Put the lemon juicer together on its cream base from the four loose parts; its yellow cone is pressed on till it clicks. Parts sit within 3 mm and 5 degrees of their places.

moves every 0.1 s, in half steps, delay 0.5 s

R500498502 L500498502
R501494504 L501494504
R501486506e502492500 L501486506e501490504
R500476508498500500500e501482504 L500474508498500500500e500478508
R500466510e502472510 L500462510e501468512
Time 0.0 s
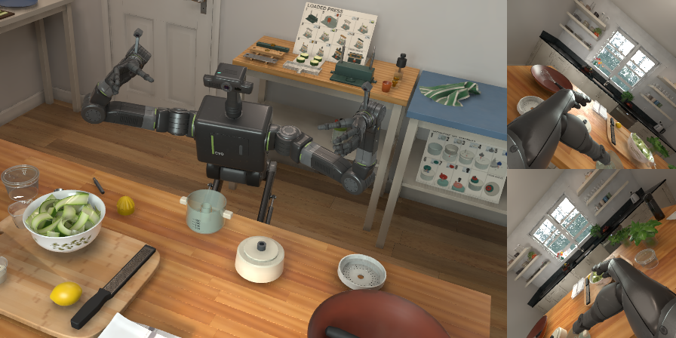C533 R420685657556512418418496443096t515488623i521606624m504606625r487607622l472604602e368744719 L575691602406519471472509596096t515512623i521394624m504394625r487393622l472396602e619762656

R500458510e503464514 L500456510e499460513
R501454506e504458509 L501452504e496454511
R500444502500500500500e507452505 L500444502e494446511
R500444502e506450509 L498444502500500500500e494444511
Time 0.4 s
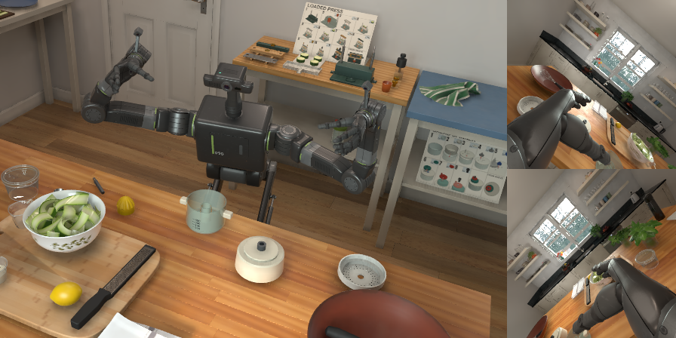C533 R420684657556512418418496443096t515488623i521606624m504606625r487607622l472604602e368743719 L575690602406519471472509596096t515512623i521394624m504394625r487393622l472396602e619761656

R499450504e503454516 L500450502e497450515
R498452502e504454518 L500452502e497452515
R498448502e504452518 L500448502e497448515
R500448502e504450518 L498448502e497448513
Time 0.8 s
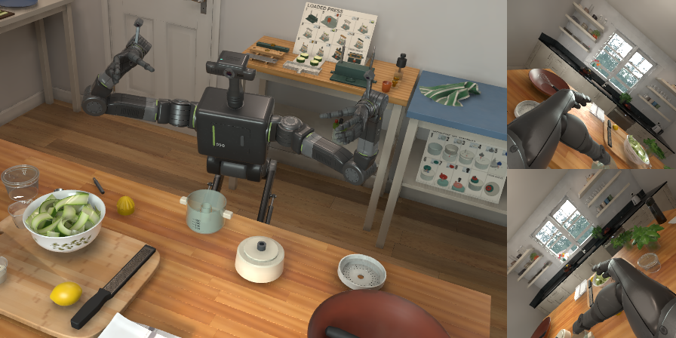C533 R420675658556512418418495443096t515488623i521606624m504606625r487607622l472604602e369736721 L575680603406518471472510596096t515512623i521394624m504394625r487393622l472396602e619753658

R500454502e502456518 L498454502e499452513
R500458502e503460514 L500458500e498456511
R500460500e502462510 L500458500e496458509
R500456500e504458509 L500454500e496454509
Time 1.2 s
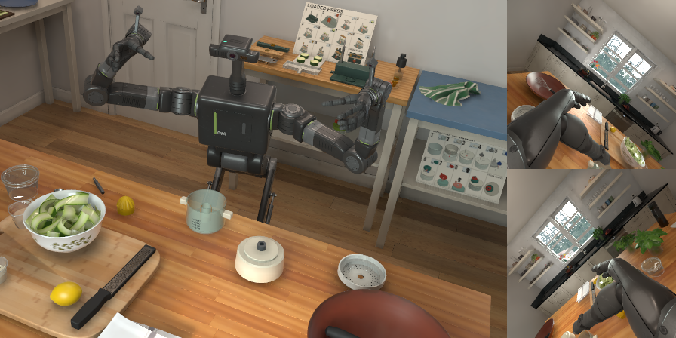C533 R420665659556511418418495443096t515488623i521606624m504606625r487607622l472604602e370727723 L575670604406518471473510596096t515512623i521394624m504394625r487393622l472396602e618742661

R498454500e503456512 L498454502e496454511
R498452500e503454512 L498454500e498452511
R500458500e503458512 L500456500e498456511
R500456500e502456510 L500456500e498454509
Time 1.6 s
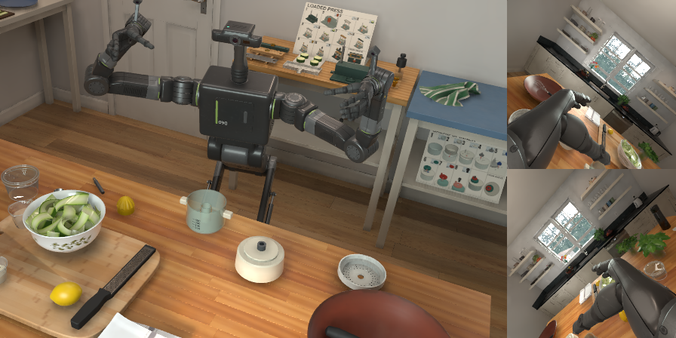C533 R420656659556511418418495443096t515488623i521606624m504606625r487607622l472604602e371717726 L575662603406518471472510596096t515512623i521394624m504394625r487393622l472396602e618733663

R500456500e502458510 L500456500e495456507
R500454500e504454507 L500454500e495452507
R500450498e503452505 L500450498e495448505
R498450498e503452503 L498450498e497448505
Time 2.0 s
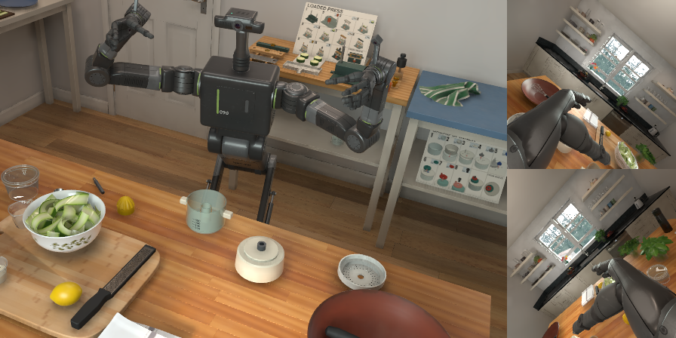C533 R420647658556511418418495443096t515488623i521606624m504606625r487607622l472604602e371709728 L575653603406518471472510596096t515512623i521394624m504394625r487393622l472396602e617723665

R498454498e503456503 L498456498e497454505
R500458500e501458506 L500458500e497456505
R500454500e503454503 L500454498e497452505
R500452500e503452503 L500450498e497448505
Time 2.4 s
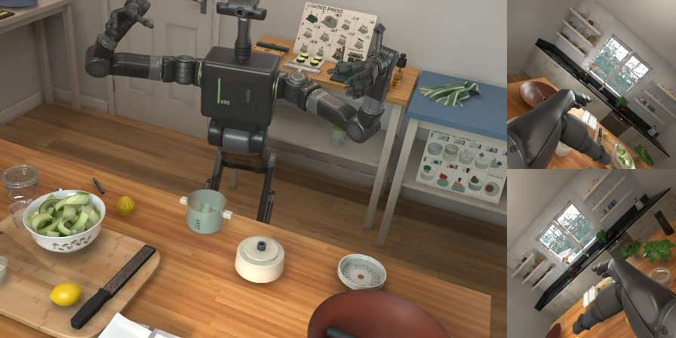C533 R420639658556511418418495443096t515488623i521606624m504606625r487607622l472604602e372700730 L575644603406518471472510596096t515512623i521394624m504394625r487393622l472396602e616714666

R498450498e502450502 L500450498502500500500e497448503
R498452498502500500500e503450503 L500452498e497450503
R498452498e502452502 L498454500e496452501
R500458500e500458502 L498458500e498460502
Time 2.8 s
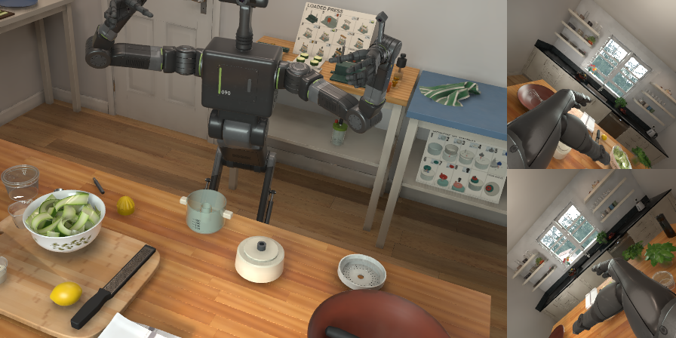C533 R420630658556511418418495443096t515488623i521606624m504606625r487607622l472604602e373691731 L575636603406518471472510596096t515512623i521394624m504394625r487393622l472396602e615705667

R500466500e499464504 L498464500e498466502
R500474500e499472506 L500474500e498474502
R500484500 L500484500
hold
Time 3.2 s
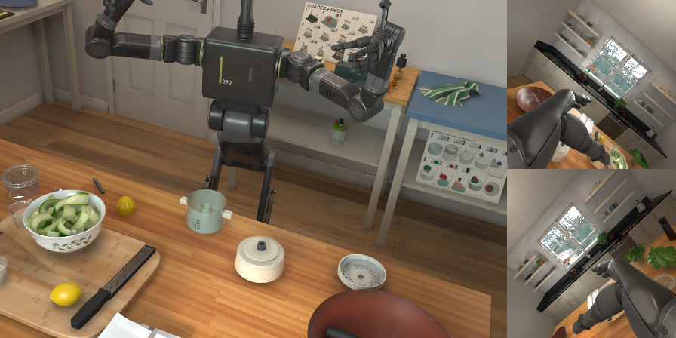C533 R420620657556512418418496443096t515488623i521606624m504606625r487607622l472604602e373682731 L575626602406518471472509596096t515512623i521394624m504394625r487393622l472396602e615695668

hold
L501494504
hold
hold
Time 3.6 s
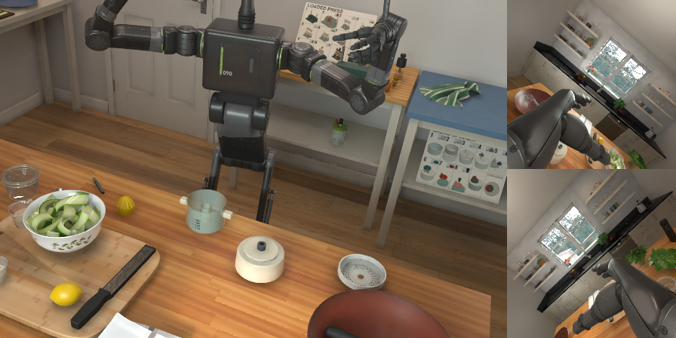C533 R420614657556512418418496443096t515488623i521606624m504606625r487607622l472604602e373674732 L575620602406519471472509596096t515512623i521394624m504394625r487393622l472396602e614688668

hold
B504498499
B514494497
R496498499 B528488494
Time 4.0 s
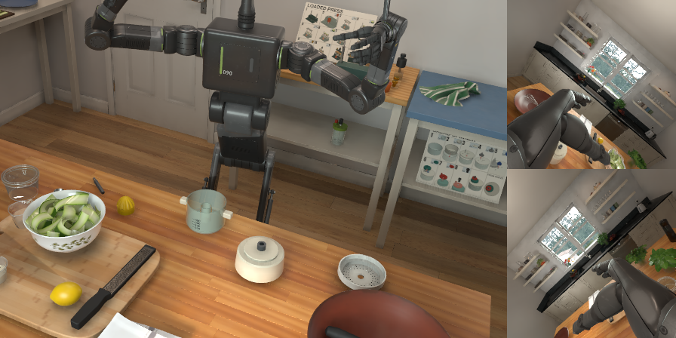C533 R420614657556512418418496443096t515488623i521606624m504606625r487607622l472604602e373674732 L575620602406519471473509596096t515512623i521394624m504394625r487393622l472396602e614687668

B540482492
B548478490
B553476489
B556474488
B553475489
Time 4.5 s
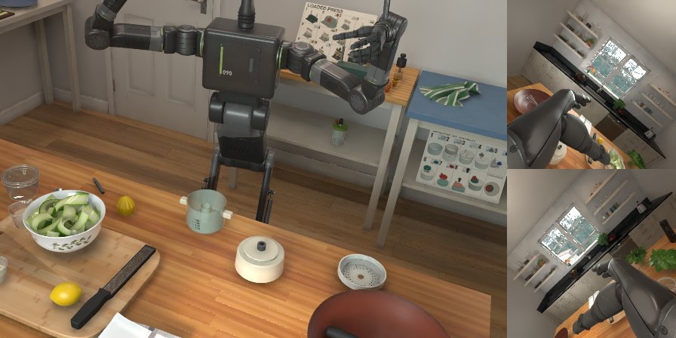C533 R419613657556512418418496443096t515488623i521606624m504606625r487607622l472604602e372674730 L574619601406518471473509596096t515512623i521394624m504394625r487393622l472396602e613687666

B546479490
B538483492
B528488494
B515493497
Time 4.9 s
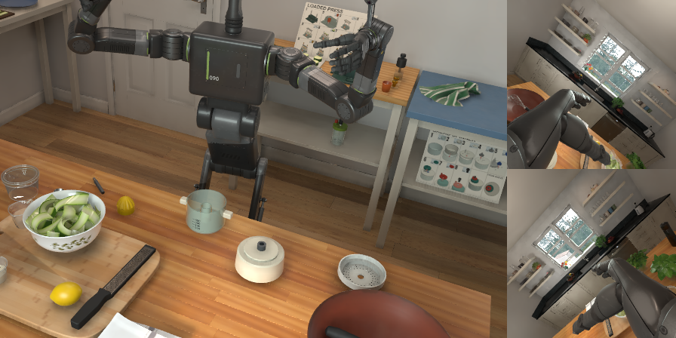C533 R403614640554512417416497445096t515488623i521606624m504606625r487607622l472604602e359674717 L556620580405519474476509597096t515512623i521394624m504394625r487393622l472396602e598687646

hold
hold
hold
hold
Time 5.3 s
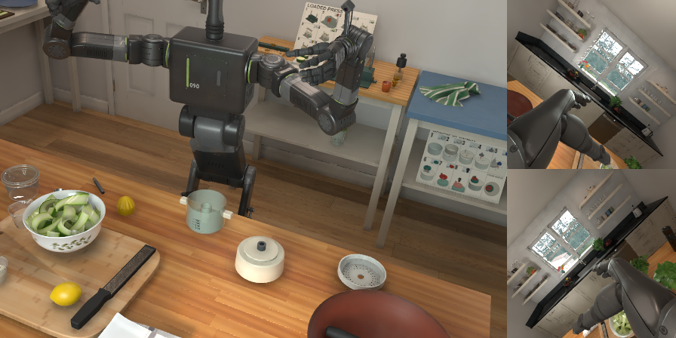C533 R386614625551512415415496448096t515488623i521606624m504606625r487607622l472604602e345674704 L538620561404519477478509597096t515512623i521394624m504394625r487393622l472396602e582687625

hold
hold
hold
hold
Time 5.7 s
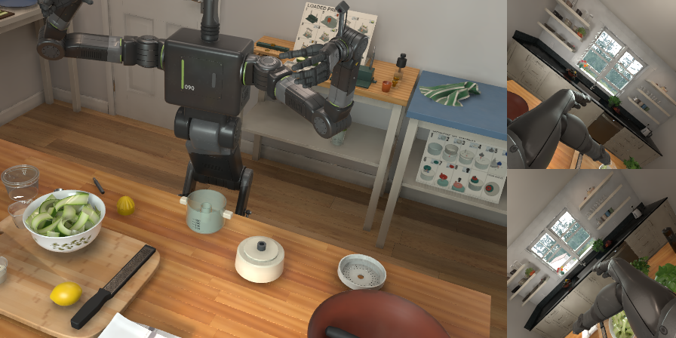C533 R384614624551512415415496448096t515488623i521606624m504606625r487607622l472604602e342673701 L535619558404519478479509597096t515512623i521394624m504394625r487393622l472396602e579687622

hold
hold
hold
E504509
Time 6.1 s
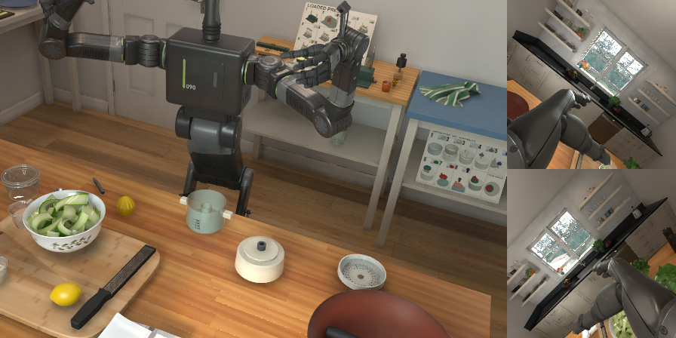C533 R384614623551512415414496448096t515488623i521606624m504606625r487607622l472604602e343674701 L535620558404519478479509597096t515512623i521394624m504394625r487393622l472396602e579687622

E516533
E532566
E548599
E560624
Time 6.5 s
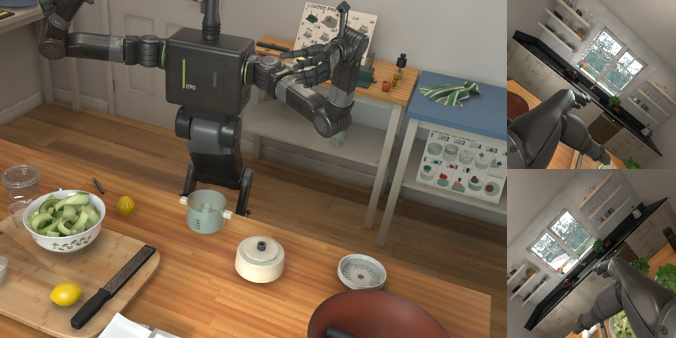C533 R384614623551512415414496448096t515488623i521606624m504606625r487607622l472604602e342674701 L535620558404519478479509597096t515512623i521394624m504394625r487393622l472396602e579687622

E566636
E564632
E554613
E539580
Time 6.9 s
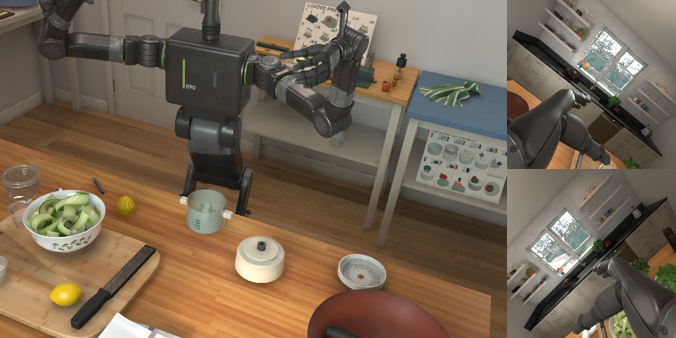C533 R384614623551512415414496448096t515488623i521606624m504606625r487607622l472604602e343674701 L535620558404519478479509597096t515512623i521394624m504394625r487393622l472396602e579687622

hold
hold
hold
hold
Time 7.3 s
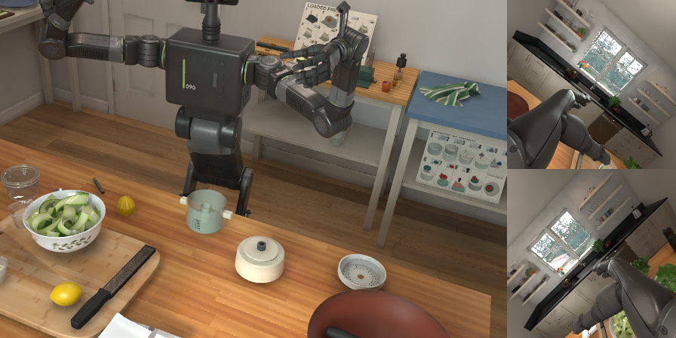C533 R384614623551512415414496448096t515488623i521606624m504606625r487607622l472604602e343674701 L535620558404519478479509597096t515512623i521394624m504394625r487393622l472396602e579687622

hold
hold
hold
hold
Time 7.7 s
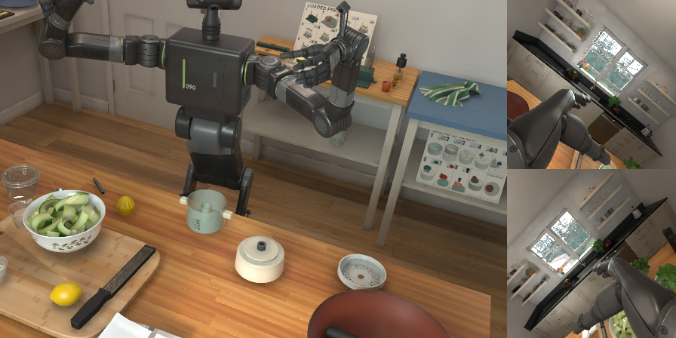C533 R384614623551512415414496448096t515488623i521606624m504606625r487607622l472604602e343674701 L535620558404519478479509597096t515512623i521394624m504394625r487393622l472396602e579687622

Li498500500m500512501r500507501l500501500
Li496500500m500543488r500533498l502518507
Li495500500m501558464r502561474l505549500
Lm502541455r502553453l507561474
Li498500500m502517467r504527453l505541452
Lm501504487l503514463
Lm500502493r500501492l500500483
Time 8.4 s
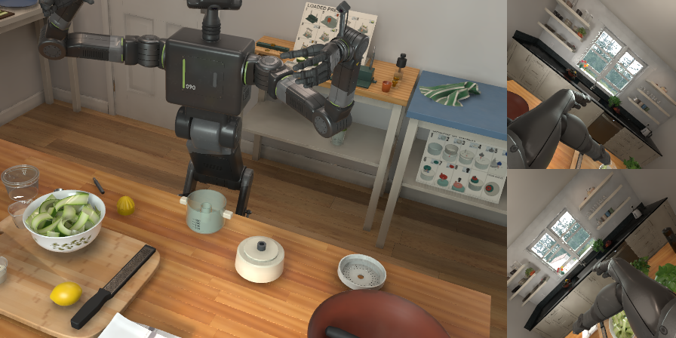C533 R384614623551512415414496448096t515488623i521606624m504606625r487607622l472604602e343674701 L535620558404519478479509597096t515512623i521394624m504397626r487395622l472396603e579687622

Lr500500498
L495502503t500495501i500505501m500500497r500500496l500499497
L489508506499502496500t500490502i500510502
L476520512497504491500t500488501i500512501
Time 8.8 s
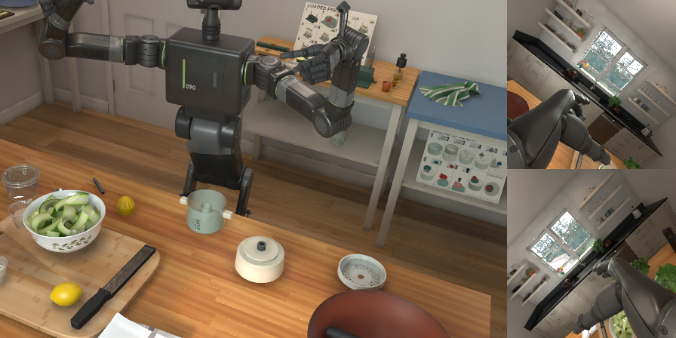C533 R384614623551512415414496448096t515488623i521606624m504606625r487607622l472604602e343674701 L535620558404519478479509597072t515512623i516396624m506455581r490459578l479462578e579687622

L460532520494506485500t500489499i500513494
L441548526491510480500t500490494i500511491
L425562534490512474500t500489488i501511484
L412572540489514470500t501489484i501511488
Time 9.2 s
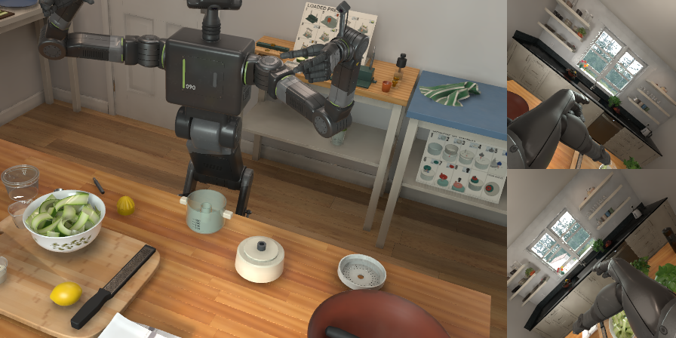C533 R384614623551512415414496448096t515488623i521606624m504606625r487607622l472604602e343674701 L535620558404519478479509597069t515511623i515396624m506457575r490460568l478461561e579687622

L407578543487516467500t501490488i501510493
L403580542488518465500t501488493i501510498
L403582542488516465500t501490498i501506500
L401582544488516465500t500497499
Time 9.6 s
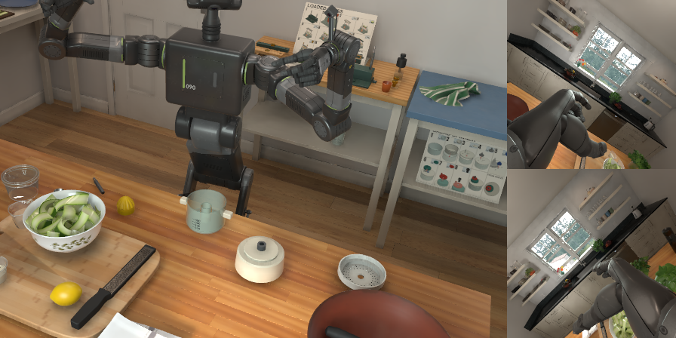C533 R384614623551512415414496448096t515488623i521606624m504606625r487607622l472604602e343674701 L528626561406526480484514598044t515495623i515415620m506456574r490460566l478461560e579691622

L403582544488516465500i500501500
L403582544490516466500t500501500
L403584544490516466500t500499500
L403584544487516467500i500503499m500500499l501500499
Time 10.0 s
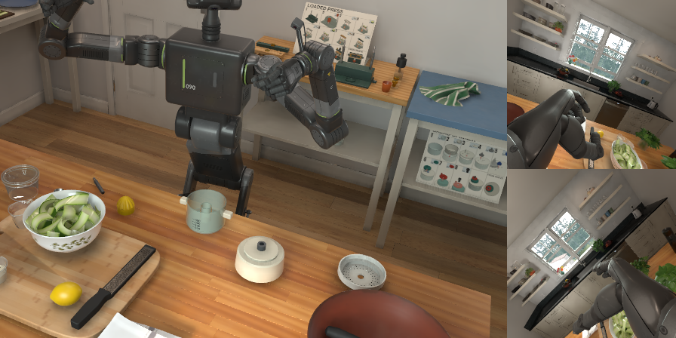C533 R384614623551512415414496448096t515488623i521606624m504606625r487607622l472604602e343674701 L511642569412545486497524597023t517481607i517428608m506456574r490460566l478461560e578698623

L403582544487516467500t500499500i500500499m501500500l501500500
L401582546488516465500t500498500m500500501
L401582546488516465500i500499500m500500501
L401584546488516465500
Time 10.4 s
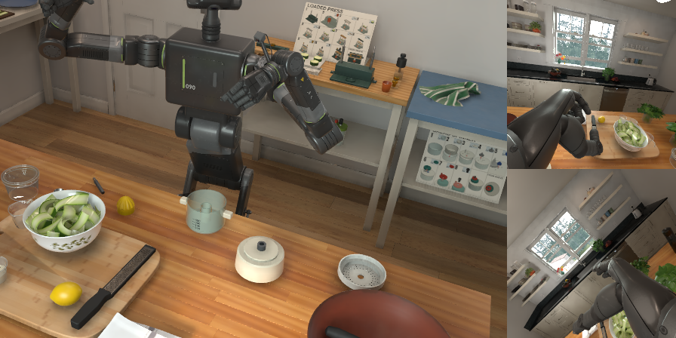C533 R384614623551512415414496448096t515488623i521606624m504606625r487607622l472604602e343674701 L492660578423563491514531594018t517477606i517432608m506456574r490460566l478461560e574702622

L403584544487516467500
L403584544487516467500
L403582544487516467500
L403584546488516465500
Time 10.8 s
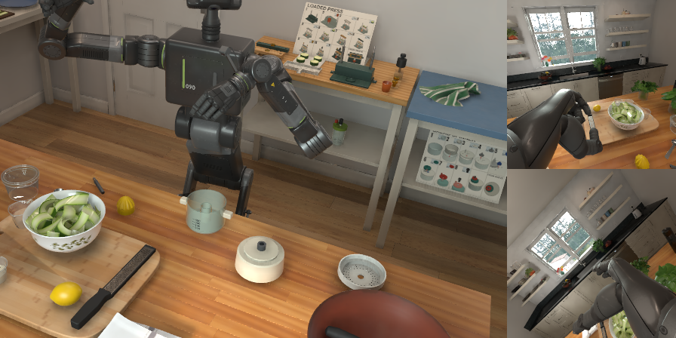C533 R384614623551512415414496448096t515488623i521606624m504606625r487607622l472604602e343674701 L473677586438578492531533589016t517475606i517432607m507457574r490460566l479461560e565705617

L403584546488516465500
L405586547487514467500
L405586547487514467500
L405586547487516467500
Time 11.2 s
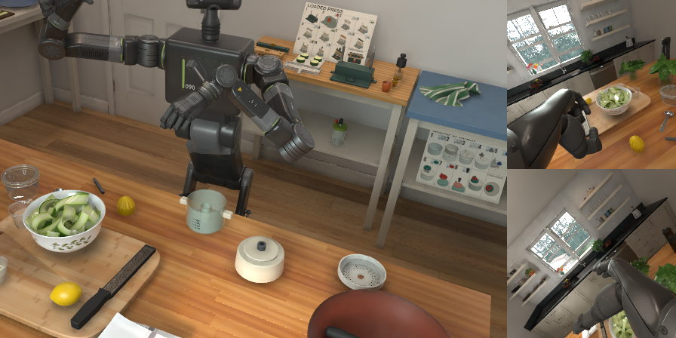C533 R384614623551512415414496448096t515488623i521606624m504606625r487607622l472604602e343674701 L454694595457590491548532582014t517474606i517432607m506457575r490460566l479461560e550707612

L405588547487516467500e390494516
L405588547487516467500e391488522
L405586547487516467500e389460522
L409586545487516469500e390448526
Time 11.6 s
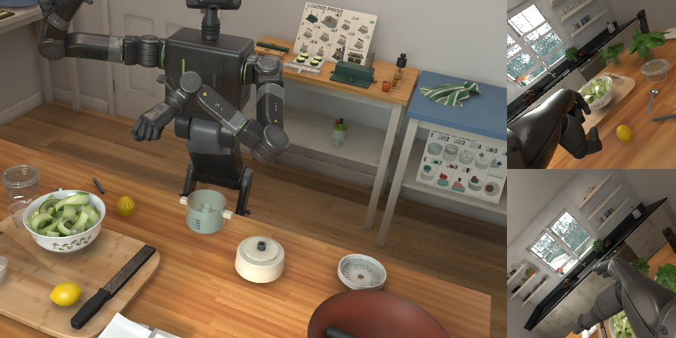C533 R383614623551512415414496448096t515488623i521606624m504606625r487607622l472604602e343674701 L435712604478597486563525573014t517474606i517432607m506457575r490460566l479461560e530708610

L416584538488512474500
L427582534492510478500
L438576532495508483500
L453568524496506489500
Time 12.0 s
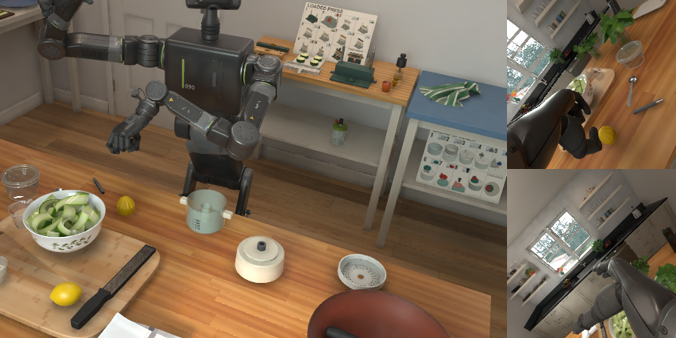C533 R384614623551512415414496448096t515488623i521606624m504606625r487607622l472604602e343673701 L417729612499598479575515564014t517474606i517432607m506457575r490460566l479461560e509707613

L469554517499504496500e460534542
L482540511500502498500e482538531
L491526507e490534525
L495514503e493522517
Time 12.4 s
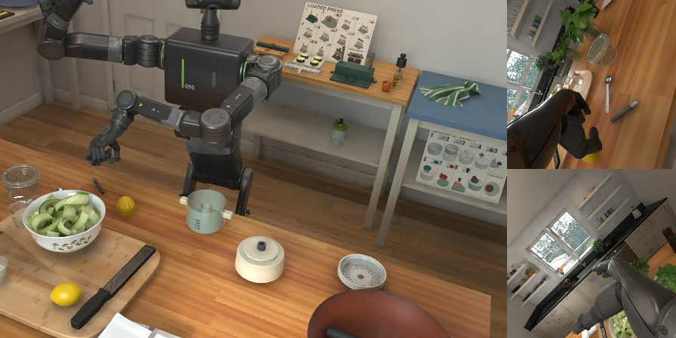C533 R383614623551512415414496448096t515488623i521606624m504606625r487607622l472604602e343673701 L400747620516594471582504557014t517474606i517432607m506457575r490460566l479461560e488702620

L500506502500500502500
hold
hold
hold
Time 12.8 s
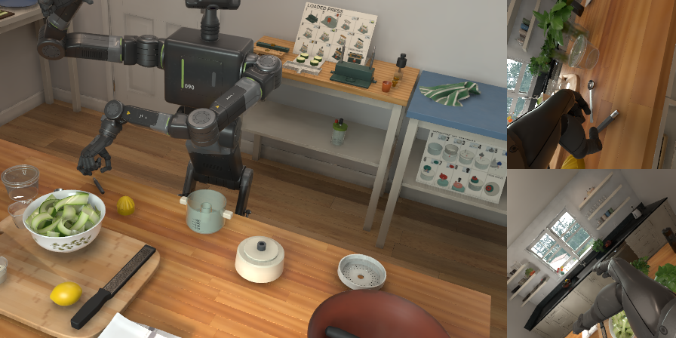C533 R384614623551512415414496448096t515488623i521606624m504606625r487607622l472604602e343673700 L393758624521593469584500554014t517474606i517432607m506457575r490460566l479461560e480708629

hold
hold
L502496500
L504494501
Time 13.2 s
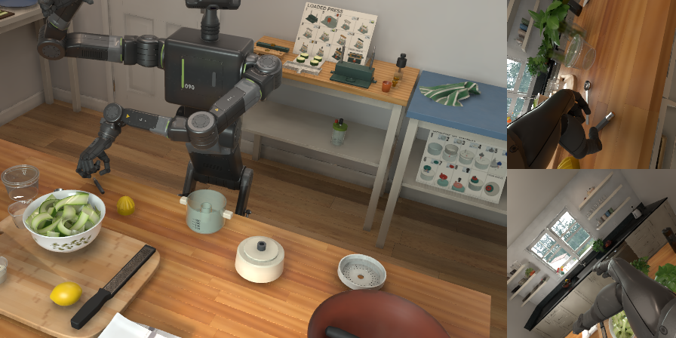C533 R384614623551512415414496448096t515488623i521606624m504606625r487607622l472604602e343673700 L392760624520593468584500554014t517474606i517432607m506457575r490460566l479461560e480711630

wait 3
L504504503
L504512503
L506524501
L504532501e502526513
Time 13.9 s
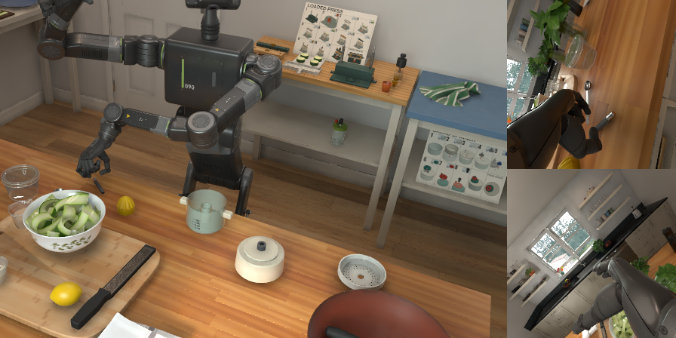C533 R384614623551512415414496448096t515488623i521606624m504606625r487607622l472604602e343673700 L392760624520593468584500554014t517474606i517432607m506457575r490460566l479461560e480711630

L504534501e503532517
L504530501e501530516
L504518501e500518512
L504512501
hold
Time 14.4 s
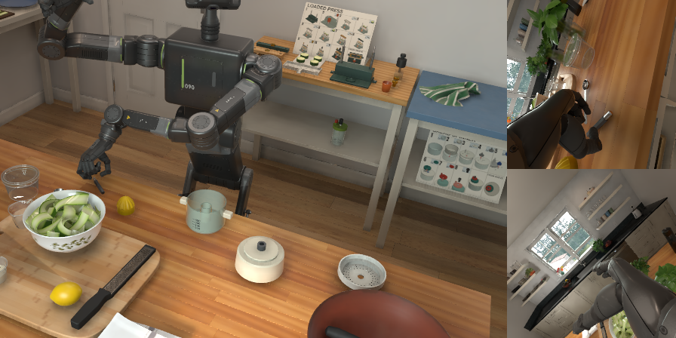C533 R384614623551512415414496448096t515488623i521606624m504606625r487607622l472604602e343673700 L392762624520593468584500554014t517474606i517432607m506457575r490460566l479461560e480712631

hold
Li500500501
hold
hold
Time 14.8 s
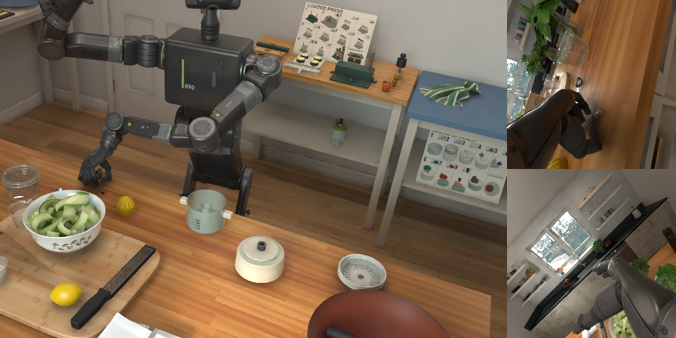C533 R384614623551512415414496448096t515488623i521606624m504606625r487607622l472604602e343673700 L393769624520593469584500554014t517474606i517432607m506457575r490460566l479461560e481717633

Lt501495500i501504501
hold
Li500505500
Li500505500
Lt500499500i500505500
Lt500498500
Lt500497500i501504501
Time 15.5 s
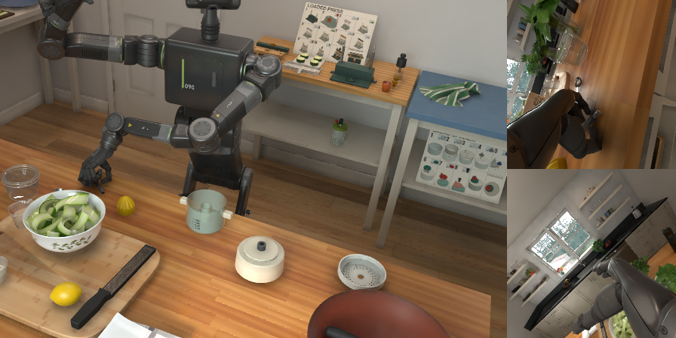C533 R384614623551512415414496448096t515488623i521606624m504606625r487607622l472604602e343673700 L392769624520593468584500554013t517473606i517433607m506457575r490460566l479461560e481718633

Lt500497500i501504501
Lt500499500i500500501
Lt500499499i500501499m500500499l500500499
Lt500497498i500503498m500500497r500500497l500500497
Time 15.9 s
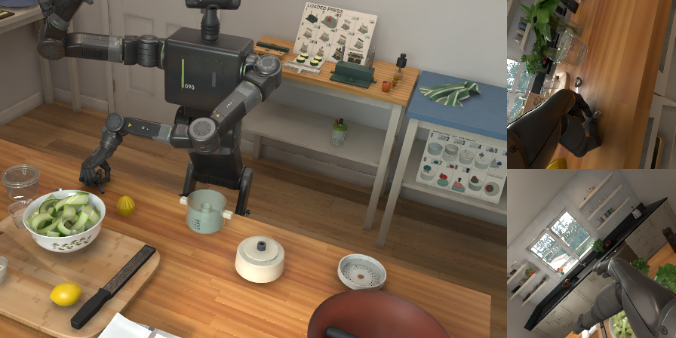C533 R384614623551512415414496448096t515488623i521606624m504606625r487607622l472604602e343673700 L392769624520593468584500554006t518469606i518439607m506457575r490460566l479461560e481718633

hold
Lt501496499i501504499m500500497r500500497l501500497
Lm500500497r500500497l501499498
Lm500500497r500500497l501499498
Li500504499m500500497r500500497l500500498
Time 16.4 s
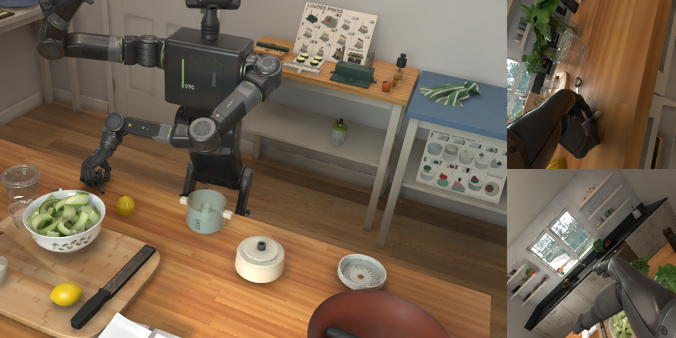C533 R384614623551512415414496448096t515488623i521606624m504606625r487607622l472604602e343673700 L392769624520593468584500554002t517466606i519441607m506456574r490460566l479461559e481718633

Lt500496498m500500497r500500497l500500498
hold
L502500500m500500497r500499498l500499498
L502496500
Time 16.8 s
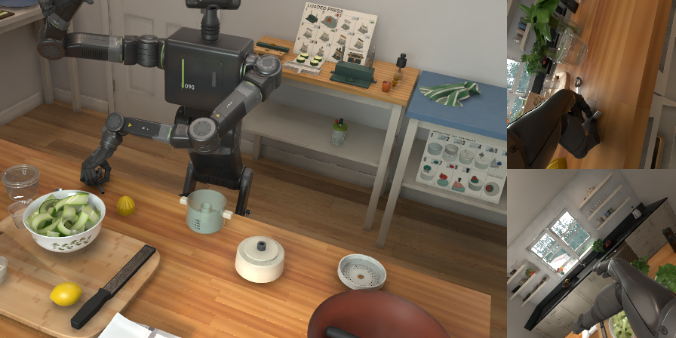C533 R384614623551512415414496448096t515488623i521606624m504606625r487607622l472604602e343673700 L393769624520593468584500554001t518466606i519442607m506456570r490460561l479460555e481718633

L502490500
L504482501t501497499m500499498r499499499l500499499
L507466497499498504500t501499500i501502499m500499500r499498500l500499500
L513452496501496508500m500500502r500499501l500500501
L520434491502490514500i500502499r500500502l501501502
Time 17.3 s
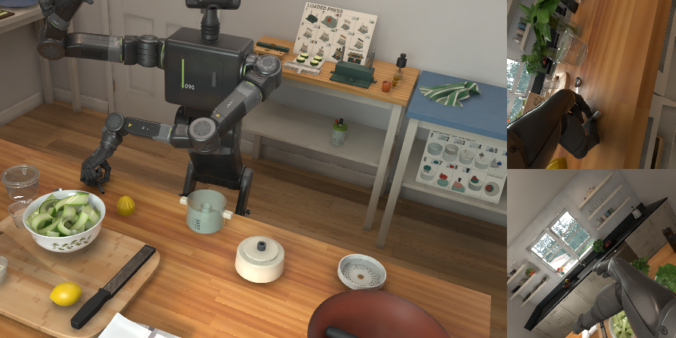C533 R384614623551512415414496448096t515488623i521606624m504606625r487607622l472604602e343673700 L392769624520593468584500554001t517466606i518442607m507456566r490460558l479460553e481718633

L524420488503488519500t500498499i500503499m500500503r500500502l501501502e524478468
L532406481504484523500e532456453
L538398478505480527500e539446448
L545394475505478531500t500497498e547454451
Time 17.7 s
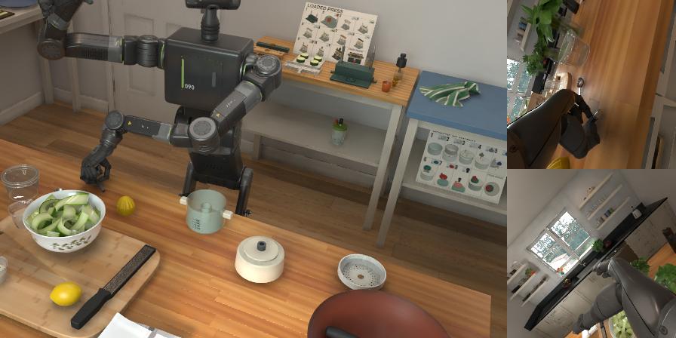C533 R383614623551512415414496448096t515488623i521606624m504606625r487607622l472604602e343673700 L393766624520593468584501554002t518466606i518442608m507456564r490459557l478458551e481717632

L549400472505478531500t500496498i501504498m500500499e551476462
L558414467507478532500m500500498r500500499l500500499e558492467
L568432461507478532500t500495498m500500498r500499498e570504471
L581450453504476533500i500505497m500500497l500499498e586516474
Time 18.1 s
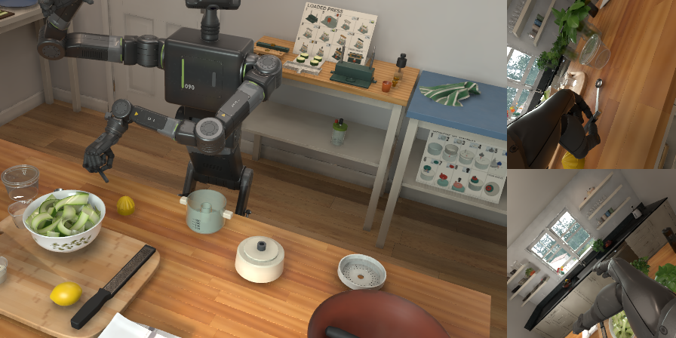C533 R384614623551512415414496448096t515488623i521606624m504606625r487607622l472604602e343673700 L396752622510595471579510560002t518466607i518442608m507456567r490459559l479459554e487712625

L590468448504476533500r500499498e597524480
L597482444505478531500i501505497m500499498
L602490438507478532500
L604494439505478531500i501504498
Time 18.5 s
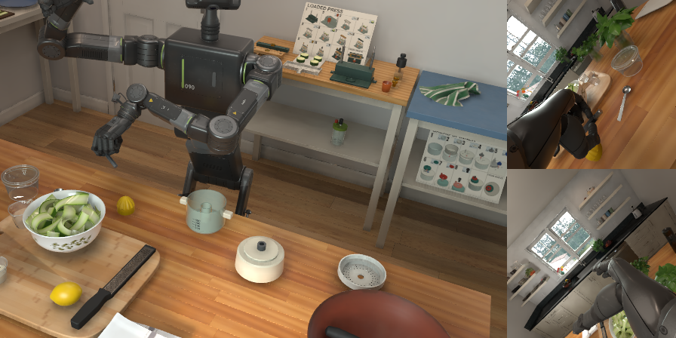C533 R384614623551512415414496448096t515488623i521606624m504606625r487607622l472604602e343673700 L405733616494597475566523572002t518466606i519442608m507456566r490458559l479459554e498706617

L606496439504478533500t500497499i500503499m500501501e623530515
L604496441504478533500m500501503r500501502l500501501e622522521
L604496439506478534500m500501503l500501502
L602496440505478531500m500500503r500501502
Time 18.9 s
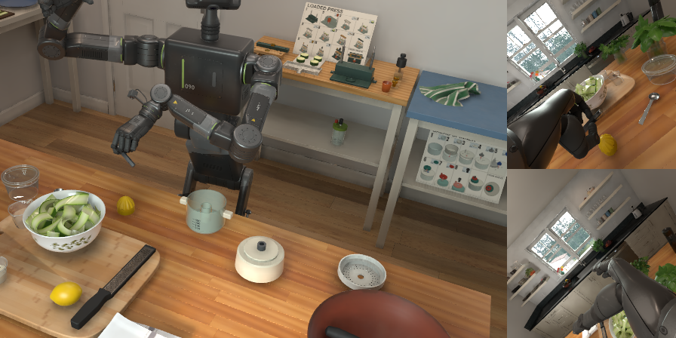C533 R384614623551512415414496448096t515488623i521606624m504606625r487607622l472604602e343673701 L421725606476594477547533582002t518466606i518443608m507455563r490457557l478458552e517711612

L604494439505478531500r500500502l501500502
L604496439504478533500e603504548
L604496439504478533500e601498552
L604496441504476533500e590494554
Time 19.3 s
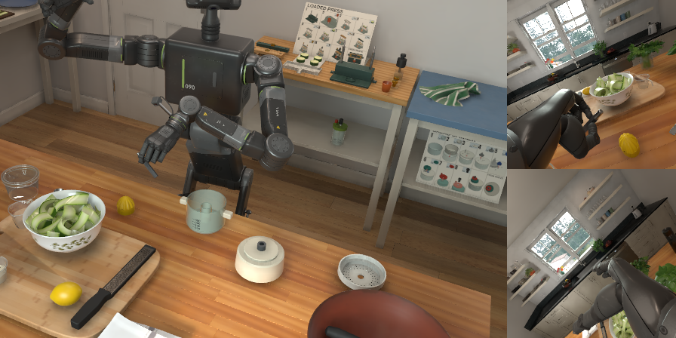C533 R384614623551512415414496448096t515488623i521606624m504606625r487607622l472604602e343674701 L440724593459588475527538589002t518466606i518442608m507456564r490458557l478459552e541717615

L604496441504476533500e580492554
L602498440506478534500
L602498438506478534500
L600496440504478533500
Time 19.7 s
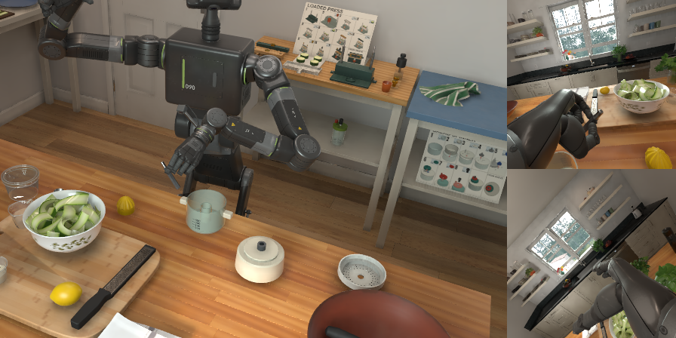C533 R384614623551512415414496448096t515488623i521606624m504606625r487607622l472604602e343674701 L459723581445578471505538593002t517466606i518442608m507456567r490458560l479459554e563720623

L602496440504476533500
L600500440505478531500e540486539
L602502440505478531500e533488534
L600508440504476533500e525496531
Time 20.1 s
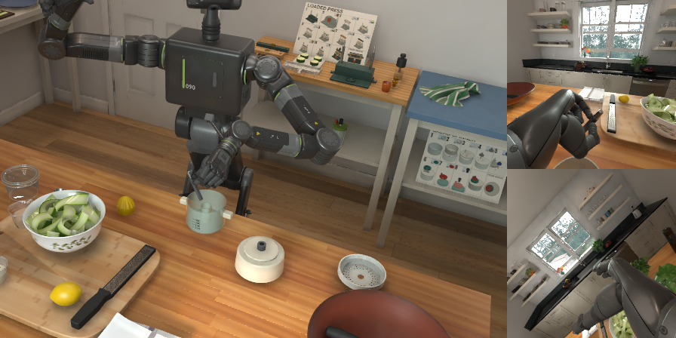C533 R384614623551512415414496448096t515488623i521606624m504606625r487607622l472604602e342674701 L479723569433565464482532593002t517466606i518442608m507456567r490458560l479459555e580718633

L595514441504476533500
L591520444505478531500
L579524453505482527500
L565526462505484521500
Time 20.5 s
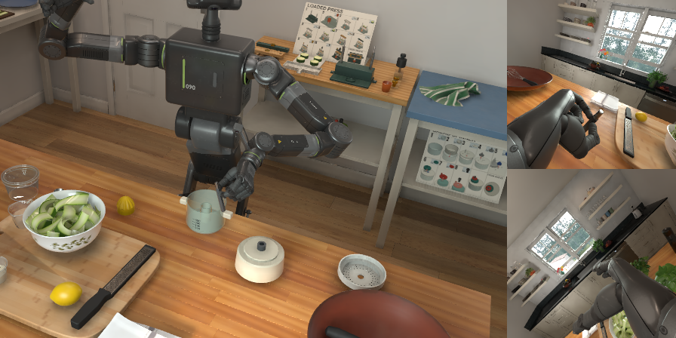C533 R384614623551512415414496448096t515488623i521606624m504606625r487607622l472604602e343674701 L498722556426551456462523590002t517466606i518442608m507456567r490458560l479459555e589716642

L550524470503488517500
L532518481500492510500
L516510491499496506500
L504506499500498502500
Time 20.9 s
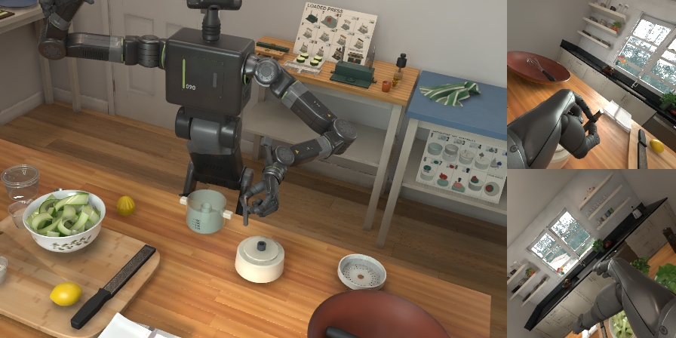C533 R384614623551512415414496448096t515488623i521606624m504606625r487607622l472604602e343674701 L517724544424536446446510583002t517466606i518442608m507456567r490458560l479459555e593717648

hold
L500498500
hold
hold
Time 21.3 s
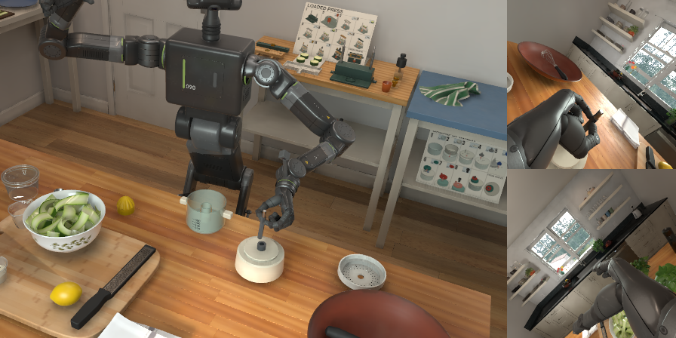C533 R384614623551512415414496448096t515488623i521606624m504606625r487607622l472604602e343674701 L528728537424528441438500579002t517466606i518442608m507456567r490458560l479459555e592720650

hold
hold
hold
L498498502
hold
L498498502
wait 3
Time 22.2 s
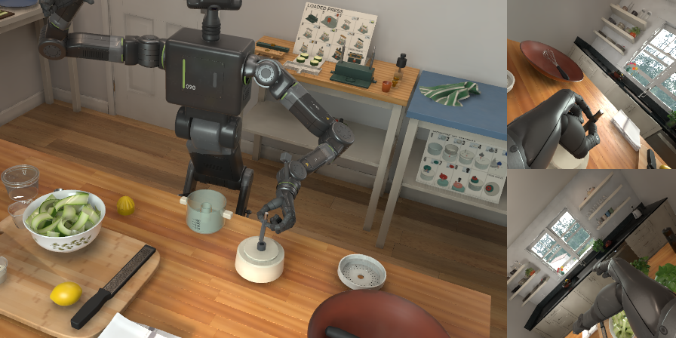C533 R384614623551512415414496448096t515488623i521606624m504606625r487607622l472604602e343674701 L528729537425527440438500578002t517466606i518442608m507456567r490458560l479459555e592721650

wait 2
L500500500502500498500
L500504500503500494500
L502508500506500491500
L502512500506500489500
L502510498
L500512500503500494500
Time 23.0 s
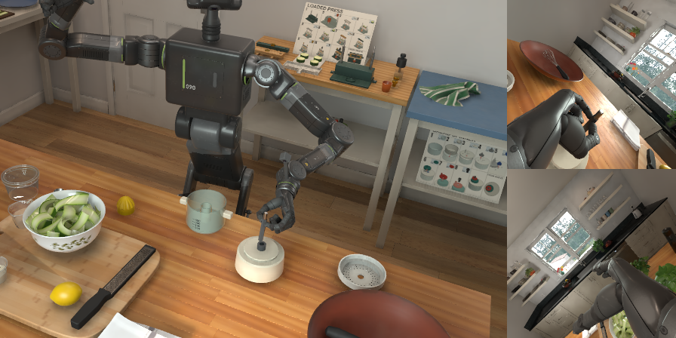C533 R384614623551512415414496448096t515488623i521606624m504606625r487607622l472604602e343674701 L528729537425527440438500578002t517466606i518442608m507456567r490458560l479459555e591721650

L500510500
L500508502
L498506502
L500504502
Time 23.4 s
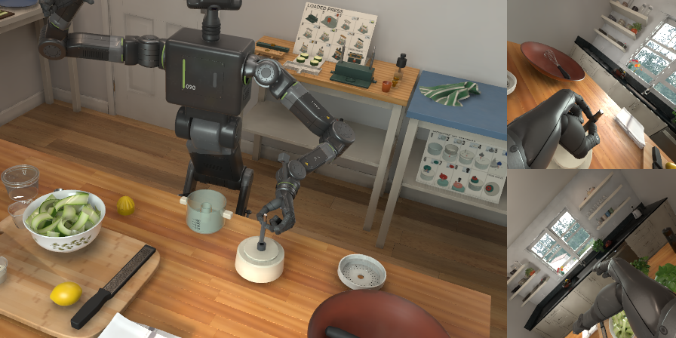C533 R384614623551512415414496448096t515488623i521606624m504606625r487607622l472604602e343674701 L528731537426533441438501578002t517466606i518442608m507456567r490458560l479459555e592719649

hold
hold
L500498500
hold
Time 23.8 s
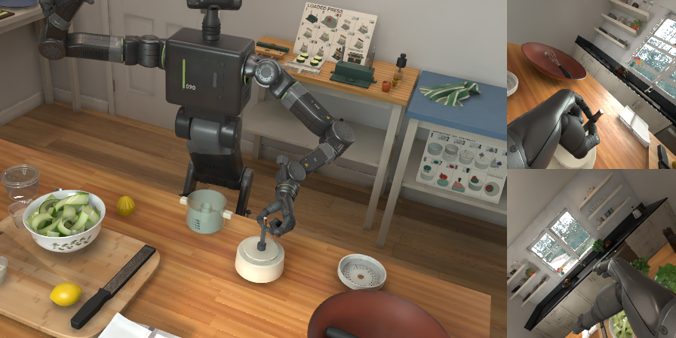C533 R384614623551512415414496448096t515488623i521606624m504606625r487607622l472604602e343674701 L528733537427535442438501578002t517466606i518442608m507456567r490458560l479459555e592720649

hold
hold
L500500500
L500504500
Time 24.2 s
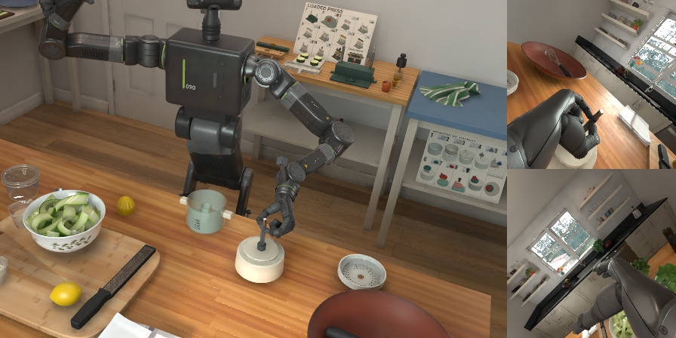C533 R384614623551512415414496448096t515488623i521606624m504606625r487607622l472604602e343674701 L528734537427535442438501578002t517466606i518442608m507456567r490458560l479459555e591720649

L500508502e500500500
L500510502
L500508500
L500508500
L500506500
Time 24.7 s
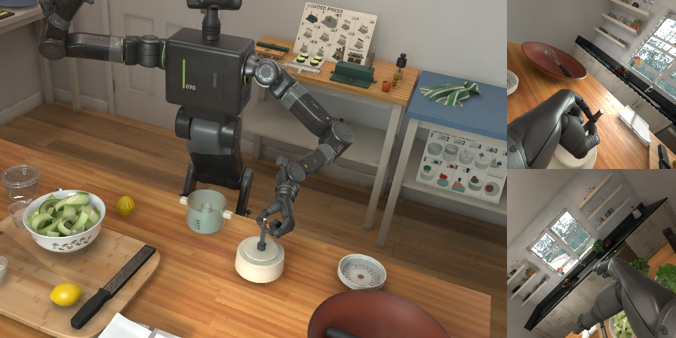C533 R384614623551512415414496448096t515488623i521606624m504606625r487607622l472604602e343674701 L528734537427535442438501578002t517466606i518442608m507456567r490458560l479459555e591720649

hold
L500502502
hold
hold
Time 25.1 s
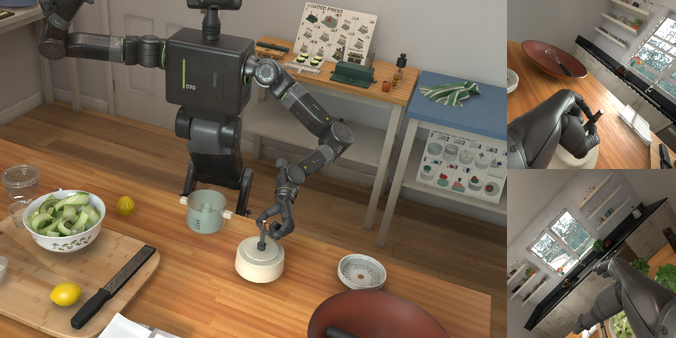C533 R384614623551512415414496448096t515488623i521606624m504606625r487607622l472604602e343674701 L528736537427535442438501578002t517466606i518442608m507456567r490458560l479459555e591721649

L500500500
Lt500498499
Lt500499500i500501500
L500498500t500501500i500499500
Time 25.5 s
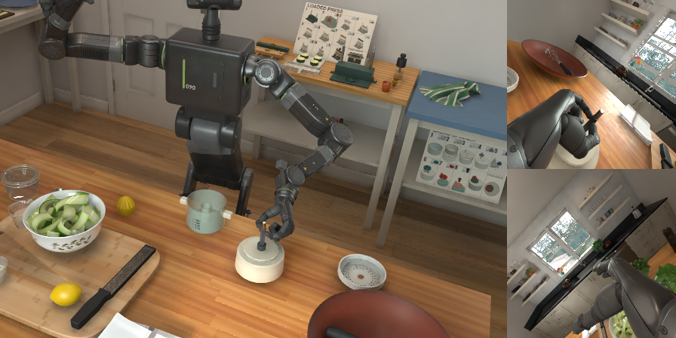C533 R384614623551512415414496448096t515488623i521606624m504606625r487607622l472604602e343674701 L528737537427535441438501578002t518466606i518442608m507456567r490458560l479459555e591721649

L500496500t500502500i500498500
Lt500502500i500498500
L500494500t500504500i499495500m500500501r500500501l500500501
L500494502t499509501i498491499m500501504r500501503l500500502
L503492505t498512500i498486499m500501505r500502503
L505488505t498514503i498484502m500500505r500501503l500500502
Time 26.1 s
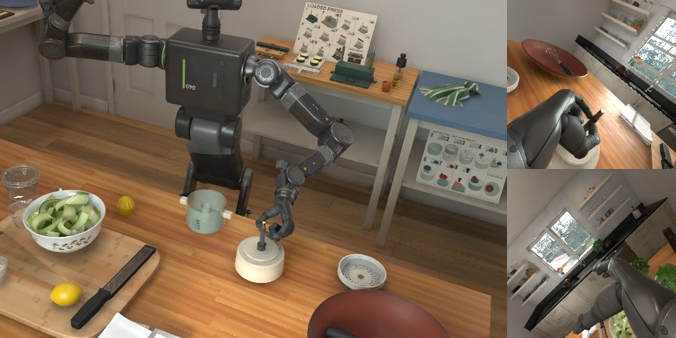C533 R384614623551512415414496448096t515488623i521606624m504606625r487607622l472604602e343674701 L528737537427536442438501578002t518466607i518442608m507456567r490458560l479459555e591721649

L511478508t497515510i498484510
L514466513t499515515i499487517r500500502
L515452521500502498500t502513513i500488513l500501501
L507442528503504494500
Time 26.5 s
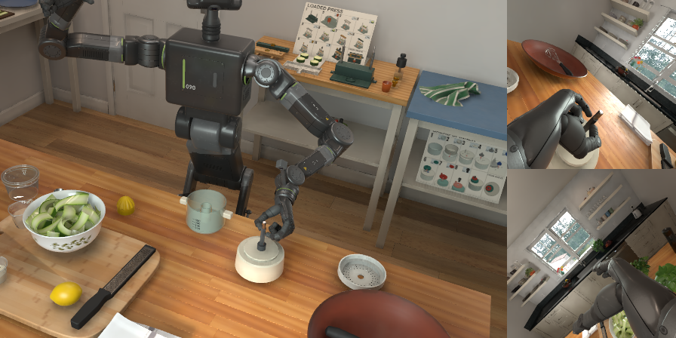C533 R384614623551512415414496448096t515488623i521606624m504606625r487607622l472604602e343674701 L528737537427535442438501578010t518472607i518436608m507456569r490459562l479459556e591721649

L491438539504508487500t501502502
L471440550508512479500t499501500l500500501
L445450562512518468500t498501500
L425462570517524460500l501501501
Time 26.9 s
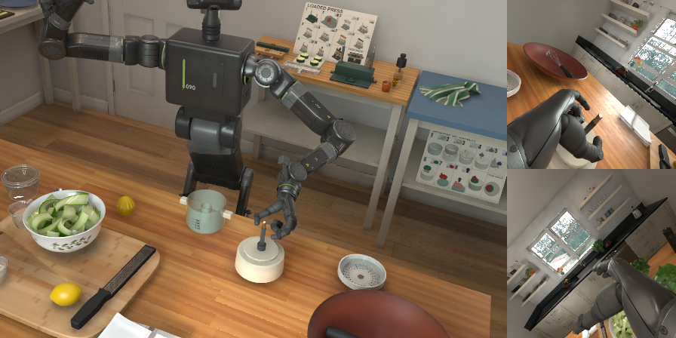C533 R384614623551512415414496448096t515488623i521606624m504606625r487607622l472604602e343674701 L530733538427535441438501578040t515491618i515414620m507456574r490460565l478459558e593718650

L408480578520528455500e486478463
L401496580520530453500
L397514580519530450500
L399526580519530450500
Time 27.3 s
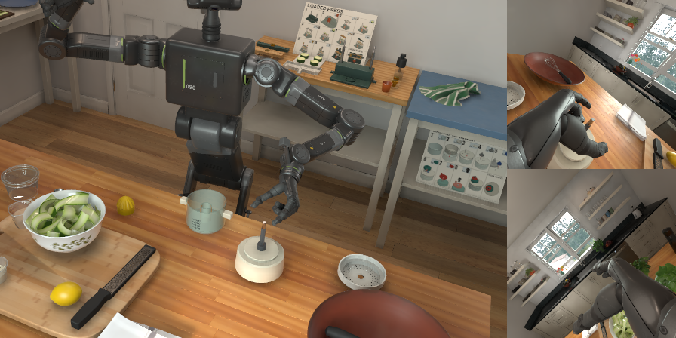C533 R384614623551512415414496448096t515488623i521606624m504606625r487607622l472604602e343674701 L529722545428543446441504581051t516498624i515408625m507456574r490460566l478460559e599707651

L404538575518528452500
L413544568517526458500
L429550557514520468500e434524448
L444550545510514477500e447522465
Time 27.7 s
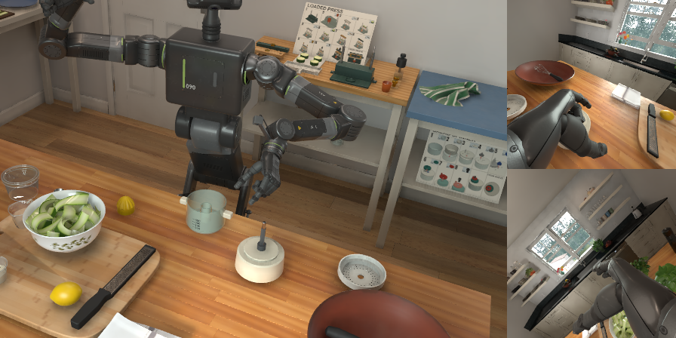C533 R384614623551512415414496448096t515488623i521606624m504606625r487607622l472604602e342674701 L513718561436568464458508590052t515499624i515408625m507456574r490460566l479461560e597702645

L462548532506508487500e465520482
L476540522503504494500
L490532512
L495520507500500500500
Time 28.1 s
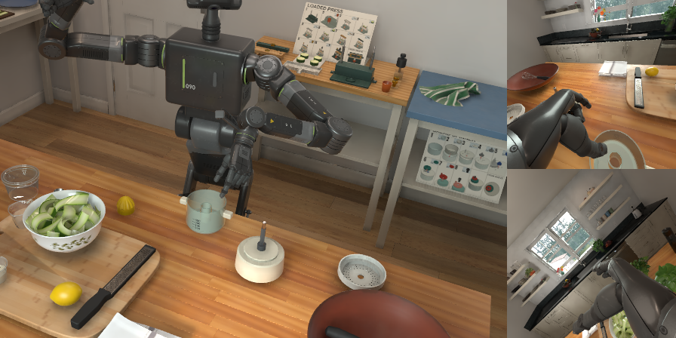C533 R384614623551512415414496448096t515488623i521606624m504606625r487607622l472604602e342674701 L495726576456588484478507597052t515499624i515408625m507456574r490460566l479461560e583708631

hold
hold
hold
hold
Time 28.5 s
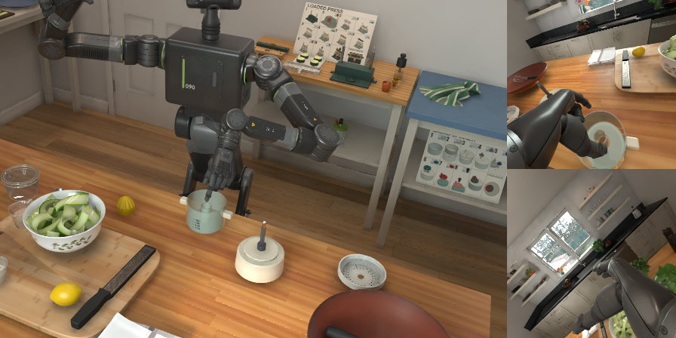C533 R384614623551512415414496448096t515488623i521606624m504606625r487607622l472604602e342674701 L486736584466594491486505599052t515499624i515408625m507456574r490460566l479461560e575712627

hold
L504500501
hold
hold
L502498500
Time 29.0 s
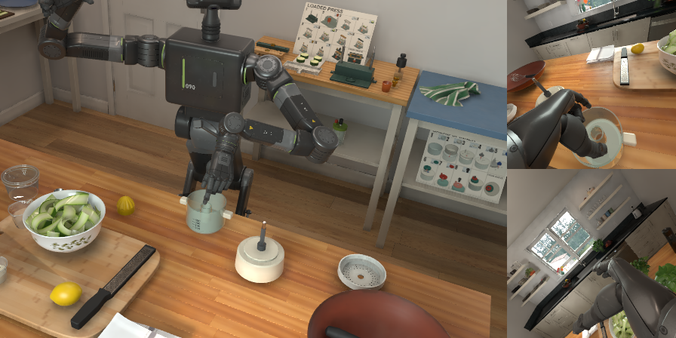C533 R384614623551512415414496448096t515488623i521606624m504606625r487607622l472604602e342674701 L485739584466594491486505599052t515499624i515408625m507456574r490460566l479461560e575714627

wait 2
Lt500501500i500498499m500500501
Lt500510499i501488496m499496513r499500506l500500501
Lt499522495i503475491m498476534r498490529l500500515
Lt499530487i505470486m497436537r496456547l496480540
Lt500526484i504478487m499423518r497417532l492438538
Li503487491m500445500r500429510l489417506
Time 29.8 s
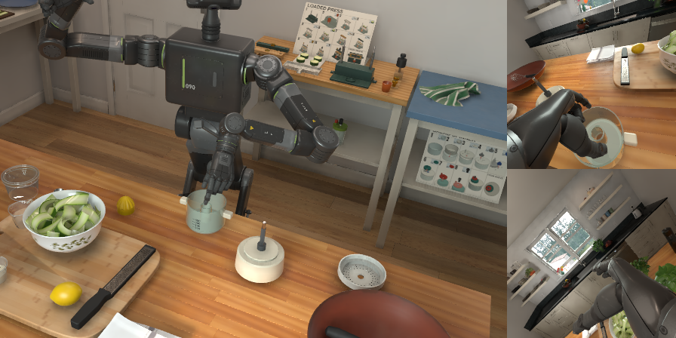C533 R384614623551512415414496448096t515488623i521606624m504606625r487607622l472604602e342674701 L486739584466594491486505599052t515499624i515408625m507456574r490460566l479461560e575714627

Lt501506493m500476494r501459493l492439484
Lm500490496r501484492l499474481
Li500499499m500495497r500491494l501493492
L502502500t500496505i500506505m500504504r500504504l504504504
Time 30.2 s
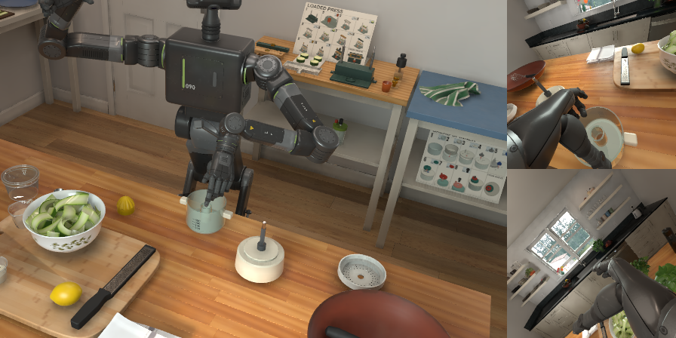C533 R384614623551512415414496448096t515488623i521606624m504606625r487607622l472604602e342674701 L486739584466594491486505599096t514526616i519379614m504412616r487434610l477452593e575714627

L502508500i500505505m500505505r500505504l502505505
L502518502t500495504i500505504m500505504r500505504
L502528502t500495503i500506504m500505504r500505504l501503503
L502538500i500506504m500506504
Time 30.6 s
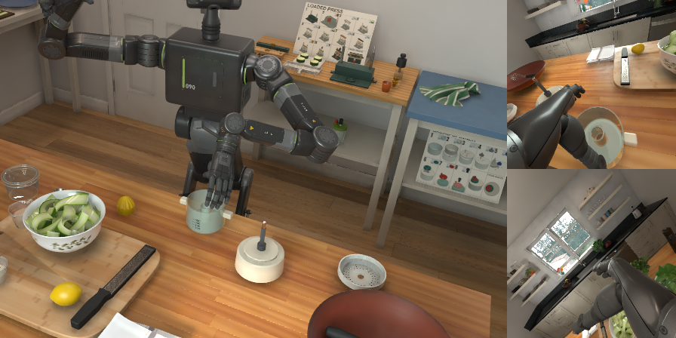C533 R384614623551512415414496448096t515488623i521606624m504606625r487607622l472604602e342674701 L486739584466594491486505599096t515536606i521371607m504371609r488372607l469377586e575714627

L502542500i500505504m500505504r500505504l501502503
L500536500t500498501i500504503m500505503r500505504l500503503
L500526502t500498501i500505503m500505503r500506504l500505504
L500514502t500499501i500505503m500505503r500506504l500505504
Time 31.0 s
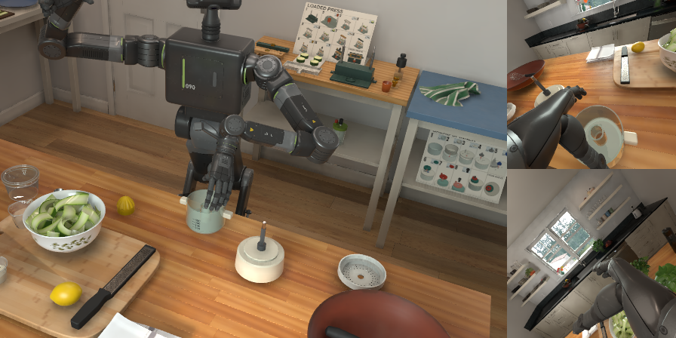C533 R384614623551512415414496448096t515488623i521606624m504606625r487607622l472604602e342674701 L486741584466594491486505599096t515531611i521376612m504376614r488376611l471382590e575715628

Lt500503498i500504503m500504503r500506503l500505504
Lt499503498i500499499m500504503r500506503l500507505
L502502500t499498502i500502501m500501500r500502501l499502501
Lt500487507i500506502m500501499
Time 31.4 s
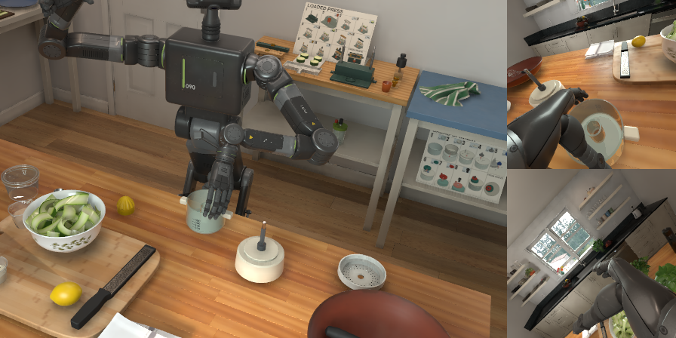C533 R384614623551512415414496448096t515488623i521606624m504606625r487607622l472604602e342674701 L486749584466594491486505599096t515528613i521383617m504383619r488383616l472386595e576718630

Lt500479510i499511504m500504500r500503501
L502500500t500479508i499513504m500506501r500505501
Lt500481507i499515506m500510503r500506502
Lt500481506i499517506m500511503l500502502
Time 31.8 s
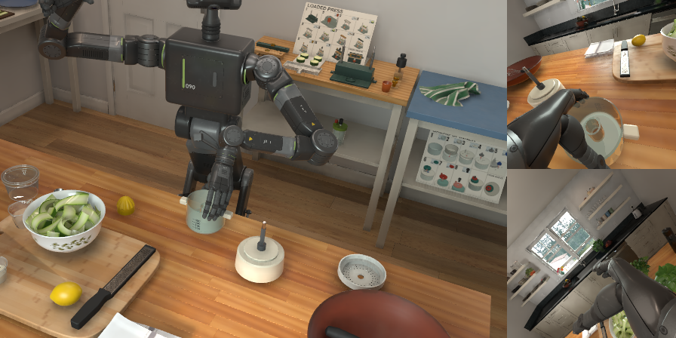C533 R384614623551512415414496448096t515488623i521606624m504606625r487607622l472604602e342674701 L486750584466594491486505599096t516531612i521385619m504387622r488390620l472395602e576719630

Lt498483505i499518506
Lt497483505r501506502
hold
L502496500t496484504i499519506r501507502
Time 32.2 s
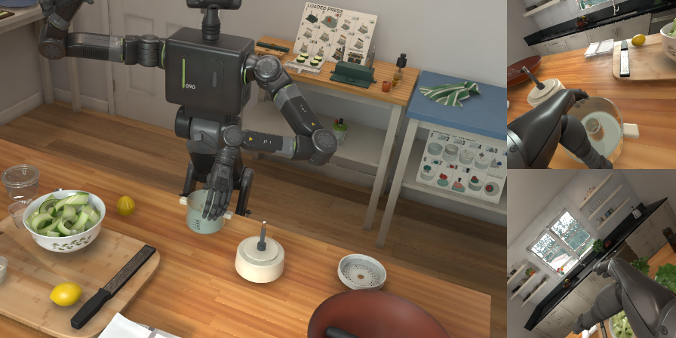C533 R384614623551512415414496448096t515488623i521606624m504606625r487607622l472604602e342674701 L486750585466594491486505599096t517522618i521386619m504387621r488391620l472394601e576719630

L502488498
L503474496
L505460495t495486504m501511502r501508502
L512446490
L519434481e511462486
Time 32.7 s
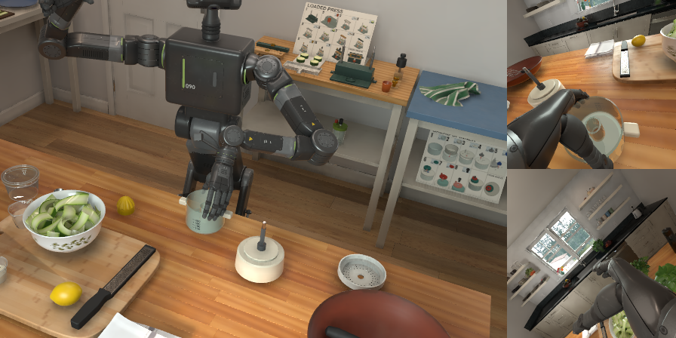C533 R384614623551512415414496448096t515488623i521606624m504606625r487607622l472604602e342674701 L486750584466593490486505599096t518521618i521386620m504387622r487391621l471396602e576719631

L530424469
L537418460t495486503i499520506
L545414453
L549414450
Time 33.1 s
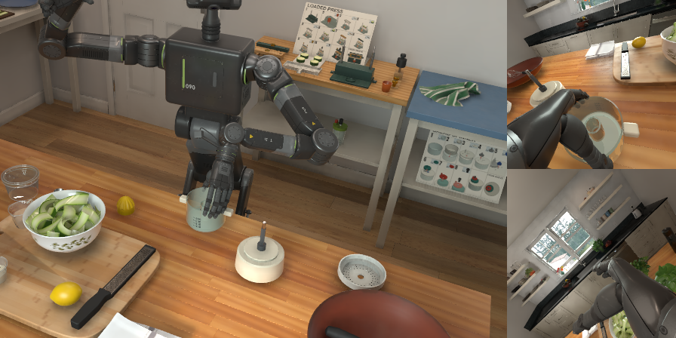C533 R384614623551512415414496448096t515488623i521606624m504606625r487607622l472604602e342674701 L486746584466594491486505599096t517520619i521386620m503387622r487391621l471396602e576717630

L552414448
L552416446t494488503m501512502r502509502
L555420442
L557430441498498500500
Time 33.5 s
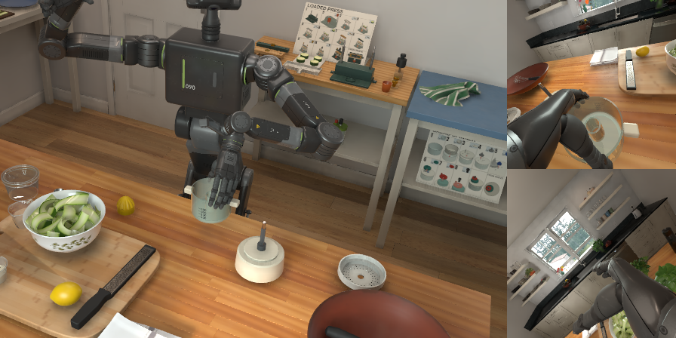C533 R384614623551512415414496448096t515488623i521606624m504606625r487607622l472604602e343674701 L491733578466594491486505599096t516521619i521386620m503387622r487391621l471396602e578710627

L561442437t495489503i499521506
L564454432e508472499
L567468430
L566482432
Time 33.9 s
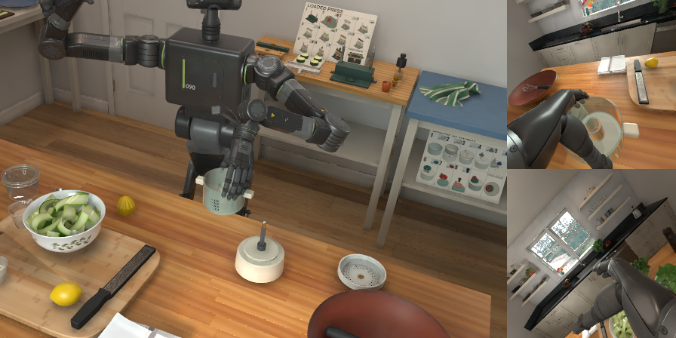C533 R384614623551512415414496448096t515488623i521606624m504606625r487607622l472604602e343674701 L500716568466594491486504599096t516520619i521386620m504387622r487391621l471396602e582701627

L559494439
L552500448
L540502458
L529504471
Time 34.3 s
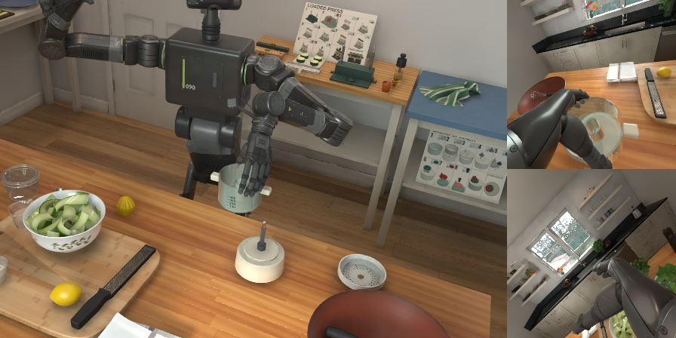C533 R384614623551512415414496448096t515488623i521606624m504606625r487607622l472604602e343674701 L512705555466594490485505599096t515521618i522386620m504387622r488391621l471396602e583696626

L517504483t497489503
L512502490
L507500497
hold
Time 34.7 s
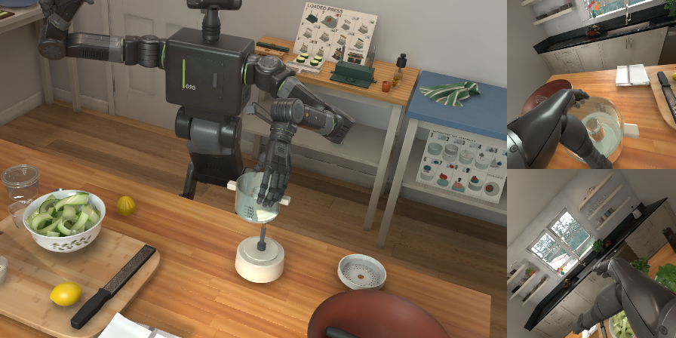C533 R384614623551512415414496448096t515488623i521606624m504606625r487607622l472604602e343674701 L524703542466594491485505599096t515521618i522386620m504388622r488391621l471396602e583694626

hold
L500496502
hold
hold
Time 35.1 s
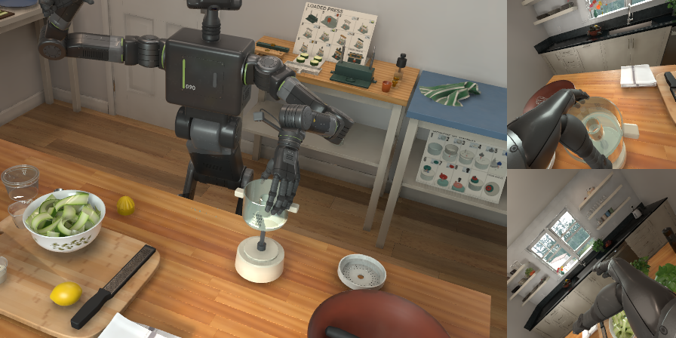C533 R384614623551512415414496448096t515488623i521606624m504606625r487607622l472604602e343674701 L528705537466594490485505599096t516521618i522386620m504388622r488391621l471396602e582694625

Lt497489503i498522506r501510503
hold
L499496506
L497496506
Lm502512502r502511503
hold
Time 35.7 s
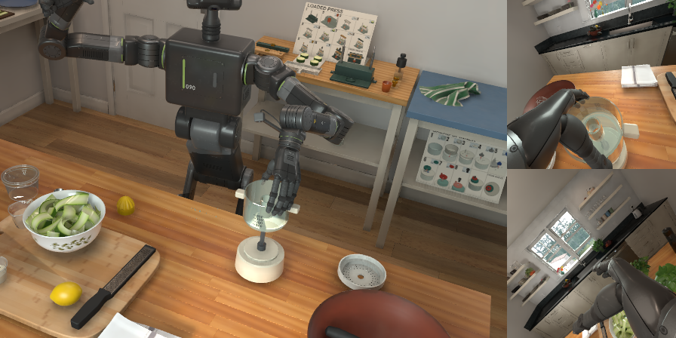C533 R384614623551512415414496448096t515488623i521606624m504606625r487607622l472604602e343674701 L528705537466594490485505599096t516521618i522386620m504388622r488391621l471396602e582694625

hold
hold
hold
hold
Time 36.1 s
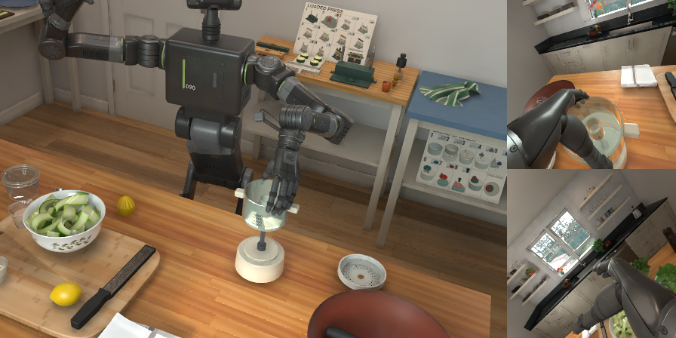C533 R384614623551512415414496448096t515488623i521606624m504606625r487607622l472604602e343674701 L528705537466594490485505599096t517522618i521387620m504388622r487392621l471396602e582694625

L502502502500502500500
L504508503
L503522505498502500500
L503536505498502500500
L503556505
L504566503500502500500
L501570504
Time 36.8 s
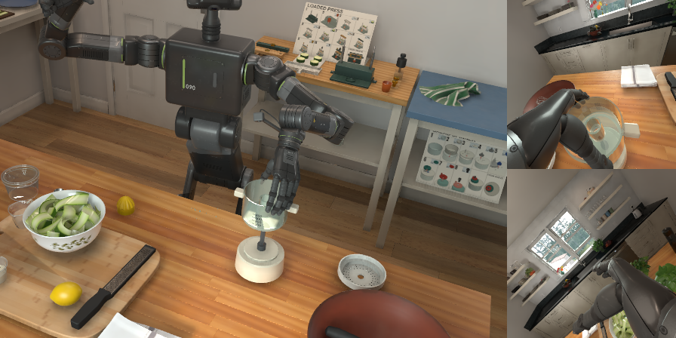C533 R384614623551512415414496448096t515488623i521606624m504606625r487607622l472604602e343674701 L528705537466594490486505599096t517522618i521387620m504388623r488392622l471396602e582694625

L500566502
L500556502
L500544502
L502532502e505504507
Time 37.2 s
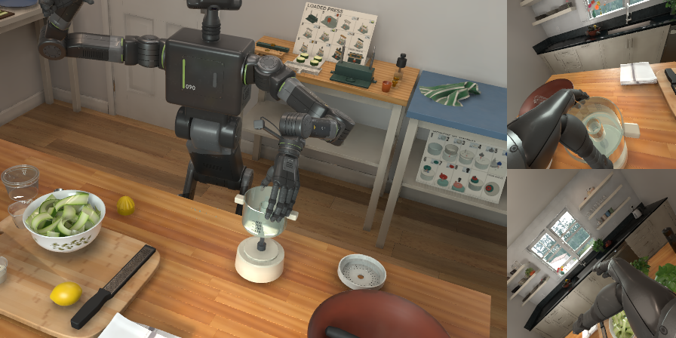C533 R384614623551512415414496448096t515488623i521606624m504606625r487607622l472604602e343674701 L529712538466594490487506599096t517522618i521387620m504388623r488392622l471396602e584697628

L502526502
L502518502t495488503m501511502
L499516504
L499512504
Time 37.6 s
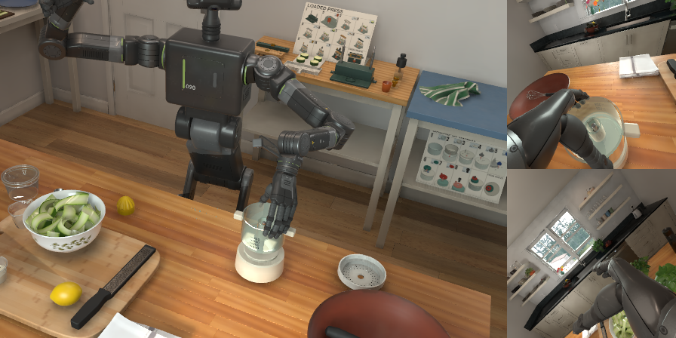C533 R384614623551512415414496448096t515488623i521606624m504606625r487607622l472604602e343674701 L529726538466594490488506599096t517522618i521387620m504388623r488392622l471396602e585702630

L500506502
L500502502
hold
hold
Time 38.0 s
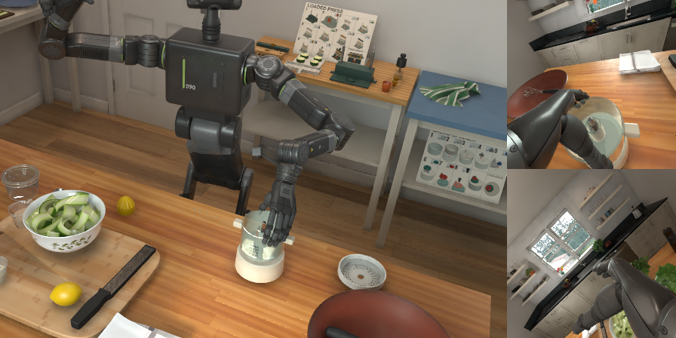C533 R384614623551512415414496448096t515488623i521606624m504606625r487607622l472604602e342674701 L529732538466594490488506599096t517522618i521387620m504388623r488392622l471396602e586703631

Lt499493503i499511504m500505501r501505501
L500496502t501500500i500501500m500501500r500501500
Lt500501499i500499499m500499499r500499500l500499499
L500494500t499501499i500499499m500499499r500499499l500498499
Lt497501499i500499499m500498499r500498499l500497498
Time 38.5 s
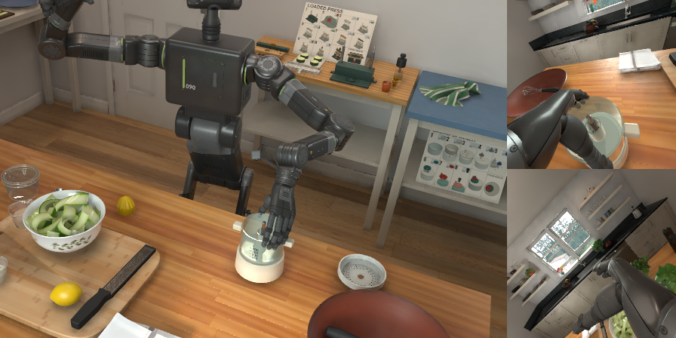C533 R384614623551512415414496448096t515488623i521606624m504606625r487607622l472604602e342674701 L529734538466594490488506599096t517522618i521387620m504388623r488392622l471396602e586704632

L500490502t500502498i500498498m500498498r500498498l500495497
L502484502t502508494i500492494m500491492r500487491l500488491
L502476502t498510491i500489492m500488490r501486490l499485487
L502466502t498506495i500492494r500490492
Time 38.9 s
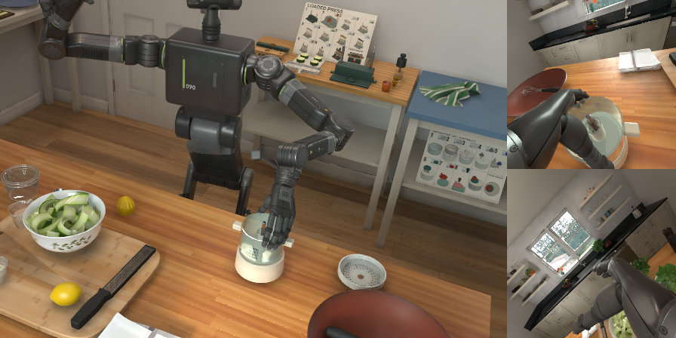C533 R384614623551512415414496448096t515488623i521606624m504606625r487607622l472604602e342674701 L529734538466594490488506599096t518524617i522385619m504386622r487390621l472396603e586704632

L499456504t498501498r500494495l499494493
L500456502l499496496
L502466502
hold
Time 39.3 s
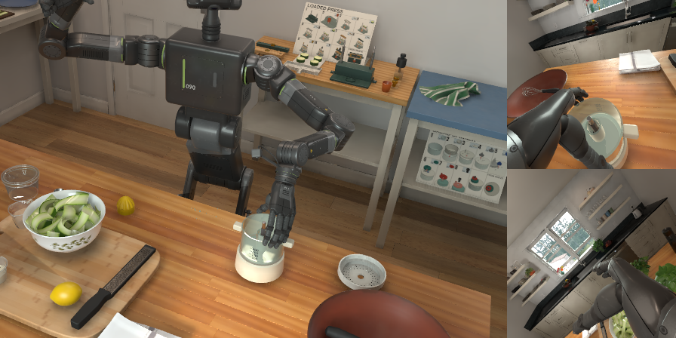C533 R384614623551512415414496448096t515488623i521606624m504606625r487607622l472604602e342674701 L529732538466593490488506599096t518530613i522379614m504380616r487382615l472387596e586703632

Lt500500501
L500498502
hold
hold
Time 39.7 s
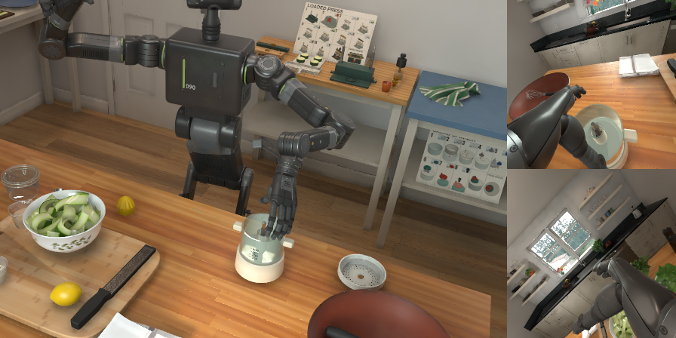C533 R384614623551512415414496448096t515488623i521606624m504606625r487607622l472604602e342674701 L529725538466594490488506599096t515534609i522373610m504373611r488373608l471379589e586701631

L508496501500496500500t500494504i499506505m500505505r500506505l501505506
L516494501500492500500t500489507i499512509m500511509r500512509l502510510
L532492501500486502500t500488507i500513509m500512509r500513509l501511510
L544492503502480502500t500492505i500514509m500513508r500513508l501511509
L560490502502472502500i500513507m500513507r500513505l500510507
L571486502502466502500t500498502i500514505m500513504r500512503l500509506
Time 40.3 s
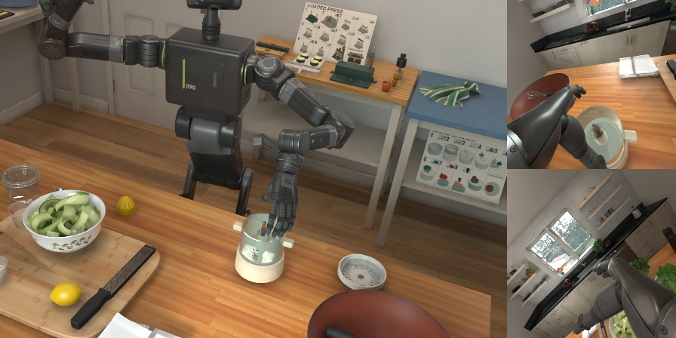C533 R384614623551512415414496448096t515488623i521606624m504606625r487607622l472604602e342674701 L529723538466594490487506599096t515533610i522374610m504373611r488373608l470378587e586701630

L579486501501462504500t500496502i500513502m500512501r500510501l500510505
L583486502501460504500t500493504i500510500m500512500r500511501
L583492502502460502500t500491504i500511500m500512500r500513500l501507503
L583496504502462502500t500489503i500512500m500513500r500512500l500501501
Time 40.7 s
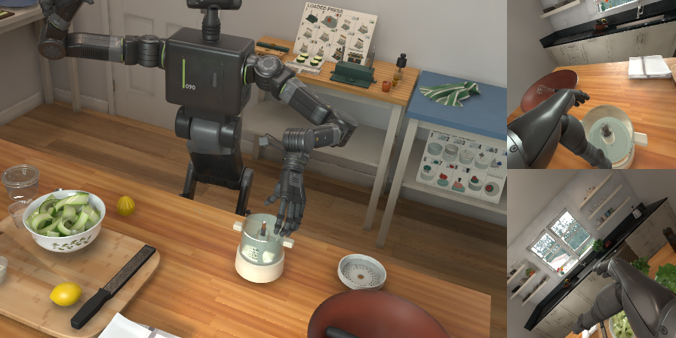C533 R384614623551512415414496448096t515488623i521606624m504606625r487607622l472604602e342674701 L536722538466593487477505597096t515520618i521389622m504388623r488389620l472392600e588700632

L583502502502460502500t500489502i500512500m500512500r500512500l500504502e517484517
L585504502501460504500t500491501i500511500m500512500r500512500l500509502e514484513
L583510502501460504500t500489500i500511500m500512500r500512500l500510502
L583514502501460504500t500489500i500505500m500505500r500505500l500510501
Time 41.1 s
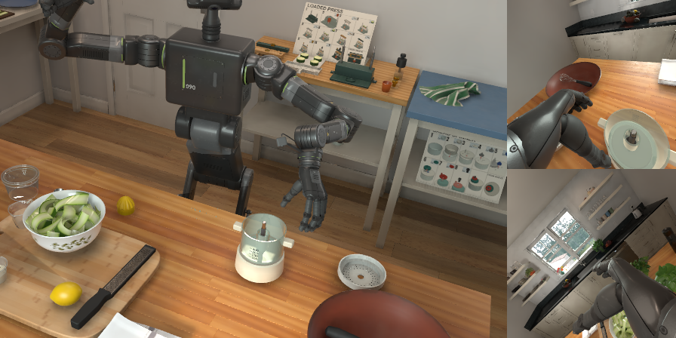C533 R384614623551512415414496448096t515488623i521606624m504606625r487607622l472604602e342674701 L551720537468593479452503588094t515515622i521407625m504405625r488405622l472404606e592698636

L579518501502460502500t500490500i500504500m500505500r500504500l500511500
L579520501502460502500t500489500l500504500
L577526501504460503500t500489500m500502500l500504500
L575532501504460503500t500494500l500503500
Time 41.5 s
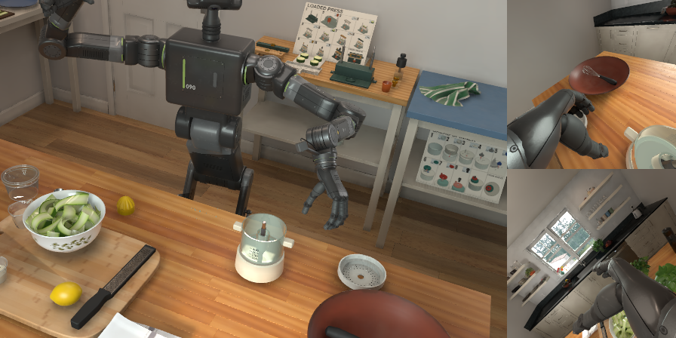C533 R384614623551512415414496448096t515488623i521606624m504606625r487607622l472604602e342674701 L568721537472592472431501572065t515501625i521422626m504421625r488421622l472412609e595695639

L573536500501460504500t500495499i500504499m500502499
L573538502502460502500t500498500i500500499m500500501l500501500
L571538502502460502500t500496499i500501500m500501500
L569538502502460502500t500489498i500504499m500502499
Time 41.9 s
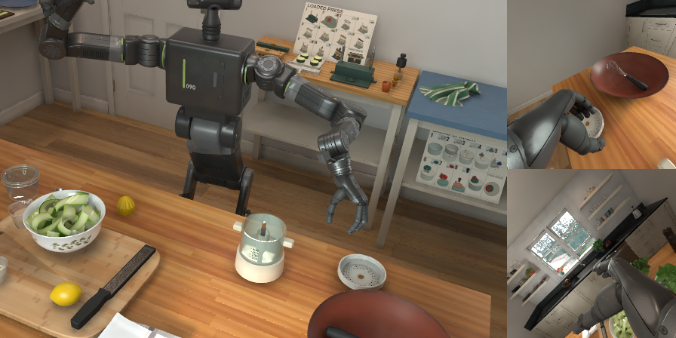C533 R384614623551512415414496448096t515488623i521606624m504606625r487607622l472604602e342674701 L584725537478592467414498551044t515487625i521427626m504428625r488427622l472422609e596695641

L567538501502464502500t500498500i500499501m500500499
L561538500502468502500m500499501
L553540501502474502500m500498501
L544540502500480502500i500499500
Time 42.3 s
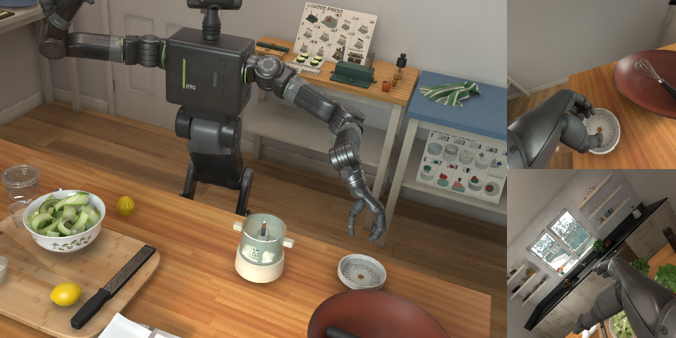C533 R384614623551512415414496448096t515488623i521606624m504606625r487607622l472604602e342674701 L599732537485592464404495526037t515481624i521429625m504428625r488427622l472425609e595697639

L532538501500488500500
L524536502
L516530501
L512524502500498500500
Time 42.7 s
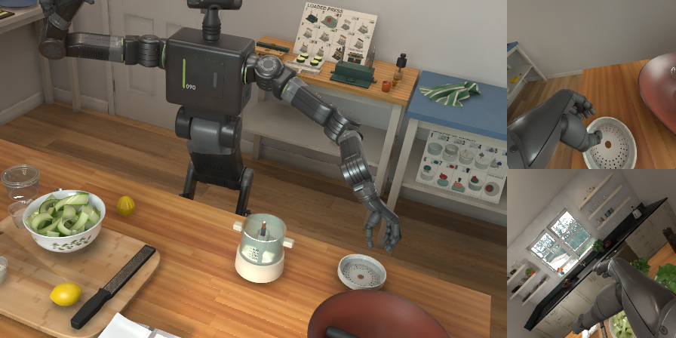C533 R384614623551512415414496448096t515488623i521606624m504606625r487607622l472604602e342674701 L612740537492592462400492503034t515477624i521428626m504428625r488427622l472425609e591700636

L506516501
L504510501
L502504500
hold
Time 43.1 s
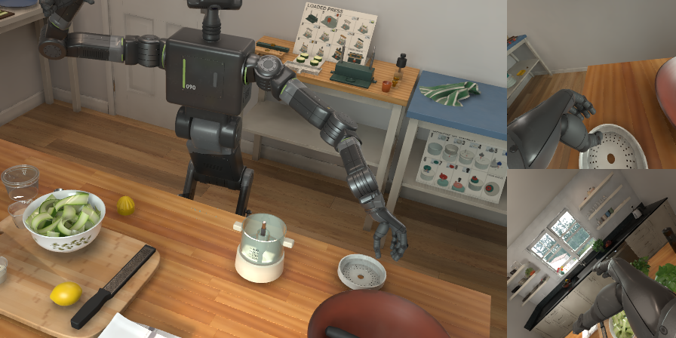C533 R384614623551512415414496448096t515488623i521606624m504606625r487607622l472604602e342674701 L619748537494592462400492495035t515478624i521428626m504428625r488427622l472425609e588702633

hold
hold
hold
L498504502t500498500i500504500m500503500r500503500l500502500
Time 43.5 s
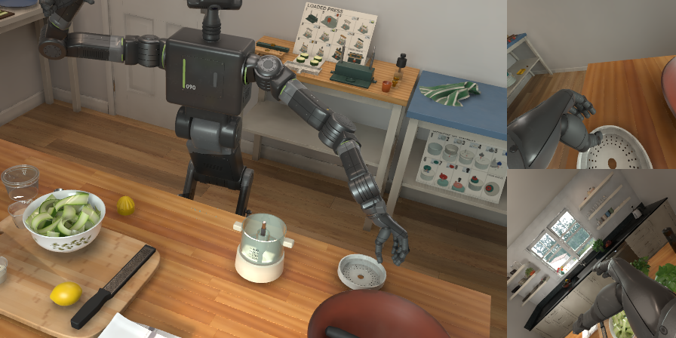C533 R384614623551512415414496448096t515488623i521606624m504606625r487607622l472604602e342674701 L620752536494592462401492494035t515478624i521428626m504428625r488427622l472425609e587704632

L497512504t500495500i500506500m500505500r500505500l500504500
L497524504i500506500m500505500r500505500l500504500
L500532502t500496500i500506500m500505500r500505500l500505500e496506501
L500534502t500496500i500506500m500505500r500505500l501505500
L500528502i500506500m500505500r500505500l501506500
L500518502t499496500i500506500m500505500r500505500l500506500
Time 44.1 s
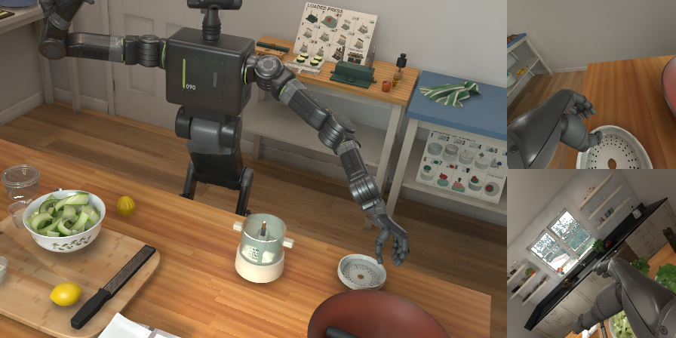C533 R384614623551512415414496448096t515488623i521606624m504606625r487607622l472604602e342674701 L620753536494592462400492495032t515477624i521430626m504429625r488429622l472426609e587704632

L500510502t499496500i500506500m500505500r500505500l500505500
Lt500496500i500506500m500505500r500505500l500506500
Lt500496500i500507500m500506500r500505500l500506500
Lt500495500m500506500r500505500l500506500
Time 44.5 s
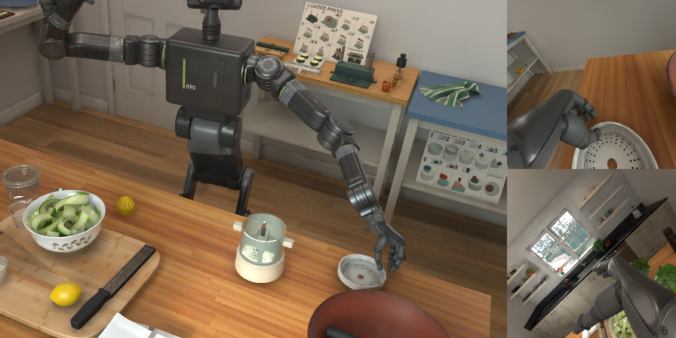C533 R384614623551512415414496448096t515488623i521606624m504606625r487607622l472604602e342674701 L620759537494592462401492495019t516472624i521438626m504436625r488436622l472433609e586705632

Lt500495500m500506500r500505500l500506500
Lt500499500i500503499m500501500r500507500l500506500
Lt501488496i499509497m500502498r500507500l500506500
Lt502477490i499515494m500504496
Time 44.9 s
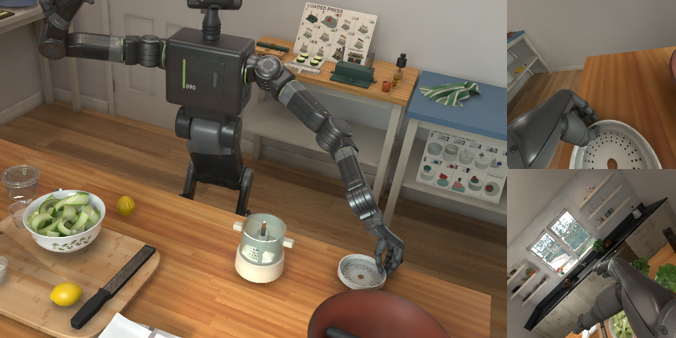C533 R384614623551512415414496448096t515488623i521606624m504606625r487607622l472604602e343674701 L620762537494592462401492495008t515467624i521445626m504442626r488442622l472440610e585706632

Lt504470486i498518492m501506496
Lr501505497
Lt504469485i495518491m501508497r501506497
Lt504469486m500508497
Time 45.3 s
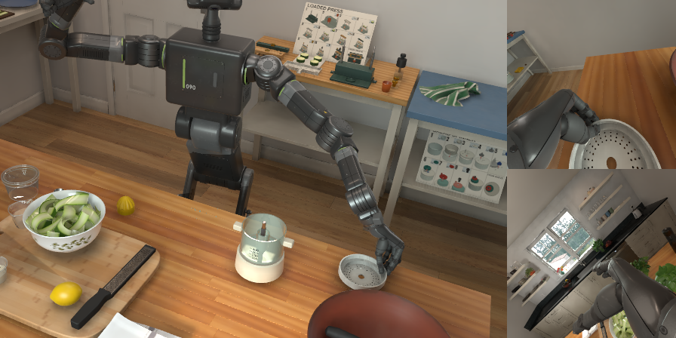C533 R384614623551512415414496448096t515488623i521606624m504606625r487607622l472604602e343674701 L620761537494592462401492495002t515465625i521449626m504448626r488449622l472448610e585706632

L498498500498500498500
Lt505468485
hold
hold
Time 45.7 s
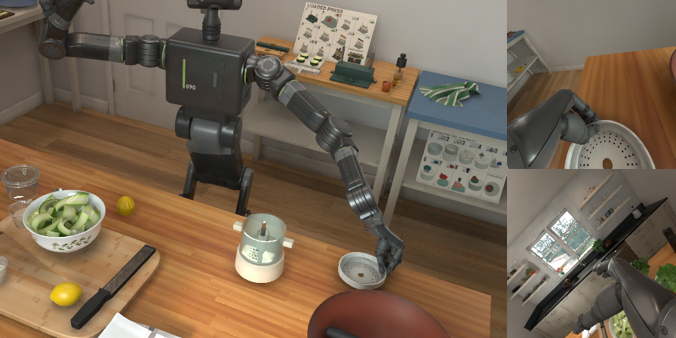C533 R384614623551512415414496448096t515488623i521606624m504606625r487607622l472604602e343674701 L620761537494592462401491494000t515464624i522450626m505448624r487452622l472451610e585706632

hold
hold
hold
L498500500
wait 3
L500492502
L500484502
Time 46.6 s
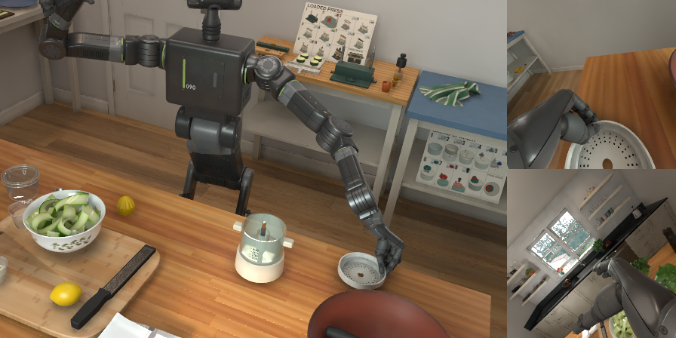C533 R384614623551512415414496448096t515488623i521606624m504606625r487607622l472604602e343674701 L620761536494592461400492495000t515464624i521451625m504449624r487452622l472451610e585706632

L498472502500500500500
L492460501500502500500
L482444499500504500500
L472430499500508502500t505475489i498512495m500503499
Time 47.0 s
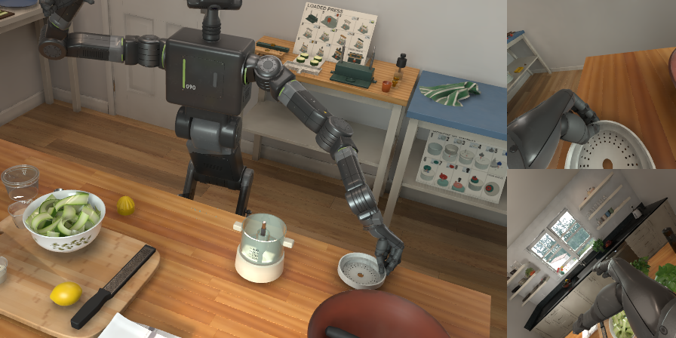C533 R384614623551512415414496448096t515488623i521606624m504606625r487607622l472604602e343674701 L620762536494592461400492495000t515464624i521450625m504449625r487452622l472451610e585706632

L456420498499510504500t504476490i498511495
L445414501499514504500
L435408499501516504500t505475490i501513495r501502499
L433408499501516504500t506472488i502514494m500504499e507470497
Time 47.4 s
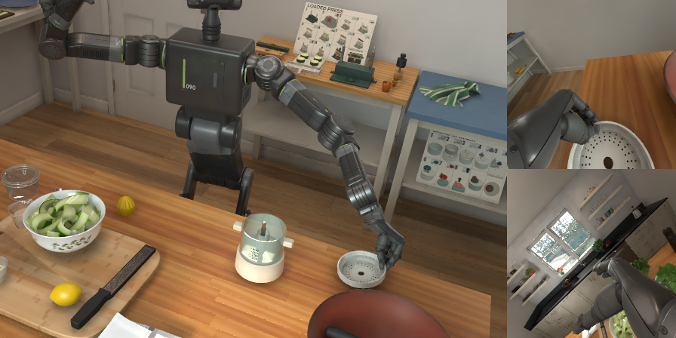C533 R384614623551512415414496448096t515488623i521606624m504606625r487607622l472604602e343674701 L619756536494592461400492496000t515464624i521452625m504450624r487453621l472451610e586705632

L427406498501518506500t506469486i502516493m500505498
L425410497501518506500t506467485i502517493
L423418499501518506500
L417428498501518506500t505470486i499513494m501504498r500502499
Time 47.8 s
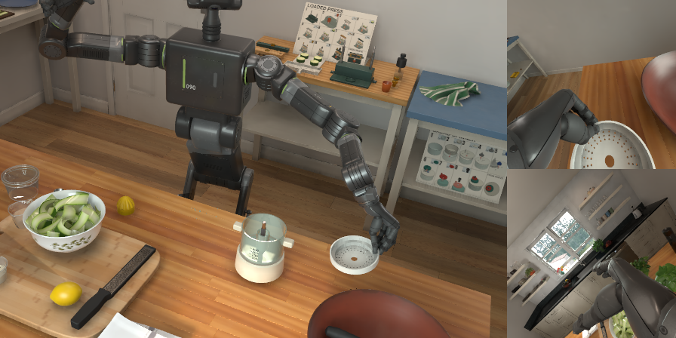C533 R384614623551512415414496448096t515488623i521606624m504606625r487607622l472604602e343674701 L610741536489592462401490503000t514464624i517451625m504450624r488454621l472451610e590701634

L411444497501518506500t504475490i499509496m501502499r500502499
L405458496501518506500i500511496
L399474497501516506500
L397486497501516506500t504476490
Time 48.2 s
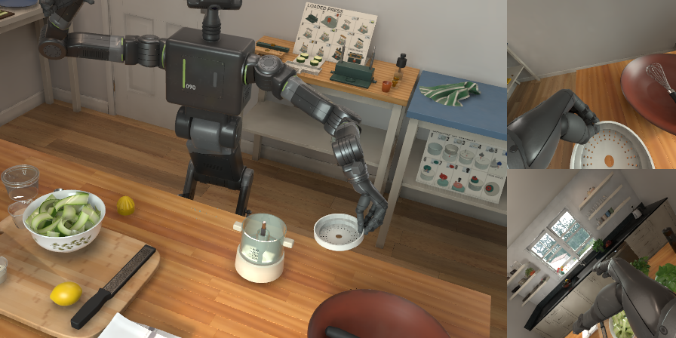C533 R384614623551512415414496448096t515488623i521606624m504606625r487607622l472604602e342674701 L596723535482592464402486514000t515464625i521452625m504450624r488454621l472451610e590696633

L399496497499514504500e473504477
L405502498499512504500
L417504500
L429506500502504502500
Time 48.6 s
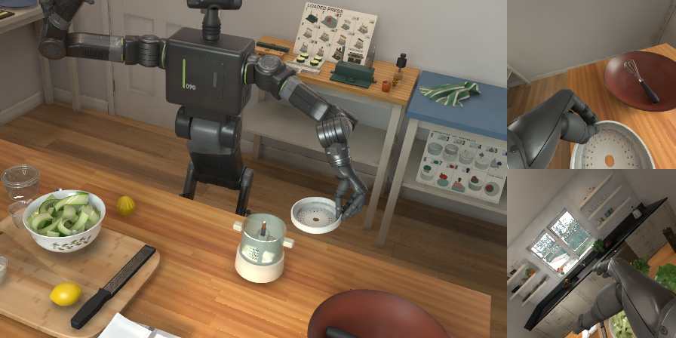C533 R384614623551512415414496448096t515488623i521606624m504606625r487607622l472604602e342674701 L578713535475591467405483526000t515464625i520451625m505450625r488454621l472451610e587694629

L445508501
L458506499500502502500
L471506501
L484502501
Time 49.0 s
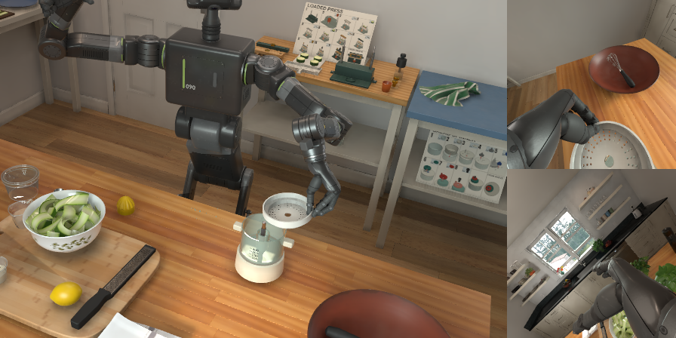C533 R384614623551512415414496448096t515488623i521606624m504606625r487607622l472604602e342674701 L559713534469590470408480534000t515464625i519452625m505450624r488454621l472451610e581695625

L493500503
hold
hold
hold
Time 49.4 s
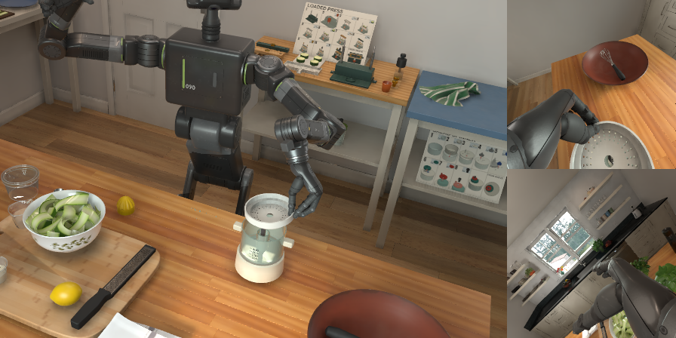C533 R384614623551512415414496448096t515488623i521606624m504606625r487607622l472604602e342674701 L548715534468590470409479535000t515464625i519452625m505450624r488454621l472451610e576697621

hold
hold
L501496504
hold
hold
L502498502
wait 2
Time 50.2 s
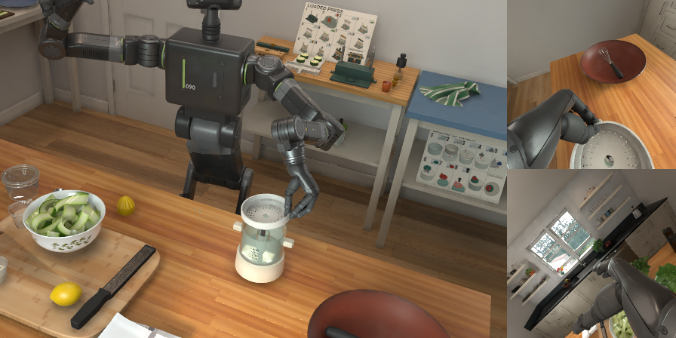C533 R384614623551512415414496448096t515488623i521606624m504606625r487607622l472604602e342674701 L546715534468590470409479535000t515464625i519452625m505450624r488454621l472451610e575698621

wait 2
Li501510496r500501500
hold
Li500509497
Li498506498r501503498
hold
L500498502
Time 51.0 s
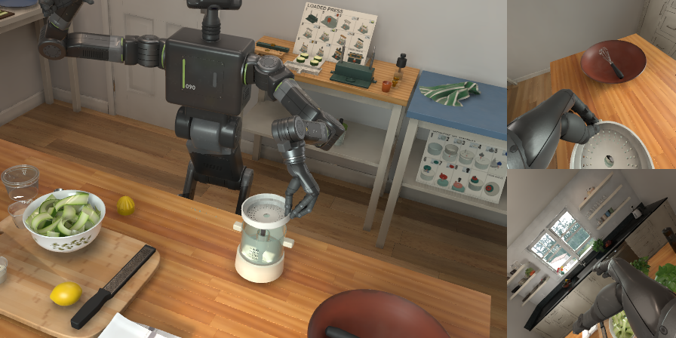C533 R384614623551512415414496448096t515488623i521606624m504606625r487607622l472604602e342674701 L547715534468590470409479535000t515464625i519452625m505450624r488454621l472451610e575698621

L500502500502500502500i499509496r500501499
L501508496503500505500
L499516494503500507500
L499522494503500507500i499507497
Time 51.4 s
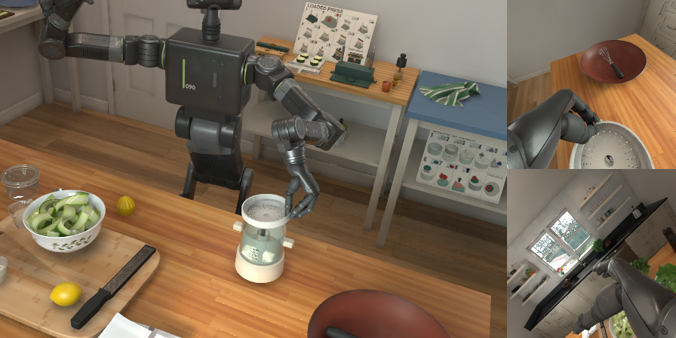C533 R384614623551512415414496448096t515488623i521606624m504606625r487607622l472604602e342674701 L547715534468590470409479535000t516464625i522451625m505449625r488453621l472451610e575698621

L499524496503500507500
L500524498501500504500
L500524500
L500522502
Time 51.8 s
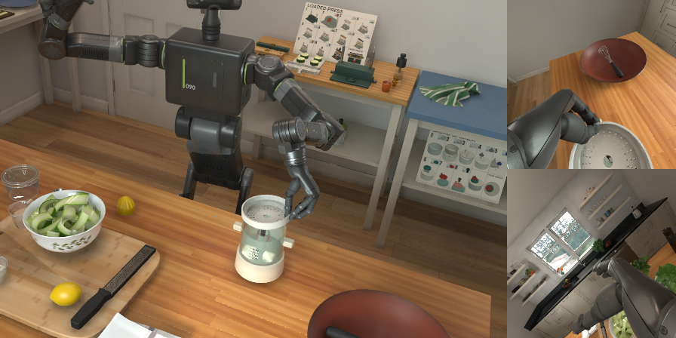C533 R384614623551512415414496448096t515488623i521606624m504606625r487607622l472604602e342674701 L547716533466590472409477535000t515464625i522452625m505449625r487452621l472451610e575698621

L502520502t504475490i498506498
L502518502
L502516502
L500512502i499508496m500504498
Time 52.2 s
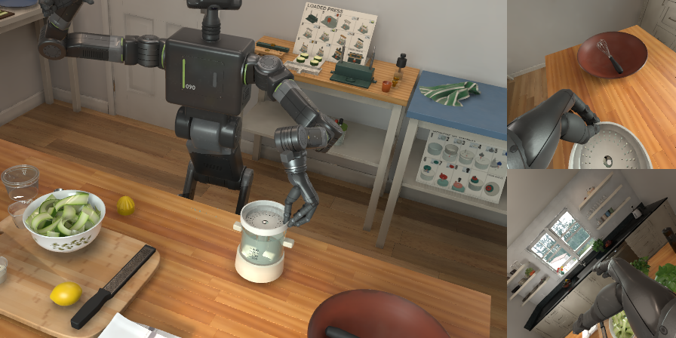C533 R384614623551512415414496448096t515488623i521606624m504606625r487607622l472604602e342674701 L546722532463589473410473535000t515464625i522452625m505449625r487452621l472451610e574700621

L500508502
L500504502
hold
hold
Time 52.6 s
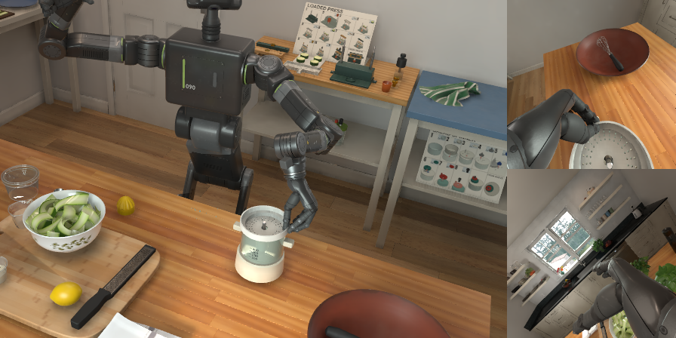C533 R384614623551512415414496448096t515488623i521606624m504606625r487607622l472604602e342674701 L546726532463589473410473535000t515463625i521451625m505449625r487452621l472451610e574702622

hold
L499500504t503472487i498513495m500506497r501503499
L497500504t504469485i498514495m500507497
Lt503471486m500506497e504494501
Lt504469485i498515494r501503498
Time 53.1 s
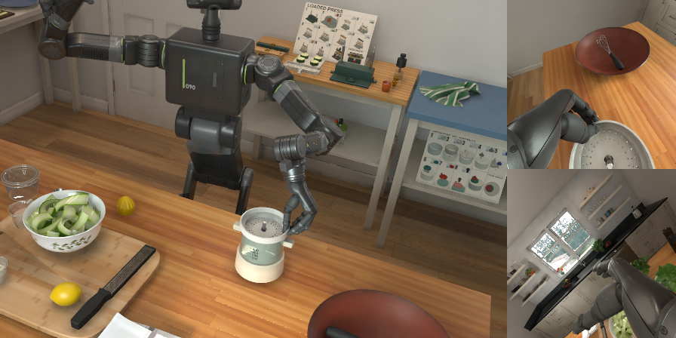C533 R384614623551512415414496448096t515488623i521606624m504606625r487607622l472604602e342674701 L546728532463589473410473535000t516463624i522450625m504449625r487452621l472451610e575703622

Lt504467483r501503498
Li498513494
Li498514494r500502499
L502498502t502483494i499507497m500503499r500501499
Lt499500500i498501500m500501500r500501500
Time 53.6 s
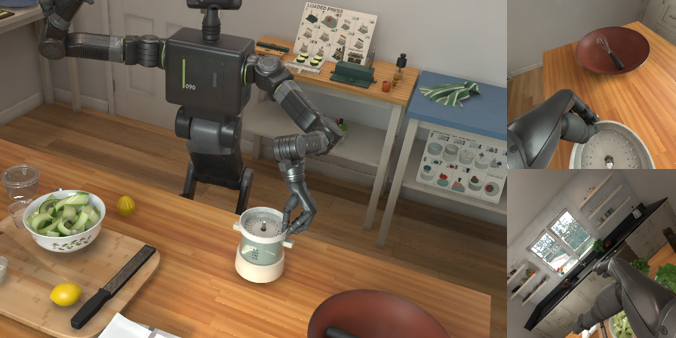C533 R384614623551512415414496448096t515488623i521606624m504606625r487607622l472604602e342674701 L546728532463589473410473535000t516463625i522451625m504449624r488453621l472451610e575702622

L502496502t499501500i497499500m500499500r500499500l500499500
L500496502t500501500i500498501m500498500r500498500l500498500
L500494502t500501500i500496501m500497500r500497500l500497500
Lt501502499i500494501m500497500r500497500l500496500
L500490502t500507499i500485500m500491500r500488500l500490500
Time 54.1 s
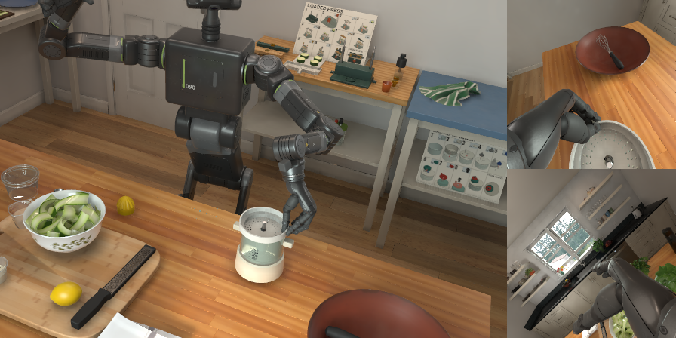C533 R384614623551512415414496448096t515488623i521606624m504606625r487607622l472604602e342674701 L546728532463589473410473535000t516463624i525451625m504449625r488453621l472451610e575702622

L500486502t500511499i500478499m500486500r500483501l501486500
L495478505t500514500i499480499m500485501r500481501l500481500
L488470508500502500500t500515501i499482500m500483501r500482501l500484500
L473464516498508498500t500516500i500485500m500482500r500481500l499480500
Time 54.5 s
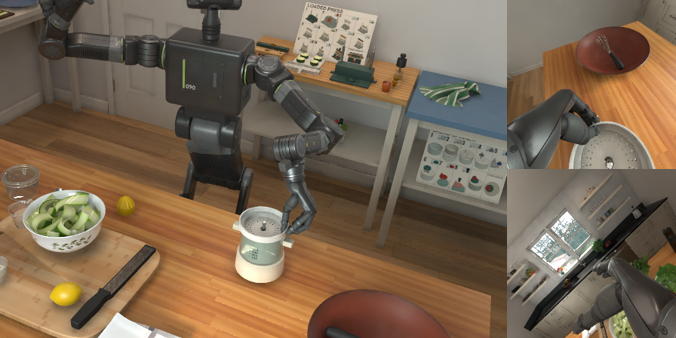C533 R384614623551512415414496448096t515488623i521606624m504606625r487607622l472604602e342674701 L546728532463589473410473535002t515466625i522450625m504447625r488451621l472449610e575702622

L453460524496512497500t500517500i500484500m500482500r500482500l500481499
L431462535496516497500t500513500i500487500m500486500r500486500l501485497
L411468544497520495500t500506500l501493498
L396476551497524495500l500497499
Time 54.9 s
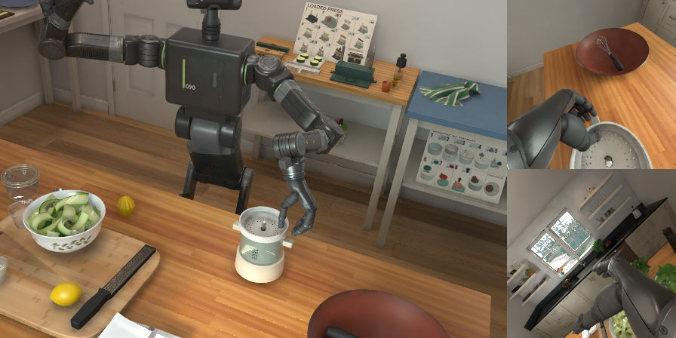C533 R384614623551512415414496448096t515488623i521606624m504606625r487607622l472604602e342674701 L546726533463589473410473535030t515477624i521431625m504433625r488433622l472433610e575701622

L389486554495528495500e478506488
L385494557495528495500e472506485
L385500557495528495500
L382504559497528495500
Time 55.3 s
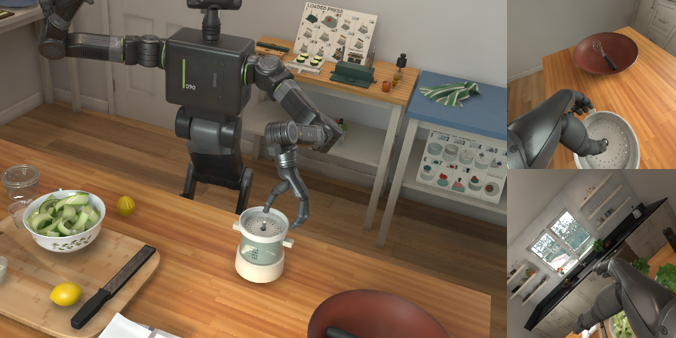C533 R384614623551512415414496448096t515488623i521606624m504606625r487607622l472604602e343674701 L537719537463589474412475541071t515497625i521410626m504411625r488411622l472409609e574700621

L385506557497528495500
L385508557495528495500
L387508558495528495500e441508480
L385510557495528495500e436506481
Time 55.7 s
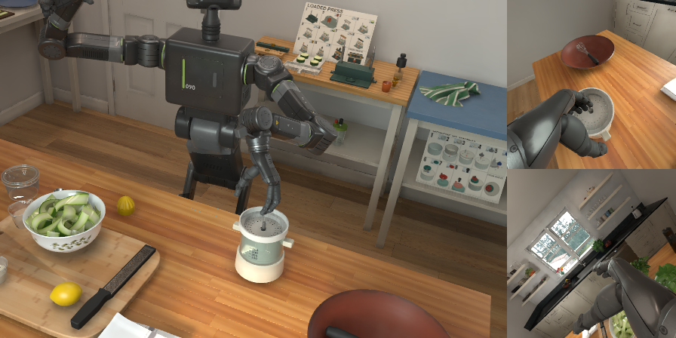C533 R384614623551512415414496448096t515488623i521606624m504606625r487607622l472604602e343674701 L516716547462590477420480556075t515498625i521408626m504408625r488408622l472406608e569701618

L387508556495528495500e430504482
L387510556495528495500e423508485
L389514556495528495500e427506488
L389522556495528495500
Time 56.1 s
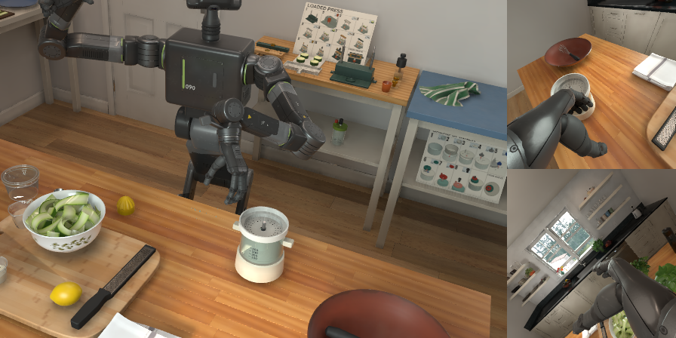C533 R384614623551512415414496448096t515488623i521606624m504606625r487607622l472604602e343674701 L493717558462590482431485571075t515498625i521408626m504408625r488408622l472406608e559704614

L393530555495528495500
L396540553495528495500
L398548551495526495500
L402554548497526495500e434518509
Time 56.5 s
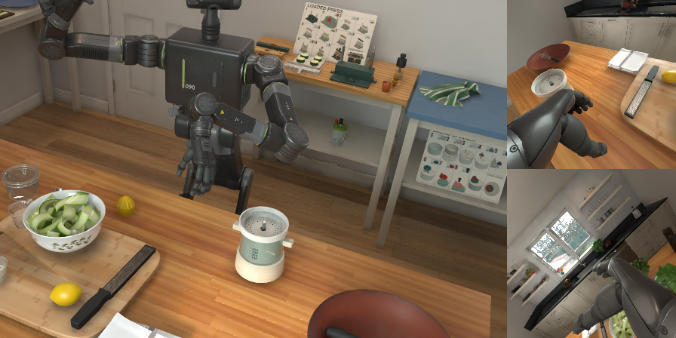C533 R384614623551512415414496448096t515488623i521606624m504606625r487607622l472604602e343674701 L471719569462591485445490583075t515498625i521408626m504408625r488408622l472406608e546706611

L413558544496522497500e441518512
L427558538496518497500e451520514
L439556534496514499500e457522517
L455552525498510500500
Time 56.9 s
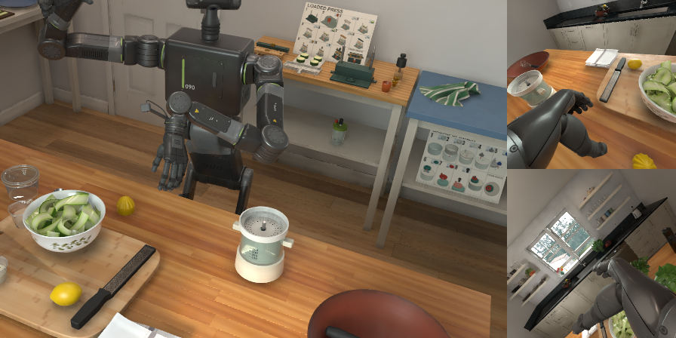C533 R383614623551512415414496448096t515488623i521606624m504606625r487607622l472604602e343674701 L449725580463592489462495592075t515498625i521408626m504408625r488408622l472406608e531708610

L471544517
L484534509
L493522507
L497512504
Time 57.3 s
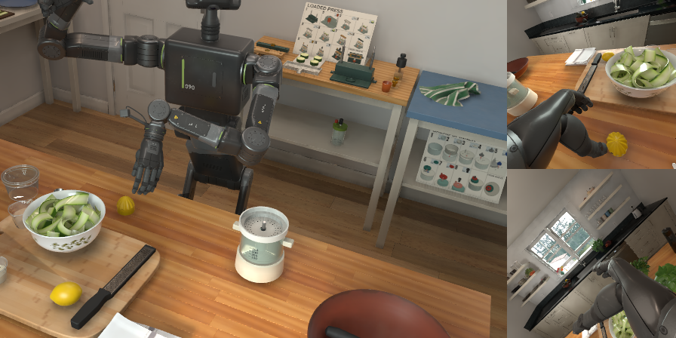C533 R383614623551512415414496448096t515488623i521606624m504606625r487607622l472604602e343674701 L431737589465593493476499597075t515498625i521408626m504408625r488408622l472406608e518712613

hold
hold
hold
hold
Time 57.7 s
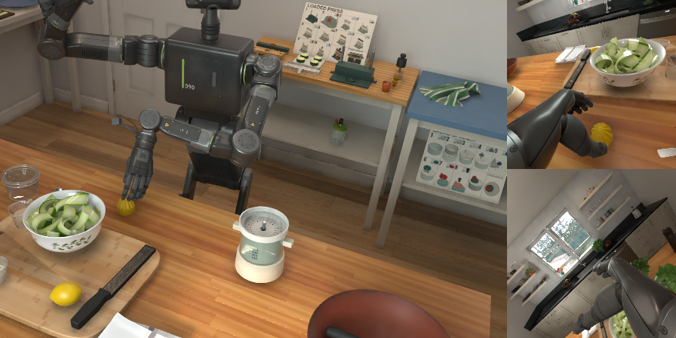C533 R384614623551512415414496448096t515488623i521606624m504606625r487607622l472604602e343673701 L423746593465594493481500598075t515498625i521408626m504408625r488408622l472406608e513716615

hold
L504498501
hold
L504498501
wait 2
Lt500501500i500499500
Lt500504500i501496500m501497500r500506499l500501500
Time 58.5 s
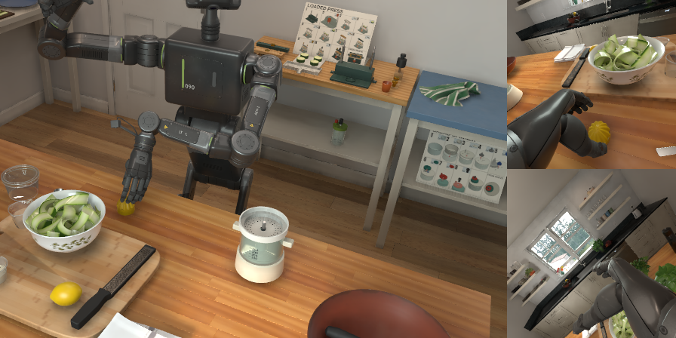C533 R384614623551512415414496448096t515488623i521606624m504606625r487607622l472604602e343673701 L423748593465593493480500598075t515498625i521408626m504408625r488408622l472406608e513717616

Lt500508500i502491500m501493500r500530491l503519503
Lt500511499i502490499m502489500r502548468l506545491
Lt500509499i502492499m502489500r502540452l507552464
Lr502519461l503529452
Ll500507466
Ll499497486
Lr501500498
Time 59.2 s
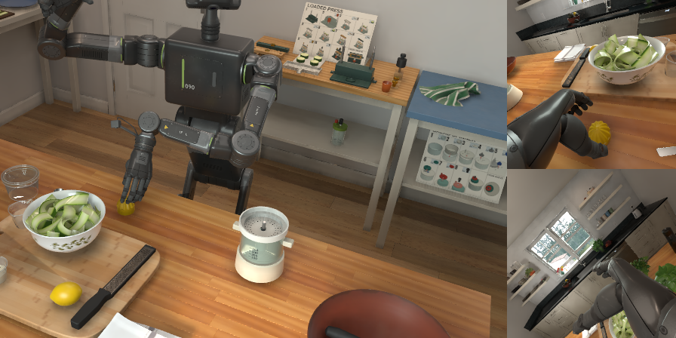C533 R384614623551512415414496448096t515488623i521606624m504606625r487607622l472604602e343673701 L423748593465593493480500598084t515503625i522402626m504405625r487420620l473413610e513717616

Lr500499496l501500498
Lr500499496
Lt500492502i500503501m500503500
L502504502t500491501i500505500m500505499
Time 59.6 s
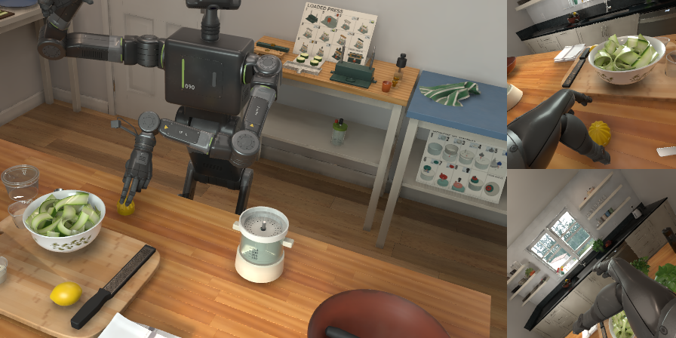C533 R384614623551512415414496448096t515488623i521606624m504606625r487607622l472604602e343673701 L423748593465593493480500598096t515512623i524396625m506394626r490460571l478462564e513717616

L502514502t500492501i500504500m500504500
L504528503t500496500i500501499m500505500
L504536501t500496500i500497498m500506500
L504544501t500496500m500505500
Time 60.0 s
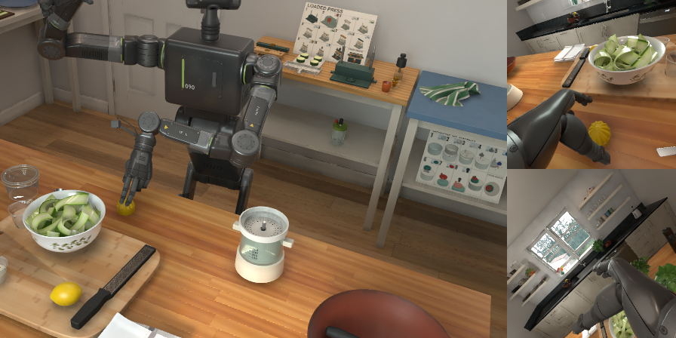C533 R384614623551512415414496448096t515488623i521606624m504606625r487607622l472604602e343673701 L423748593465593493480500598096t515512623i524396625m506394626r490460567l479461560e513717616

L502544500t500496500i501491498m500505500e503514507
L502538500t500496500m500505500
L502530500t500496500m500505500
L504520503t500496500m500505500
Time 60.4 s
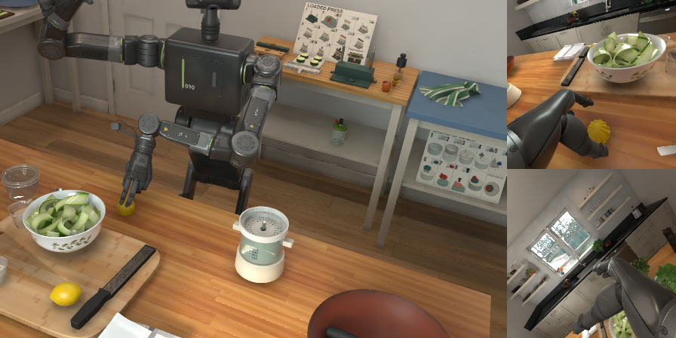C533 R384614623551512415414496448096t515488623i521606624m504606625r487607622l472604602e343673701 L423751593465593493481500598085t515502625i523405627m506399625r490460566l479461560e513718617

L502510502t500496500i500498499m500505500
Lt500496500m500505500
Lt500496500m500505500
Lt500496500m500505500
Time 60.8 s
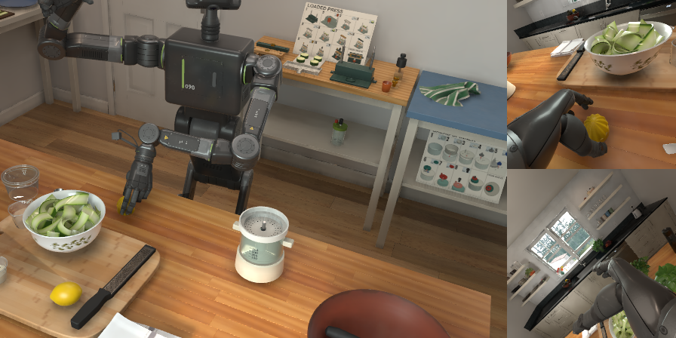C533 R384614623551512415414496448096t515488623i521606624m504606625r487607622l472604602e343674701 L423760593465593493480500598079t515497625i524400626m506407625r490460566l479461560e514721618

Lm500505500
Lt500497500m500505500
Lt500497500m500505500
Lt500497500m500505500
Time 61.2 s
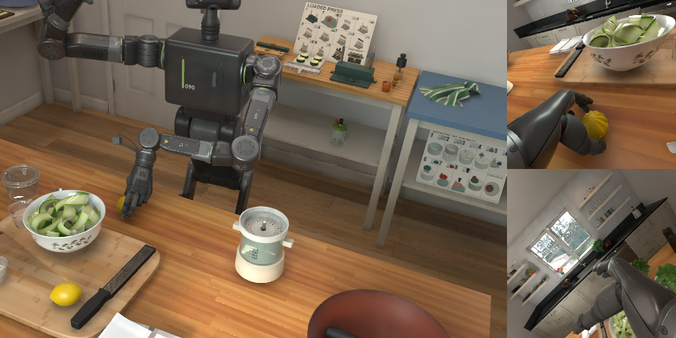C533 R384614623551512415414496448096t515488623i521606624m504606625r487607622l472604602e343673701 L423763593465593493480500598071t515492625i524400626m506413625r490460566l479461560e514723619

Lt500497500m500505500
Lt500493499i500499500r500500499l500500499
Lt501476496i499508502m500510497r500500497l500499498
Lt503462490i499517503m500518494l501500497
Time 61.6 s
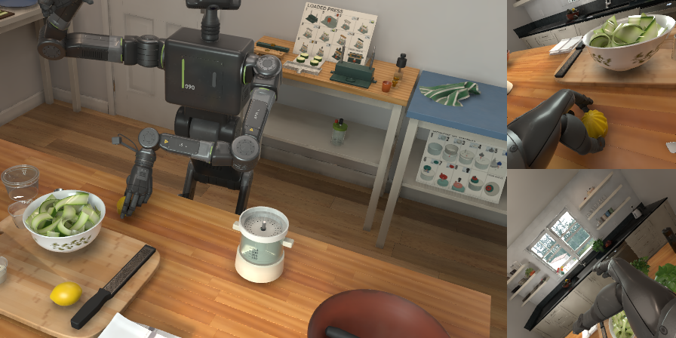C533 R384614623551512415414496448096t515488623i521606624m504606625r487607622l472604602e343674701 L423763593465593493480500598063t515489625i524401626m506419625r490460566l479461560e514723619

Lt502462488i499518502m500521492r500500497l501499497
Lt501465488i499514500m499528491r500500497
Li500509499m499532489r500500497l501500498
Lt500467488i500507499r500500497l500500498
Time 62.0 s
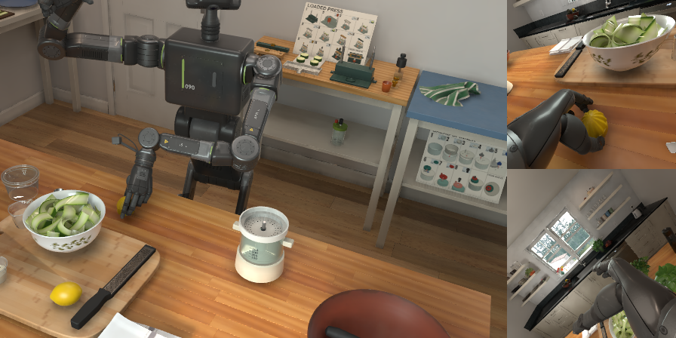C533 R384614623551512415414496448096t515488623i521606624m504606625r487607622l472604602e343674701 L423763593465593493480500598060t516487624i524401626m506423626r490460566l479461560e514723619

Ll500500498
Lt499466488r500499497l500500498
hold
Lr500499498l500499498
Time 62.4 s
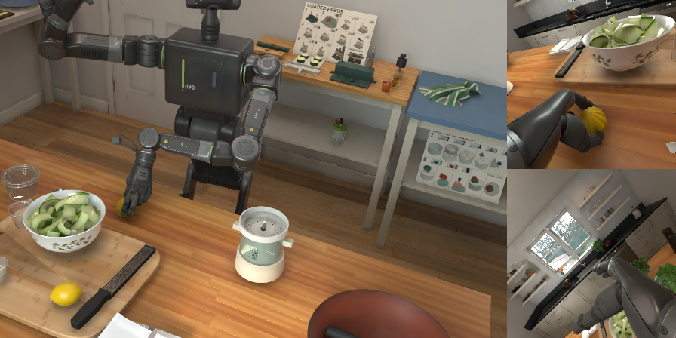C533 R384614623551512415414496448096t515488623i521606624m504606625r487607622l472604602e343674701 L423763593465593493480500598046t518478624i523416629m506418626r490460562l479460556e514723619

hold
Lt498466488r500499498
L504494503
L504488501
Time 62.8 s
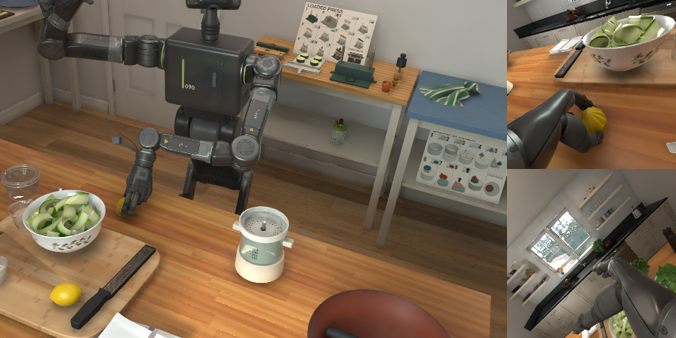C533 R384614623551512415414496448096t515488623i521606624m504606625r487607622l472604602e343674701 L423763593465593493480500598046t518479624i523417628m505418626r490459559l479460553e514723619

L504476499i500505500r499499499l500499499
L507464497
L513448496500498500500
L524432492500494500500e507470483
L535416486500490500500e512462478
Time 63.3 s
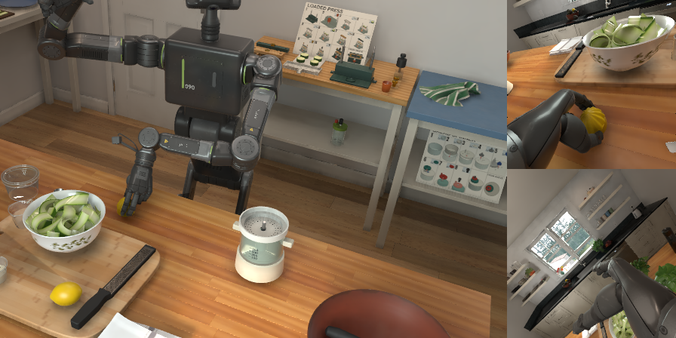C533 R384614623551512415414496448096t515488623i521606624m504606625r487607622l472604602e343674701 L423762593465593493480500598046t517479624i523417628m505418626r490458556l478459551e514723619

L546408479500486500500e518458477
L557410473500486500500e524462478
L566414469500484500500e534458477
L577426463500482500500t498467488m501532489e549446474
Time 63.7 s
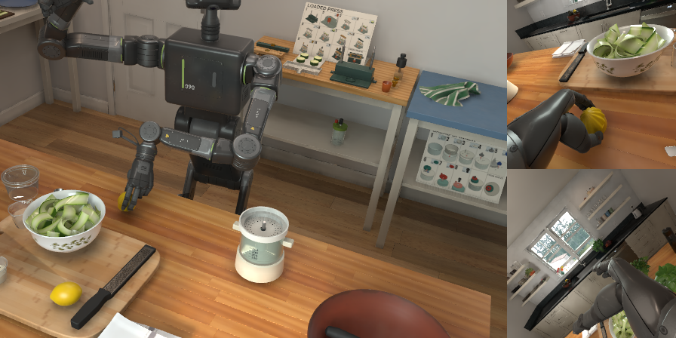C533 R384614623551512415414496448096t515488623i521606624m504606625r487607622l472604602e343674701 L424755592465593493480500598046t517479624i523417628m505418626r490457556l478458550e515721617

L586436460500482500500e559446478
L595450455500482498500e567462485
L600462452500484498500e570480494
L604470451500482500500e573488500
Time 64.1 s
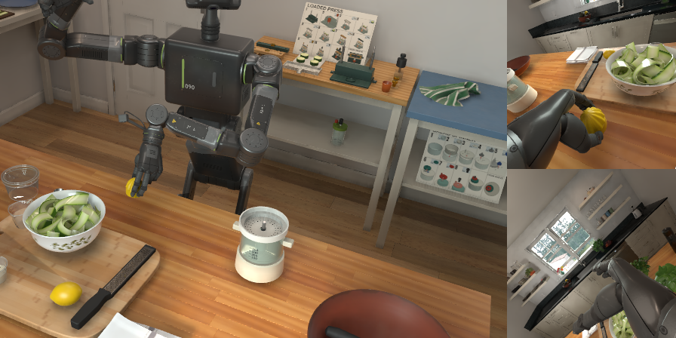C533 R384614623551512415414496448096t515488623i521606624m504606625r487607622l472604602e343673701 L433738587466593490471500596046t517479624i523417628m505418626r490457555l478458550e519713613

L606474449500482500500e576488505
L606476449500482500500e576482507
L606476447500484500500t502466488
L606474449500484500500
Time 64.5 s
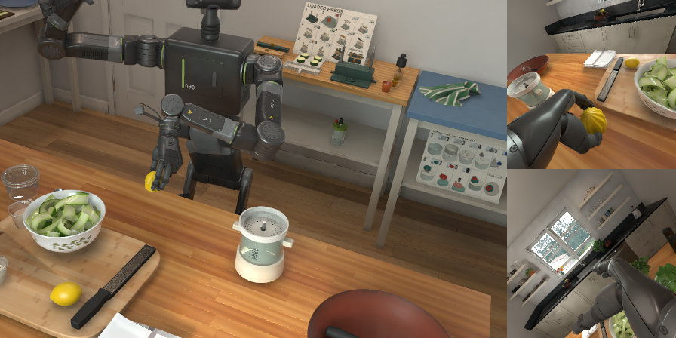C533 R384614623551512415414496448096t515488623i521606624m504606625r487607622l472604602e343673701 L450726579467593486459500591046t514479624i524418628m507418626r490457555l478458550e530704609

L608474450498482500500
L608476450498482500500
L608480450500482500500e561482521
L608482448500482500500e555478520
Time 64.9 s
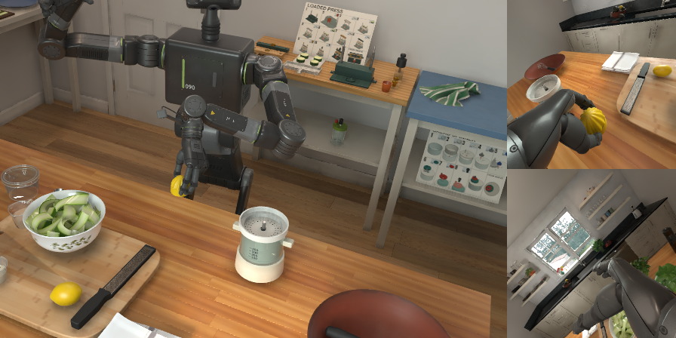C533 R384614623551512415414496448096t515488623i521606624m504606625r487607622l472604602e343674701 L470722568469593482449500586046t514479624i524418628m507418626r490457555l478458550e545701609

L608484448500482500500t503465488
L602490450498484500500
L600494452498486500500
L590502459498488500500
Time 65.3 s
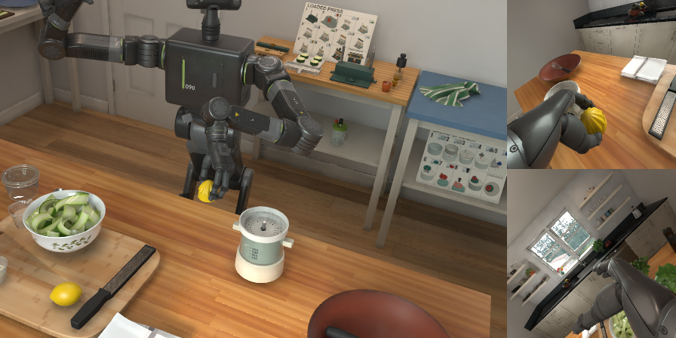C533 R384614623551512415414496448096t515488623i521606624m504606625r487607622l472604602e343674701 L491717557472593478439500580046t514479624i524418628m507418626r490457555l478458550e559699613

L579504463500490500500
L564508470
L548508478
L535506486498498500500
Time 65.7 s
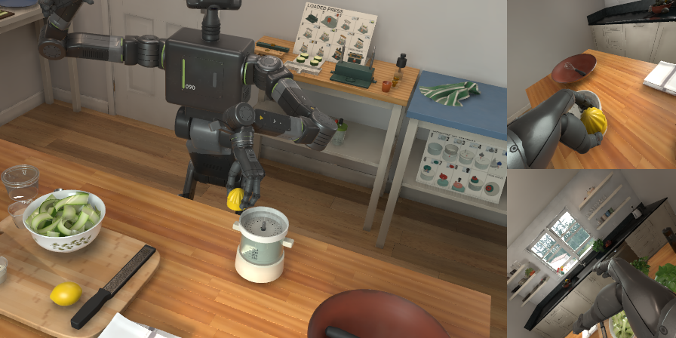C533 R384614623551512415414496448096t515488623i521606624m504606625r487607622l472604602e343674701 L511715547474593475431500572046t515479624i524418628m507418626r490457555l478458550e569696617

L522504492e511492506
L513500496t503465488i498504500m498532488e506494503
hold
hold
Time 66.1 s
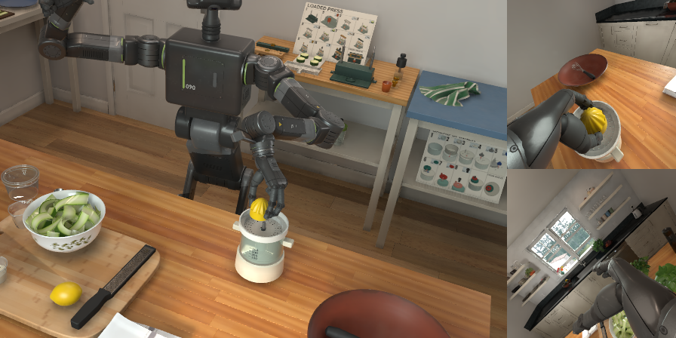C533 R384614623551512415414496448096t515488623i521606624m504606625r487607622l472604602e343674701 L526717539476594474427500568046t515479624i524418628m507418626r490457555l478458550e575696620

hold
hold
L500498502
hold
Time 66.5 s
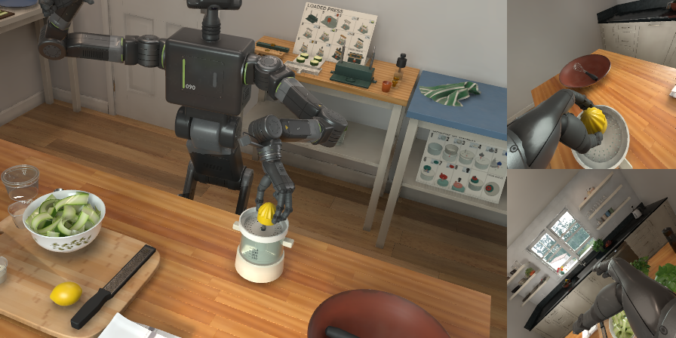C533 R384614623551512415414496448096t515488623i521606624m504606625r487607622l472604602e343674701 L530717537476593473426500568046t516479624i523418628m506419625r490457555l478458550e577695622

L497498504
hold
Lt500465488i500505500
L500498502
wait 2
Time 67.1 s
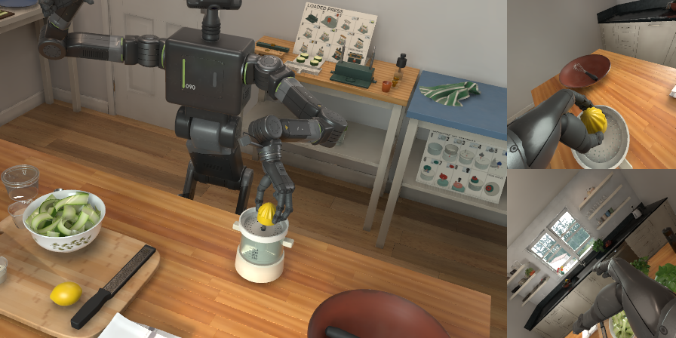C533 R384614623551512415414496448096t515488623i521606624m504606625r487607622l472604602e342674701 L530718537476593473427500568046t517479624i522418628m505419625r490457555l478458550e577695622

hold
Lt499465488
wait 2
L502498502
L499500504500500498500
L499502504
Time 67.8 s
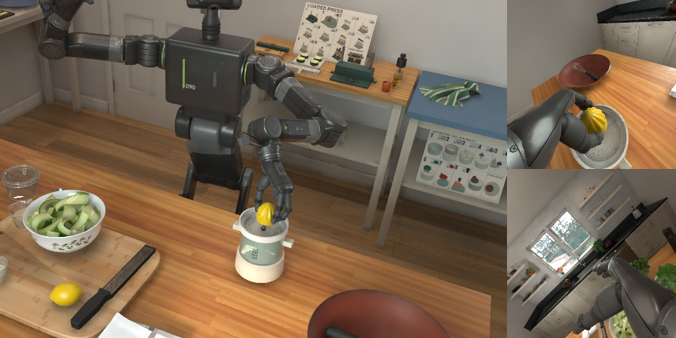C533 R384614623551512415414496448096t515488623i521606624m504606625r487607622l472604602e342674701 L529718537476593473426500568046t517479624i523418628m505419625r490457555l478458550e577695621

L497504506501500496500
L495506507501500494500
L494506509501500492500
L495506507501500494500t499465488
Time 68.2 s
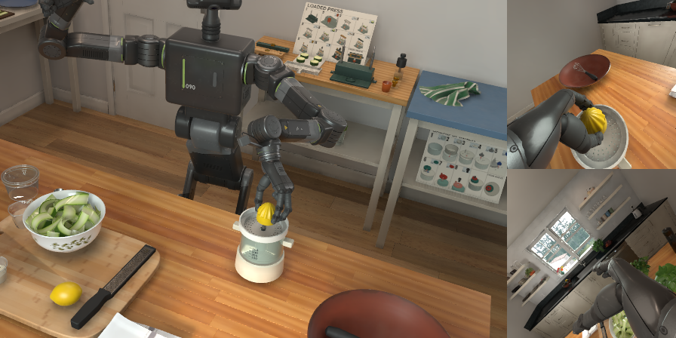C533 R384614623551512415414496448096t515488623i521606624m504606625r487607622l472604602e342674701 L530718537476593473426500568046t516479624i523418628m505419625r490457555l478458550e577695621

L497508506
L499510504
L501510504
L502510502
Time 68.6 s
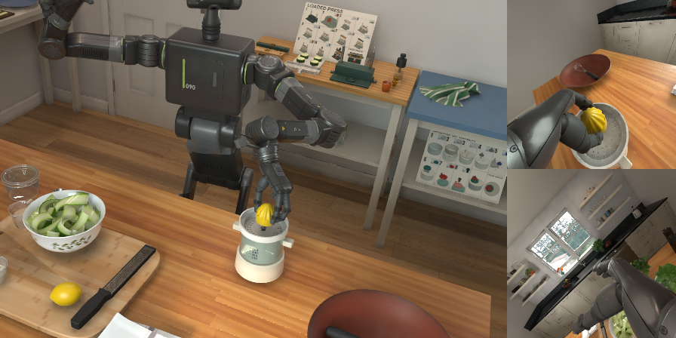C533 R384614623551512415414496448096t515488623i521606624m504606625r487607622l472604602e342674701 L529719538479594474427502568046t516479624i523418628m505419625r490457555l478458550e576696621

L502512502
L502512502
L502510502
L500508502
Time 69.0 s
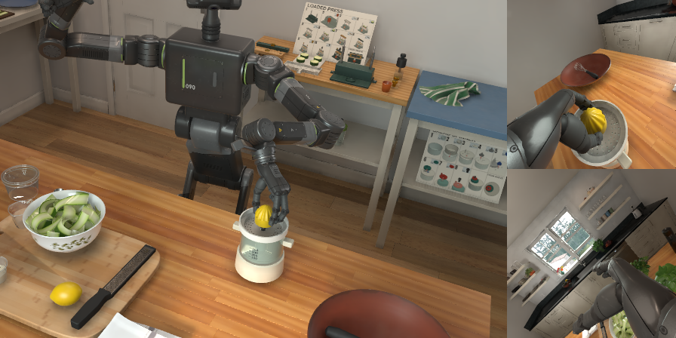C533 R384614623551512415414496448096t515488623i521606624m504606625r487607622l472604602e342674701 L528721539481595474427504568046t515479624i523418628m505419625r490457555l478458550e576696621

L500510502
L500510502
L502510502
L502510502
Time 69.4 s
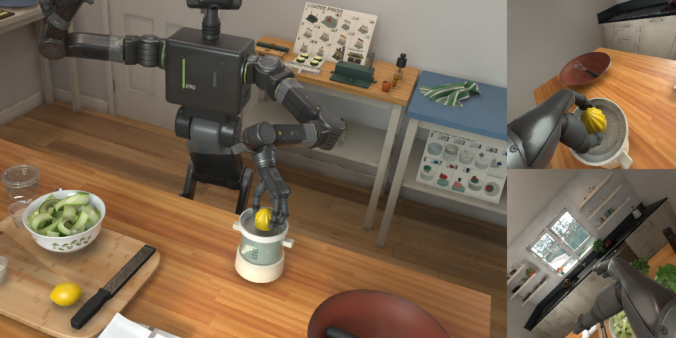C533 R384614623551512415414496448096t515488623i521606624m504606625r487607622l472604602e342674701 L528724539481595474427504568046t515479624i523418628m505419625r490457555l478458550e576698621

L502512502
L502516502
L502520500
L504526501
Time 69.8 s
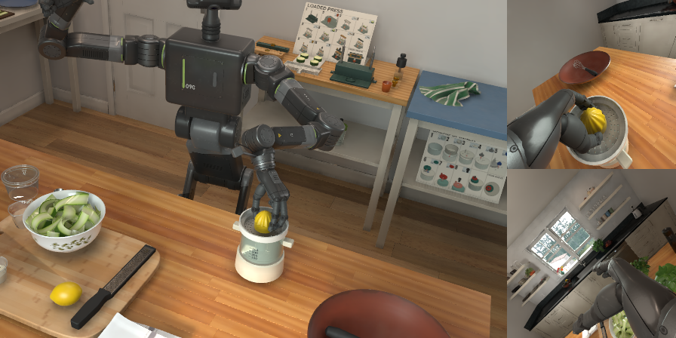C533 R384614623551512415414496448096t515488623i521606624m504606625r487607622l472604602e342674701 L528726539481595474427503568046t515479624i523418628m505419625r490457555l478458550e576699622

L504530501502500498500
L504534501t503464487i499506500m500527493
L502536500
L503502496502500500500
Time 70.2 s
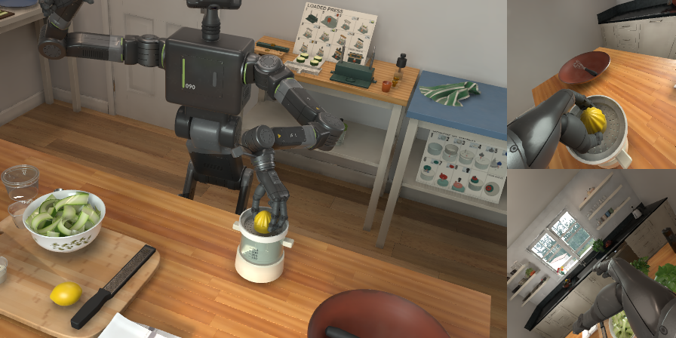C533 R384614624551512415414496448096t515488623i521606624m504606625r487607622l472604602e342674701 L528726539481594473427504568046t516479624i523418628m505419625r490457555l478458550e576699622

hold
L501502496
L500504500502500500500
hold
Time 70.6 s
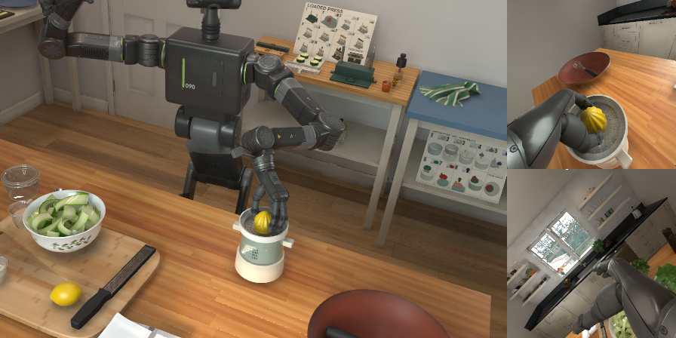C533 R384614624551512415414496448096t515488623i521606624m504606625r487607622l472604602e342674701 L528727539481594472427505568045t518479624i523418628m506418625r490457555l478458550e576700622

hold
L502502502502500498500t500471491i500506500m500523494
Lt500489498i500502500m500509499
L500500500502500500500t500501500i500499500m500500501
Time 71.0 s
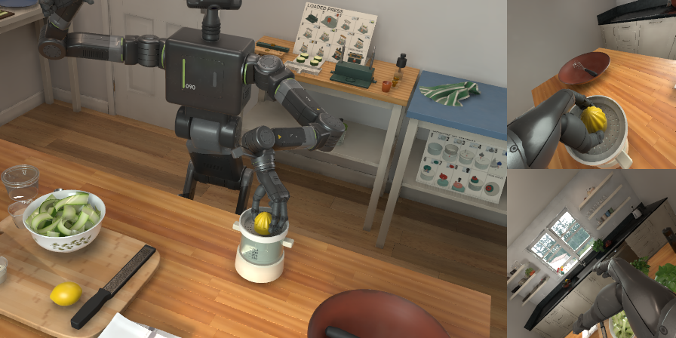C533 R384614623551512415414496448096t515488623i521606624m504606625r487607622l472604602e342674701 L528727539481594473427505568045t519478624i523417628m506418626r490457555l478458550e576699622

Lt500501500m500499500
Lt500501500i500498501m500498500
L502496502t500501500i500498501m500498500
L502490502t499505500i500494500m500495500r500500501l500500501
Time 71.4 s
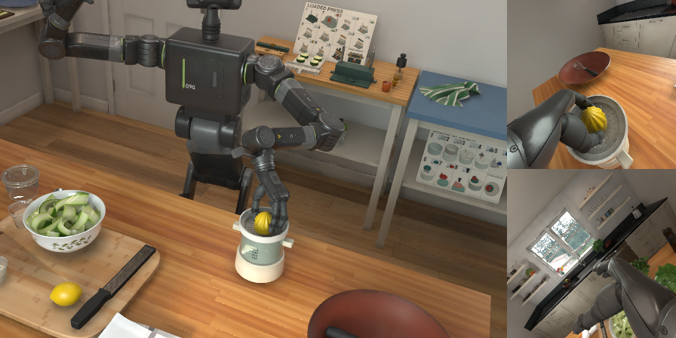C533 R384614623551512415414496448096t515488623i521606624m504606625r487607622l472604602e342674701 L528727539482595474427505568046t519478624i523417628m505418626r490457555l478458550e576699622

L502482502t497512500i500489498r500501504l500502504
L502472500t497513500i500487497m501498499r501503505l501503504
L502462502t497509500r500502506l501501503
L511452506l501500502
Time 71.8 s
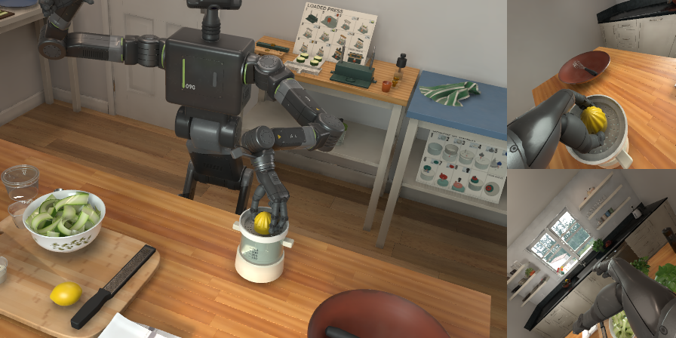C533 R384614623551512415414496448096t515488623i521606624m504606625r487607622l472604602e342674701 L528727539481595474427504568051t520481624i523414629m505415626r490457555l478458550e576699622

L522448512i501497499r500501503l500500502
L539448519i501496498r500500502
L554452528i501499499r500500502l500500502
L569458534i501498498
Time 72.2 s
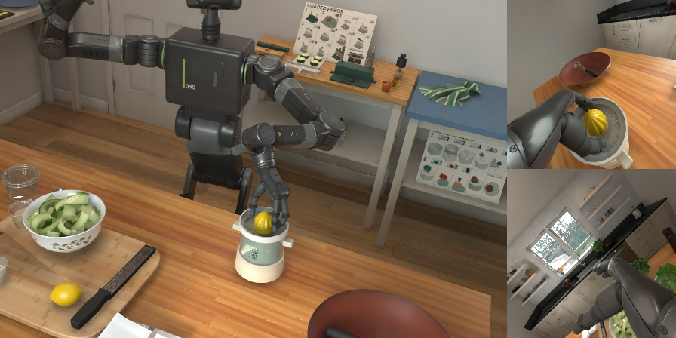C533 R384614623551512415414496448096t515488623i521606624m504606625r487607622l472604602e342674701 L528723539481595474427504568070t517493624i523403627m506412626r490460560l478461554e576698621

L581462538i500501498r500500502l501500502
L584466541i500498498e562474555
L583468539i500503498
L571472535i500504499l500500501
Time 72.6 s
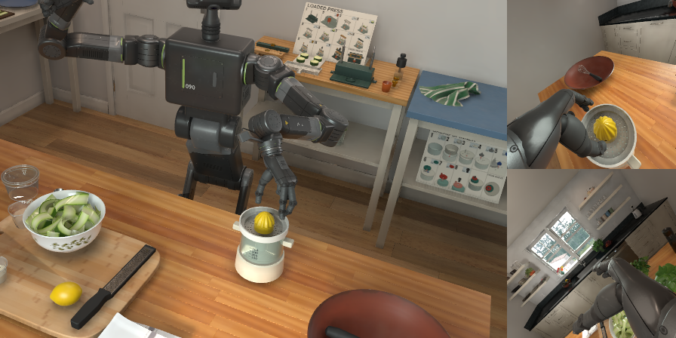C533 R384614623551512415414496448096t515488623i521606624m504606625r487607622l472604602e342674701 L533714541481595474427504568073t516495624i523403627m506412625r490460564l478461557e578695622

L558478528i500505500
L541484519i500504500
L526490513
L513494508
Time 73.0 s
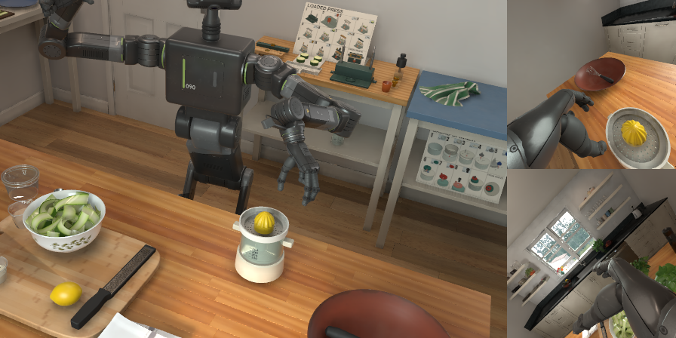C533 R384614623551512415414496448096t515488623i521606624m504606625r487607622l472604602e342674701 L549707548481595474427504568072t516495624i524405626m506412625r490460566l479461559e589691631

hold
hold
hold
hold
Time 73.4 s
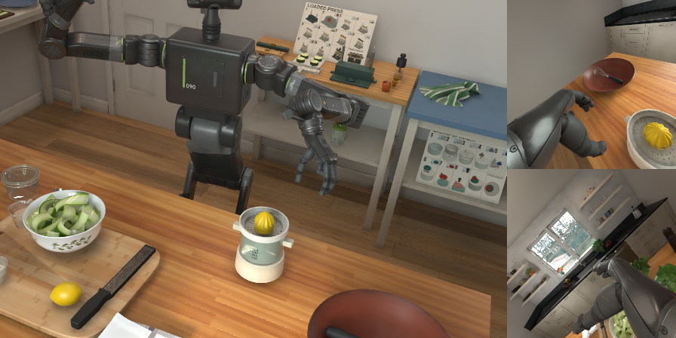C533 R384614623551512415414496448096t515488623i521606624m504606625r487607622l472604602e342673701 L560703553481595474427504568069t516495624i524411625m506412625r490460566l479461559e597687640

hold
hold
hold
hold
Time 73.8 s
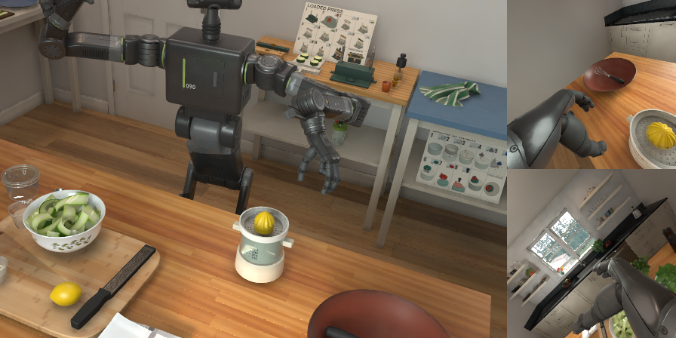C533 R384614623551512415414496448096t515488623i521606624m504606625r487607622l472604602e342673701 L561703554481595474427504568068t516495624i524412625m506412625r490460566l479461560e598687641

hold
hold
hold
hold
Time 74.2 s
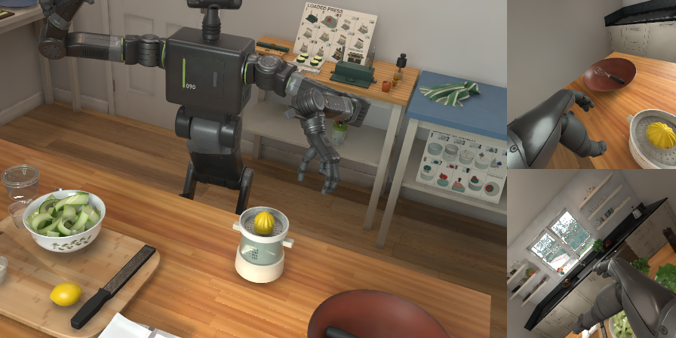C533 R384614623551512415414496448096t515488623i521606624m504606625r487607622l472604602e342673701 L561703554481595474427504568068t516495624i524412625m506412625r490460566l479461560e598687641

hold
hold
hold
hold
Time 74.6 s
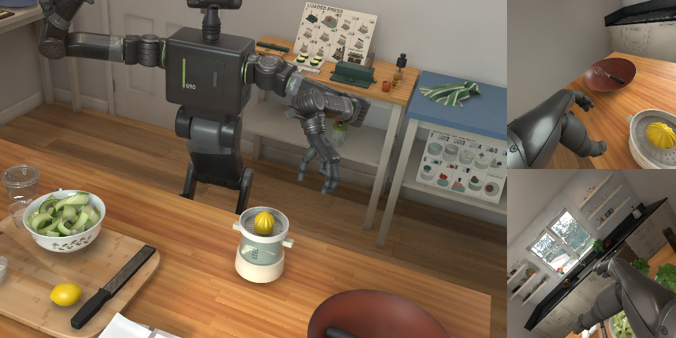C533 R384614623551512415414496448096t515488623i521606624m504606625r487607622l472604602e342673701 L561703554481595474427504568068t516495624i524412625m506412625r490460566l479461560e598687641

done
